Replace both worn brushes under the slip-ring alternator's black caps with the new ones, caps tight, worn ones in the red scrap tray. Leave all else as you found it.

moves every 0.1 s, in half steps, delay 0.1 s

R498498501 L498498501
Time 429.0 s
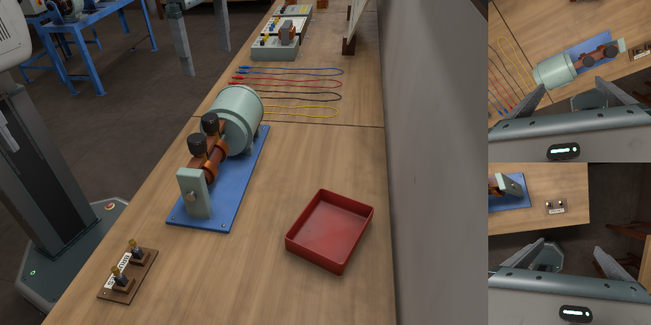C539 R389567341500600500449500414128e309511315 L467572433500600500449500414128e449512516

B503500502
B512499508
B524499515
B534498522
B541498526
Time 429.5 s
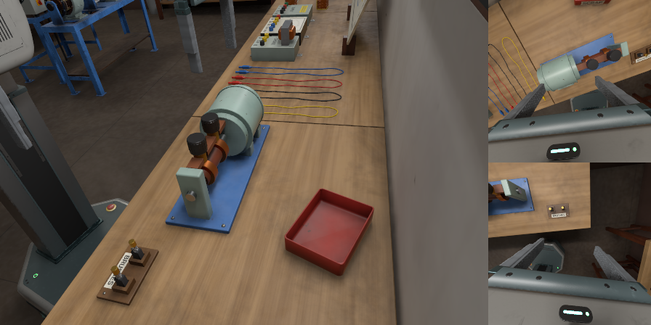C539 R398566340501600500451500413128e316511313 L473571434500600500451500413128e452512516

B544498529
B543498528
B538498525
B530499520
B519500514
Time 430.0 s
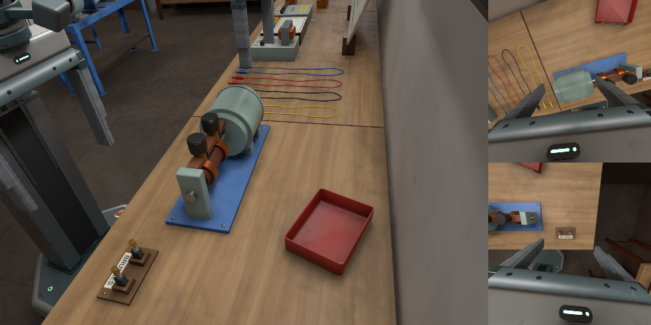C539 R428567339500600500460500409128e351511303 L495572439499600500460500409128e466512520

hold
hold
hold
hold
hold
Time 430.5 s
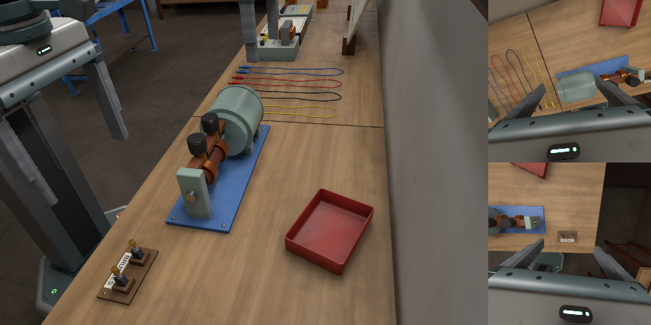C539 R434566340500600500462500408128e359511302 L498571442500600500462500408128e468512522

hold
hold
hold
hold
hold
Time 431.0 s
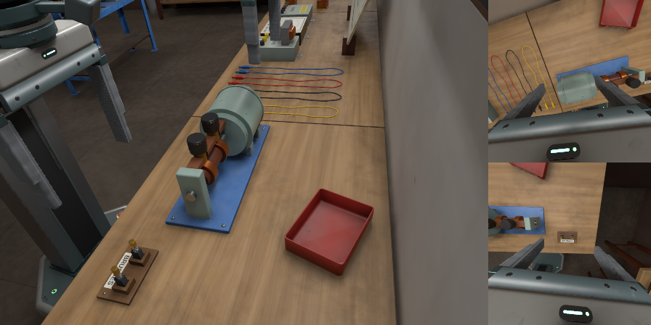C539 R435567339500600500462500408128e359511302 L499572442500600500462500408128e469512521

hold
hold
L491504494500506500460
L478508487500514500460
L463514473500526500460
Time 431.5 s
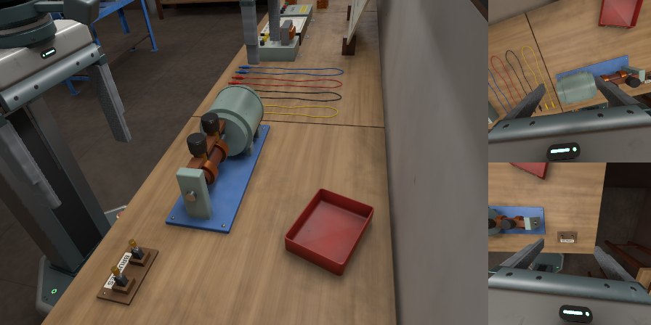C539 R435567339500600500462500408128e359511302 L498572441500600500460500408113e469512521

L453520463500534500460
L447524457500540500468
L444526454500542500500
L443526455500542500500
L443526455498540501500
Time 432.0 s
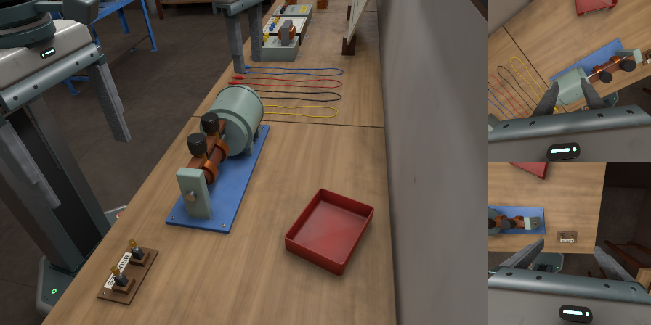C539 R435567339500600500462500408128e359511302 L488577432500600501437501423056e469515516

L443526455498540501500
L445526456498540501500
L445524456500542500500
L445524456500542500500
L443524455500542500500
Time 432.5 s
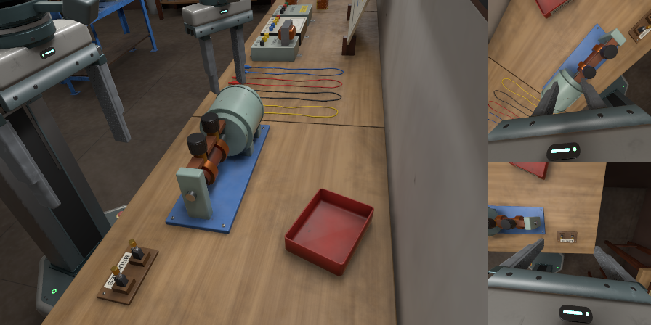C539 R435567339500600500462500408128e359511302 L476583422500600501416500446056e470519508

L445526458500538500500
L454520464498532501500
L467516475498524501500
L479508485498514501500
hold
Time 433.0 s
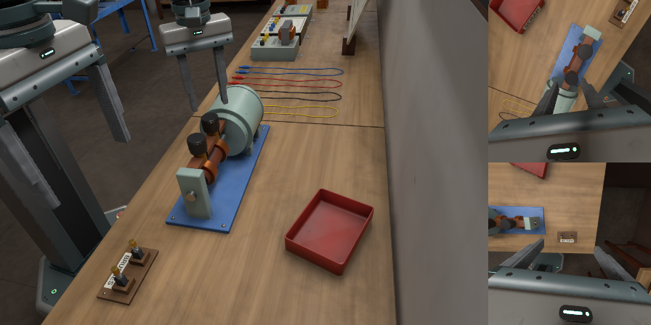C539 R435567339500600500462500408128e359511302 L466588413500600500405500470056e469522499

L496498501499502498500
hold
L500498503
hold
hold
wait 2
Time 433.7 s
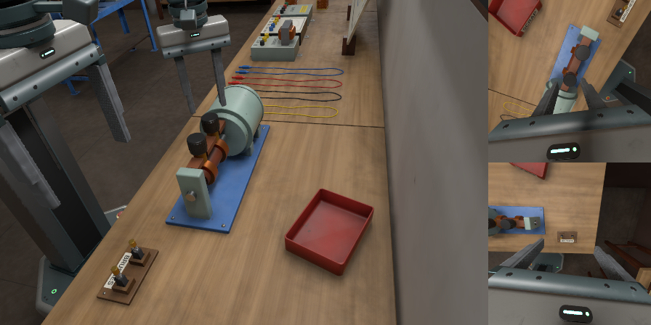C539 R435567339500600500462500408128e359511302 L465589413500600500404500471056e469522498

hold
L497512502500510500500
L496528501500518500500
L497542500500524500500e500520493
L498544501500526500500
L500542503500524500500
L498538504500522500500
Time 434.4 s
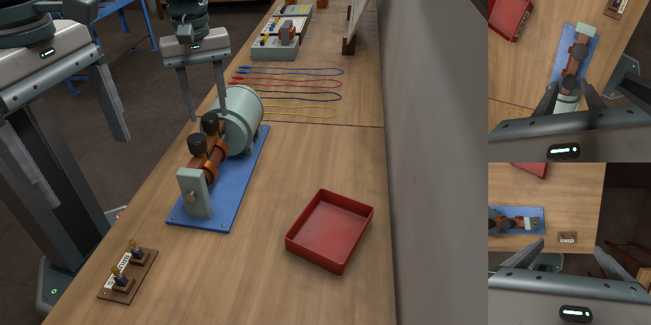C539 R435567339500600500462500408128e359511302 L465595413500600500401500484056e469525498

L498526504500514500500
hold
hold
L498498501500500500460
L498498501500500500460
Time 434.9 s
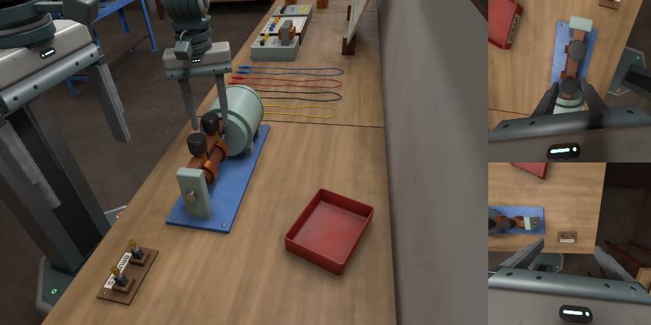C539 R435567339500600500462500408128e359511302 L465600413500600501400500494056e469528497

L498498501500500500460
hold
L498498501500498500500
L498498501500482500500
L498498501500460500500
L498498501500424500500
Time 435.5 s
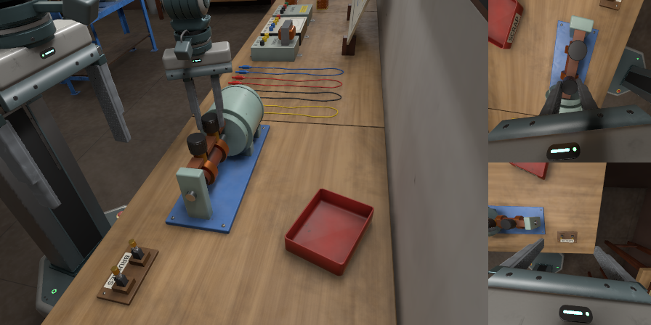C539 R435567339500600500462500408128e359511302 L465600413500600501400500491036e469528497

L498498501500394500500
L498498501500374500500
L500498503500368500500
L500498503500368500500
L500498503500366500500
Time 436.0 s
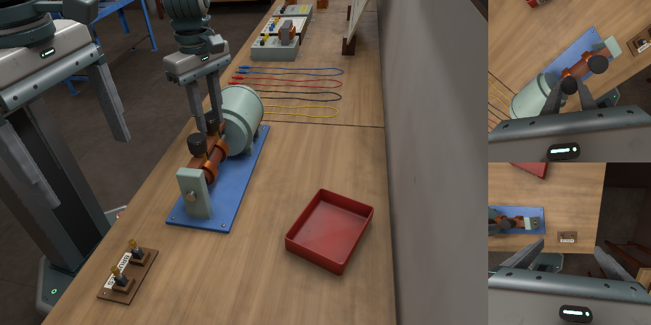C539 R435567339500600500462500408128e359511302 L465600413499600500435500424036e469529497

L500498503500366500500
L500498503500366500500
L500498503502368499500e499500496
L500498503502368499500
L500498503502368499500
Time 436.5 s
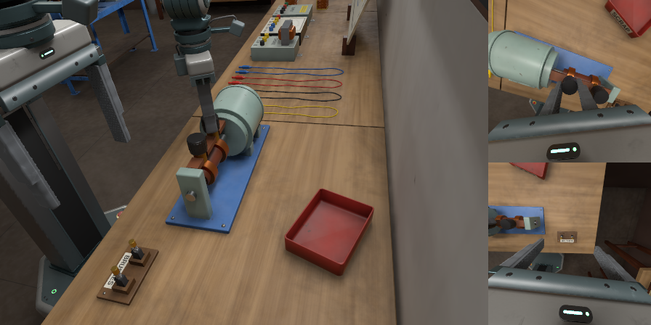C539 R435567339500600500462500408128e359511302 L465600412499600500531500405036e469530498

L501498504502366499500
L499498506502366499500
L499498506500366500500e500500493
L499498506500368500500
L499498506501368502500
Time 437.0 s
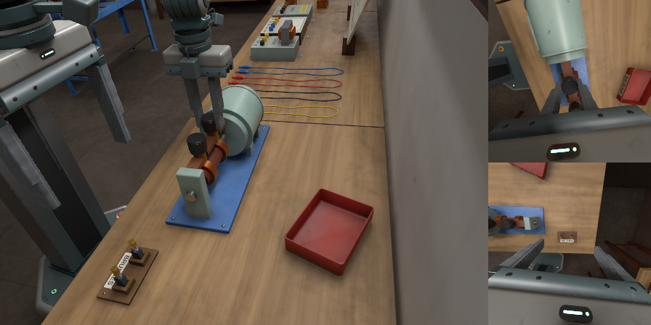C539 R435567339500600500462500408128e359511302 L465600412500600500594500467036e469530498

L499498506501368502500
L498498504501366502500
L498498504501366502500
L498498504501366502500
L496498505500368500500
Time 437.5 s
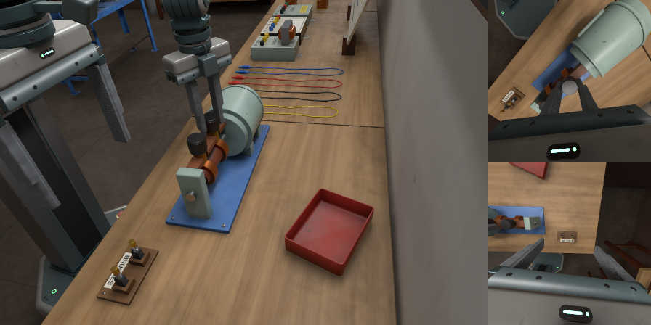C539 R435567339500600500462500408128e359511302 L465600412500600500577500564036e469531498

L496498505500368500500
L496498505500368500500e499504496
L496498505500366500500
L497498502500366500500
L497498502500368500500
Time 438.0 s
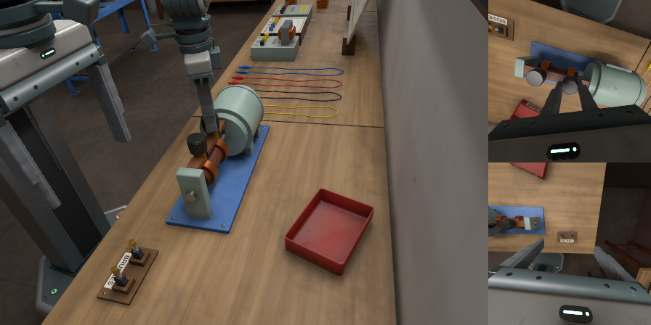C539 R435567339500600500462500408128e359511302 L465600413500600500486500599036e469531498

L497498502500368500500e499504496
L497498502500374500500
L497498502500412500500
L497498502500456500500
hold
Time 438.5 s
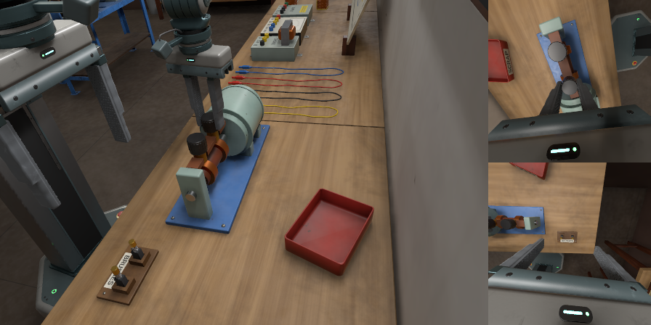C539 R435567339500600500462500408128e359511302 L465600413500600500407500537036e469532498

hold
hold
L497498502500504500514
L498498501500514500500
L498498501500548500500
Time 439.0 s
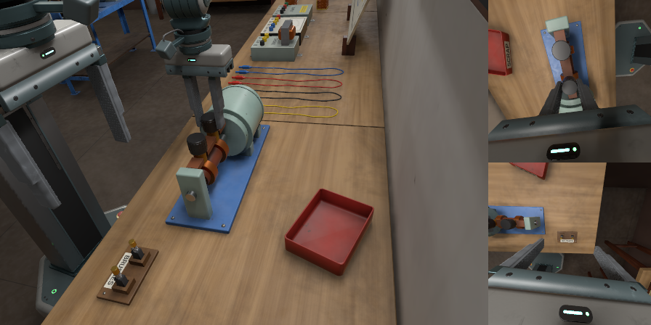C539 R435567339500600500462500408128e359511302 L465600413500600500405500532049e469532498

L500498503500586500500
L500498503500616500500
L500498503498630501500
L500498503498634501500
L500498503500636500500
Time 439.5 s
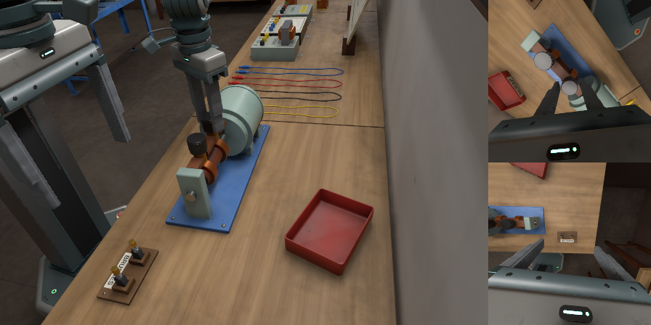C539 R435567339500600500462500408128e359511302 L465600413500600501443499582050e469532497

L500498503499636498500
L497498502499636498500
L497498502498636501500
L498498504500636500500e500490497
L500498503500636500500
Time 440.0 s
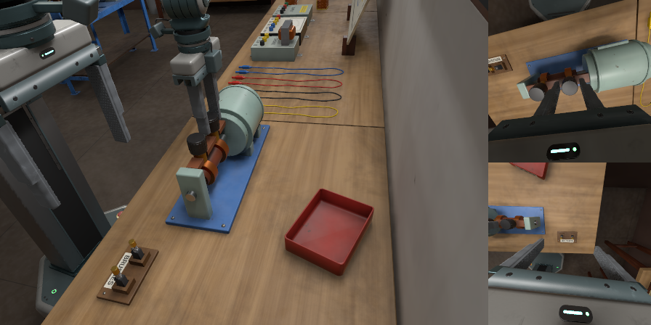C539 R435567339500600500462500408128e359511302 L465600413500600500533500594050e469531498

L500498503500636500500
L498496501500636500500
L500498503498636501500
L500498503498636501500
L500498503500636500500
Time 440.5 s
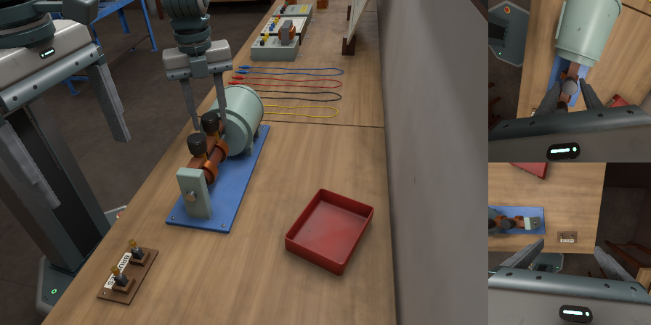C539 R435567339500600500462500408128e359512302 L465600413500600501598500518050e469530498

L498498501500636500500
L497498502500636500500
L497498502500634500500
L498498504500634500500e500494500
L500500503500636500500
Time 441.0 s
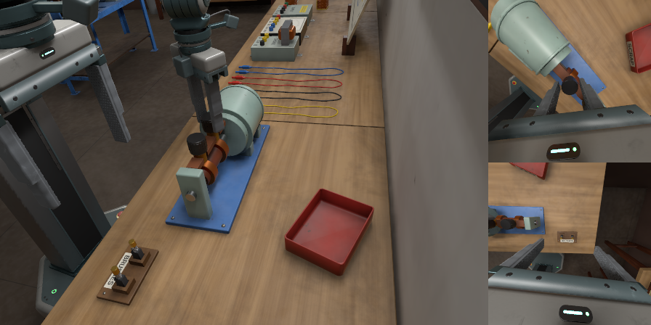C539 R435567339500600500462500408128e359512302 L465600413500600500557500418050e469530498

L500498503500628500500
L500498503500590500500
hold
L500498503500514500500
L500498503500502500460
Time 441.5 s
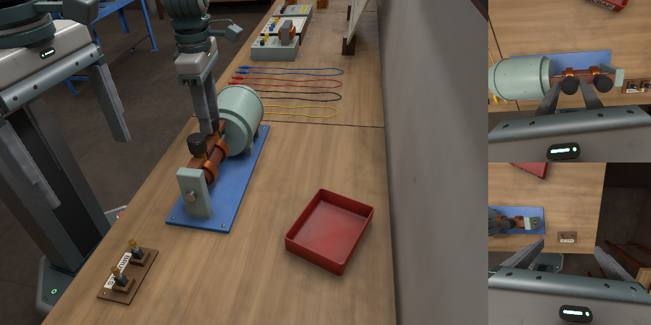C539 R435567339500600500462500408128e359511302 L465600413500600500480500402050e469529498

L498498501500500500460
L498498504500498500463
hold
L498498504500492500500
L498498504500456500500
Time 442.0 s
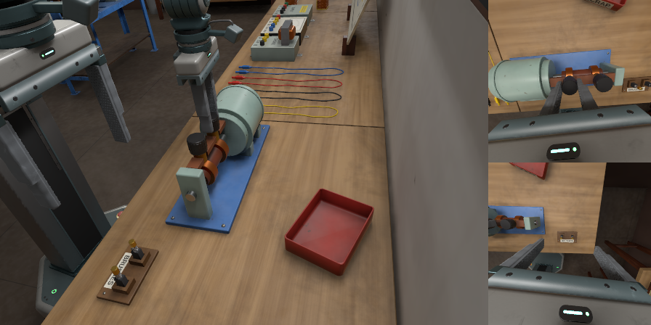C539 R435567339500600500462500408128e359511302 L465600413500600500479500402037e469529498

L498498504500414500500
L498498504500382500500
L498498504500368500500
L498498504500364500500
L498498504500364500500
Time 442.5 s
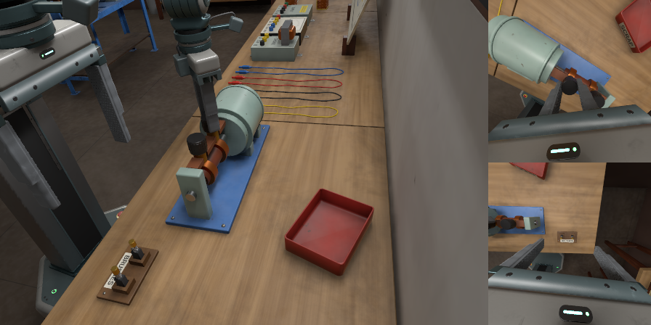C539 R435567339500600500462500408128e359511302 L465600413500600500550500413037e469529498

L498498504500364500500e499502496
L498498504500364500500
L498498504500364500500
L498498504500364500500
L498498504500364500500
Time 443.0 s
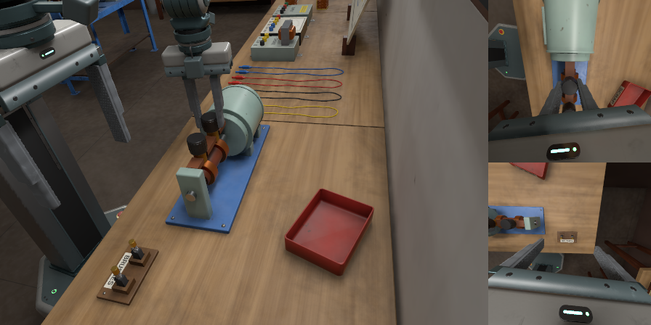C539 R435567339500600500462500408128e359511302 L465600413500600500599500490037e469530498

L498498504500364500500e500500493
L498498504500364500500
L498498504500364500500
L498498504500364500500
L498498504500364500500
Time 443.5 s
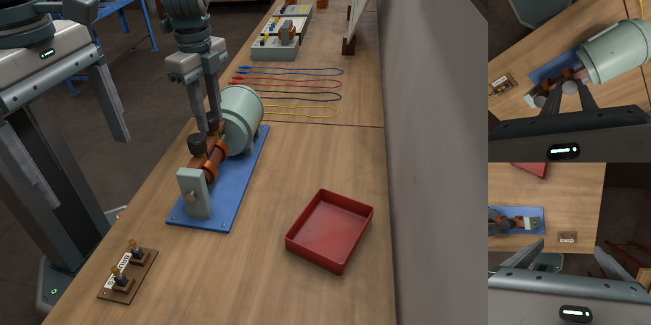C539 R435567339500600500462500408128e359511302 L465600413500600500550500587037e469530498

L498498504500364500500
L498498504500364500500
L498498504500364500500
L498498504500364500500
L498498504500364500500e499502496
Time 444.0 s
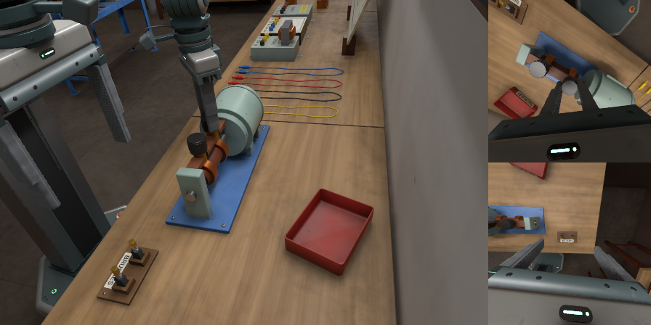C539 R435567339500600500462500408128e359511302 L465600413500600500459500591037e469531498

L498498504500372500500
L498498504500412500500
L498498504500456500500
L498498504500486500500
hold
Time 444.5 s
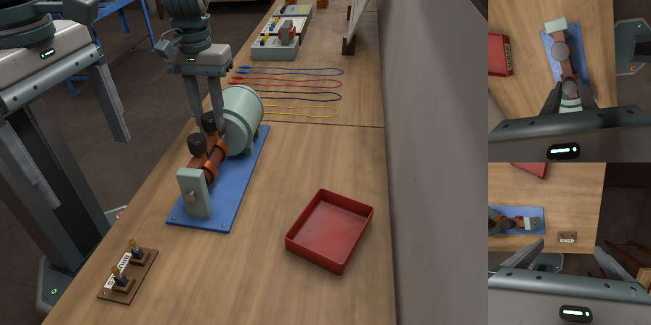C539 R435567339500600500462500408128e359511302 L465600412500600500406500534037e469532498

hold
L498498504500504500513
L498498504500514500500
L500498503500550500500
L498498501500588500500
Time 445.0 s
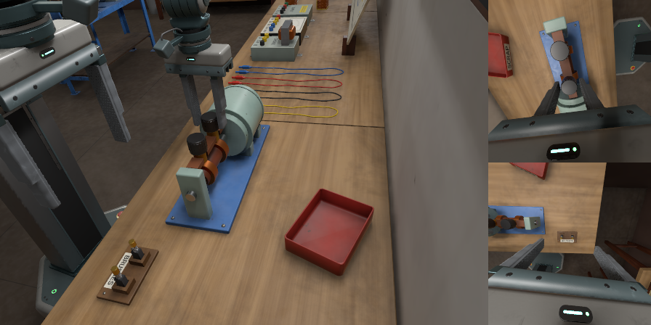C539 R435567339500600500462500408128e359511302 L465599413500600500407500537050e469532498

L498500501500618500500
L498498501500630500500
L500498503500634500500
L500498503498636501500
L500498503498636501500
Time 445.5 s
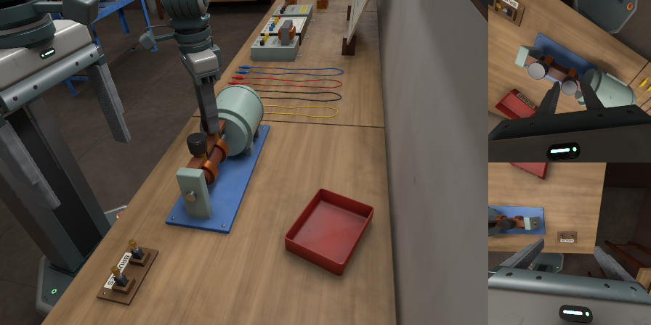C539 R435567339500600500462500408128e359511302 L465600413500600501473499596050e469531497

L500498503498636501500
L500498503499636498500
L498498501499636498500e500492500
L497498502500636500500
L500498503500636500500
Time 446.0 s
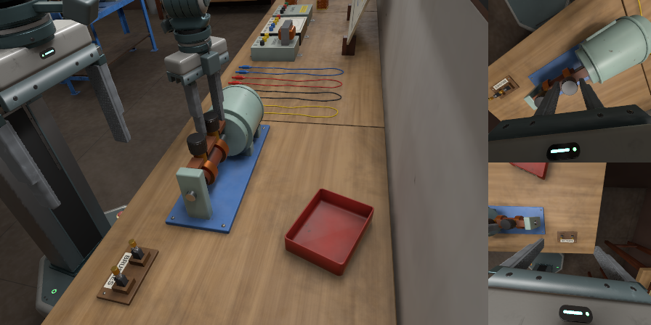C539 R435567339500600500462500408128e359511302 L465600413500600500570500571050e469531498

L500498503500636500500
L500498503500636500500
L497498502500636500500
L497498502500636500500
L498498501498634501500
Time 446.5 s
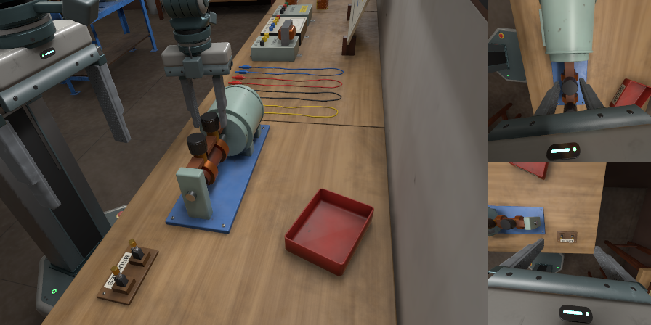C539 R435567339500600500462500408128e359511302 L465600413500600501597500475050e469529497

L500498503498634501500
L500498503500636500500
L500498503500636500500
L498498501500636500500
L498498501500628500500
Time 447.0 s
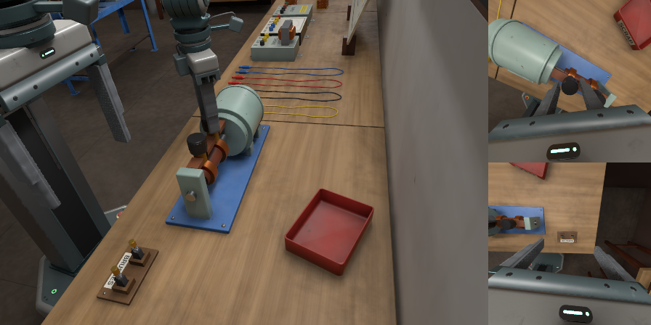C539 R435567339500600500462500408128e359511302 L465600413500600500527500404050e469529498

L497498502500590500500
L498498504
hold
L500498503500502500460
L500498503500500500460
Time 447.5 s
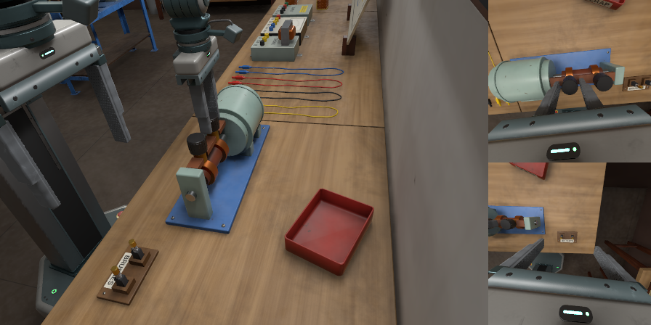C539 R435567339500600500462500408128e359511302 L465600413500600500478500403050e469529498

L500498503500500500462
hold
L500498503500492500500
L500498503500454500500
L500498503500412500500e500498500
L500498503500380500500
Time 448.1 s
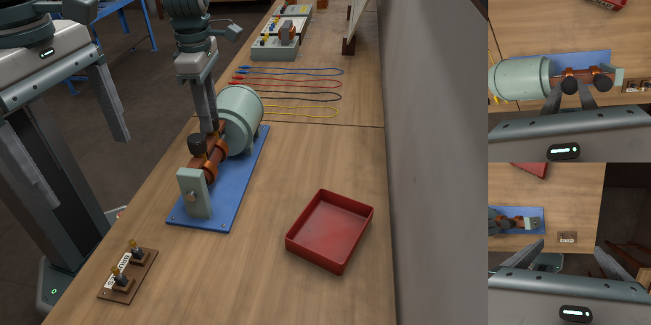C539 R435567339500600500462500408128e359511302 L465600413500600500480500402037e469529498

L500498503500368500500
L498498504500364500500
L498498504500364500500
L498498504500364500500
L498498504500364500500
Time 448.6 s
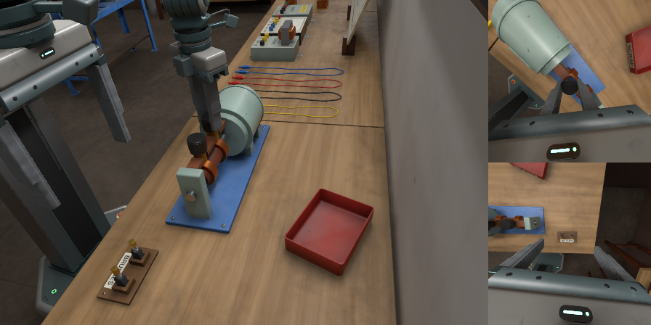C539 R435567339500600500462500408128e359511302 L465600412500600500566500425037e469529498

L498498504500364500500
L498498504500364500500e499502496
L498498504500364500500
L498498504500364500500
L498498504500364500500
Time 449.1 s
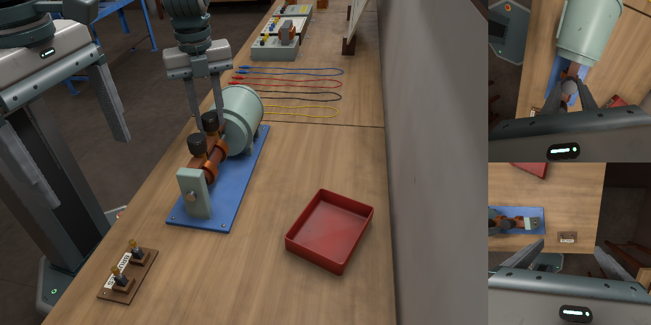C539 R435567339500600500462500408128e359511302 L465599412500600500595500530037e469530498

L498498504500364500500e500502493
L498498504500364500500
L498498504500364500500
L498498504500364500500
L498498504500364500500
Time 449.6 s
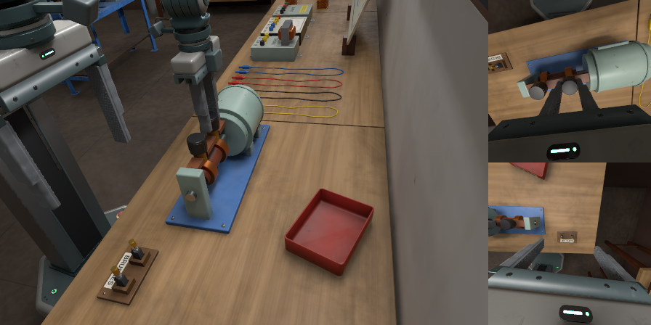C539 R435567339500600500462500408128e359511302 L465599412500600500522500598037e469530498

L498498504500364500500
L498498504500364500500
L498498504500364500500e499502496
L498498504500372500500
L498498504500410500500
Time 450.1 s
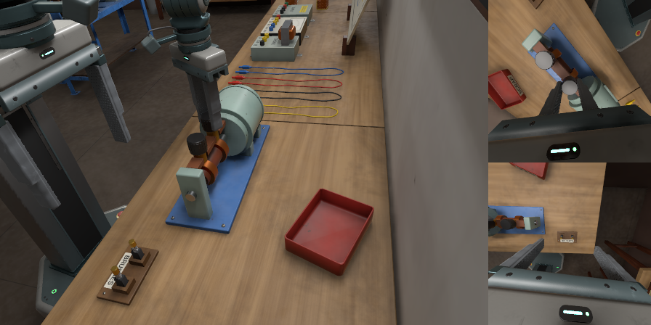C539 R435567339500600500462500408128e359511302 L465599413500600500426500568037e469532498

hold
hold
hold
hold
L498498504500504500513
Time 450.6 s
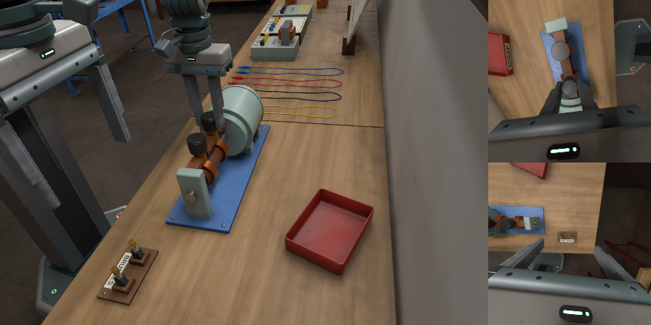C539 R435567339500600500462500408128e359511302 L465599413500600500406500534037e469531498

L498498504500512500500
L498498504500548500500
L498498501500586500500
L498498501500616500500
L498498501500630500500
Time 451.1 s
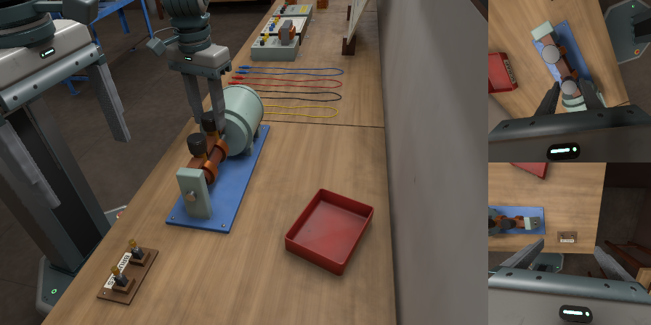C539 R435567339500600500462500408128e359511302 L465599413500600500417500556050e469531498

L498498501500634500500
L498498501500636500500
L500498503498636501500
L500498503498636501500
L500498503500636500500
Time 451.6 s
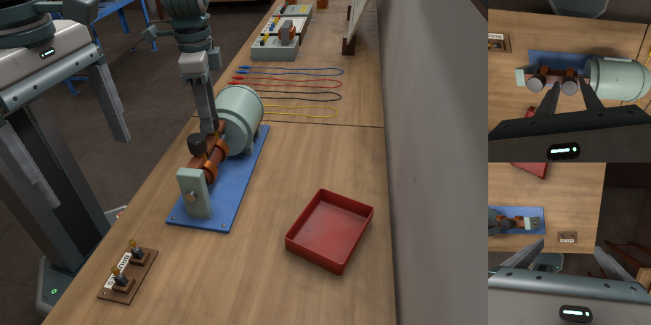C539 R435567339500600500462500408128e359511302 L465599413500600501505499600050e469531497

L500498503500636500500
L500498503500636500500e500492500
L500498503498636501500
L500498503498636501500
L497498502500636500500
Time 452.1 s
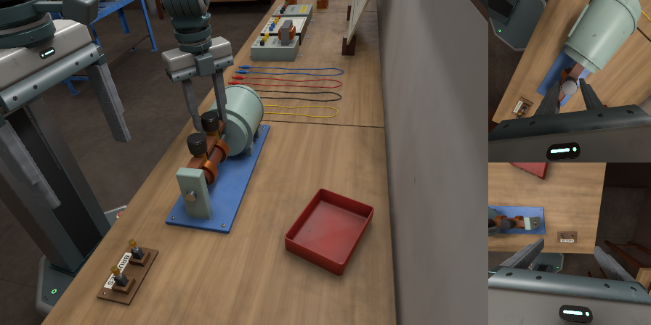C539 R435567339500600500462500408128e359511302 L465599413500600500593500536050e469530498

L497498502500634500500
L497498502500636500500
L500498503498636501500
L500498503498636501500
L500498503498634501500
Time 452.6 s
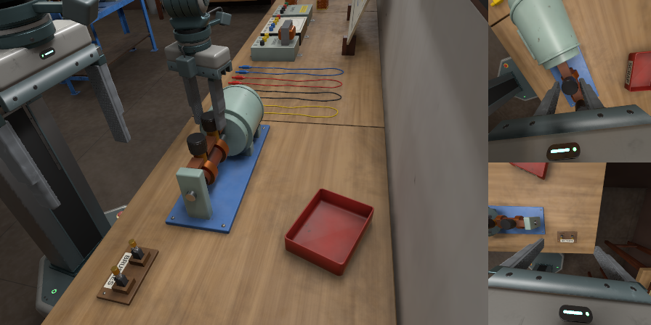C539 R435567339500600500462500408128e359511302 L465599413500600501584501446050e469529497

L498498501500636500500
L498498501500636500500
L498498501500628500500
L498498504500588500500
L498498504500544500500
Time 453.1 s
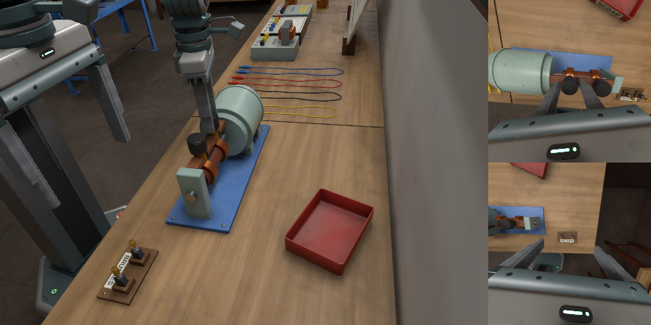C539 R435567339500600500462500408128e359511302 L465599413500600500489500401050e469529497

hold
L500498503500502500460
L498498501500500500460
L500498503500500500463
hold
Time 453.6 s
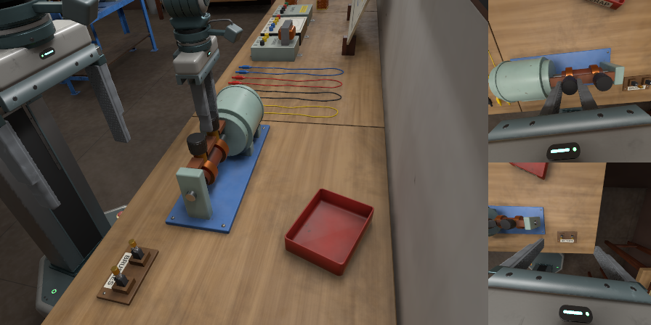C539 R435567339500600500462500408128e359511302 L465599413500600501477501403036e469529497

L500498503500492500500
L500498503500454500500e500498500
L500498503499410498500
L500498503499378498500
L500498503500368500500
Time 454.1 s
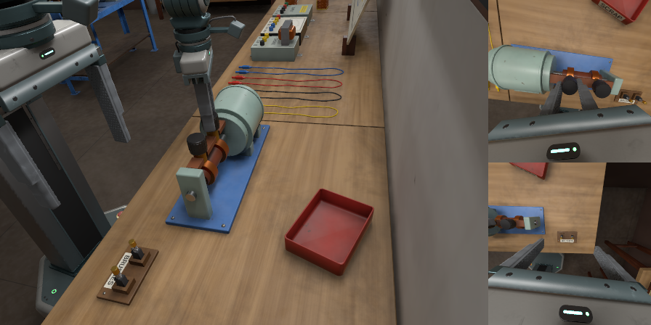C539 R435567339500600500462500408128e359511302 L465599413500600500501500400036e469529497

L498498504500364500500
L498498504500364500500
L498498504500364500500
L498498504502364499500e499500496
L498498504502364499500
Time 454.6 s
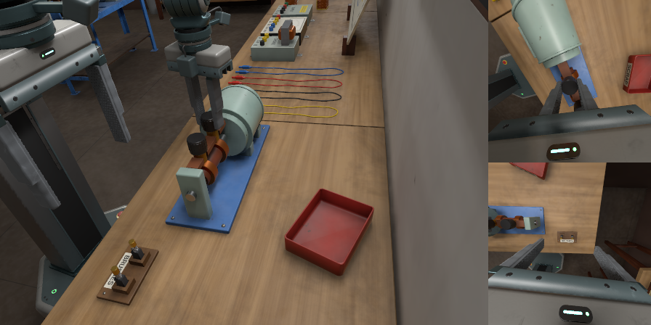C539 R435567339500600500462500408128e359511302 L465599412499600500586500450036e469530498

L498498504502364499500
L498498504500364500500
L498498504500364500500
L498498504500364500500e500500493
L498498504501364502500
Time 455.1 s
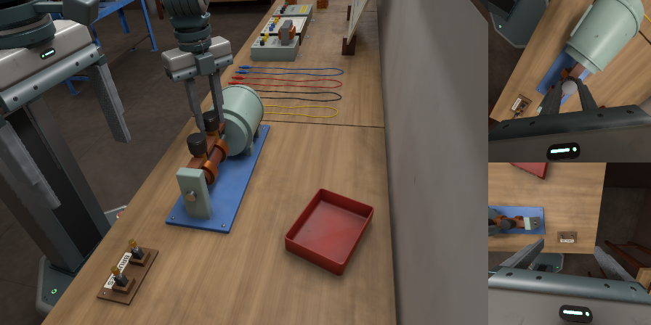C539 R435567339500600500462500408128e359511302 L465599412500600500581500559036e469530498

L498496504501364502500
L498496504501364502500
L498494504501364502500
L498494504501364502500
L498492504500364500500
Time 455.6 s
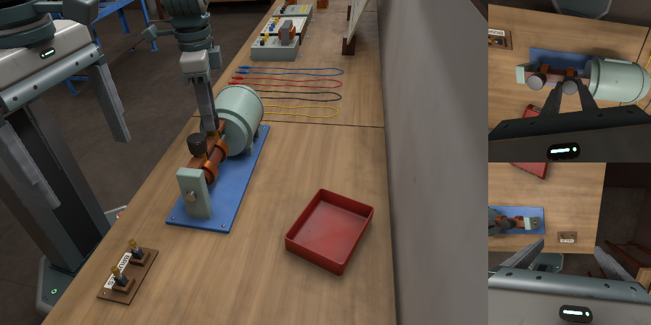C539 R435567339500600500462500408128e359511302 L465599413500600500500500600036e469530498

L498492504500364500500
L498490504501364502500
L498494501501372502500
L498498501500412500500
L498500501500456500500
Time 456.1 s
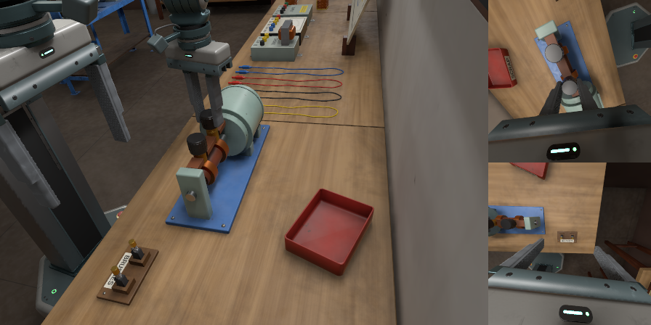C539 R435567339500600500462500408128e359511302 L465598413499600500410499544036e469531498

hold
hold
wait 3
L498496504
hold
hold
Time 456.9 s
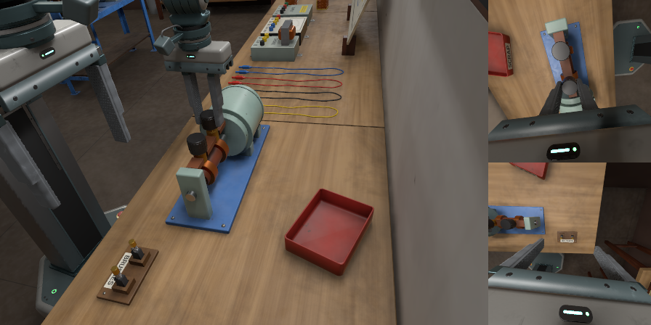C539 R435567339500600500462500408128e359511302 L465598413499600500406499534036e469531498

L498498504
L498498504
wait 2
R505500521500500500460 L498474504e500480497
R515506544500498500460 L499448506
R528512576500496500460 L503420515
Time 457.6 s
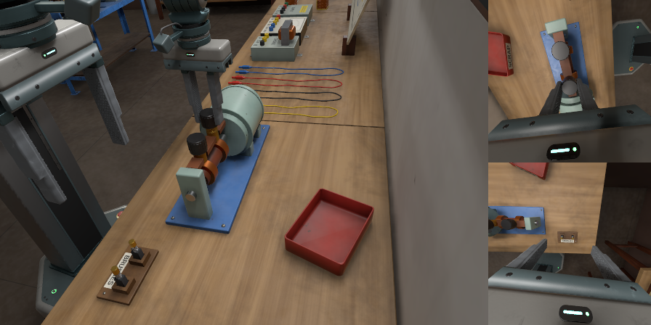C539 R436567341500600500462500408098e360511303 L465596413500600500406500534036e469531498

R536518597500494500460 L506416532
R543520613500494500460 L518432566
R545522616500494500484 L529460600
R545522616499494498500e588504560 L535482623
R545522616e587504565 L538490631
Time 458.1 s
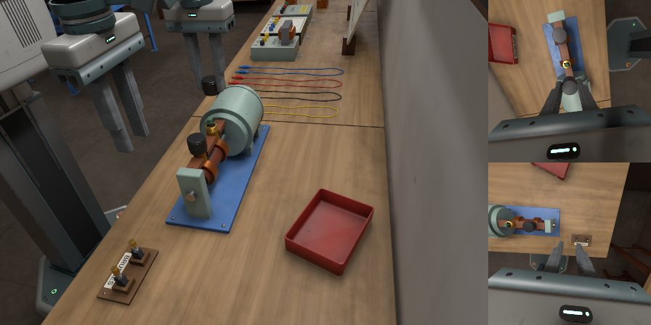C539 R445572362499600500466500406032e375512311 L469582425500600500406500534036e470522507

R544522614499494498500e585506569 L538494631
R544522614502494499500e583510573 L537494629
R543522613502494499500e577508575 L537494629
R543522613502496499500 L537494629
R543522613502494499500 L536494630
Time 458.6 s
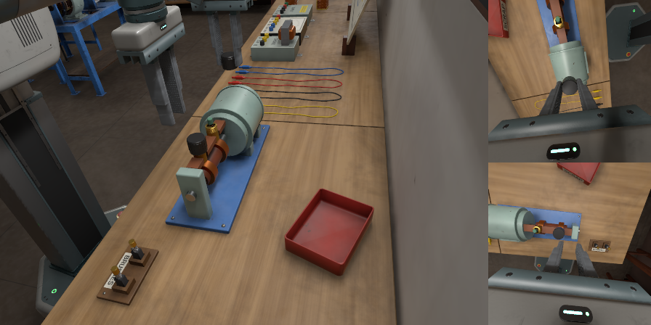C539 R455577388500600500469500405032e393513326 L478581454499600500406500534036e467522535

R543524610500494500500 L535494626
R539532601500494500500 L529496605
R534542587 L522496581
R522550558 L511496546
R510550530500498497500
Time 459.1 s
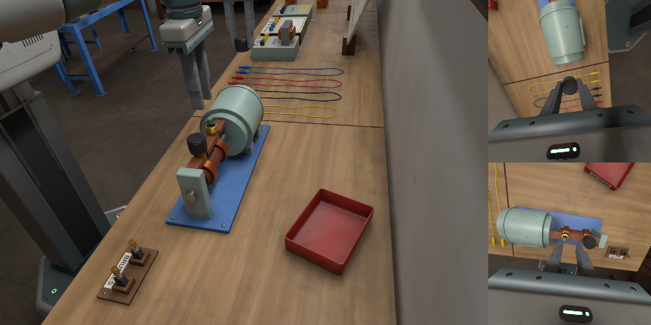C539 R464585410499600499473499404032e408516345 L485581478499600500406499534036e459523557

R501534509
hold
R497504500502500499500
hold
R497498500
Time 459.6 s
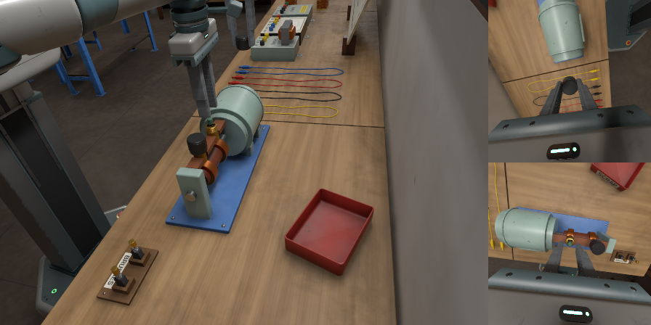C539 R465591413500600500474500404032e411521348 L485580479499600500406499534036e458523559

hold
hold
R496496498 L496496495
R495494496 L496496495
L496496495
hold
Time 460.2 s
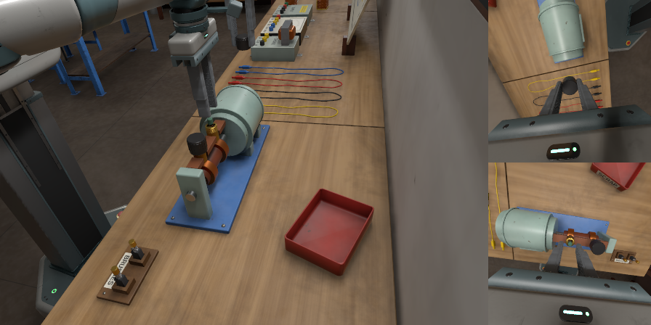C539 R465591413500600500474500404032e410521348 L485580479499600500406499534036e458523559

hold
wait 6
R496512498
R496524498500502500500
R496532498
R496530498
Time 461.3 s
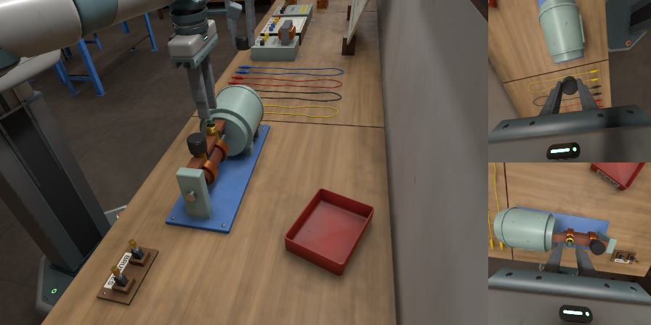C539 R465592412500600500473500404032e410522347 L485580479499600500406499534036e459523558

R497528500
R497524500
R497514500
hold
hold
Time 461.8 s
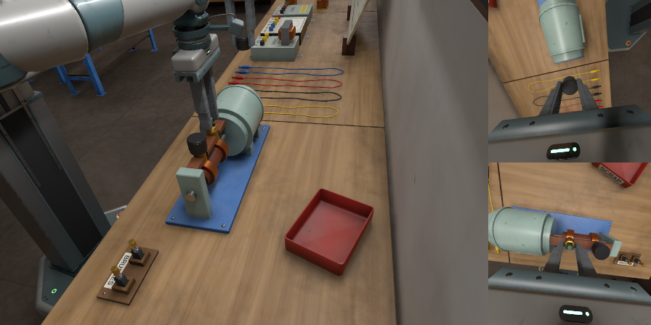C539 R465598412500600500473500404032e410525347 L485580479499600500406499534036e459523558

R497498500500500500468
hold
hold
hold
hold
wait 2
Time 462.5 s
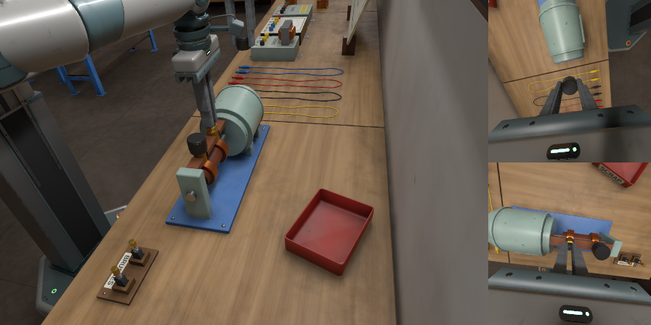C539 R465599412500600500473500404010e410525347 L485580479499600500406499534036e459523559

hold
R497500500
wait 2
R497480500
R497458500
R499422498
R502402496500500497500
R526402478500500493500
R555426457497498485500
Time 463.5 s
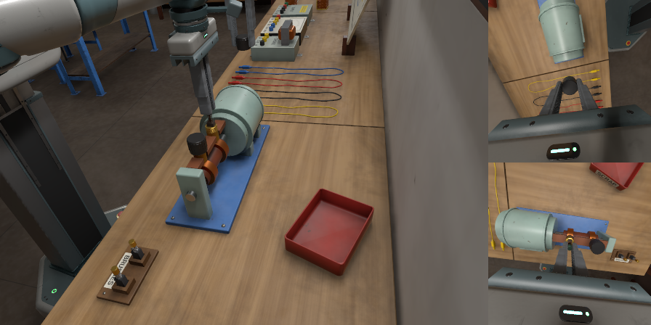C539 R465588412500600500473500404010e410519347 L485580479499600500406499534036e459523558

R581470438495498479500
R594512429494496475500
R597542426493496473500
R594560429494496472500
R591568431494496472500
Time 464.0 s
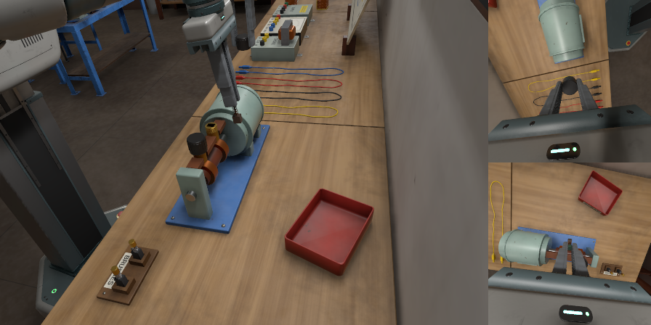C539 R480581402512599497475500403010e409517346 L485580479499600500406499534036e459523558

R589570432494496472500
R590570434494496472500
R592568433493496470500
R592568433492496471500
R589568432492496471500
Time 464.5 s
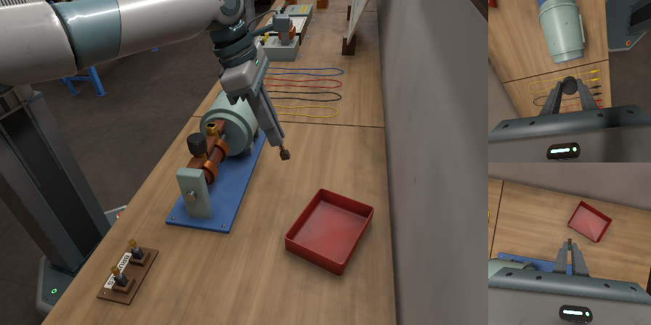C539 R503598385533594494478501402010e409527344 L485580479499600500406499534036e459523559

R590568434494496472500
R587568436494496472500
R574558446495496476500
R555542457496496481500
R531522475496498488500
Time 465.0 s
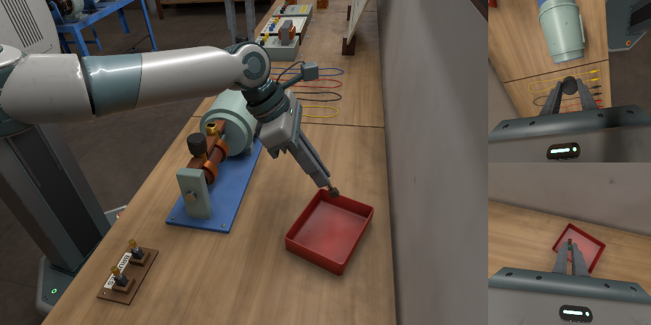C539 R523613371551586491481500402010e410540348 L486580479499600500406499534036e459523559

hold
hold
R497498500
hold
hold
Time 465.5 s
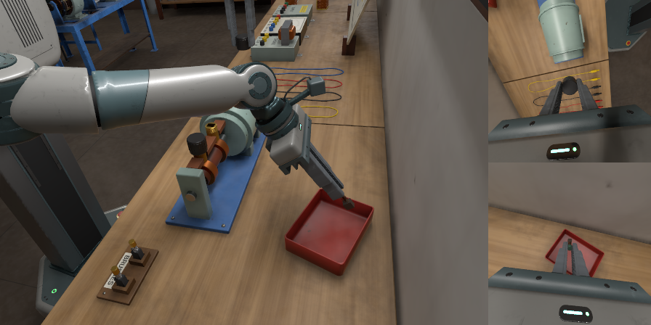C539 R527616368555583490482500402010e410542349 L485580479499600500406499534036e459523559

R497514500
R496530501
R496546501
R497550500
R497546500
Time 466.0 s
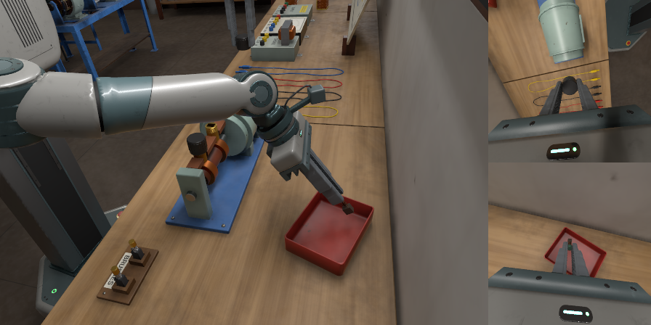C539 R528619368555583490482500402010e410545351 L485580479499600500406499534036e459523559

R497534500
R496520501
R494506499502500499522
hold
hold
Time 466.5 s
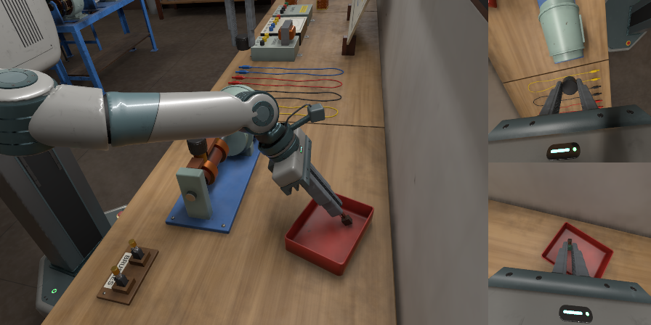C539 R528628368555583490482500402019e411550353 L485580479499600500406499534036e459523559

hold
R497498500
hold
hold
hold
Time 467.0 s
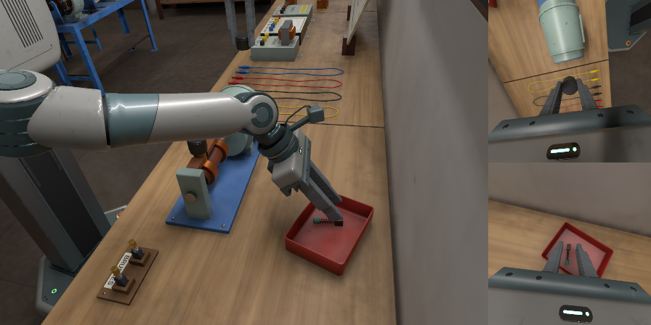C539 R528628368555583490482501402032e410550352 L485580479499600500406499534036e459523559

R497474500
R494450499
R483416497498500501500
R465404496501500504500
R429424487503502510500
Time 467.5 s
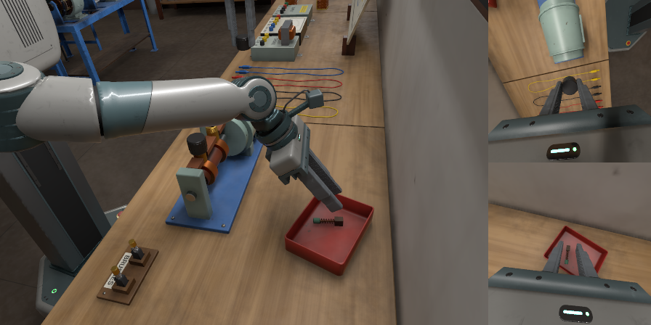C539 R526619368555583490482500402032e410545350 L486580479499600500406499534036e459523559

R395458482506504518500
R372488477505504524500
R365498477505502524500
R361502480505502524500
R361502480505502524500
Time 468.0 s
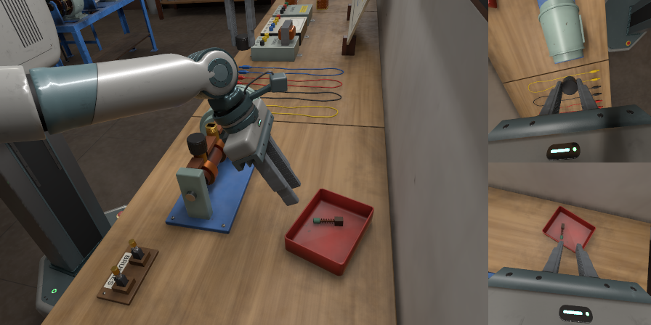C539 R503611364544590491480500402032e400536333 L485580479499600500406499534036e459523559

R361502480506504525500
R360502478506504525500
R360504478506504525500e440482445
R360504478506502525500
R363502479506502525500
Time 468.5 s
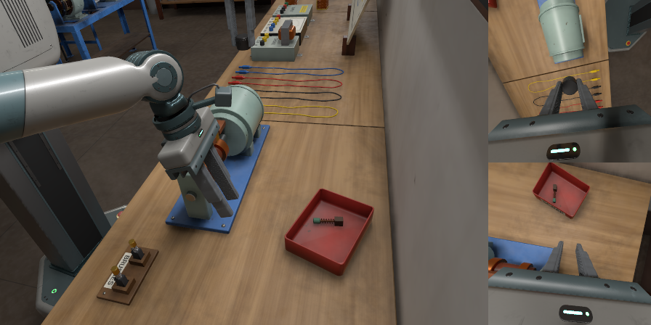C539 R473612360528596494477501403032e386532318 L485580479499600500406499534036e459523559

R363502479506504525500
R361502480506504525500
R361502480506504525500
R361504480506504525500
R369508480505504524500
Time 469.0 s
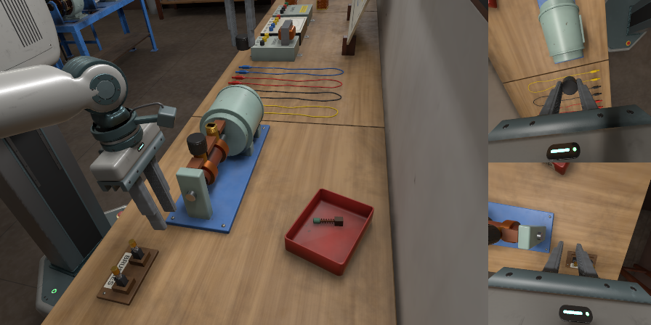C539 R444612355510599498475501403032e371530307 L485580479499600500406499534036e459523559

R399524484504502519500
R437536492
R470532497
R490516500
hold
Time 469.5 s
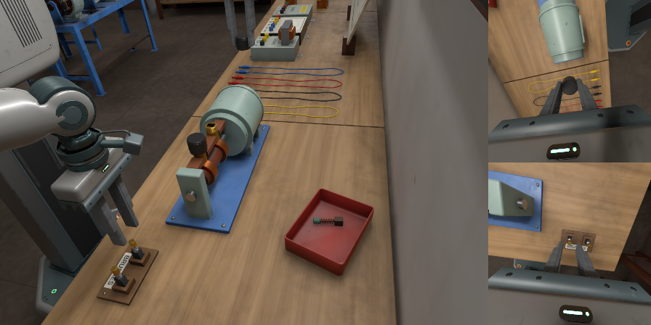C539 R427617353501600500473500404032e361532302 L485580478499600500406499534036e459523559

hold
hold
hold
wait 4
R500512500
R502524499
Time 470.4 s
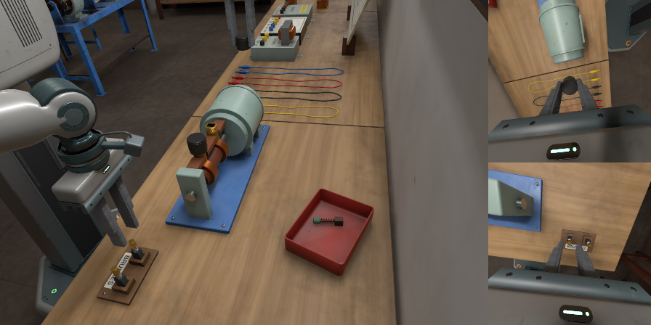C539 R427618353500600500473500404032e361532302 L485580478499600500406499534036e459523559

R502532499e513514508
R501530502e513512508
R500528503
R498524501
R497516500
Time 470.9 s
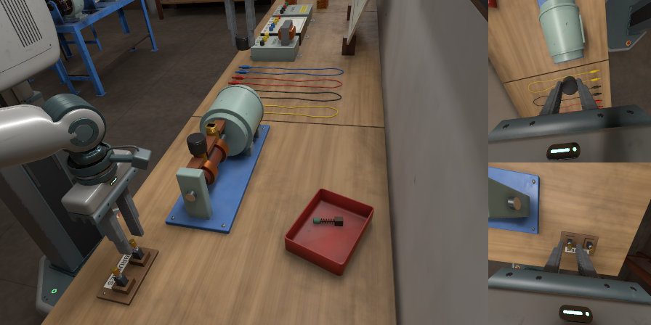C539 R428624353500600500473500404032e362535303 L485580478499600500406499534036e459523559

hold
hold
R498498501500500500468
hold
hold
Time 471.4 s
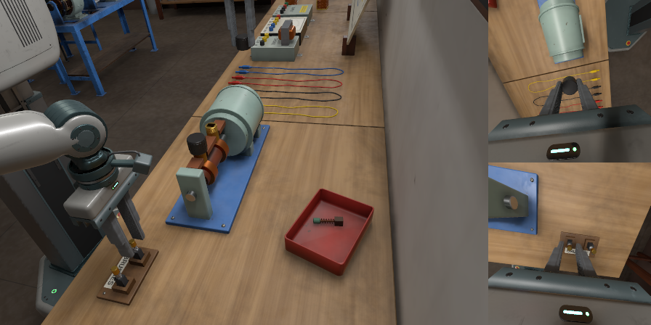C539 R428626353500600500473500404031e362536303 L485580478499600500406499534036e459523559

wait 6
R498498501
hold
hold
R498484501
R498464501
R500434500
R500410503
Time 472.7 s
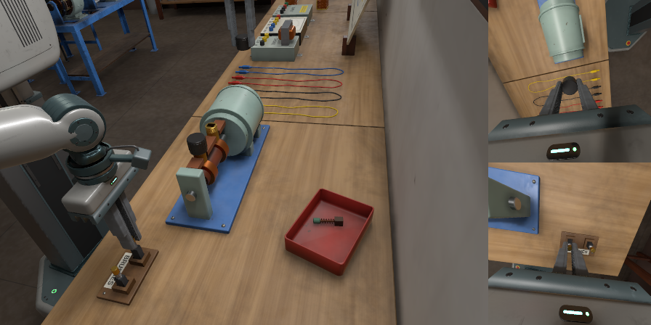C539 R428624353500600500473500404010e362535303 L485580478499600500406499534036e459523559

R506392515
R515386531e529442513 Le502504496
R529390550e549442526 Le504498495
R538396562e563446536
R542404571501502502500e567452540
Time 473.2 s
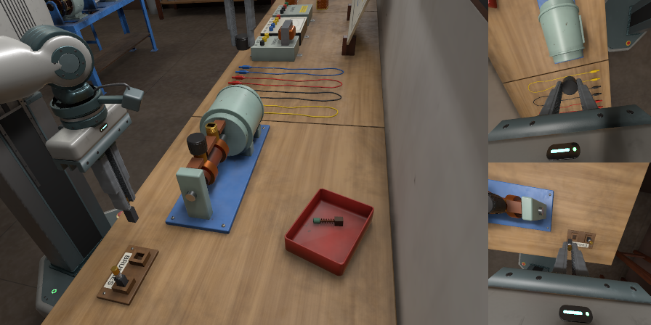C539 R431602357501600500474500404010e365524304 L485580478499600500406499534036e459523559

R544406574e569450546
R547416582e576452556
R552430588
R558450599
R561468604
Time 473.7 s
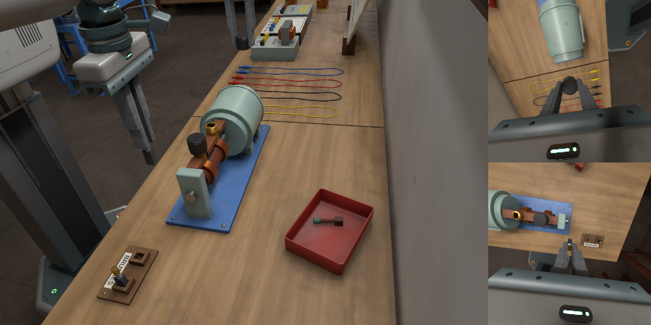C539 R443581376499600500473500404010e381513315 L485580479499600500406499534036e459523559

R563484607
R563494607
R563498607e581496597
R561500604
R553510590
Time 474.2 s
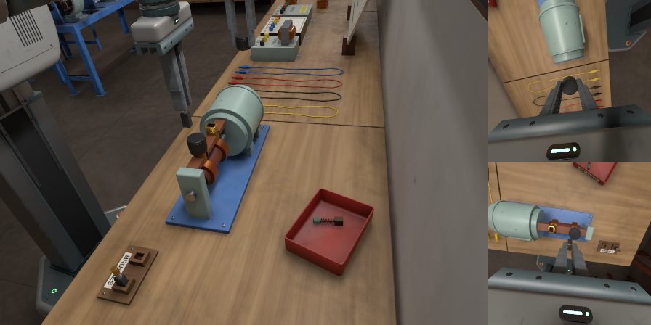C539 R458579400499600500473500404010e400510334 L486580479499600500406499534036e459523559

R542524571
R526536543
R511540519
R501528504
hold
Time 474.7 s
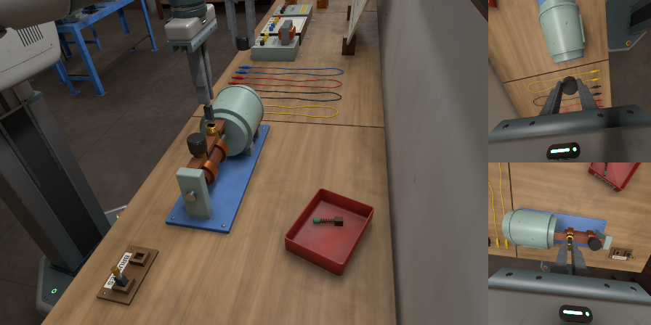C539 R465585413499600500473500404010e410513348 L486580479499600500406499534036e459522559

hold
R497498500
hold
hold
hold
hold
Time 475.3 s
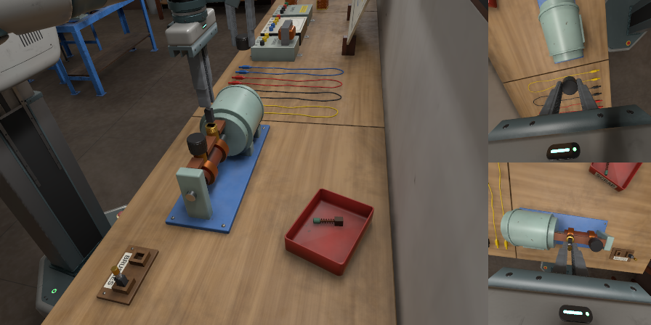C539 R465586413500600500473500404010e410514348 L485580479499600500406499534036e459522559

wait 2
R496502498
R495508496
R495512496
R496512498
R497510500
R497510500
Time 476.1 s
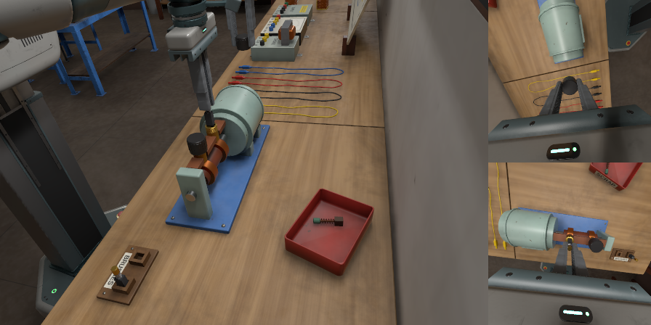C539 R465588412500600500473500404010e410515347 L485580479499600500406499534036e459522559

hold
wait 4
R496498498
hold
hold
R496512498
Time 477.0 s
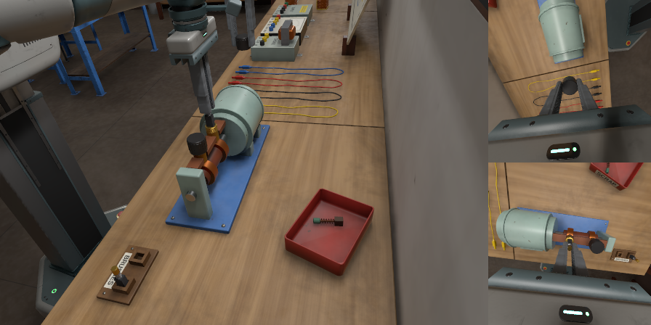C539 R465590412500600500473500404010e410516347 L485580479499600500406499534036e459522559

R496524498
R496536498
R497538500
R497534500
R497526500
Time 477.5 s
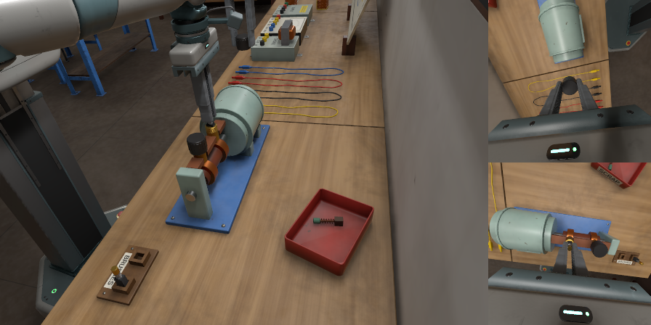C539 R465595412500600501473501404010e410520347 L485580479499600500406499534036e459522559

R496512498499500498500
R496504498499500498522
hold
R497498500
hold
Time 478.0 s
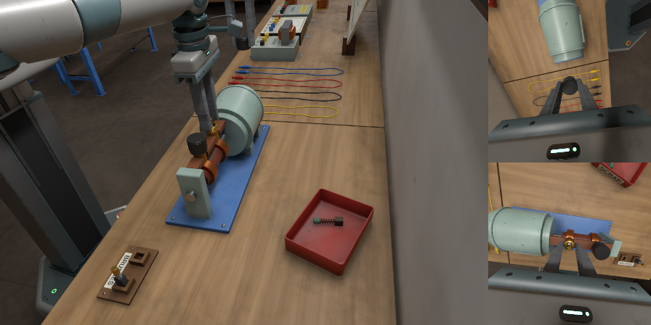C539 R465599412500600500473500404032e410522347 L485580479499600500406499534036e459522559

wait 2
R497476500
R496452498 L496498495
R493426488 L490498480
R484418472 L483498456
R471434440 L475498424
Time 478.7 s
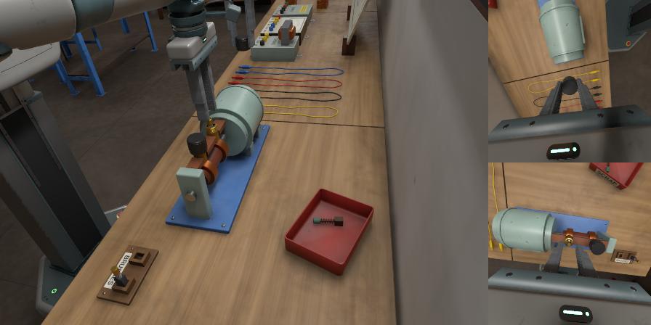C539 R464590412500600500473500404032e410518347 L485580477499600500406499534036e459523558

R457458410 L467498398
R446482388e438490414 L462500384
R444490382e427492410 L459500379
R442494384 L460500381e528492393
R443492385 L461498382e525494388
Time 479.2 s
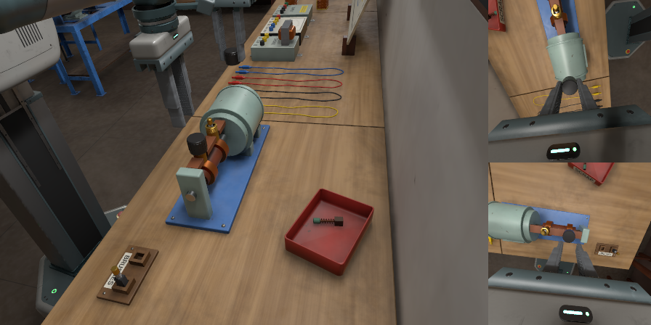C539 R455583390501600500473500404032e398512331 L478581454499600501406499534036e466522540

R443492385 L461498382e519494384
R443494385 L461498382
R442496384 L460502383
R444494382 L462502384
R445492384 L466512396
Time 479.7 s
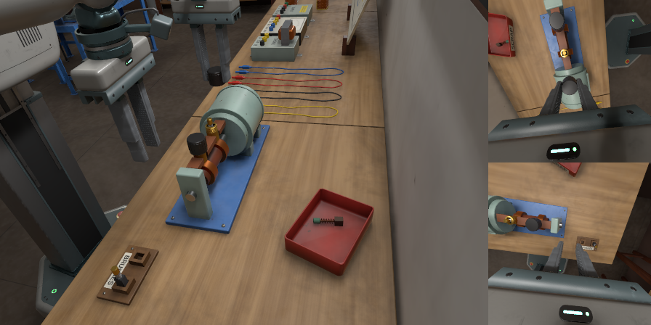C539 R443582365501600500473501404032e378513313 L470581428499600501406499534036e470521515

R445494387 L469528414
R445494387 L479546444
R445494391e416502463 L489556471
R454494407 L496558491
R465494432 L498552501
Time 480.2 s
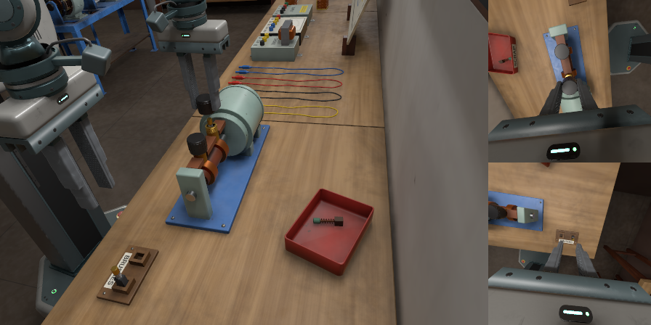C539 R431581339501600501473501404032e356515301 L465590412499600501406499534036e469525497

R479494461 L500534503
hold
hold
L498498504
hold
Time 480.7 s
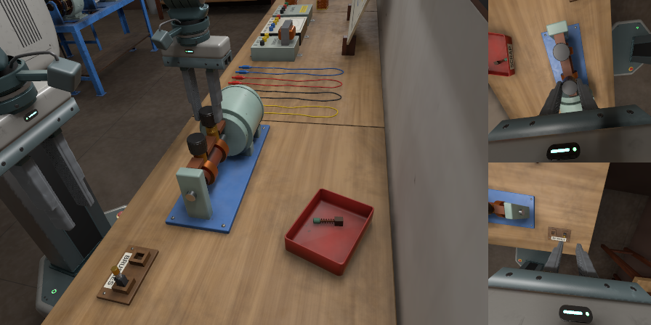C539 R427581332500600500473500404032e349515298 L465596412499600500406499534036e469529497

hold
hold
R501498504 L498498504
R502498506 L500498507
hold
hold
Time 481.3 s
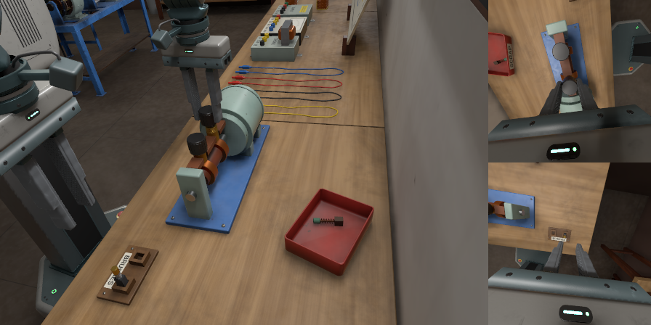C539 R428581332500600500473500404032e349515298 L465596413500600500406499534036e469529498

hold
hold
L498506501
L498514501
L500520503
L500518503
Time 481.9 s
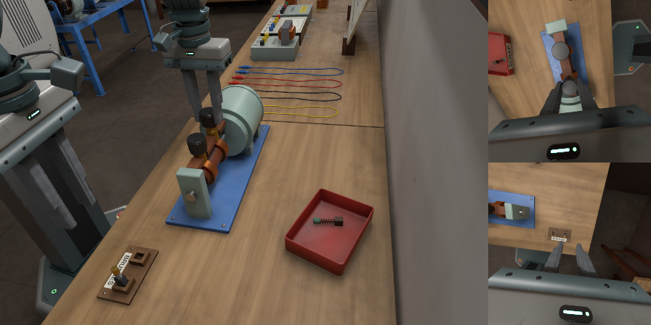C539 R428581332500600500473500404032e349515298 L465597413499600500406499534036e469530498

L500512503
hold
hold
L498500504500518500500
L498500504500540500500
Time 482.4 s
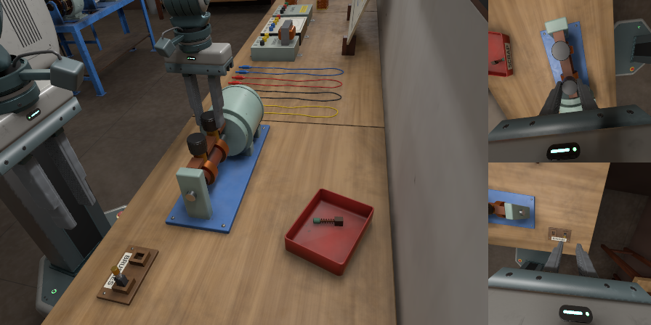C539 R428581332500600500473500404032e349515298 L465599413500600500406500534037e469531498

L498502504500576500500
L498502504500606500500
L498502504500626500500
L498502504500632500500
L496502505500634500500e500494500
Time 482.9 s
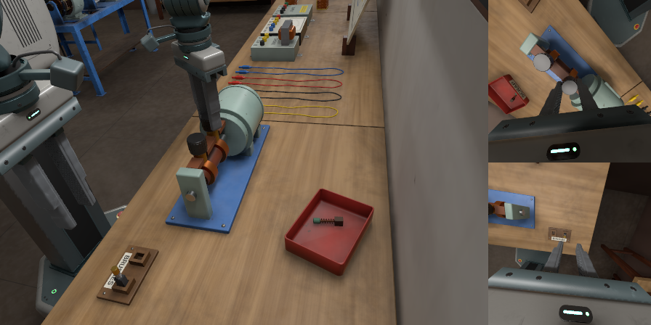C539 R428581332500600500473500404032e349515298 L465599413500600500440500580036e469531498

L496502505500634500500
L496502505500636500500
L496502505500636500500
L496502505500634500500
L496502505500634500500
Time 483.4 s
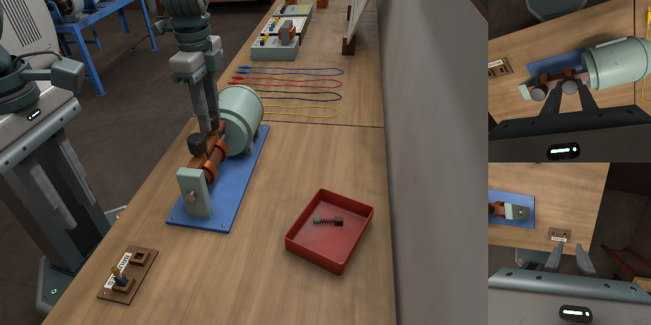C539 R428581332500600500473500404032e349514298 L465599412500600500547500588036e469530498

L496502505500634500500
L496502505500634500500
L496502505500634500500
L498502507500634500500
L498502507501636502500
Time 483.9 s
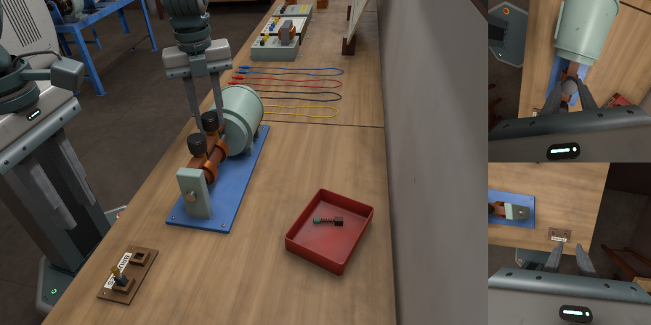C539 R428581332500600500473500404032e349514298 L465599412500600500599500516036e469529498

L498502507501636502500
L498502507500634500500
L498502507500634500500
L498502507501634502500
L498502507501634502500
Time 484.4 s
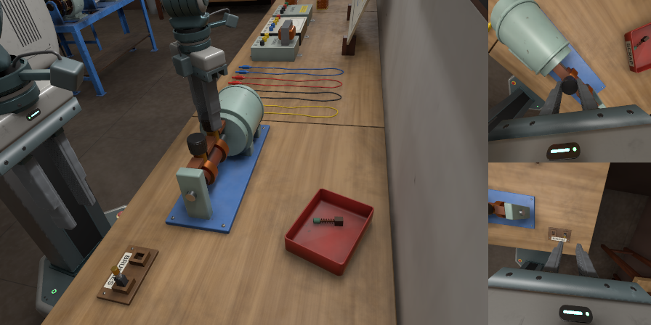C539 R428581332500600500473500404032e349514298 L465599412500600500556500417036e469529498

L498502507500634500500
L498502507500634500500e500494500
L498502507500634500500
L498502507500634500500
L498502507500634500500
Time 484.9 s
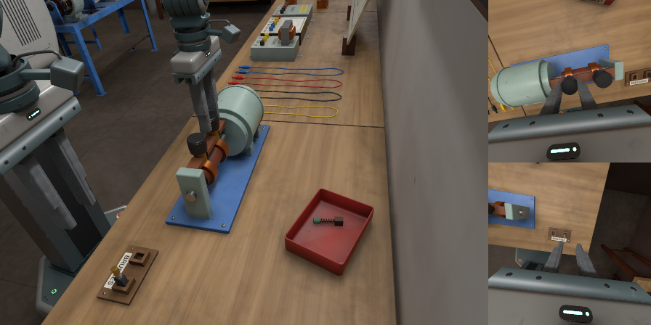C539 R428581332500600500473500404032e349514298 L465599413500600500459500409036e469528498

L498502507500636500500
L498502507500636500500
L496502505500628500500
L496502505500588500500
L496502505500544500500
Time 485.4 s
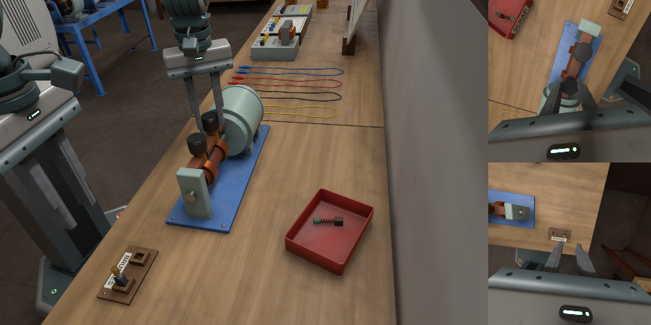C539 R428581332500600500473500404032e349514298 L465599413500600500403500478036e469528498

L496500505500514500500
hold
hold
L496502505500496500513
L496502505500488500500
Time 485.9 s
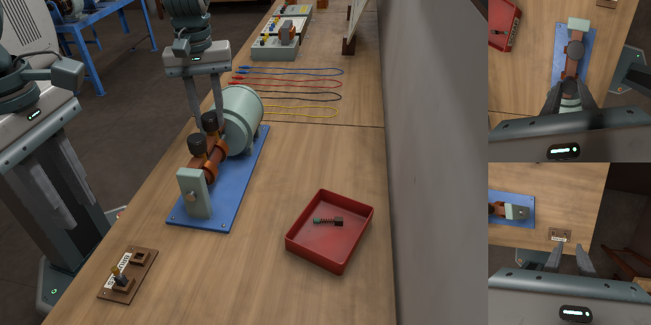C539 R428581332500600500473500404032e349514298 L465599413500600500400500497039e469528498

L498500504500454500500
L500498503500416500500
R500498503 L500496503500384500500
L500496503500370500500
L500496503500366500500e500498493
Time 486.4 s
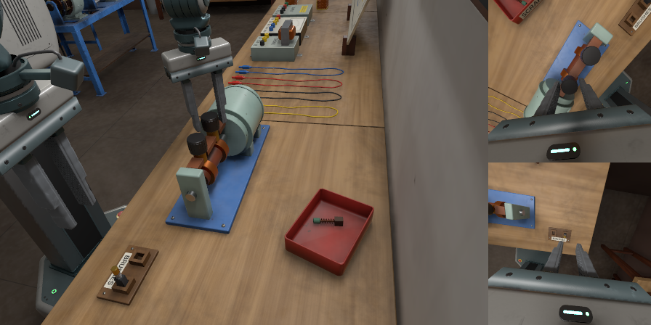C539 R428581332500600500473500404032e349514298 L465600413500600500410500456049e469528498

L500498503500364500500
L498498501500364500500
L497498502500364500500
L498498504500366500500
L498498504500366500500
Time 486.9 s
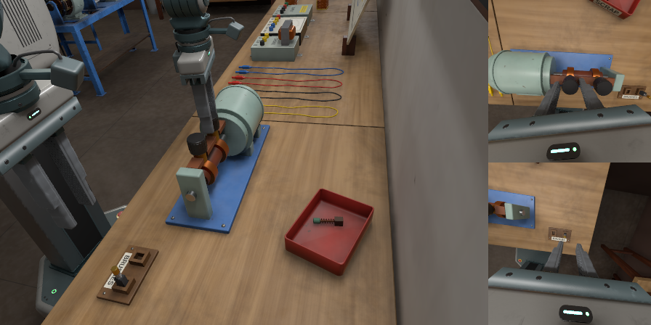C539 R428581332500600500473500404032e349515298 L465600413500600500493500400049e469528498

L500498503500364500500
L498498501500364500500
L498496501500364500500
L498496501500364500500e500498500
L500498503500364500500
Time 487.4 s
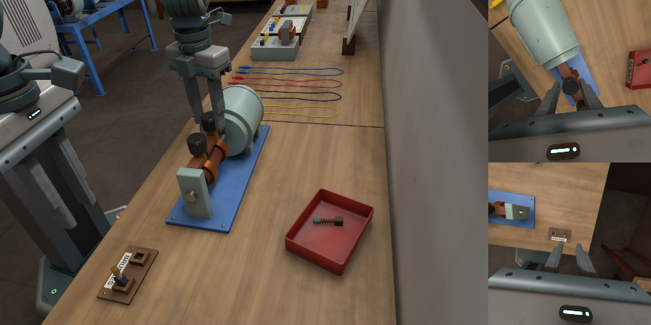C539 R428581332500600500473500404032e349515298 L465599413500600500588501453049e469529498

L500498503500364500500
L500498503500364500500
L500498503499364498500
L498498504500364497500
L497498502500364500500
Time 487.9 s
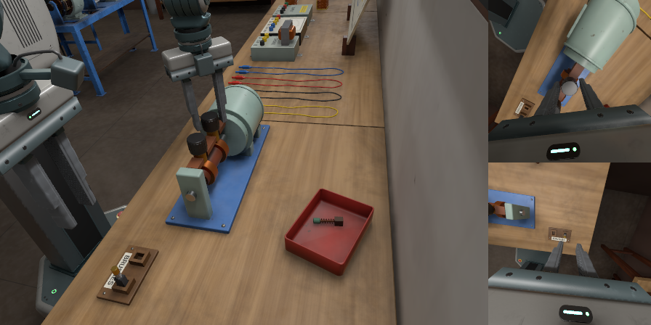C539 R428581332500600500473500404032e349515298 L465599413500600500585500553049e469529498

L497496502500364500500
L498498501500372500500
L500498503500412500500
L500498503500456500500
hold
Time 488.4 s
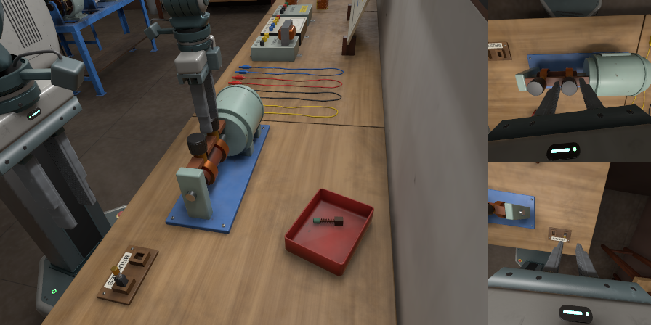C539 R428581332500600500473500404032e349515298 L465599413500600500515500599049e469530498

L500498503500498500460
L500498503500500500460
L499498506502500499463
hold
L499498506500508500500
L499498506500546500500
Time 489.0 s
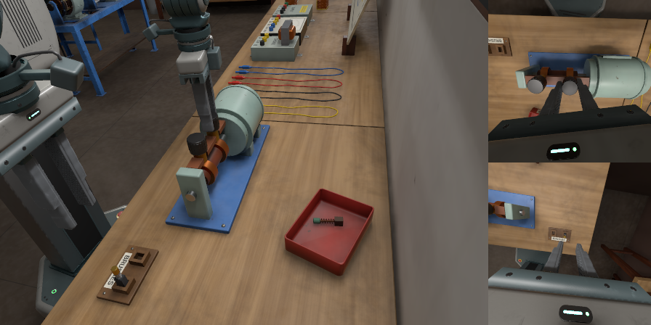C539 R428581332500600500473500404032e349515298 L465599413500600500509500600037e469530498

L499498506500590500500e500492493
L499498506500622500500
L499498506500634500500
L499498506500636500500
L498498504500638500500
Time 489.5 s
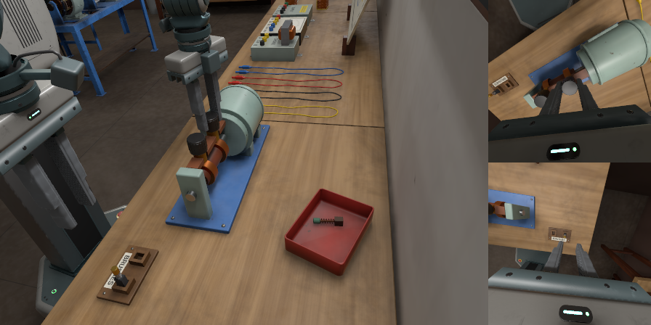C539 R428581332500600500473500404032e349515298 L465599413500600500567500574037e469529498

L498498504500638500500
L498498504500638500500
L498498504500638500500
L496498505500638500500
L496498505500638500500
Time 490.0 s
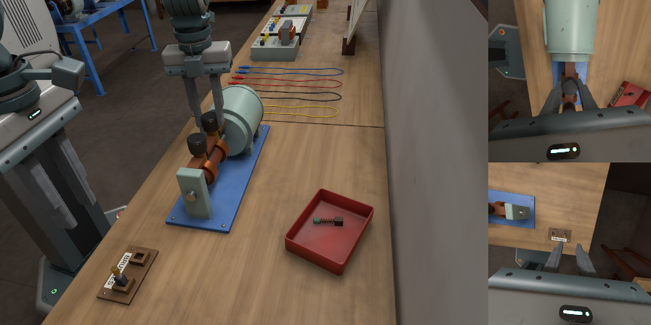C539 R428581332500600500473500404032e349515298 L465599413500600500598500480037e469529498

L496498505500638500500e500494500
L495498504500638500500
L495498504500638500500
L494498505498638501500
L495498506500638500500
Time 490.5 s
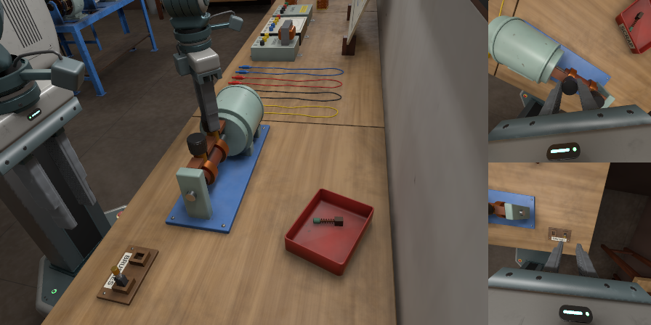C539 R428581332500600500473500404032e349515298 L465599413500600500531500405037e469528498

L495498506500638500500
L495498506500638500500
L495498506501638502500
L495498506501638502500
L495498506501638502500
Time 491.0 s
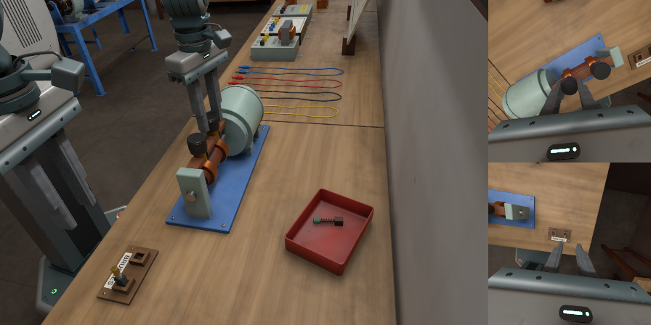C539 R428581332500600500473500404032e349515298 L465599412500600500442500419037e469528498

L496498508501630502500
L496498508501592502500
hold
hold
hold
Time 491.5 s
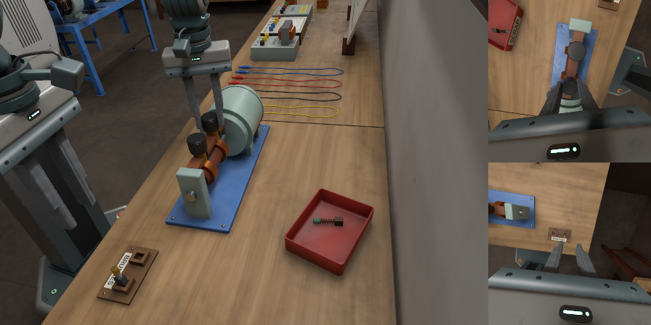C539 R428581332500600500473500404032e349515298 L465599412500600500400500496037e469528498

hold
L496498508501498502513
L496498508501488502500
L498498507500454500500e500496500
L500498503500416500500
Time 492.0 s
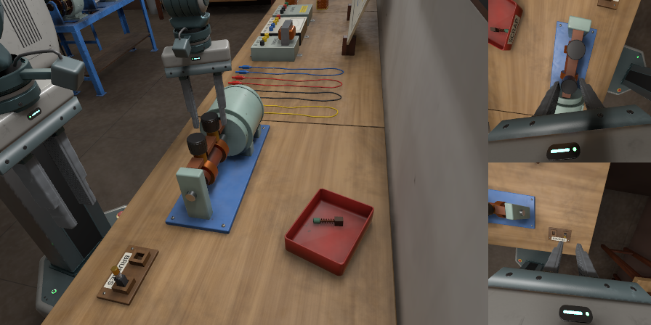C539 R428581332500600500473500404032e349515298 L465599413500600500400500492050e469529498

L498498501500386500500
L498498501500372500500
L498498501500368500500
L498498504500366500500
L498498504500364500500
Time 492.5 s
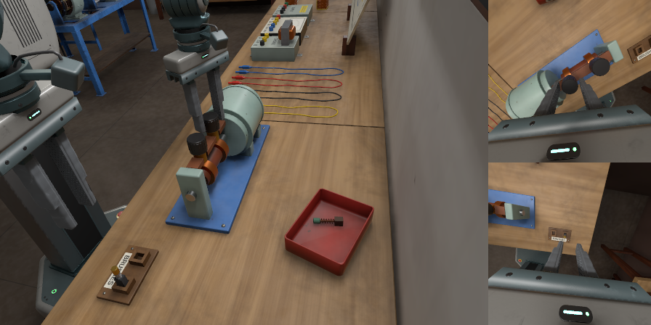C539 R428581332500600500473500404032e349515298 L465599413500600500443500418050e469528498

L498498504500364500500
L498498501500364500500e499502496
L498500501500364500500
L498500501500364500500
L500500503500364500500
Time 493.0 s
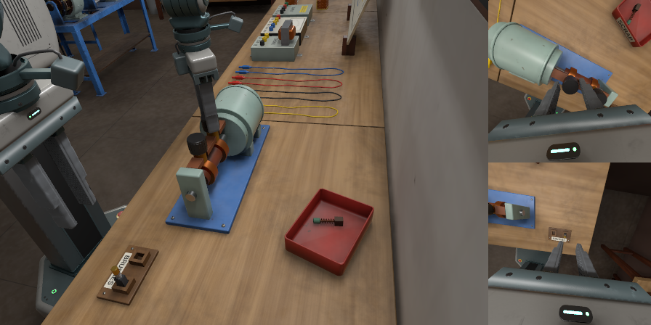C539 R428581332500600500473500404032e349514298 L465599413500600501543501410050e469529498

L500498503499364498500e500502500
L500496503499364498500
L498496504499364498500
L497496502500364500500
L498498501500364500500
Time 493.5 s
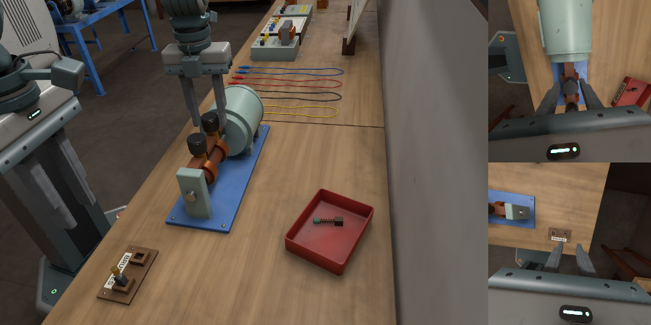C539 R428581332500600500473500404032e349514298 L465599413500600500600500492050e469529498

L498500501500366500500
L500500503500366500500e500500500
L498498504500364500500
L500498503499364498500
L500498503500372500500
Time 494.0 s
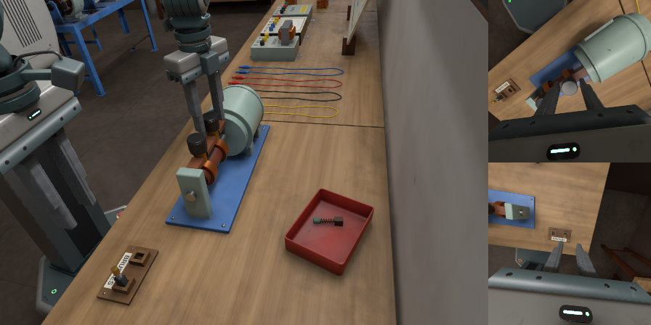C539 R428581332500600500473500404032e349515298 L465599413499600500557500582050e469530498

L500498503500410500500
hold
hold
L497498502500498500460
L497498502500500500460
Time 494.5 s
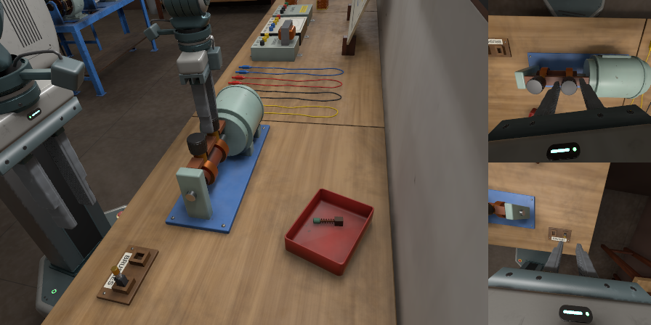C539 R428581332500600500473500404032e349515298 L465599413500600500511500599050e469530498

L498498504500500500460
L499498506500500500490
L499498506500508500490
L499498506500546500490
L499498506500590500500
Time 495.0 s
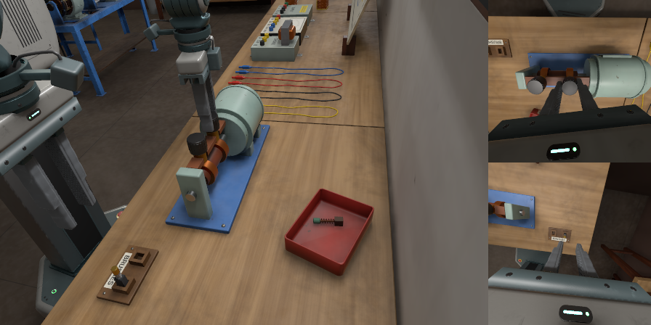C539 R428581332500600500473500404032e349515298 L465599413499600500513500599037e469530498

L499498506500622500500
L499498506500634500500
L498498504500636500500
L498498504500638500500
L498498504500638500500
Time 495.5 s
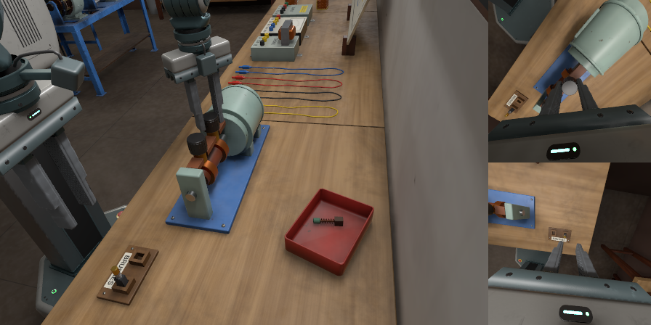C539 R428581332500600500473500404032e349515298 L465599413500600500587500550037e469530498

L498498504500638500500e500494500
L498498504500638500500
L496498505500638500500
L496498505498638501500
L495498504498638501500
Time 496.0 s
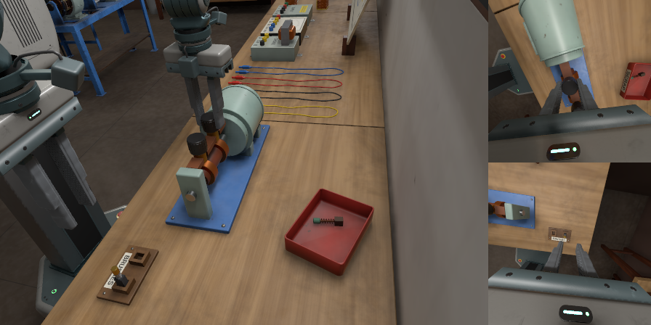C539 R428581332500600500473500404032e349515298 L465599413500600501586500449037e469529498

L495498504498638501500
L495498504498638501500
L494498505498638501500
L494498505500638500500
L495498506500638500500
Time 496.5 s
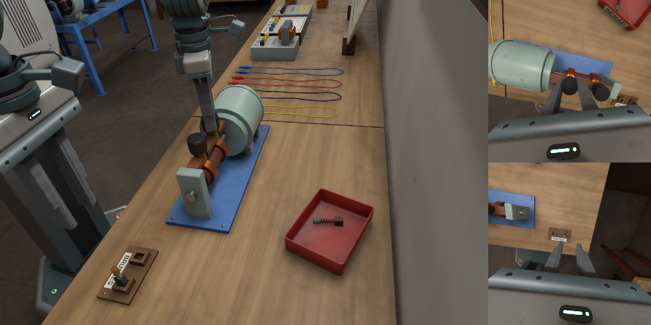C539 R428581332500600500473500404032e349515298 L465600413500600500510500400037e469529498

L495498506501638502500e500496500
L495498506501638502500e499498496
L495498506501638502500e500496500
L495498506501638502500
L496498508501630502500
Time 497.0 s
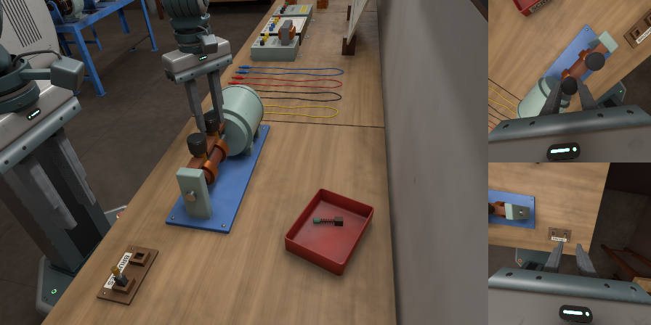C539 R428581332500600500473500404032e349514298 L465600412500600500419500442037e469528498

L496498508501590502500
L496498508501546502500
hold
hold
hold
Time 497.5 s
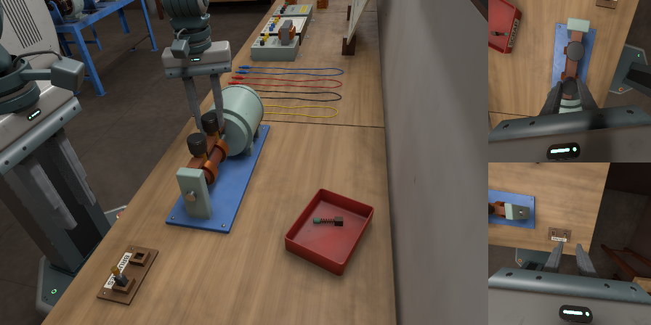C539 R428581332500600500473500404032e349515298 L465600412500600500400500498037e469528498

L496498508501498502513
L496498508501488502500
L498498507500452500500
L500498503500414500500
L498500501500384500500
L498500501500372500500
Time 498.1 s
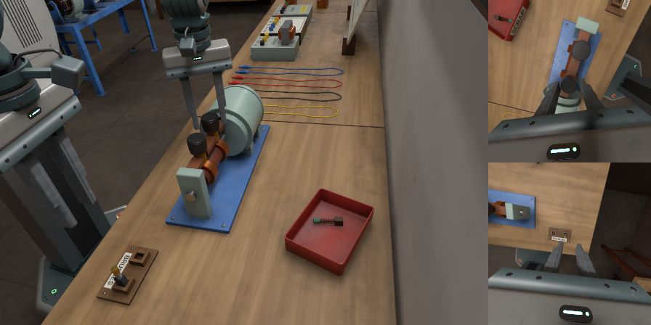C539 R428580332500600500473500404032e349515298 L465600413500600500404500474050e469528498

L500498503500366500500
L500498503500364500500e499500496
L498498504500364500500
L497498502500364500500
L497500502500364500500
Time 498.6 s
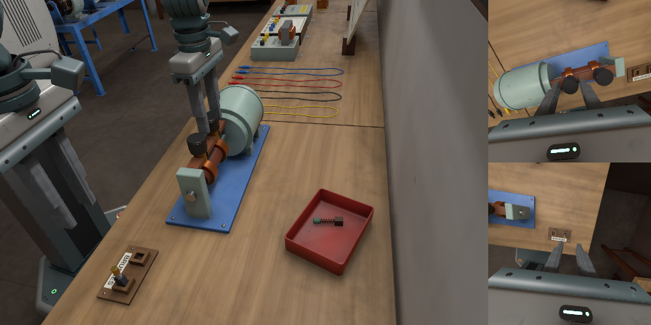C539 R428580332500600500473500404032e349514298 L465599413500600500472500404050e469528498

L500498503500364500500
L500498503500364500500
L500498503500364500500e500502500
L498498501499364498500
L498496501499364498500
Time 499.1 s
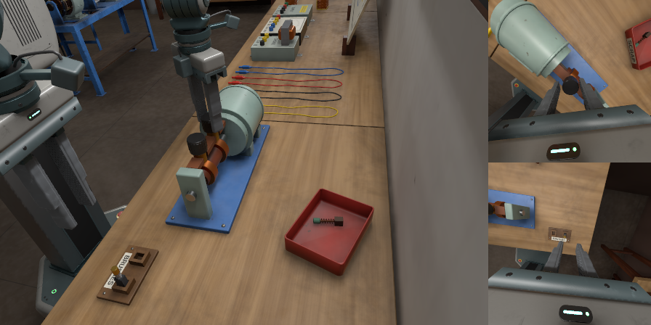C539 R428581332500600500473500404032e349514298 L465600413500600501561501421050e469529498

L498496501500366500500
L498498504500366500500
L498500504500364500500
L498500504499364498500e500502500
L500498503499364498500
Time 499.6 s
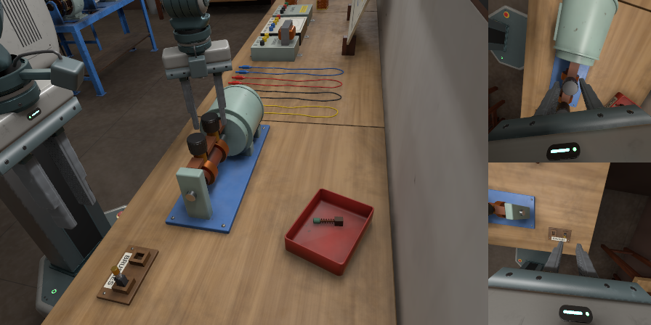C539 R428581332500600500473500404032e349515298 L465600413500600501599500512050e469530498

L500498503500364500500
L500498503500364500500
L500498503500372500500
L500498503500410500500
hold
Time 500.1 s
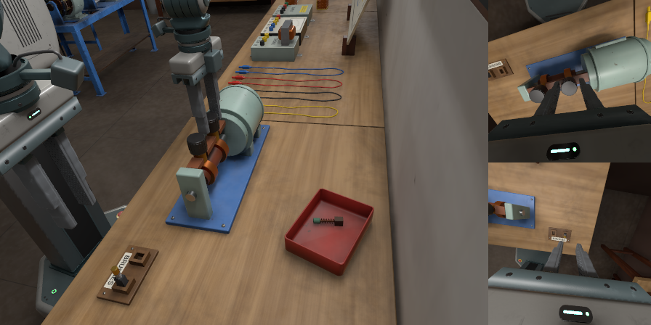C539 R428581332500600500473500404032e349515298 L465600413500600500530500595050e469530498

hold
L498498501500498500460
L498498501500500500460
L498498501500500500460
L499498506500500500490
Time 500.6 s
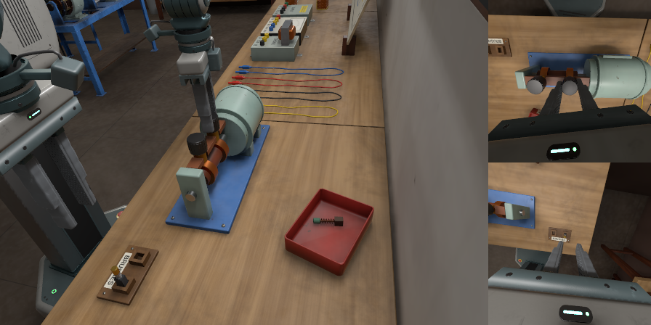C539 R428581332500600500473500404032e349515298 L465600413499600500510500599036e469531498

L499498506502508499490
L499498506502546499490
L499498506500590500500
L499498506500622500500
L499498506500634500500e500492500
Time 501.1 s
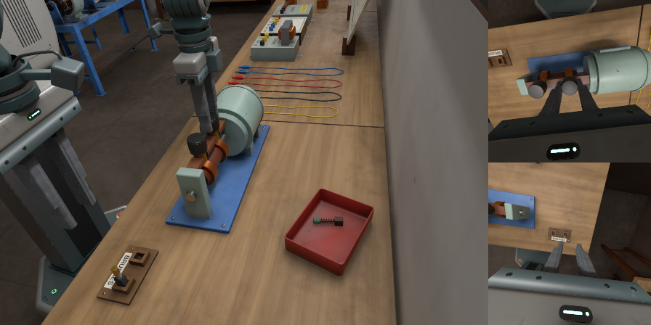C539 R428581332500600500473500404032e349515298 L465600413499600500533500594036e469531498

L499498506499636498500
L498498504499636498500
L498498504500638500500
L498498504500638500500
L498498504500638500500
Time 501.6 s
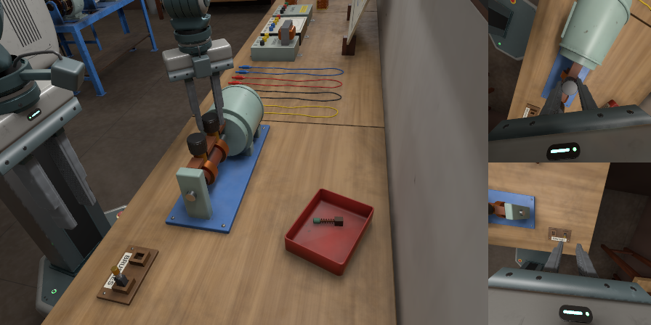C539 R428581332500600500473500404032e349514298 L465600413500600500595500531036e469529498

L496498505498638501500
L496498505498638501500
L496498505498638501500
L496498505498638501500
L496498505498638501500
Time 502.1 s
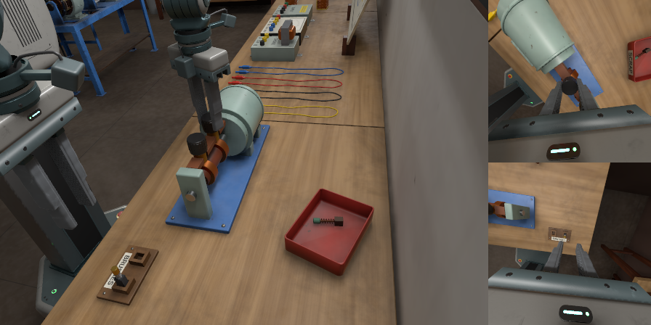C539 R428581332500600500473500404032e349514298 L465600413500600501567500425036e469529498

L496498505498638501500
L495498506498638501500
L495498506501638502500
L495498506501636502500e500494500
L495498506501636502500
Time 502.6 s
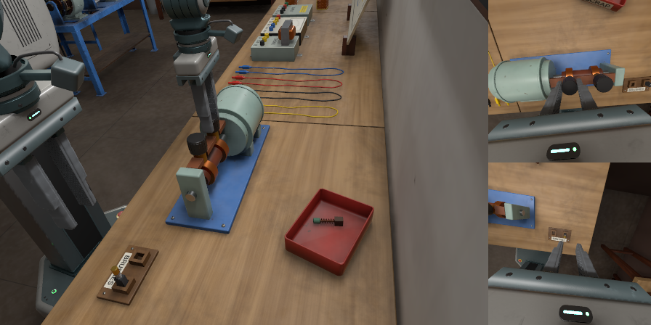C539 R428581332500600500473500404032e349514298 L465600412500600500469500405036e469529498

L495498506501638502500
L495498506501640502500
L496498508501632502500
L496498508501594502500
L498498507500552500500
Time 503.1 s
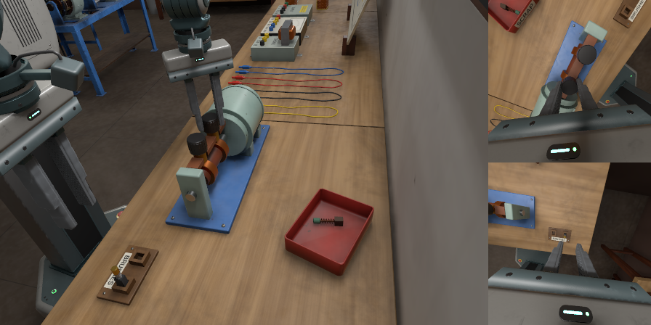C539 R428581332500600500473500404032e349514298 L465600412500600500403500476036e469528498

hold
hold
hold
L497498502500504500519
hold
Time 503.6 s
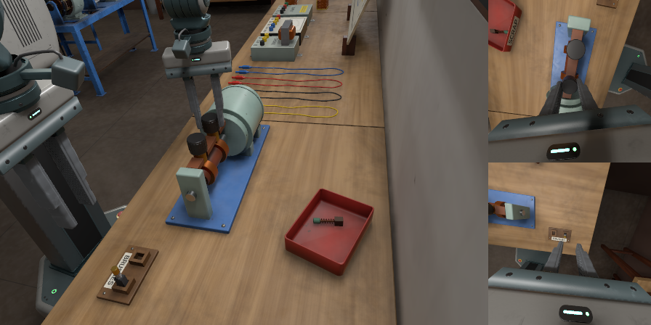C539 R428581332500600500473500404032e349515298 L465600413500600500400500497037e469528498

hold
hold
L500494503500502500500
L500474503
L498452501500500500500
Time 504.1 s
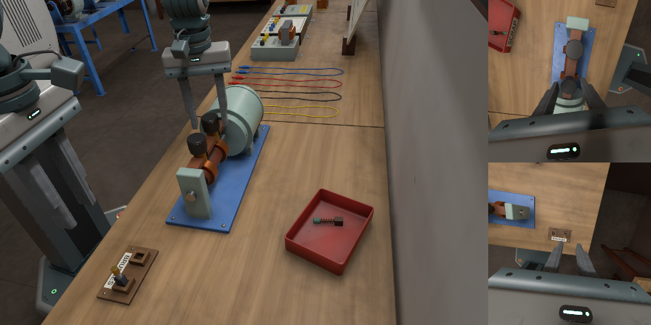C539 R428581332500600500473500404032e349515298 L465600413500600500400500498056e469528498

L495432489500494500500
L489430471500488500500
L481450437500476500500
L475478414500466500500
L474496410500464500500
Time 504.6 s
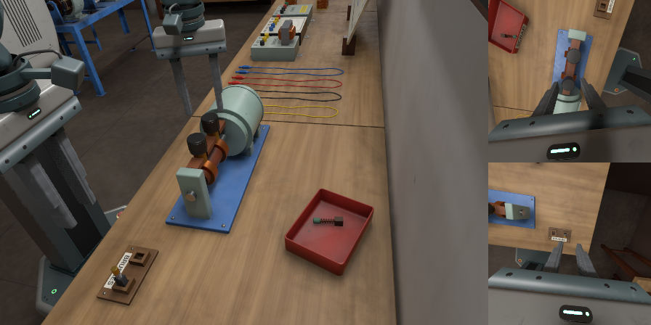C539 R428581332500600500473500404032e349515298 L464588408500600500400500492056e469521493

L480502428500470500500
L488500459499482498500
L492500486
hold
L498498504
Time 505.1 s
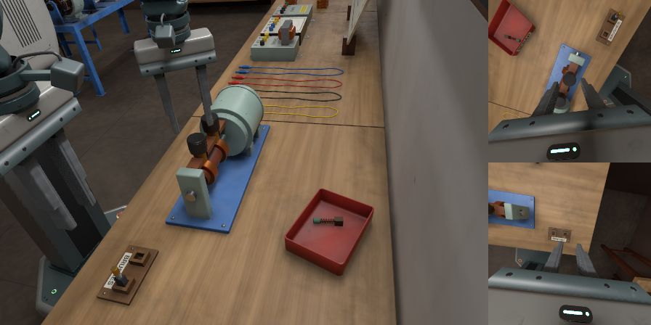C539 R428581332500600500473500404032e350515298 L460588394500600501404500472056e465521479

hold
hold
hold
hold
hold
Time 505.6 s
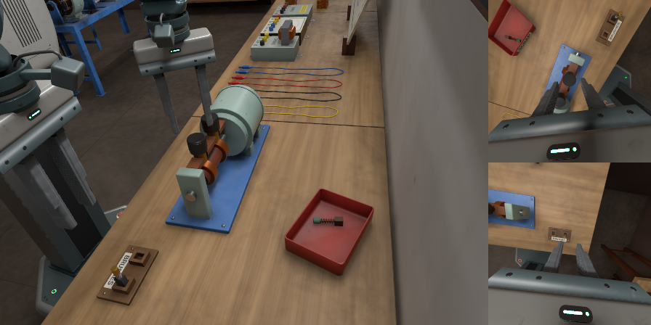C539 R428581332500600500473500404032e349515298 L460588394500600500404500473056e465521479

hold
L498514501500508500500
L498530501500518500500
L498546501500526500500
L500548503500528500500
L500546503500526500500
L500538503500522500500
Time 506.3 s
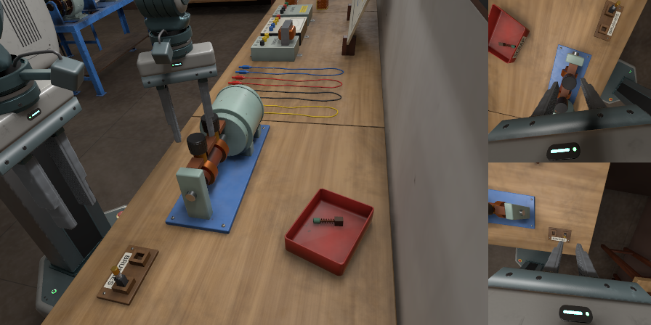C539 R428581332500600500473500404032e349515298 L460594393500600500401500483056e465525478

L498524501500514500500
L500510503
hold
L498498504500500500460
L498498504500500500460
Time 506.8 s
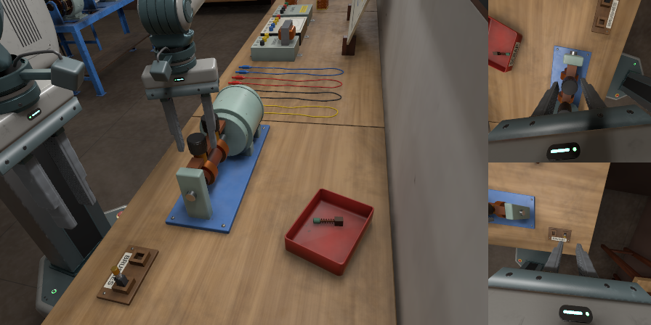C539 R428581332500600500473500404032e349515298 L460600393500600501400500496056e465529478

L497498502500500500464
hold
L497498502500496500500
L497498502500482500500
L497498502500460500500
L498498504500426500500e499496496
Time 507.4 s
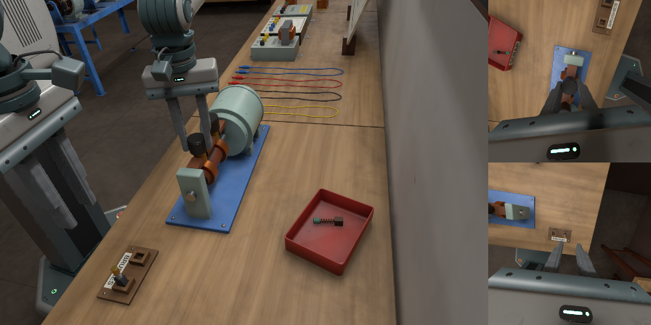C539 R428581332500600500473500404032e349515298 L460600393500600501400500492036e465528478

L500498503500394500500
L500498503500376500500
L500498503500368500500
L500498503500366500500
L500498503500366500500
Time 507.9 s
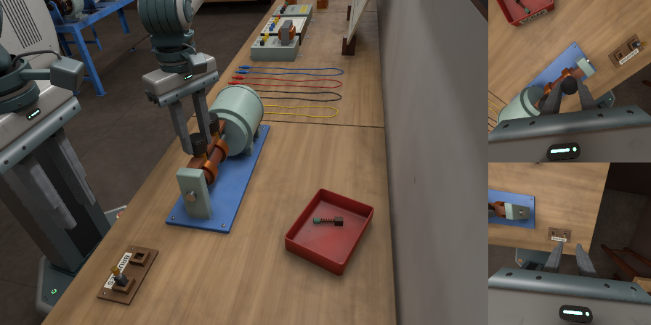C539 R428581332500600500473500404032e349515298 L460600393500600500433500426036e465528478

L500498503500368500500
L500498503500368500500
L500498503500366500500
L498498504500366500500
L498498504502366499500
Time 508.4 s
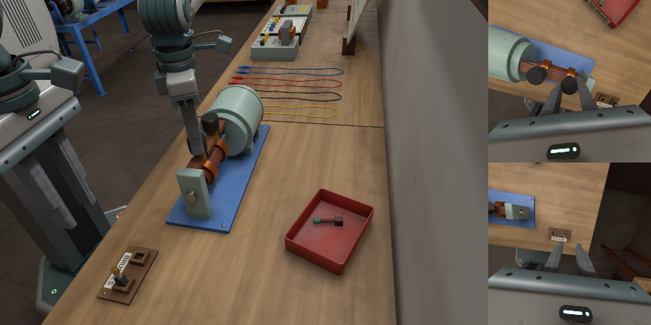C539 R428581332500600500473500404032e349515298 L460600393500600500519500402036e465528478

L498498504500368500500
L498498504500368500500
L499498506500368500500
L499498506500366500500
L499498506501366502500
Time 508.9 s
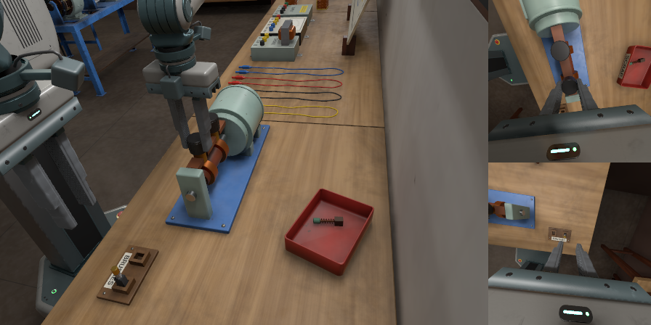C539 R428581332500600500473500404032e349515298 L460600393500600500597500475036e465529479

L498498504501366502500
L498498504501368502500
L496498505501368502500
L496498505501368502500
L496498505501366502500
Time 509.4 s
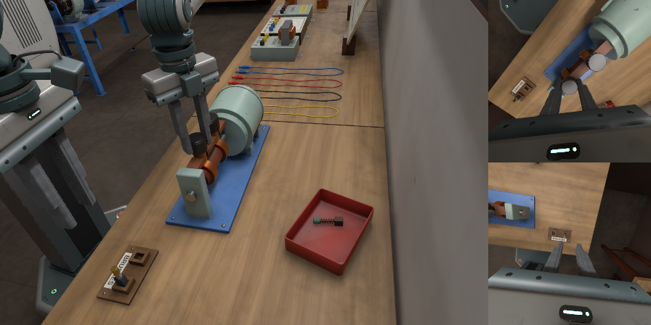C539 R428581332500600500473500404032e349515298 L460600393500600500572500570036e465529478

L496498505500366500500
L496498505500366500500
L496498505500368500500e499498498
L496498505500368500500
L497498502500368500500
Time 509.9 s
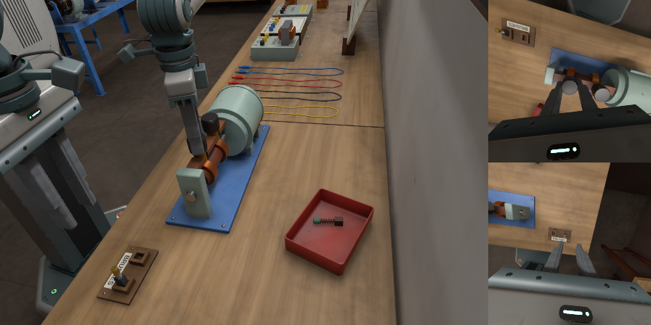C539 R428581332500600500473500404032e349515298 L460600393500600500477500597036e465529479

L497498502500366500500
L497498502500374500500
L497498502500412500500
L497498502500456500500
hold
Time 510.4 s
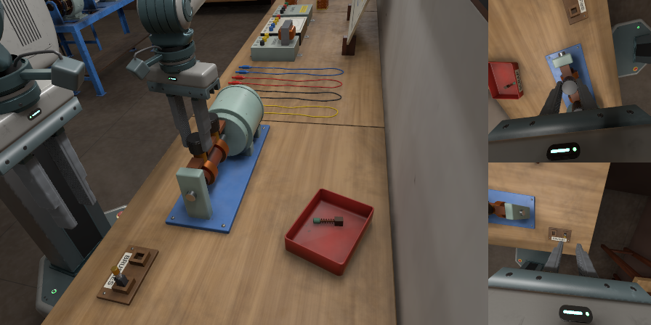C539 R428581332500600500473500404032e349514298 L460600393500600500410500544036e465529478

hold
hold
L497498502500504500514
L497498502500514500500
L498498504500548500500
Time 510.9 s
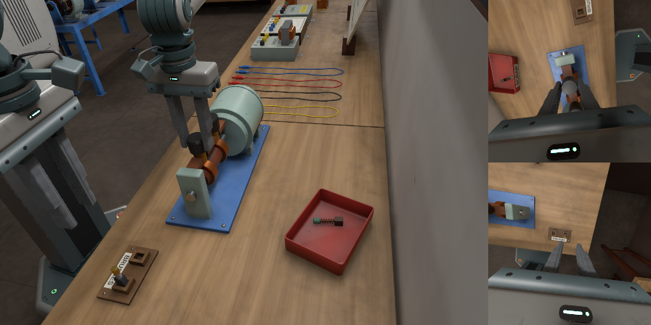C539 R428581332500600500473500404032e349514298 L460600393500600500406500534041e465530478

L500498503500588500500
L500498503500618500500
L500498503498630501500
L500498503498634501500
L500498503500634500500
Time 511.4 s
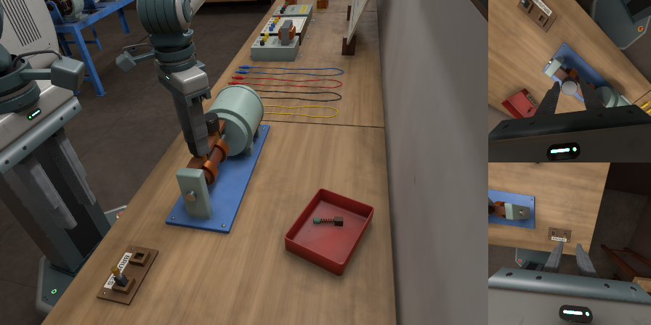C539 R428581332500600500473500404032e349514298 L460600393500600500454499589050e465529478

L500498503500636500500
L498498501500636500500
L498498504498636501500
L498498504498636501500
L498498504498636501500
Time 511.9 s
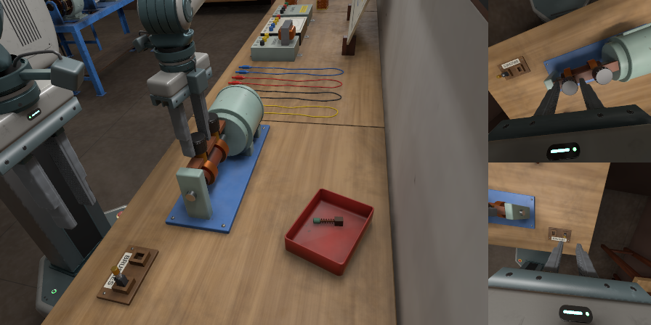C539 R428581332500600500473500404032e349514298 L460600393500600501554500584050e465529478

L500498503499636498500
L498498501499636498500
L498498501500636500500
L500498503500636500500
L500498503500634500500
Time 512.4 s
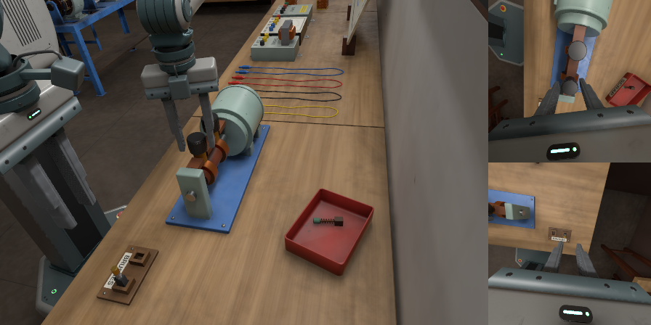C539 R428581332500600500473500404032e349514298 L460600393500600500600500496050e465529478

L498498504500634500500
L498498504500636500500
L498498504500636500500
L500498503500636500500
L500498503500636500500
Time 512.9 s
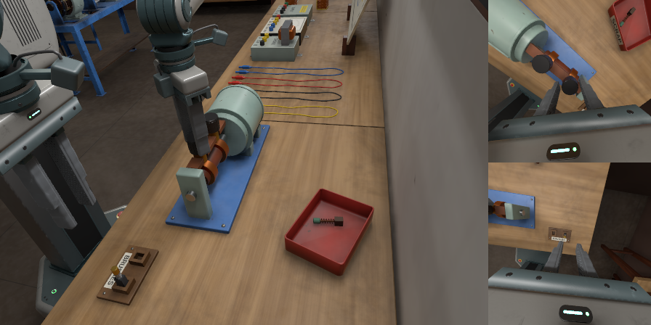C539 R428581332500600500473500404032e349514298 L460600393500600500547500411050e465528478

L500498503500628500500
L497498502500590500500
hold
hold
L500498503500502500460
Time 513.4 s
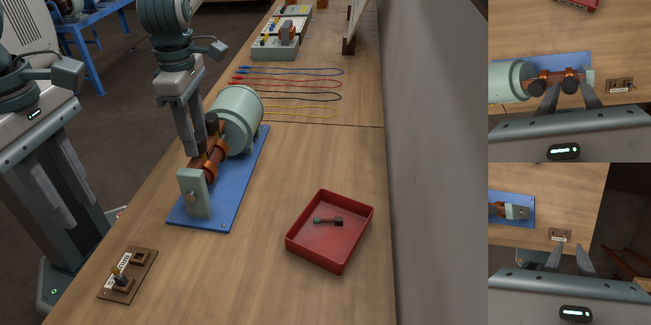C539 R428581332500600500473500404032e349514298 L459600393500600500478500403050e465528478

L500498503500500500460
L500498503500500500460
L500498503500500500490
L500498503500492500490
L500498503500456500490
L500498503500412500500
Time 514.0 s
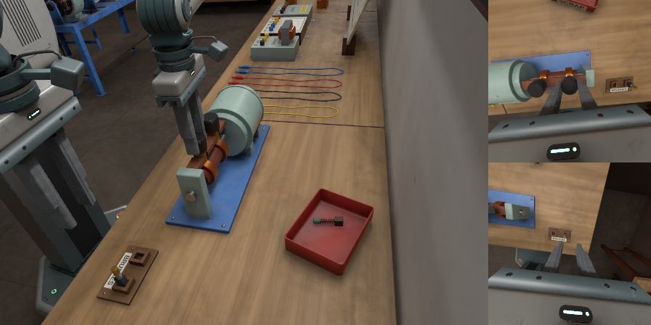C539 R428581332500600500473500404032e349514298 L460600393500600500478500402037e465528478

L500498503500380500500
L500498503500368500500
L501498504500366500500
L499498506500364500500e499498496
L499498506500364500500
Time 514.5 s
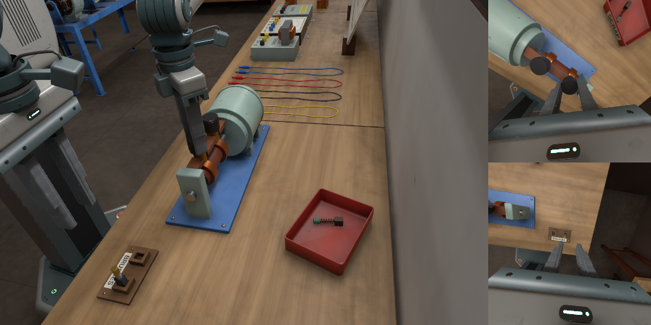C539 R428581332500600500473500404032e349514298 L460600393500600500557500418037e465529478

L499498506500364500500
L499498506500364500500
L499498506500364500500
L499498506500364500500
L498498504500364500500
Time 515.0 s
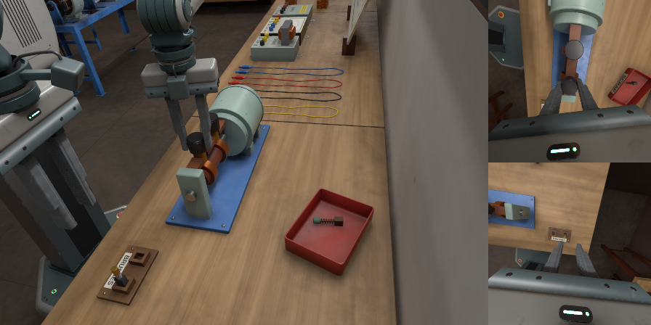C539 R428581332500600500473500404032e349515298 L460600393500600500600500509037e465528478

L496498505500364500500
L496498505500364500500
L496498505500364500500
L496498505500364500500
L496498505500364500500
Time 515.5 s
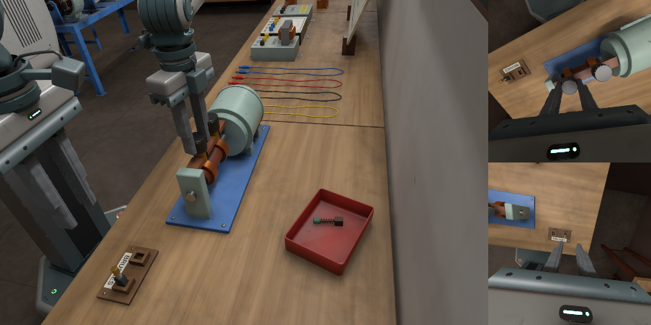C539 R428581332500600500473500404032e349515298 L460600393500600500551500586037e465529478

L496498505500366500500
L496498505500366500500e499496496
L495498504500364500500
L497498502500364500500
L497498502500372500500
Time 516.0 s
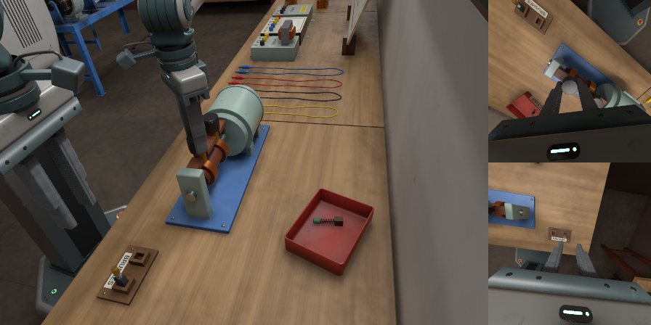C539 R428581332500600500473500404032e349515298 L460600393500600500452500588037e465529479

L497498502500412500500
L497498502500454500500
hold
hold
hold
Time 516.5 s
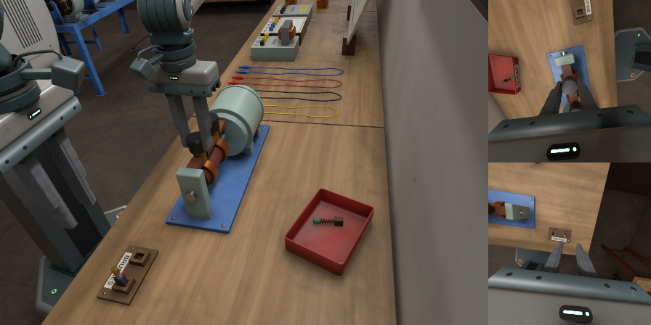C539 R428581332500600500473500404032e349515298 L460600393500600500406500535037e465529479

L497498502500504500513
L497498502500514500500
L498498504500550500500
L500498503500588500500
L500498503500618500500
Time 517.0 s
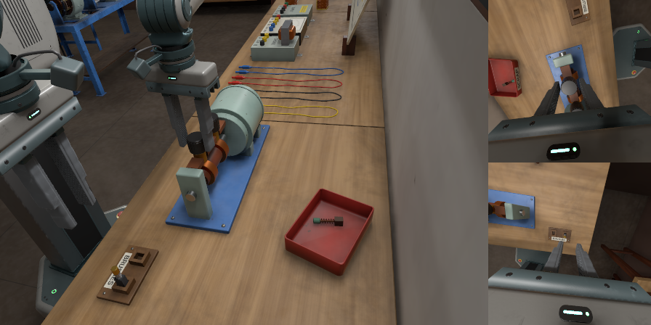C539 R428581332500600500473500404032e349515298 L459600393500600500410500544050e465529478

L500498503500630500500
L500498503500634500500
L500498503500636500500
L500498503500636500500
L500498503498636501500
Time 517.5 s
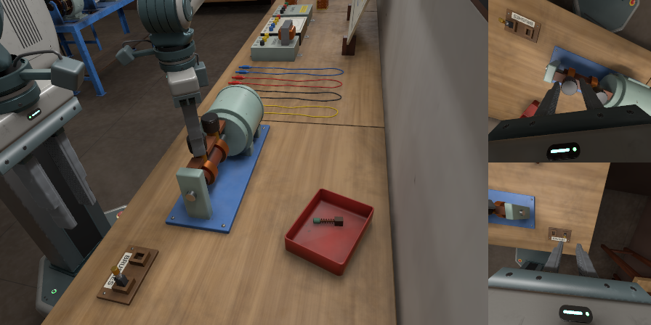C539 R428581332500600500473500404032e349515298 L460600393500600501485499599050e465529478

L498498501498636501500
L497498502498636501500
L497498502499636498500
L498498504499636498500
L500498503500636500500
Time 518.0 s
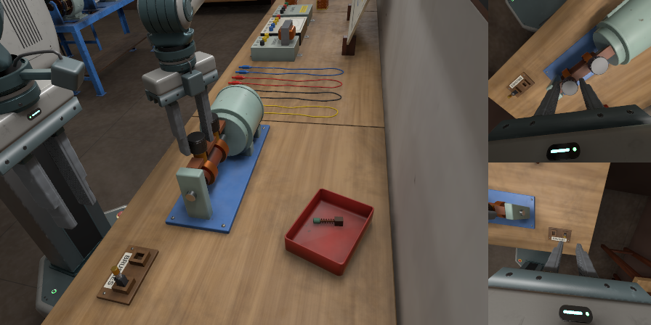C539 R428581332500600500473500404032e349515298 L460600393499600501571500570050e465529478

L500498503500634500500
L500498503500634500500
L500498503498636501500
L500498503498636501500
L500498503500636500500
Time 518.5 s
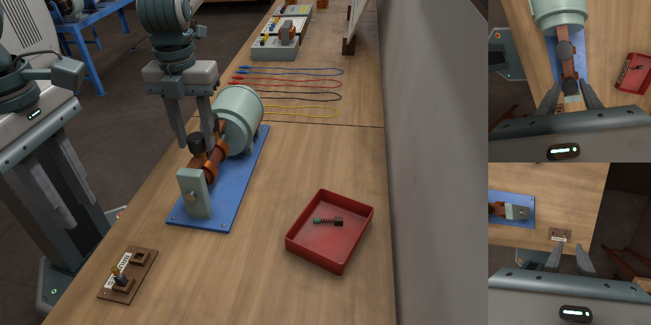C539 R428581332500600500473500404032e349515298 L460600393500600500593500464050e465529478

L498498504500636500500
L497498502500636500500
L497498502500636500500
L500498503500628500500
L500498503500590500500
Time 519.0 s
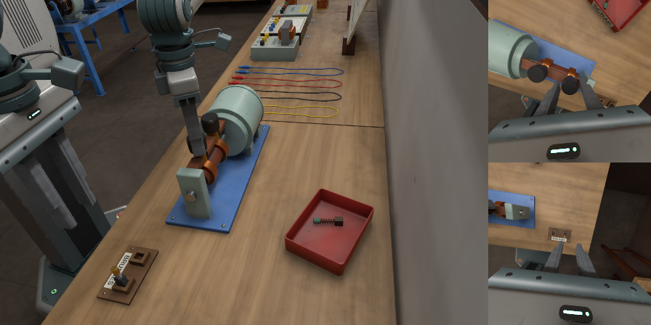C539 R428581332500600500473500404032e349515298 L460600393500600500525500403050e465529478

hold
hold
L498498504500502500460
L498498504500500500460
L500498503500500500460
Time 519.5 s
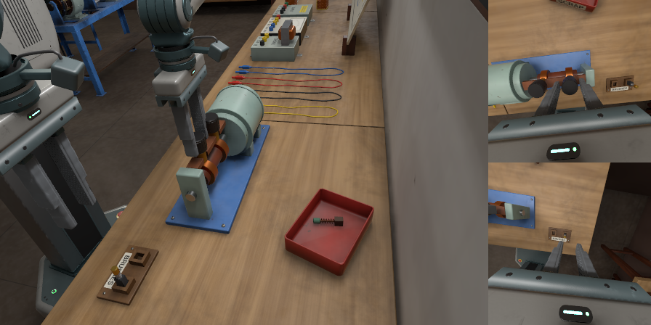C539 R428581332500600500473500404032e349515298 L460600393500600500476500403044e465529478

L500498503500500500490
L500498503500492500490
L500498503500454500490e499494498
L500498503500410500500
L500496503500380500500
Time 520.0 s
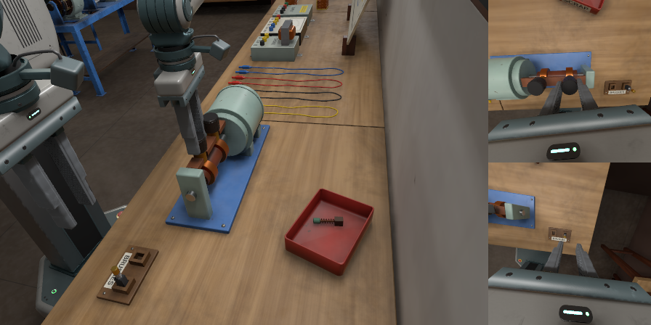C539 R428580332500600500473500404032e349515298 L460600393500600500491500400037e465528478

L498496504500368500500
L498496504500364500500
L498496504500364500500
L498496504500364500500
L498496504500364500500
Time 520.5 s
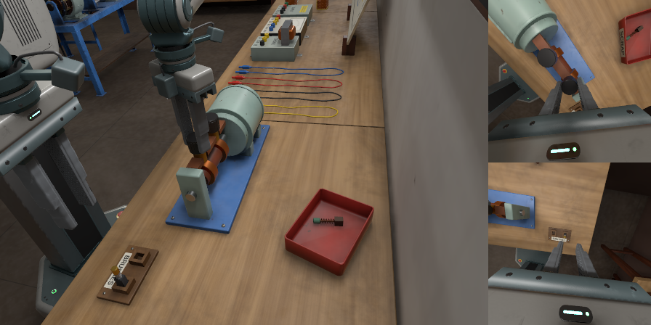C539 R428581332500600500473500404032e349514298 L460600393500600500579500439037e465528478

L498496504500364500500
L498496504500364500500
L498496504500364500500
L498496504500364500500
L498496504501364502500
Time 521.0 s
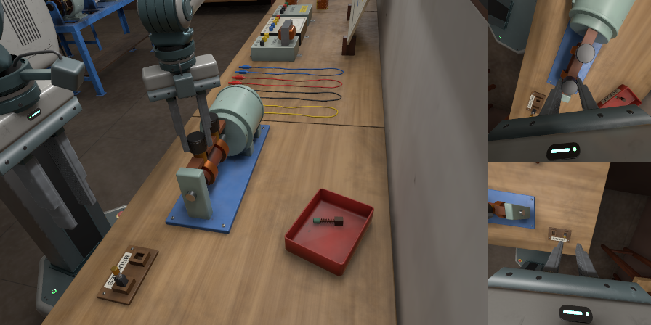C539 R428581332500600500473500404032e349514298 L460600393500600500592500539037e465529479

L496496505501364502500e499498491
L496496505500364500500
L496496505500364500500
L496496505501364502500
L496496505501364502500
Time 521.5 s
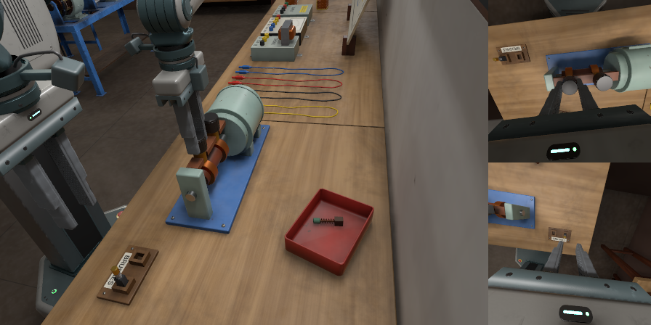C539 R428581332500600500473500404032e349515298 L460599393500600500513500599037e465528479

L498496504500364500500
L498496504500364500500
L497496502500364500500
L497496502500372500500
L497498502500412500500
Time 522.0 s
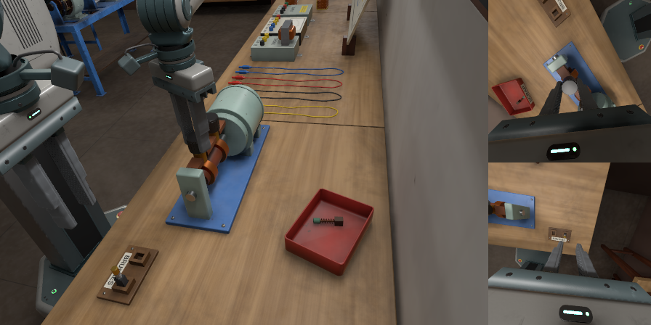C539 R428581332500600500473500404032e349515298 L460599393500600500421500561037e465529478

L497498502500456500500
hold
hold
hold
L498498504500502500513
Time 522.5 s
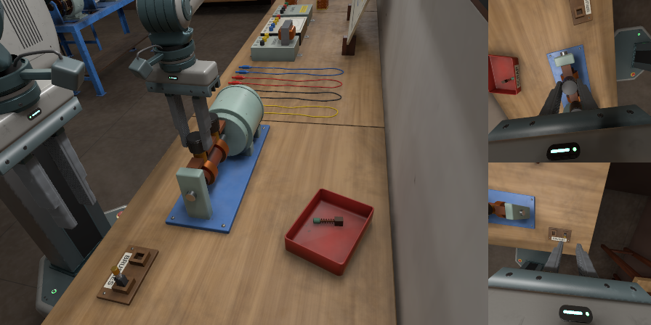C539 R428581332500600500473500404032e349515298 L460599393500600500407500536037e465529478

L497498502500512500500
L500498503500548500500
L500498503498586501500
L500498503498616501500
L500498503500628500500
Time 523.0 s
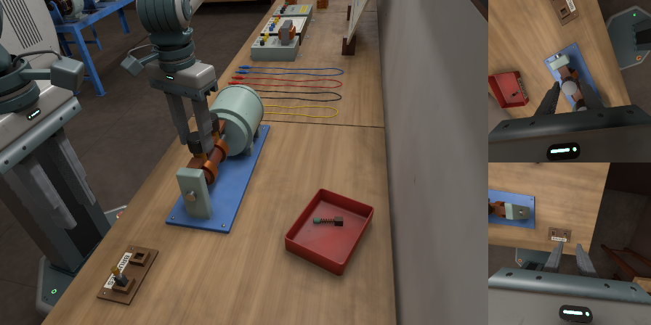C539 R428581332500600500473500404032e349515298 L460599393500600500424500565050e465529478

L500498503500634500500
L500496503500636500500
L498498504500636500500
L498498504499636498500
L498498504497636500500
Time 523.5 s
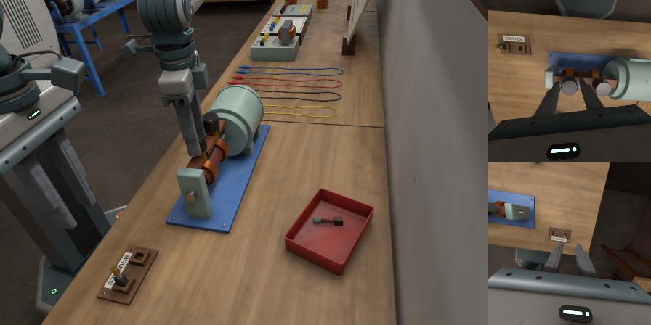C539 R428581332500600500473500404032e349515298 L460599393500600501516499599050e465529478

L500498503498636501500
L498498501500636500500
L498498501500636500500
L498498501500636500500e498492494
L500498503500636500500
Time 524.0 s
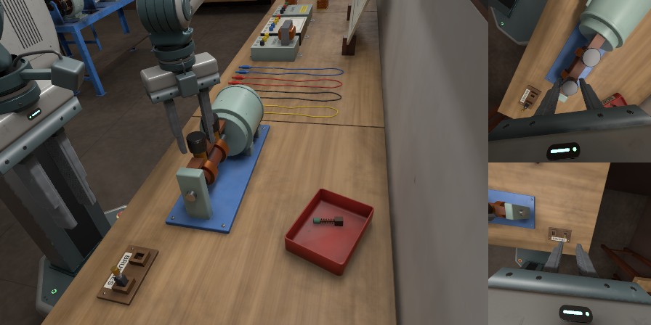C539 R428581332500600500473500404032e349515298 L460599393500600500594500535050e465529478

L500498503500636500500
L498498504500636500500
L498498504498636501500
L500498503498636501500
L500498503500634500500
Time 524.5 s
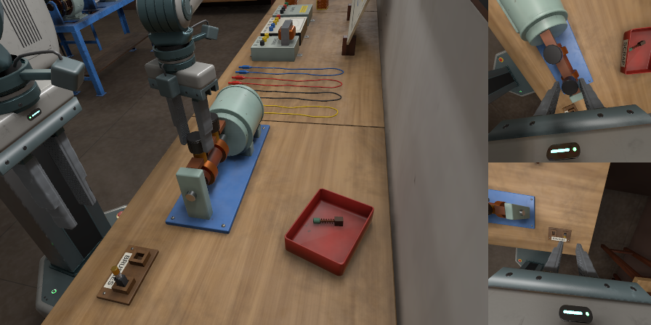C539 R428581332500600500473500404032e349515298 L460599393500600500577500436050e465528478

L500498503500634500500
L497498502500636500500
L498498504500628500500
L498498504500590500500
L500498503
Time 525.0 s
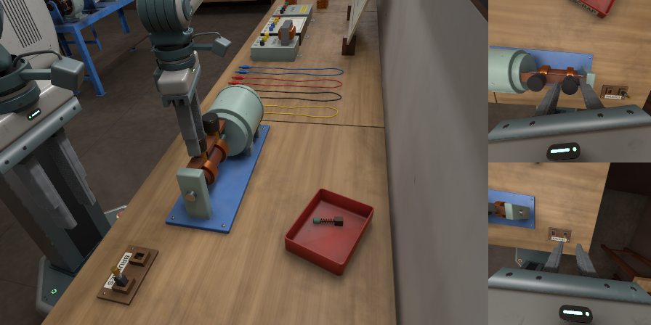C539 R428581332500600500473500404032e349515298 L460599393500600500487500401050e465528478

L500498503500514500500
L498498501500502500460
L498498501500500500460
L500498503500500500462
hold
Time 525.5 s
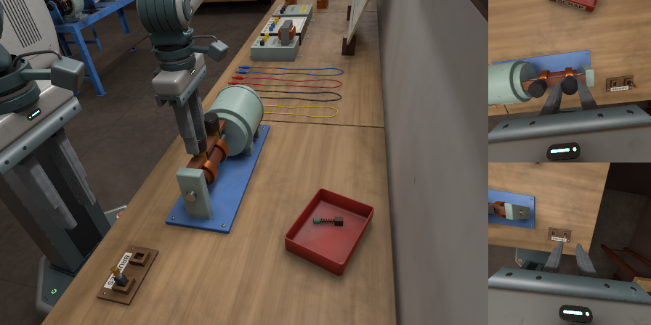C539 R428581332500600500473500404032e349515298 L460599393500600501476500403037e465528478

L498498504500492500500
L498498504500452500500
L498498504500408500500
L498498504500378500500
L498498504500368500500
L498498504500366500500
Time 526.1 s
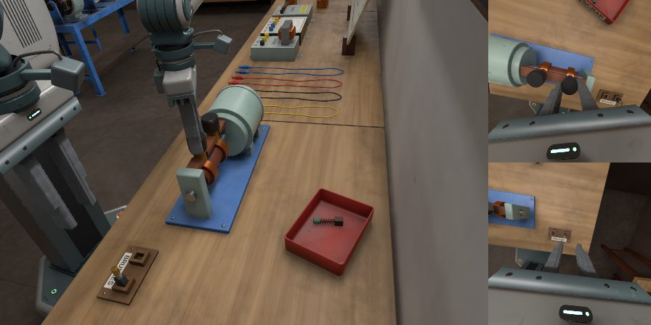C539 R428581332500600500473500404032e349515298 L460599393500600500520500402037e465528478

L498498504500364500500
L498498504500364500500
L498498504500364500500
L498498504500364500500
L498498504500364500500e499496491
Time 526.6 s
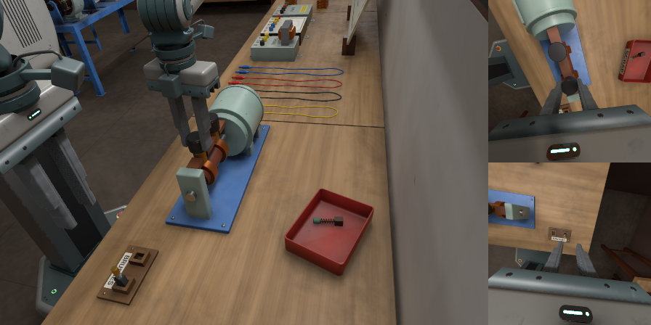C539 R428581332500600500473500404032e349515298 L460599393500600500595500467037e465529479

L498498504500364500500
L498498504500364500500
L498498504500364500500
L498496504501364502500
L498496504501364502500
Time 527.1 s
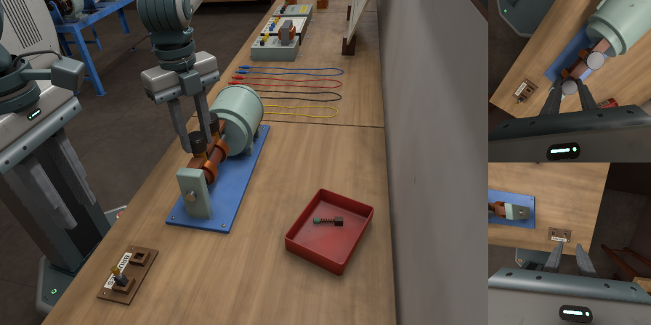C539 R428581332500600500473500404032e349515298 L460599393500600500582500557037e465528479

L498496504501364502500
L498494504500364500500
L498494504501364502500
L498492504501364502500
L498492504500364500500
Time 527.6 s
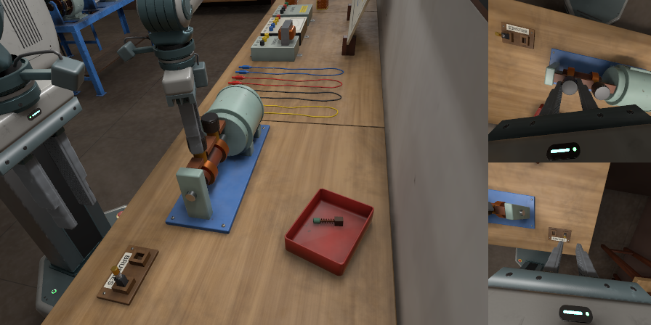C539 R428581332500600500473500404032e349515298 L460599393500600500481500598037e465528479

L498490504500364500500
L497494502500372500500
L498496501500410500500
hold
hold
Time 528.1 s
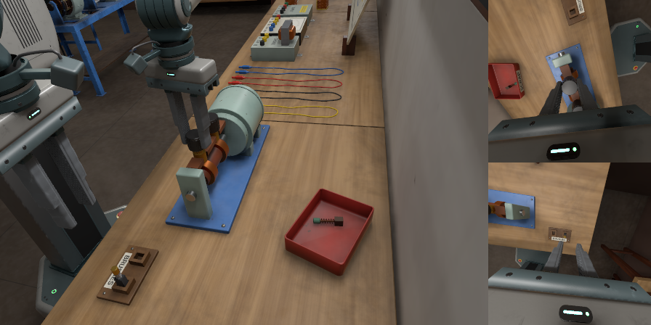C539 R428581332500600500473500404032e349515298 L460598393500600500411500545037e465528478

hold
hold
L498474504
R499498506 L499450506
R508498521 L503422515
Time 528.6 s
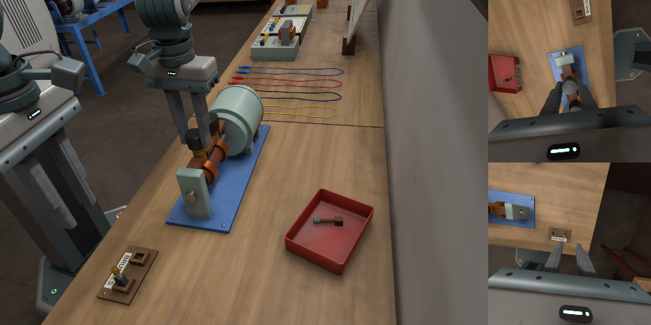C539 R428581332500600500473500404032e349515298 L460596393500600500406500535037e465527478

R518498541 L506414532
R535498571 L520430567
R546500593 L529460600
R553502607e593490543 L538484623
R554502612 L538492631
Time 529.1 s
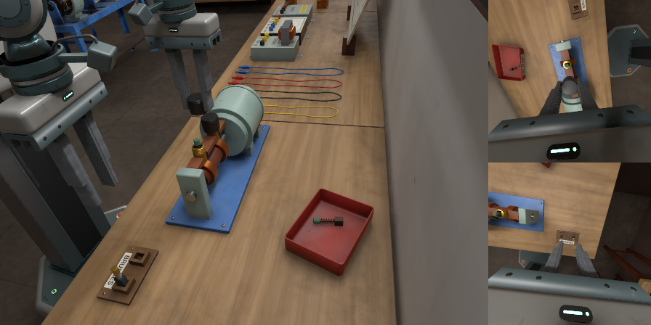C539 R433581342500600500473500404032e358515302 L463582403501600500406501535037e467519488

R554500612 L537494632
R553502610 L536494630
R553502610 L536494630
R553502610 L537494629
R555502609e590498576 L538494631
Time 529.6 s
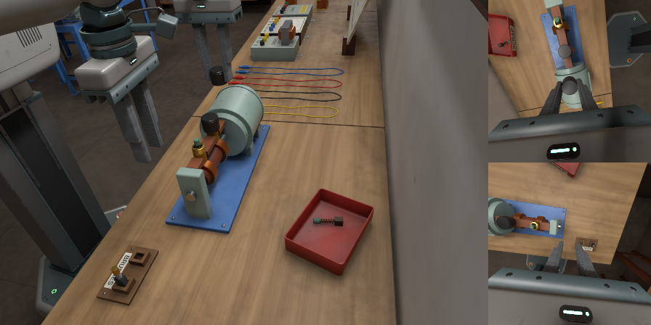C539 R446582366500600500473500404032e379513313 L472581431500600500406500535037e470519517

R553502607e585496579 L538494626
R550512602 L530494609
R543524590 L523496582
R529540560 L511496546
R515546531
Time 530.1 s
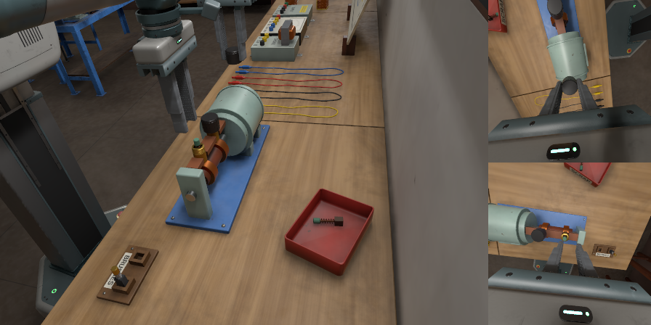C539 R458585391500600500473499404032e397513330 L480581459500600499406500535037e465520541

R501534509 L498498501
R497516500
hold
hold
hold
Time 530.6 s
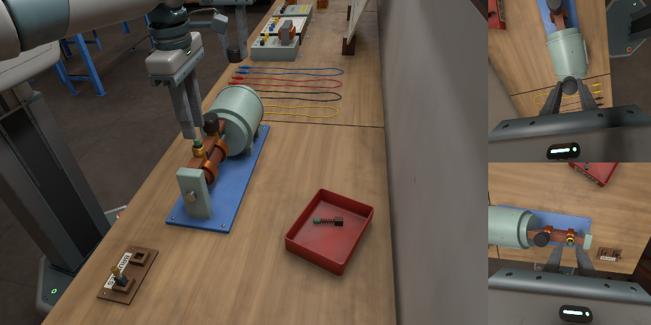C539 R460591394500600500473500404032e400517333 L480581459500600500406500535037e465520543

hold
hold
R498498497
R495498494 L496498495
hold
hold
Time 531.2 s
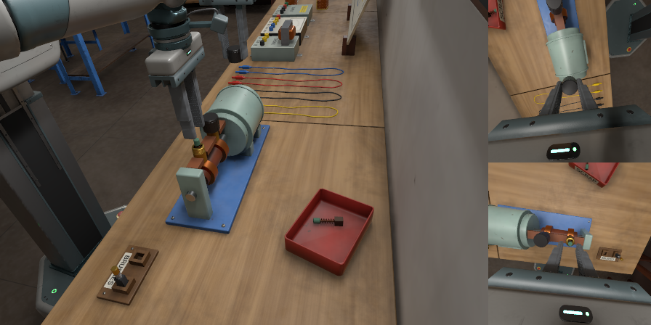C539 R460591393500600500473500404032e400517333 L480581460500600500406500535037e465520543

hold
hold
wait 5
R497512500500498500500
R497522500
R497530500
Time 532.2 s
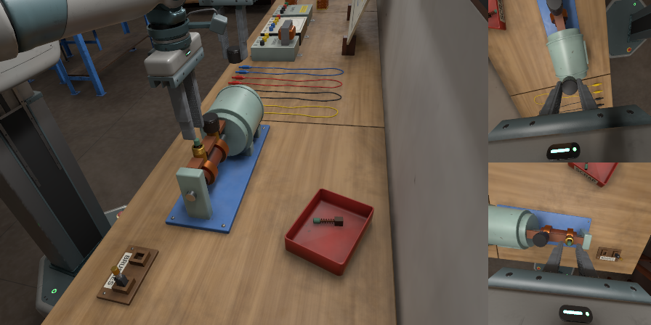C539 R460591393500600500473500404032e400517332 L480581459500600500406500535037e465520542

R500528500
R500526500
R497524500
hold
R497506500
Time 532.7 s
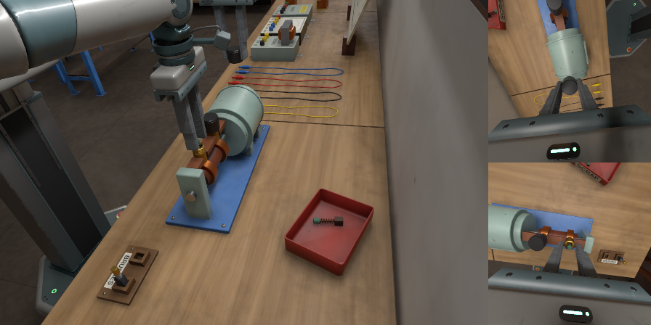C539 R460598393500600500473500404032e400521333 L480581459500600500406500535037e465520542

hold
R497498500500500500468
hold
hold
hold
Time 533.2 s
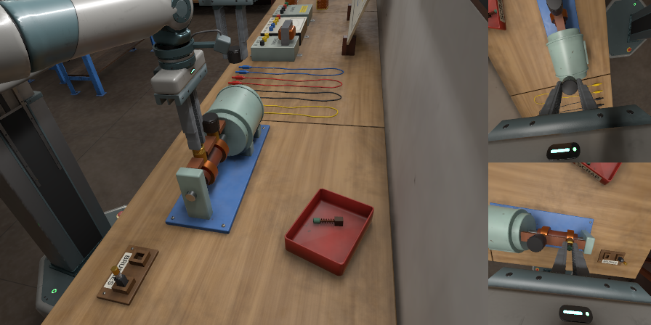C539 R460599393500600500473500404011e400522333 L480581459500600500406500535037e465520542

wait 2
R497480500
R497458500
R499426498
R502406496
R525404484498500494500e496444505
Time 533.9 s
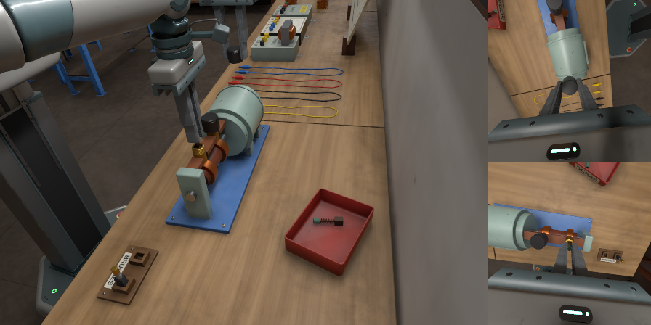C539 R460593393500600500473500404010e400519333 L480581459500600500406500535037e465520542

R552422467498498487500
R582462450495498479500
R597504439494496475500
R600540437493496473500
R597560439494496472500
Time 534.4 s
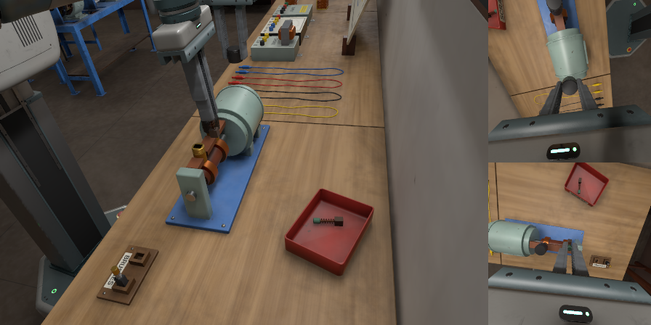C539 R473579386510599498475500403010e400511333 L480581459500600500406500535037e465520542

R594568442494496472500
R592572443494496472500
R592572443493496470500
R592572443493496470500
R592570446493496470500
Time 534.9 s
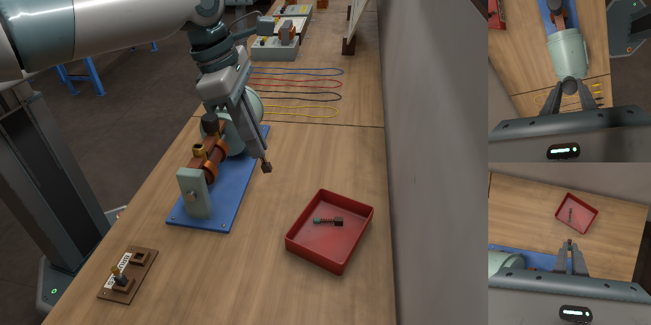C539 R494594372529595494478501402010e401522333 L480581459500600500406500535037e465520542

R592570446494496472500
R592570446493496473500
R587568446493496473500
R574558456494498475500
R555544467495498479500
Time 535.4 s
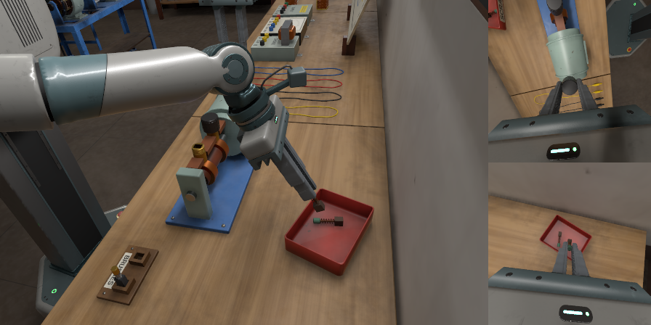C539 R515609360547588491481500402010e404535337 L480581459500600500406500535037e465520542

R530524480
R511510492
hold
hold
hold
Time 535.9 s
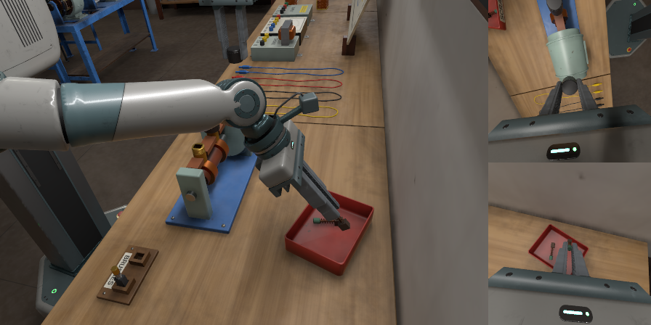C539 R523616355555583489482500402010e405541340 L480581459500600500406500535037e465520543

hold
hold
R497496502
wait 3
R497514500
R497530500
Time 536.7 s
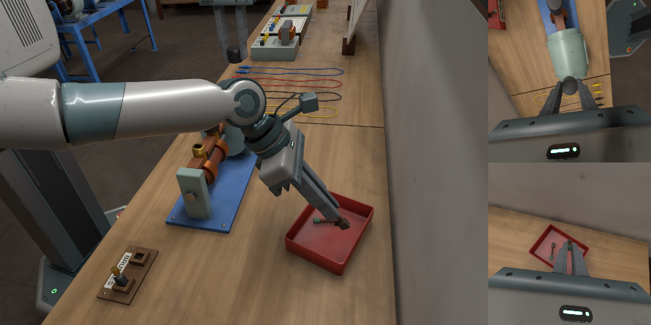C539 R523616356555583490482500402010e405541340 L480581459500600500406500535037e465520543

R496546501
R497550500
R496546501
R496536501
R497518500
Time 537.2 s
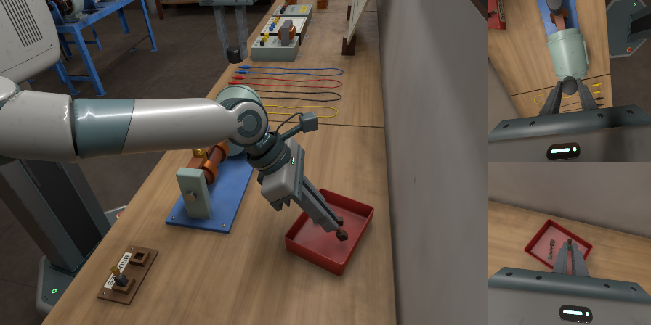C539 R523625356555583490482500402010e405546342 L480581459500600500406500535037e465520542

R496508501500500500521
hold
hold
R497496500
hold
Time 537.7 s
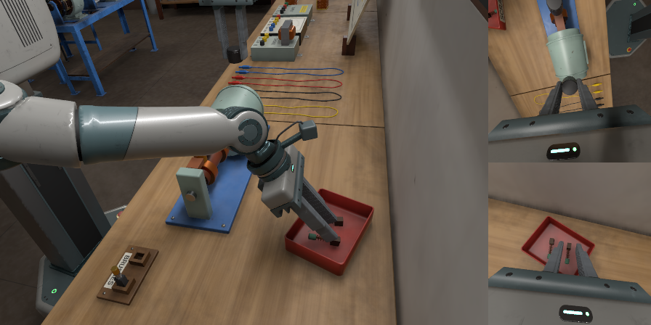C539 R523628356555583490482500402031e405548343 L480581459500600500406500535037e465520542

hold
hold
R497476500
R494450499
R483418497
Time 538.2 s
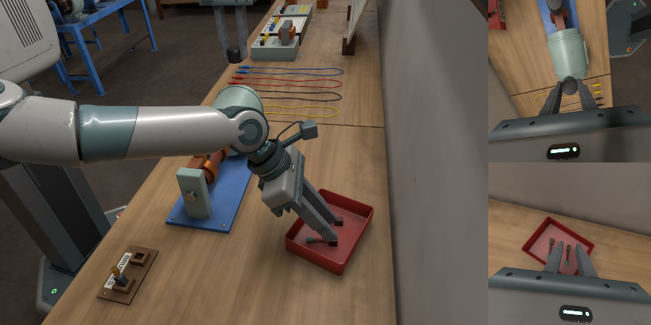C539 R523627356555583490482500402031e405547343 L480581459500600500406500535037e465520543

R465406496502500503500
R431424486503502510500
R397458481506502518500
R374488476507502522500
R366500476506502525500
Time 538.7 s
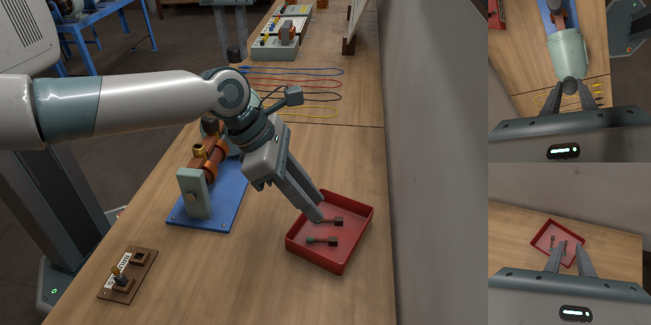C539 R516612355552585490481500402031e399536332 L480581459500600500406500535037e465520543

R364502476505504524500
R365502477505504524500e440476442
R364504476506504525500
R364502476506504525500
R362502477506502525500
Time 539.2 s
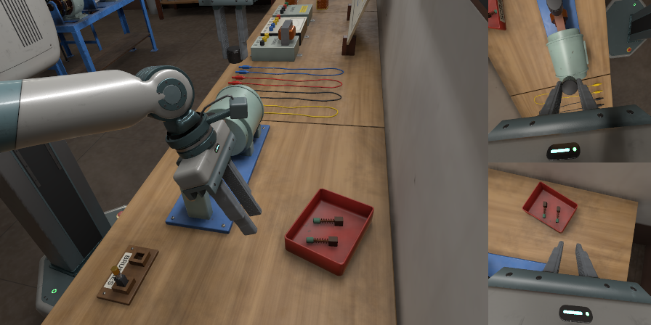C539 R484611349536593492478500402031e385531317 L480581459500600500406500535037e465520543

R362502477506502525500
R362502477506504525500
R365502477506504525500
R365502477506504525500
R365502477506504525500
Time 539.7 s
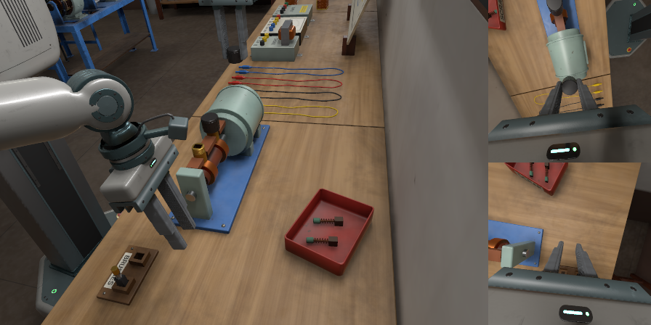C539 R454612344519598496476500403031e369528306 L480581459500600500406500535037e465520542

R365504477506504525500e432492468
R370510478505502524500
R402524485504502519500
R440536492
R472530498
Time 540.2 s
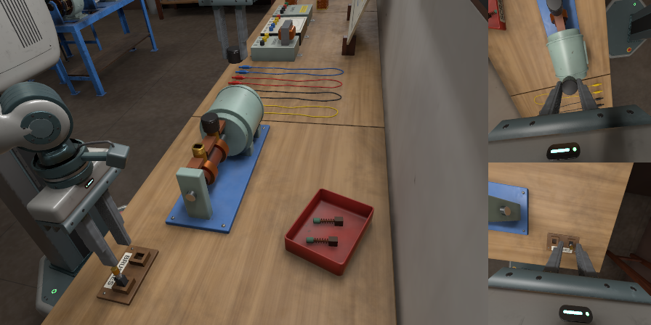C539 R429613339504600499474500404031e353527299 L480581459500600500406500535037e465521542

hold
hold
hold
hold
hold
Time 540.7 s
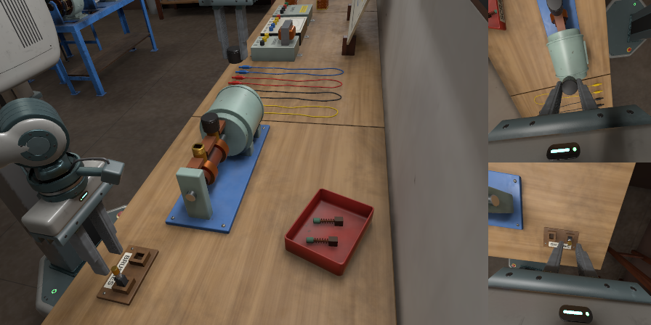C539 R424618338500600500473500404031e351529298 L480581459500600500406500535037e465521542

hold
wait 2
R500512500
R500524500
R500532500
R500530500
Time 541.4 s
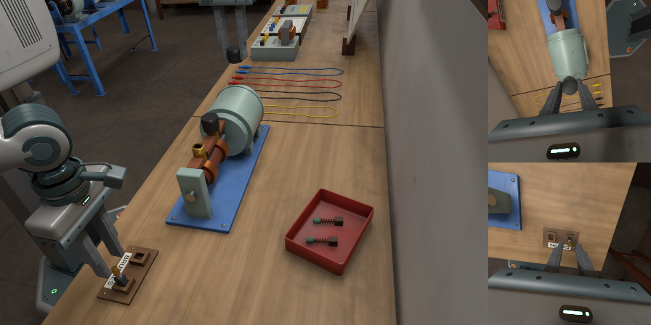C539 R424620338500600500473500404031e352530298 L480581459500600500406500535037e465521542

R498528501
R498524501
R498516501
hold
hold
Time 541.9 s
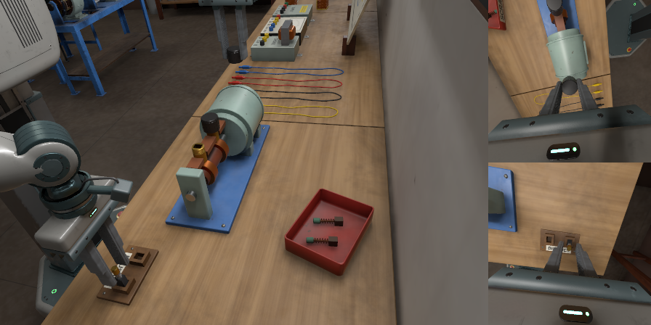C539 R424626338500600500473500404031e353533299 L480581459500600500406500535037e465521542

R498498501500500500468
hold
hold
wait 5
R500498503
hold
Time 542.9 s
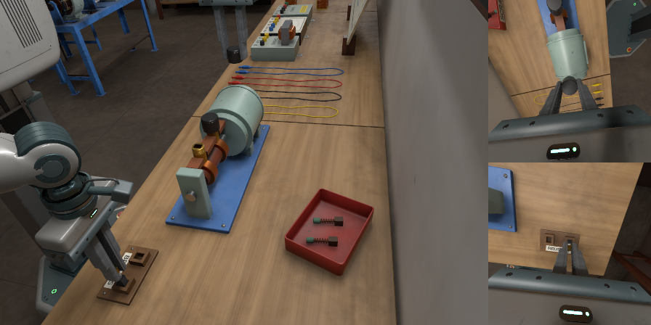C539 R424626338500600500473500404010e353533299 L480581459500600500406500535037e465521542

hold
hold
R498482501
R498462501
R498430501
R502408506e500452497
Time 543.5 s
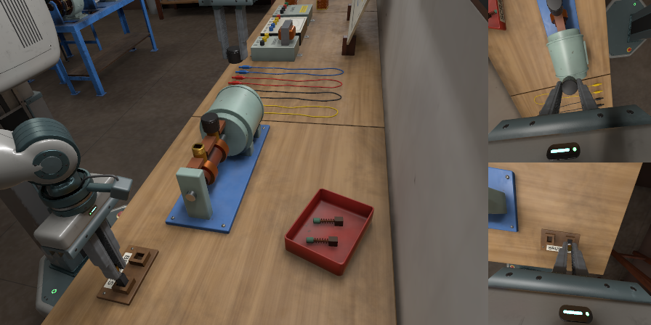C539 R424625338500600500473500404010e352532299 L480581459500600500406500535037e465521542

R512392523
R526392546
R542402568
R552414581
R558420589
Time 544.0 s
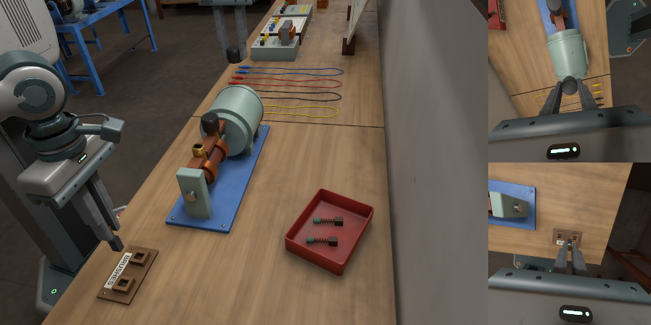C539 R428602345500600500473500404010e357522300 L480581459500600500406500535037e465520542

R557424592e588460550
R556424593e587456555
R556428593e586458561
R561436597e584464565
R563448600e589472574
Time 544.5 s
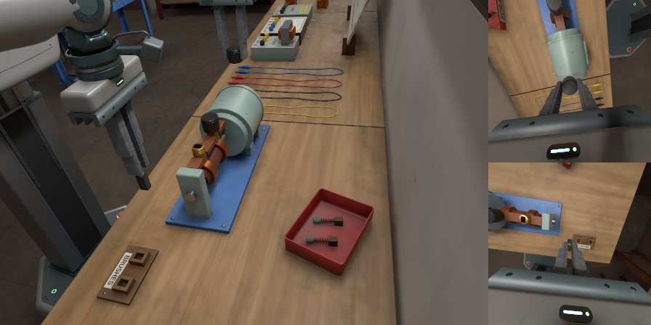C539 R441586365500600500473500404010e376512311 L480581459500600500406500535037e465520542

R567466605e592482582
R565484606e590494586
R558504594e577504578
R545520576
R529534546
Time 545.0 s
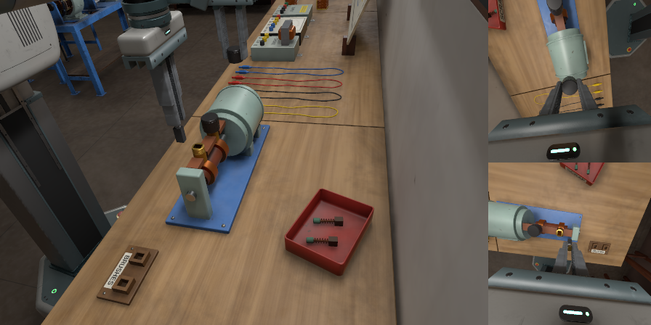C539 R456579387499600500473499404010e395508329 L480581459500600500406500535037e465520542

R512540523 L496496498
R502530506
hold
hold
hold
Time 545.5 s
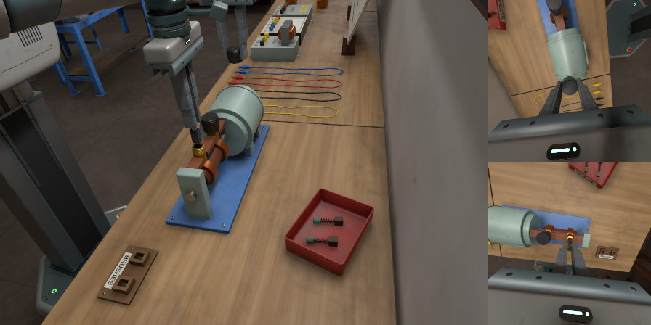C539 R460586393500600500473500404010e400512334 L480581459500600500406500535037e465520542

hold
hold
R498498497
R496498495
hold
hold
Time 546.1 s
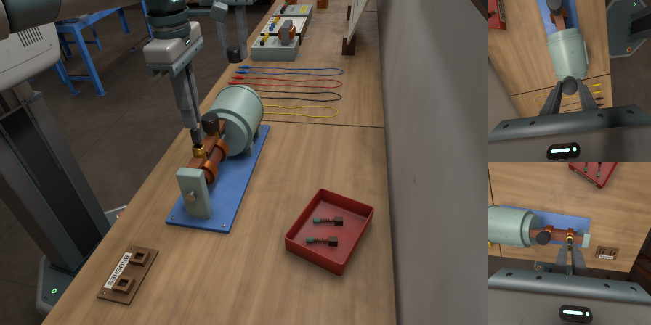C539 R460586393500600500473500404010e400512333 L480581459500600500406500535037e465520542

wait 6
R496504501
R496508501
R496512501
R497512500
R497512500
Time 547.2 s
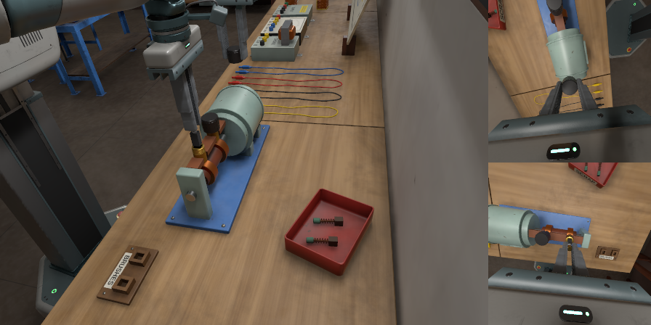C539 R460587393500600500473500404010e400513333 L480581459500600500406500535037e465520542

R497510500
R497506500
hold
hold
hold
R497512500
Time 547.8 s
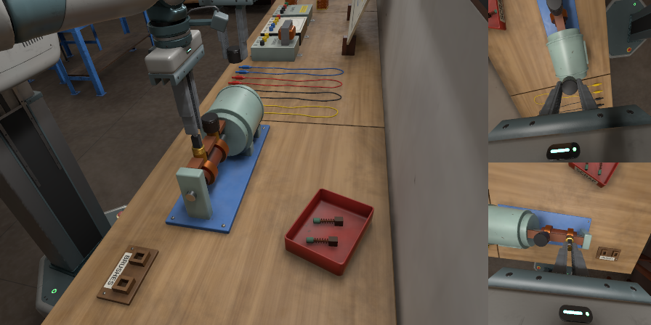C539 R460590393500600500473500404010e400514333 L480581459500600500406500535037e465520542

R497524500
R497536500
R497536500
R497532500
R497526500
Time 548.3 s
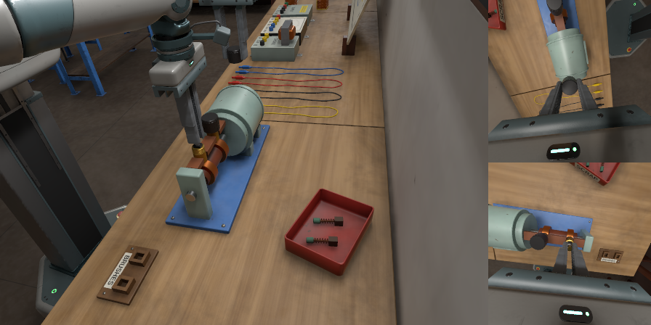C539 R460595393500600500473500404010e400517333 L480581459500600500406500535037e465520542

R497514500
R497504500500500500522
hold
R497498500
hold
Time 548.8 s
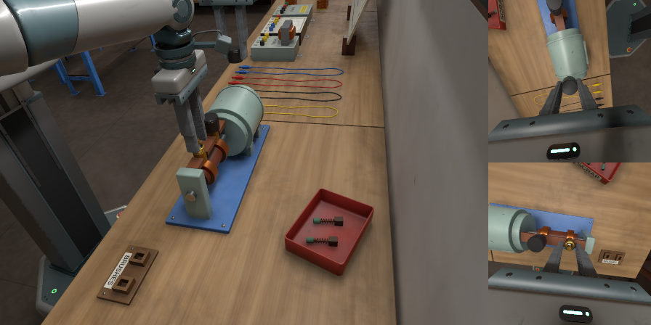C539 R460599393500600500473500404032e401520333 L480581459500600500406500535037e465520542

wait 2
R497476500
R496450498 L496498495
R491424487 L490498480
R480416470e473450477 L484498457
R464434437 L473498426e519494427
R449460406 L466498399e521490403
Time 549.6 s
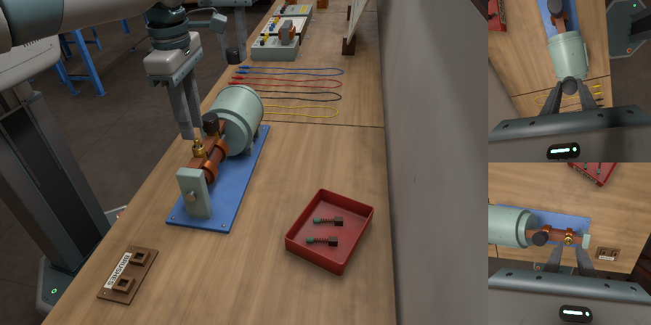C539 R459590392500600500473500404032e398513331 L480581457500600500406500535037e466520540

R439482386 L461498382
R434490380 L460500378
R436490381 L462498379
R435492384e408504431 L462500384
R436492386e408504438 L461500385
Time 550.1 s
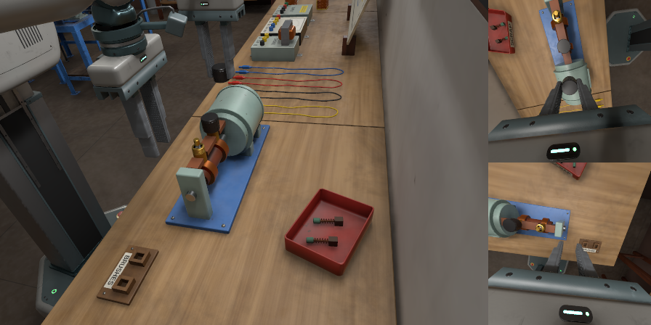C539 R447583368500600500473500404032e380511315 L472581432500600501406500535037e470519516

R436492386e403504442 L461500385
R436494386e402510448 L461500382
R437494387e405508455 L463502386
R446494406 L467514398
R460492428 L471528417
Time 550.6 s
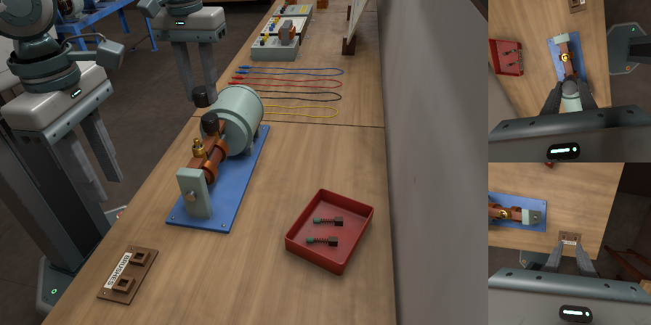C539 R433581342500600500473501404032e357512301 L464581405500600501406499535037e468518490

R476494460 L480546445
L490556473
L497558492
L498552501
L497534502
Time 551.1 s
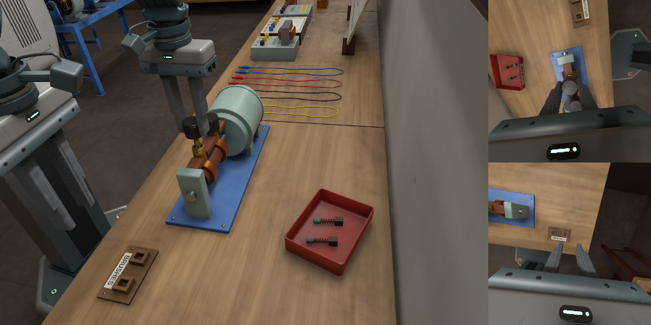C539 R427581332500600500473500404032e349513298 L460591393500600501406500535037e465524478

hold
hold
hold
hold
hold
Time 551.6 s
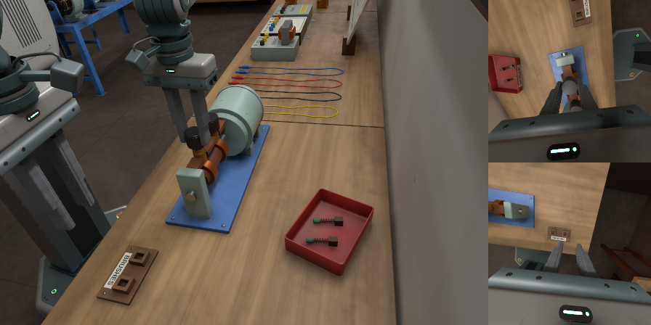C539 R427581332500600500473500404032e349513298 L460596393500600500406500535037e465526478

hold
R500496503 L501498504
R499496506 L500496507
R500496507
hold
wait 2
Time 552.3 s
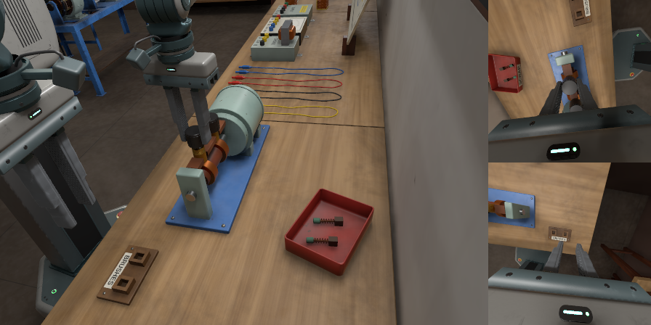C539 R428581332500600500473500404032e350513298 L460596393500600500406500535037e465526479

L500506503
L498514501
L497520502
L497518502
L500512503
hold
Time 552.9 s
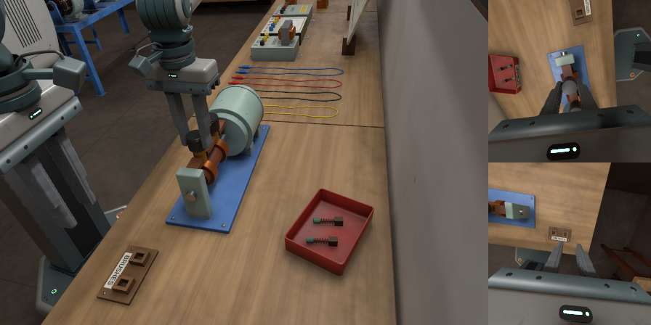C539 R428581332500600500473500404032e350513298 L460599393500600500406500535037e465528478

hold
hold
hold
L500502503500518500500
L500502503500540500500
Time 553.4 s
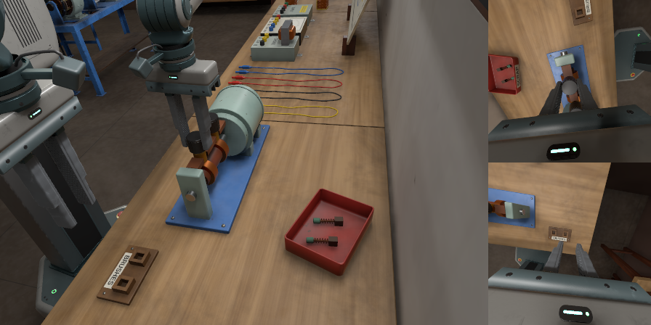C539 R427581332500600500473500404032e350513299 L460599393500600500406500535037e465528478

L500502503500576500500
L500502503500606500500
L498502504500626500500
L498502504500634500500
L498502504500634500500
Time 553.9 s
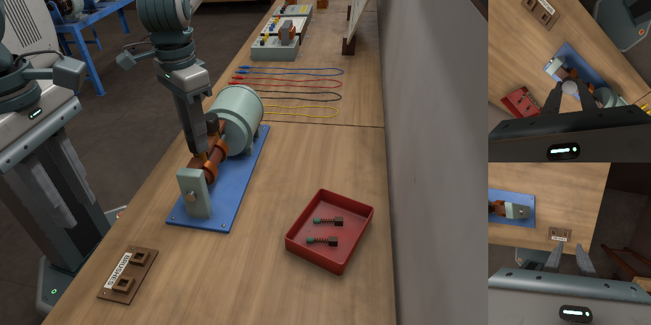C539 R428581332500600500473500404032e350513299 L460599393500600500450500587037e465528478

L498502504500634500500
L498502504500634500500
L498502504500636500500
L498502504500636500500
L498502504500634500500
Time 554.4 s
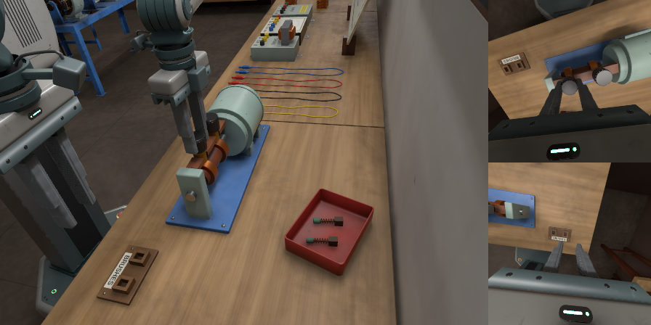C539 R428581332500600500473500404032e350513298 L460599393500600500539500592037e465528478

L499502506500634500500
L499502506500634500500
L499502506500636500500
L499502506500636500500
R500498503 L499502506500634500500
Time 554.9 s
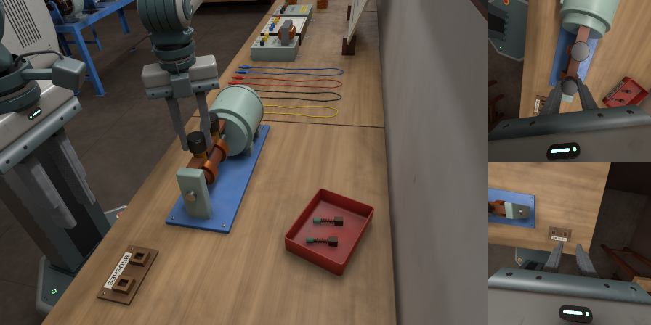C539 R427581332500600500473500404032e350513298 L460599393500600500599500514037e465528479

L499502506500634500500
L499502506500634500500
L499502506500634500500
L501502504500634500500
L501502504500636500500
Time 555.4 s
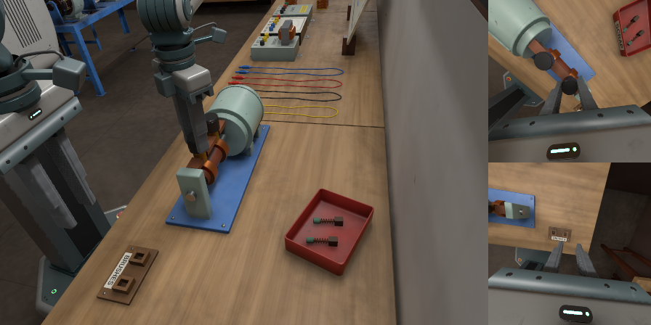C539 R428581332500600500473500404032e350513299 L460599393500600500555500417037e465528478

L501502504500636500500
L501502504500634500500
L501502504500634500500
L501502504500634500500
L501502504500636500500
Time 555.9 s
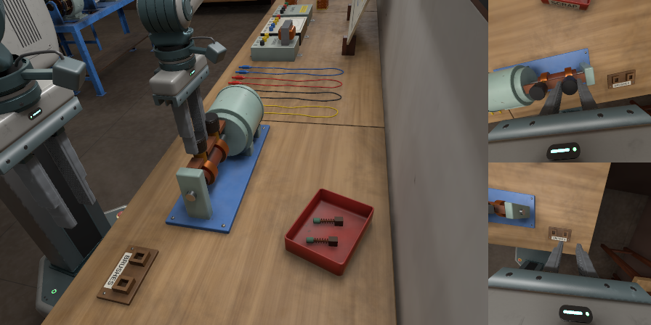C539 R428581332500600500473500404032e350513299 L460599393500600500457500410037e465528478

L501502504500634500500
L501502504500634500500
L501502504500626500500
L501502504500590500500
L501502504500546500500
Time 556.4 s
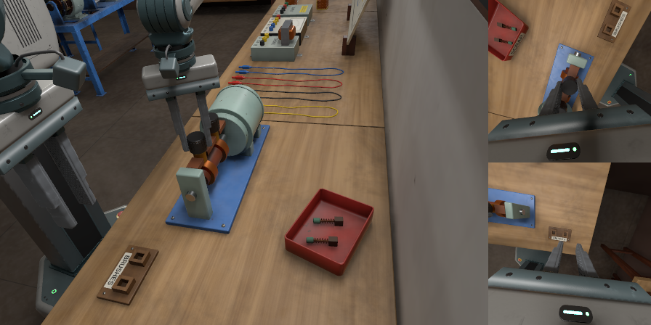C539 R428581332500600500473500404032e350513299 L460600393500600500401500487037e465528478

hold
hold
hold
L500502503500498500513
L500502503500488500500
L500502503500454500500
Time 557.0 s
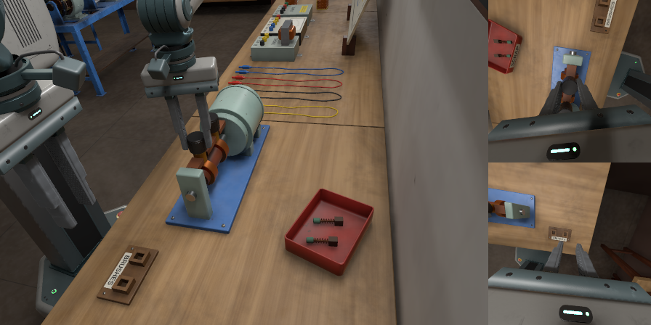C539 R428581332500600500473500404032e350513299 L460600393500600500400500498038e465528478

L498498504500414500500e499496496
L498496504500384500500
L498496504500372500500
L500496503500366500500
L500498503500364500500
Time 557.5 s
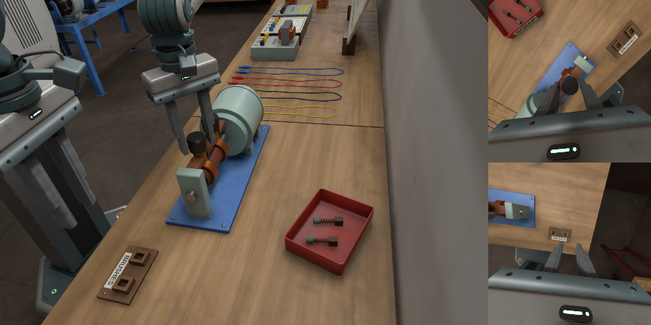C539 R428581332500600500473500404032e350513299 L460600394500600501420500440050e465527478

L498498501500364500500
L497498502500364500500
L497498502499364498500
L498498504499364498500
L500498503500364500500
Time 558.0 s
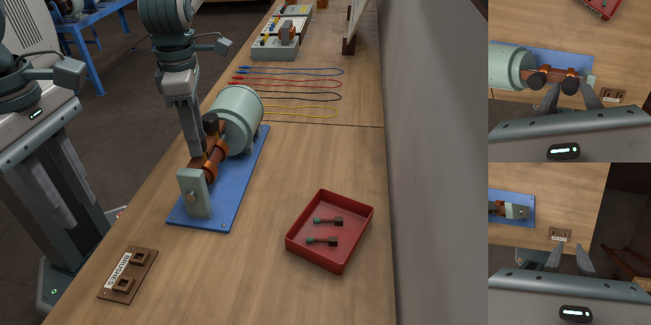C539 R428581332500600500473500404032e350513299 L460600393500600501512501401050e465528478

L500496503500364500500
L500496503500366500500
L500498503499366498500
L500498503499364498500
L498498504500364500500
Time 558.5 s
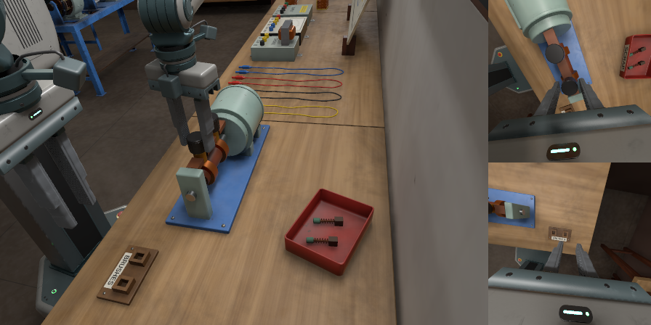C539 R428581332500600500473500404032e350513299 L460600393500600501592500461050e465528478

L498496504500364500500
L500498503500364500500
L500498503500364500500
L498498501500364500500
L497498502500364500500
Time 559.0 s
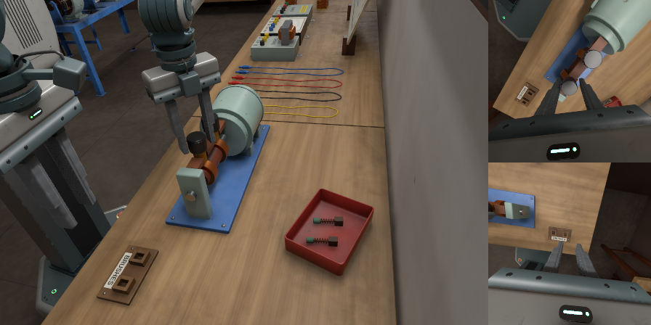C539 R428581332500600500473500404032e350513299 L460600394500600500580500560050e465528478

L498498504500372500500
L500498503500412500500
L500496503500456500500
hold
L497498502499498498460
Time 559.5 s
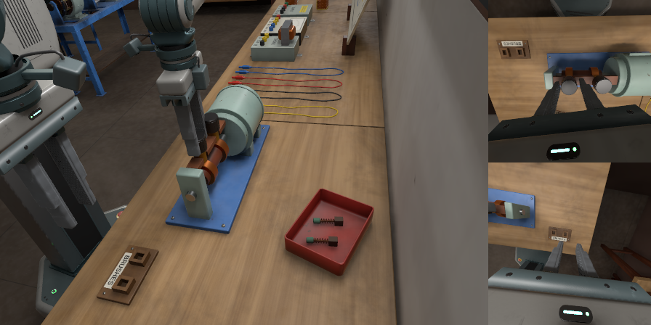C539 R428581332500600500473500404032e350513299 L460599394499600500512500599050e465529479

L500498503499500498460
L500498503500500500460
hold
L499498506500508500500
L499498506500546500500
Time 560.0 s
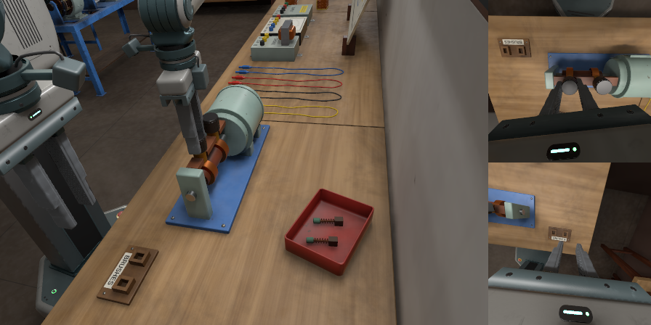C539 R427581332500600500473500404032e350513299 L460599393499600500511500599037e465529479

L499498506500588500500
L499498506500620500500
L499498506500634500500e498496494
L499498506500638500500
L499498506500638500500
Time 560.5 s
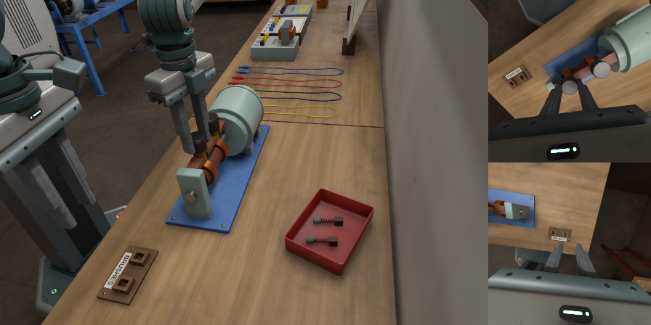C539 R428581332500600500473500404032e350513299 L460599393499600500568500574037e465529479

L499498506500636500500
L499498506500636500500
L499498506500638500500
L499498506500638500500
L501498504500638500500
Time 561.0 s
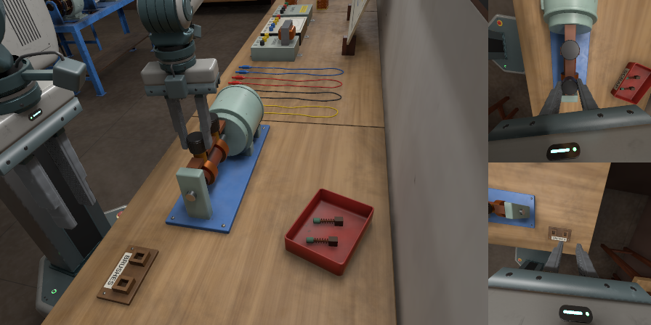C539 R428581332500600500473500404032e350512298 L460599393500600500599500489037e465528478

L501498504500638500500
L501498504498638501500
L501498504498638501500
L501498504498636501500
L501498504500636500500
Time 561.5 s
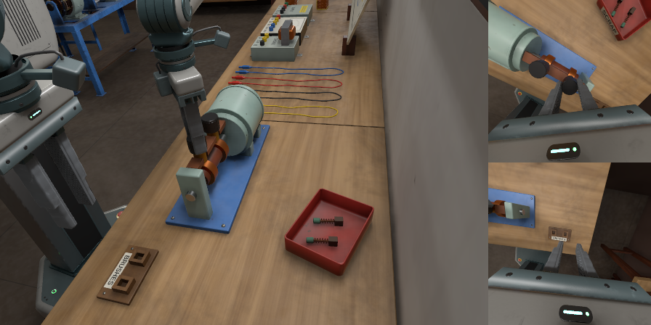C539 R427581332500600500473500404032e350512298 L460600393500600500530500404037e465528478

L501498504500638500500
L501498504500638500500
L501498504500638500500
L501498504500636500500
L501498504500638500500
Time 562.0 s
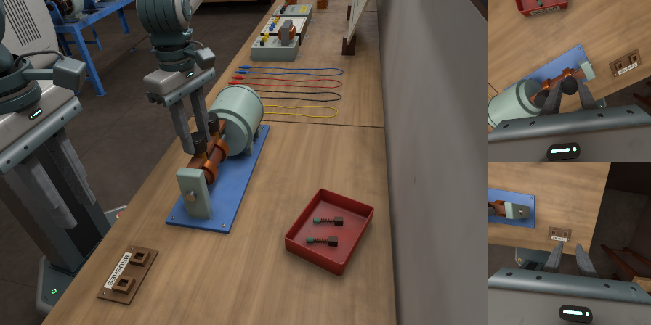C539 R428581332500600500473500404032e350512299 L460600393500600500440500420037e465528478

L501498504500630500500
L501498504501592502500
hold
hold
hold
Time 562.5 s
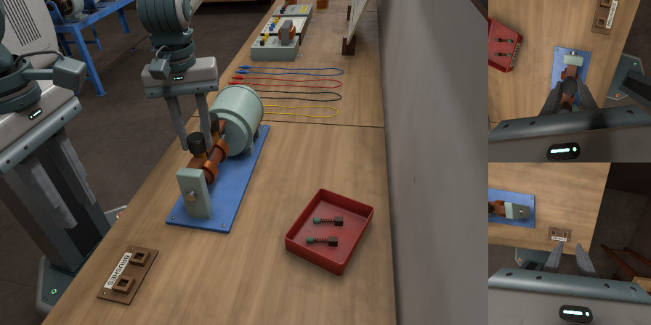C539 R428581332500600500473500404032e350512298 L460600393500600500400500498037e465528479

hold
L501498504501498502513
L501498504501488502500
L498498504500452500500
L497498502500414500500
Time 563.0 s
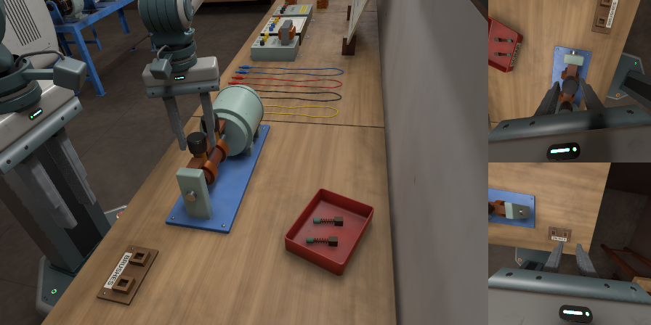C539 R428581332500600500473500404032e350512298 L460600394500600500400500494050e465528479

L497498502500384500500
L497498502500372500500
L497498502500366500500
L500498503500366500500
L500498503500364500500
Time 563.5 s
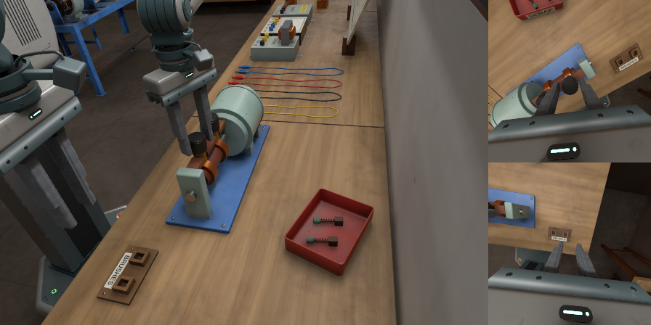C539 R428581332500600500473500404032e350512298 L460600393500600500443500418050e465528478

Re504502502 L500498503500364500500e500498497
L497498502500364500500
L498498504500364500500
L498498501499364498500
L500498503499364498500
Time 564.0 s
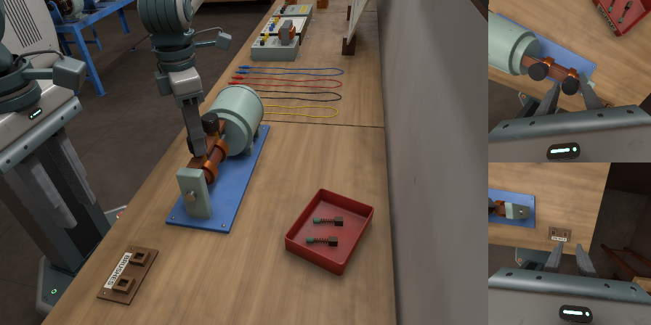C539 R428581332500600500473500404032e350512299 L460600394500600501542501409050e465528478

L500498503500366500500
L500498503500366500500
L500498503500364500500
L497498502499364498500
L498498504499364498500
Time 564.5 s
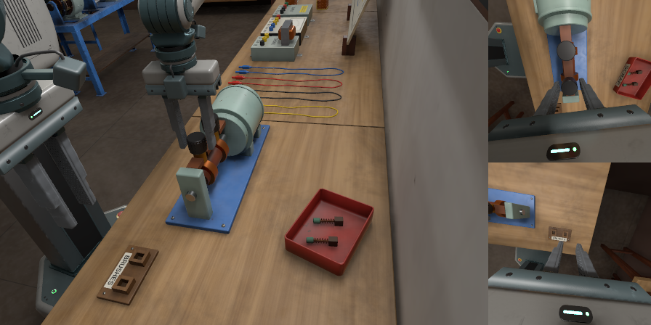C539 R428581332500600500473500404032e350512299 L460600393500600501598501480050e465528478

L498498504500364500500
L500498503500364500500
L500498503500364500500
L498498501500364500500
L497498502500372500500
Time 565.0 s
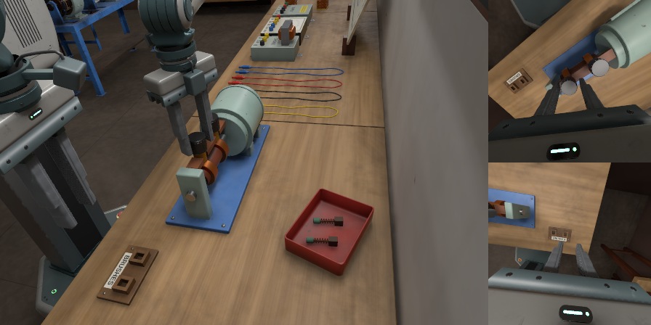C539 R428581332500600500473500404032e350512299 L460600394500600500558500582050e465529478

L498498504500410500500
hold
L500498503
L498498501500498500460
L498498501500500500460
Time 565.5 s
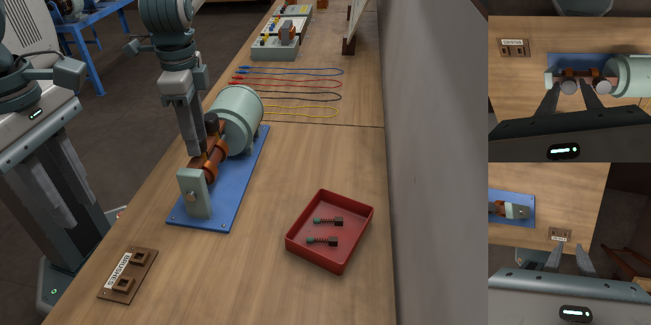C539 R428581332500600500473500404032e350512299 L460600394500600500511500599050e465529479

L498498501500500500460
L499498506500500500490
L498498504500508500490
L498498504500546500490
L498498504500590500500
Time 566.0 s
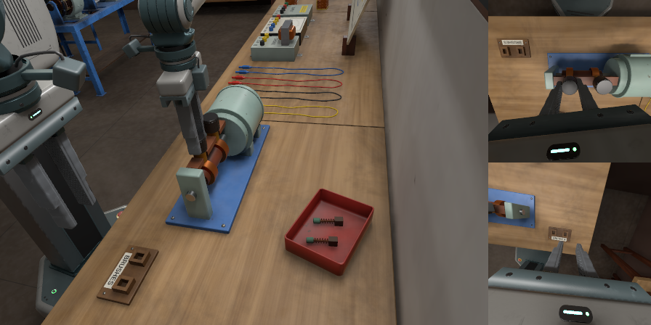C539 R428581332500600500473500404032e350512299 L460600393499600500514500599037e465529478

L498498504500622500500e499494498
L499498506500632500500
L499498506500636500500
L499498506500636500500
L499498506500638500500
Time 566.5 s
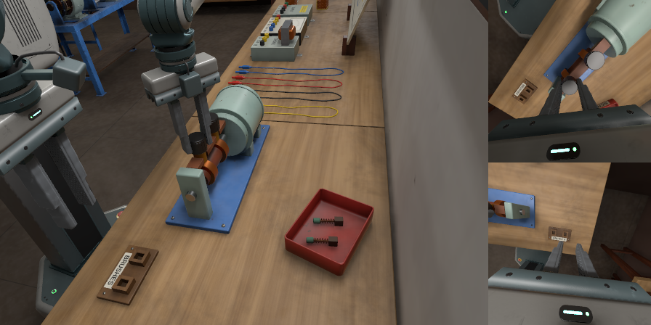C539 R428581332500600500473500404032e350512299 L460600393500600500582500558037e465528478

L499498506500638500500
L499498506498638501500
L499498506498636501500
L499498506498636501500
L499498506498636501500
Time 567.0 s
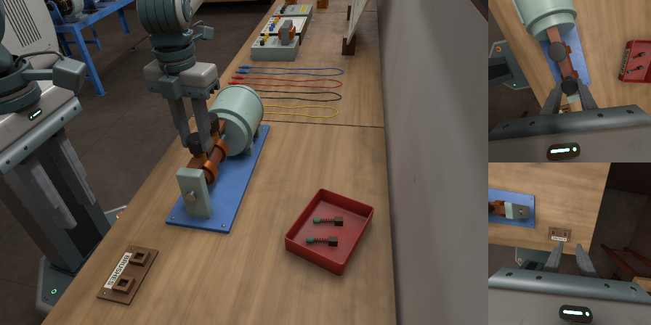C539 R428581332500600500473500404032e350512299 L460600393500600500586500449037e465528478

L501498504500638500500
L501498504500638500500
L501498504500636500500
L501498504500636500500
L501498504500636500500
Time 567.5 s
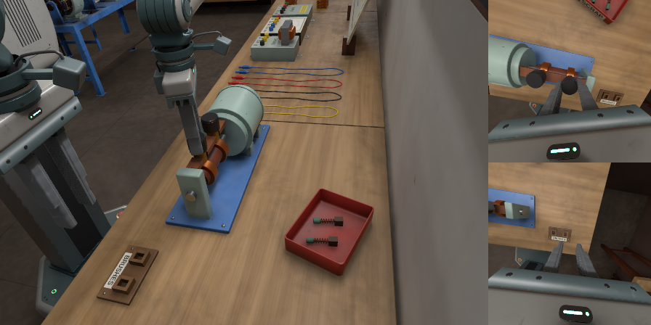C539 R428581332500600500473500404032e350512299 L460600393500600500498500400037e465528478

L501498504500636500500
L501498504500636500500
L501498504500636500500
L501498504500636500500
L501498504500628500500
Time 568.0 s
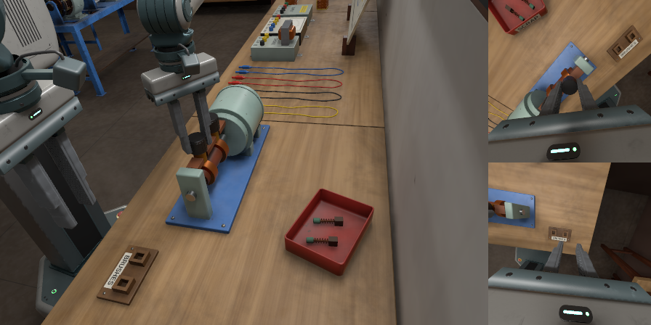C539 R428581332500600500473500404032e350512299 L460600393500600500413500451037e465528479

L501498504500590500500
L500498503500546500500
hold
hold
hold
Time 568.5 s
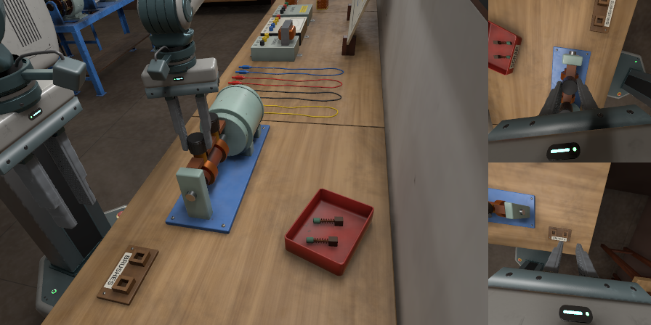C539 R428581332500600500473500404032e350512299 L460600393500600500400500500037e465528479

L500498503500496500513
L500498503500486500500
L500498503500452500500
L498498504500414500500
L498498504500382500500
L498498504500370500500
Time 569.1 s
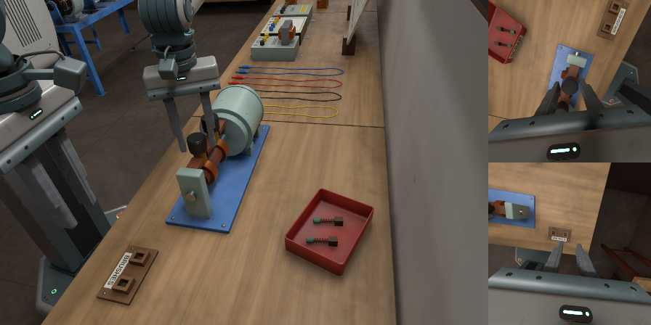C539 R428581332500600500473500404032e350512299 L460600393500600500403500475050e465528479

L500498503500366500500
L498498501500364500500e499498498
L498498501500364500500
L497498502500364500500
L498498504500364500500
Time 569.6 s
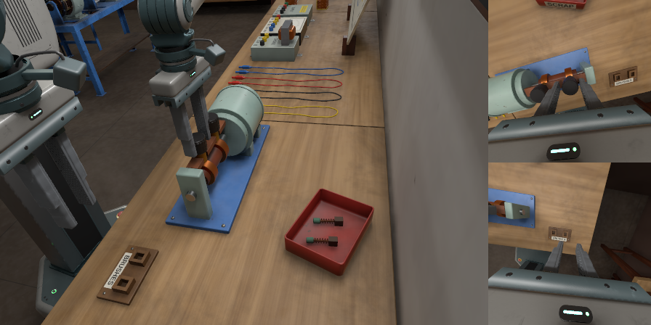C539 R428581332500600500473500404032e350512299 L460600393500600500471500404050e465528478

L500498503500364500500
L500498503500364500500
L500498503500364500500
L497498502499364498500
L498498504499364498500
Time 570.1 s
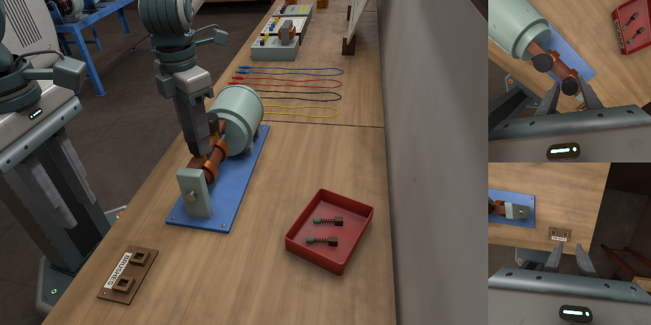C539 R428581332500600500473500404032e350512299 L460600393500600501568501427050e465528478

L498498504500366500500
L500498503500366500500
L500498503500364500500
L498498501500364500500e499498498
Re506506501 L497498502500364500500
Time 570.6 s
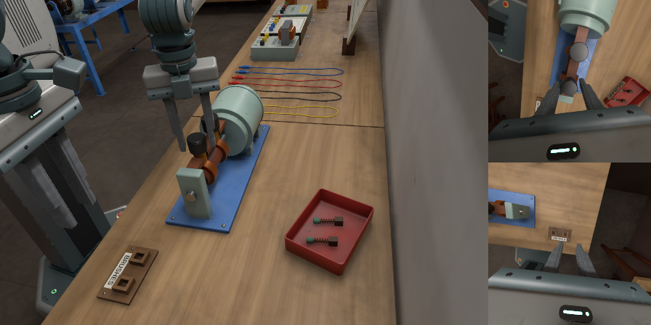C539 R428581332500600500473500404032e350512299 L460600394500600501597500522050e465529478

L498498504500364500500
L498500504500364500500
L500496503500372500500
L500498503500410500500
hold
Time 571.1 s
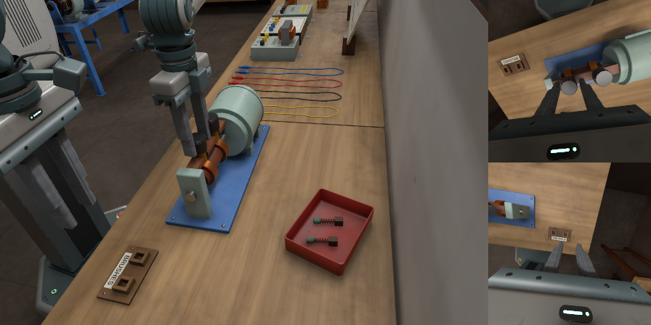C539 R428581332500600500473500404032e350513298 L460600394499600500539500592050e465529479

hold
L498498501500498500460
L498498501500500500460
L498498504502500499464
hold
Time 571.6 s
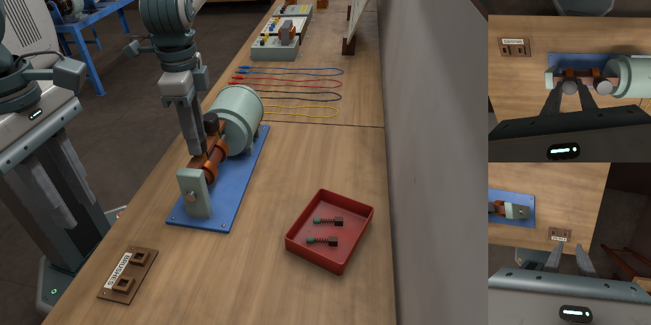C539 R428581332500600500473500404032e350512298 L460600393499600500511500599036e465529479

L498498504502508499500
L498498504502546499500
L498498504502590499500
L499498506500620500500
L499498506499632498500
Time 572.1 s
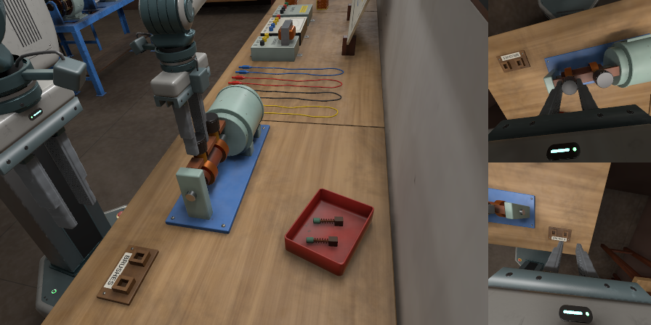C539 R428581332500600500473500404032e350512298 L460600393499600500543500590036e465529478

L499498506499636498500
L499498506499636498500
L499498506499636498500
L499498506499636498500
L499498506500638500500
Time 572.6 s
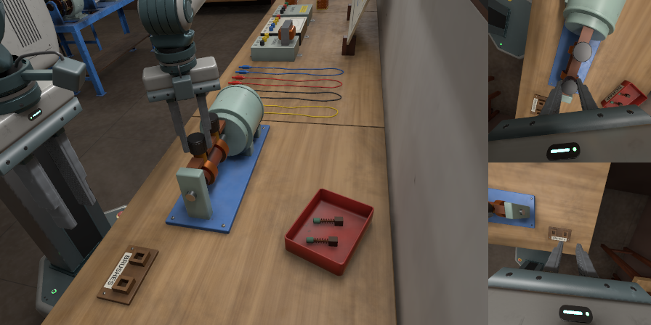C539 R428581332500600500473500404032e350512298 L460600393500600501598500520036e465529478

L499498506498638501500
L499498506498636501500
L499498506498636501500
L501498504498636501500
L501498504498636501500
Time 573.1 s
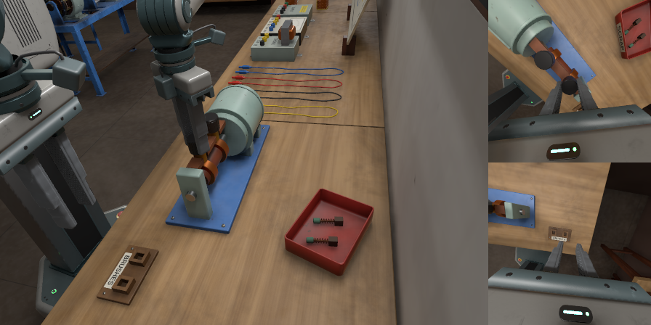C539 R428581332500600500473500404032e350512299 L460600393500600501558500419036e465529478

L501498504498636501500
L501498504498636501500
L501498504498638501500
L501498504501638502500
L501498504501636502500
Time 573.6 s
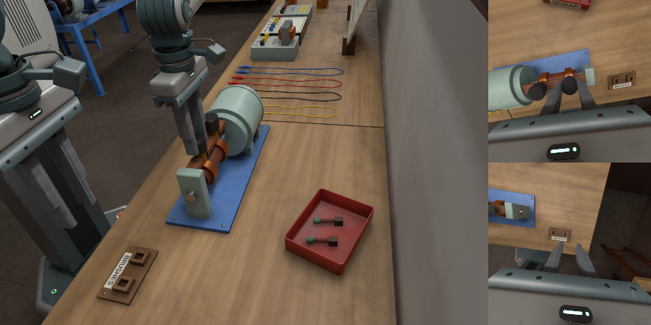C539 R428581332500600500473500404032e350512299 L460600393500600500458500409036e465529478

L501498504501636502500
L501498504501636502500
L501498504501630502500
L501498504500592500500
L500498503500550500500
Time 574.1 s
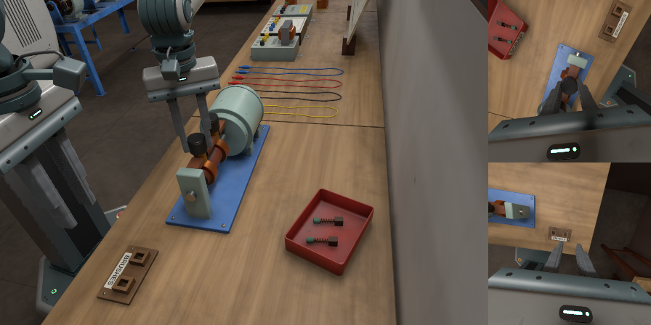C539 R428581332500600500473500404032e350512299 L460600393500600500403500477036e465528478

hold
hold
hold
L501498504500506500524
L501498504500504500500
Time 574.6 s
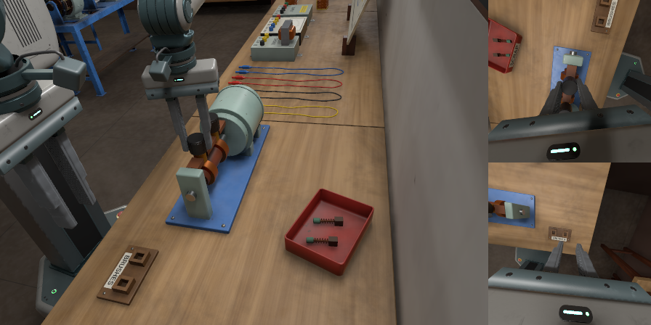C539 R428581332500600500473500404032e350512299 L460600393500600500400500497036e465528478

hold
hold
L497494502
L497478502
L497456502
L496426505
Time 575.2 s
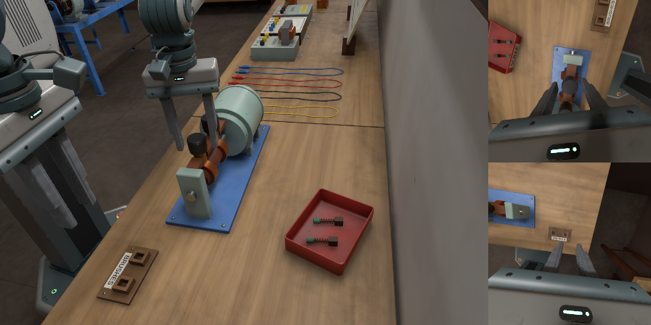C539 R428581332500600500473500404032e350512298 L460600394500600500400500499060e465528478

L491406511500498500530
L474406532500486500500e504444522
L457420553500474500500e508450541
L445434570500464500500e510458555
L438444575500462500500e508462556
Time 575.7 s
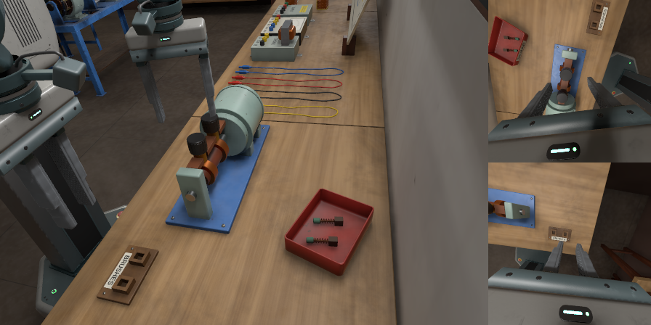C539 R428581332500600500473500404032e350512298 L456582398500600500400500492090e466517483

L445456567501468502500
L456468552501476502500
L474482532
L488490514501494502500
hold
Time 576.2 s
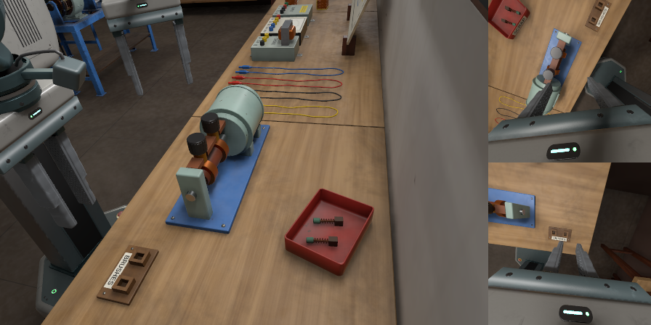C539 R428581333500600500473500404032e350513298 L446573410501600500404501471090e467510492

hold
hold
hold
hold
hold
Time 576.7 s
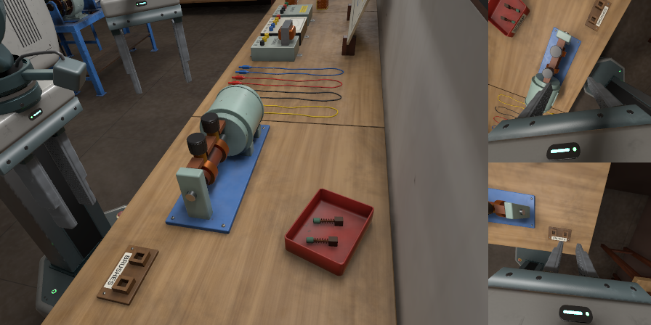C539 R428581332500600500473500404032e350513298 L446573411500600501405500470090e467510493

hold
hold
hold
hold
hold
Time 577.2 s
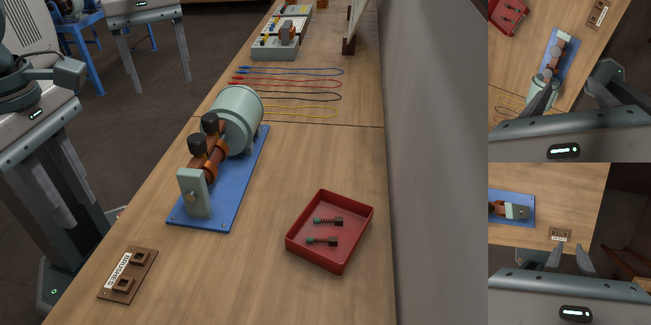C539 R428581332500600500473500404032e350513298 L446573411500600501405500470090e467510492

done
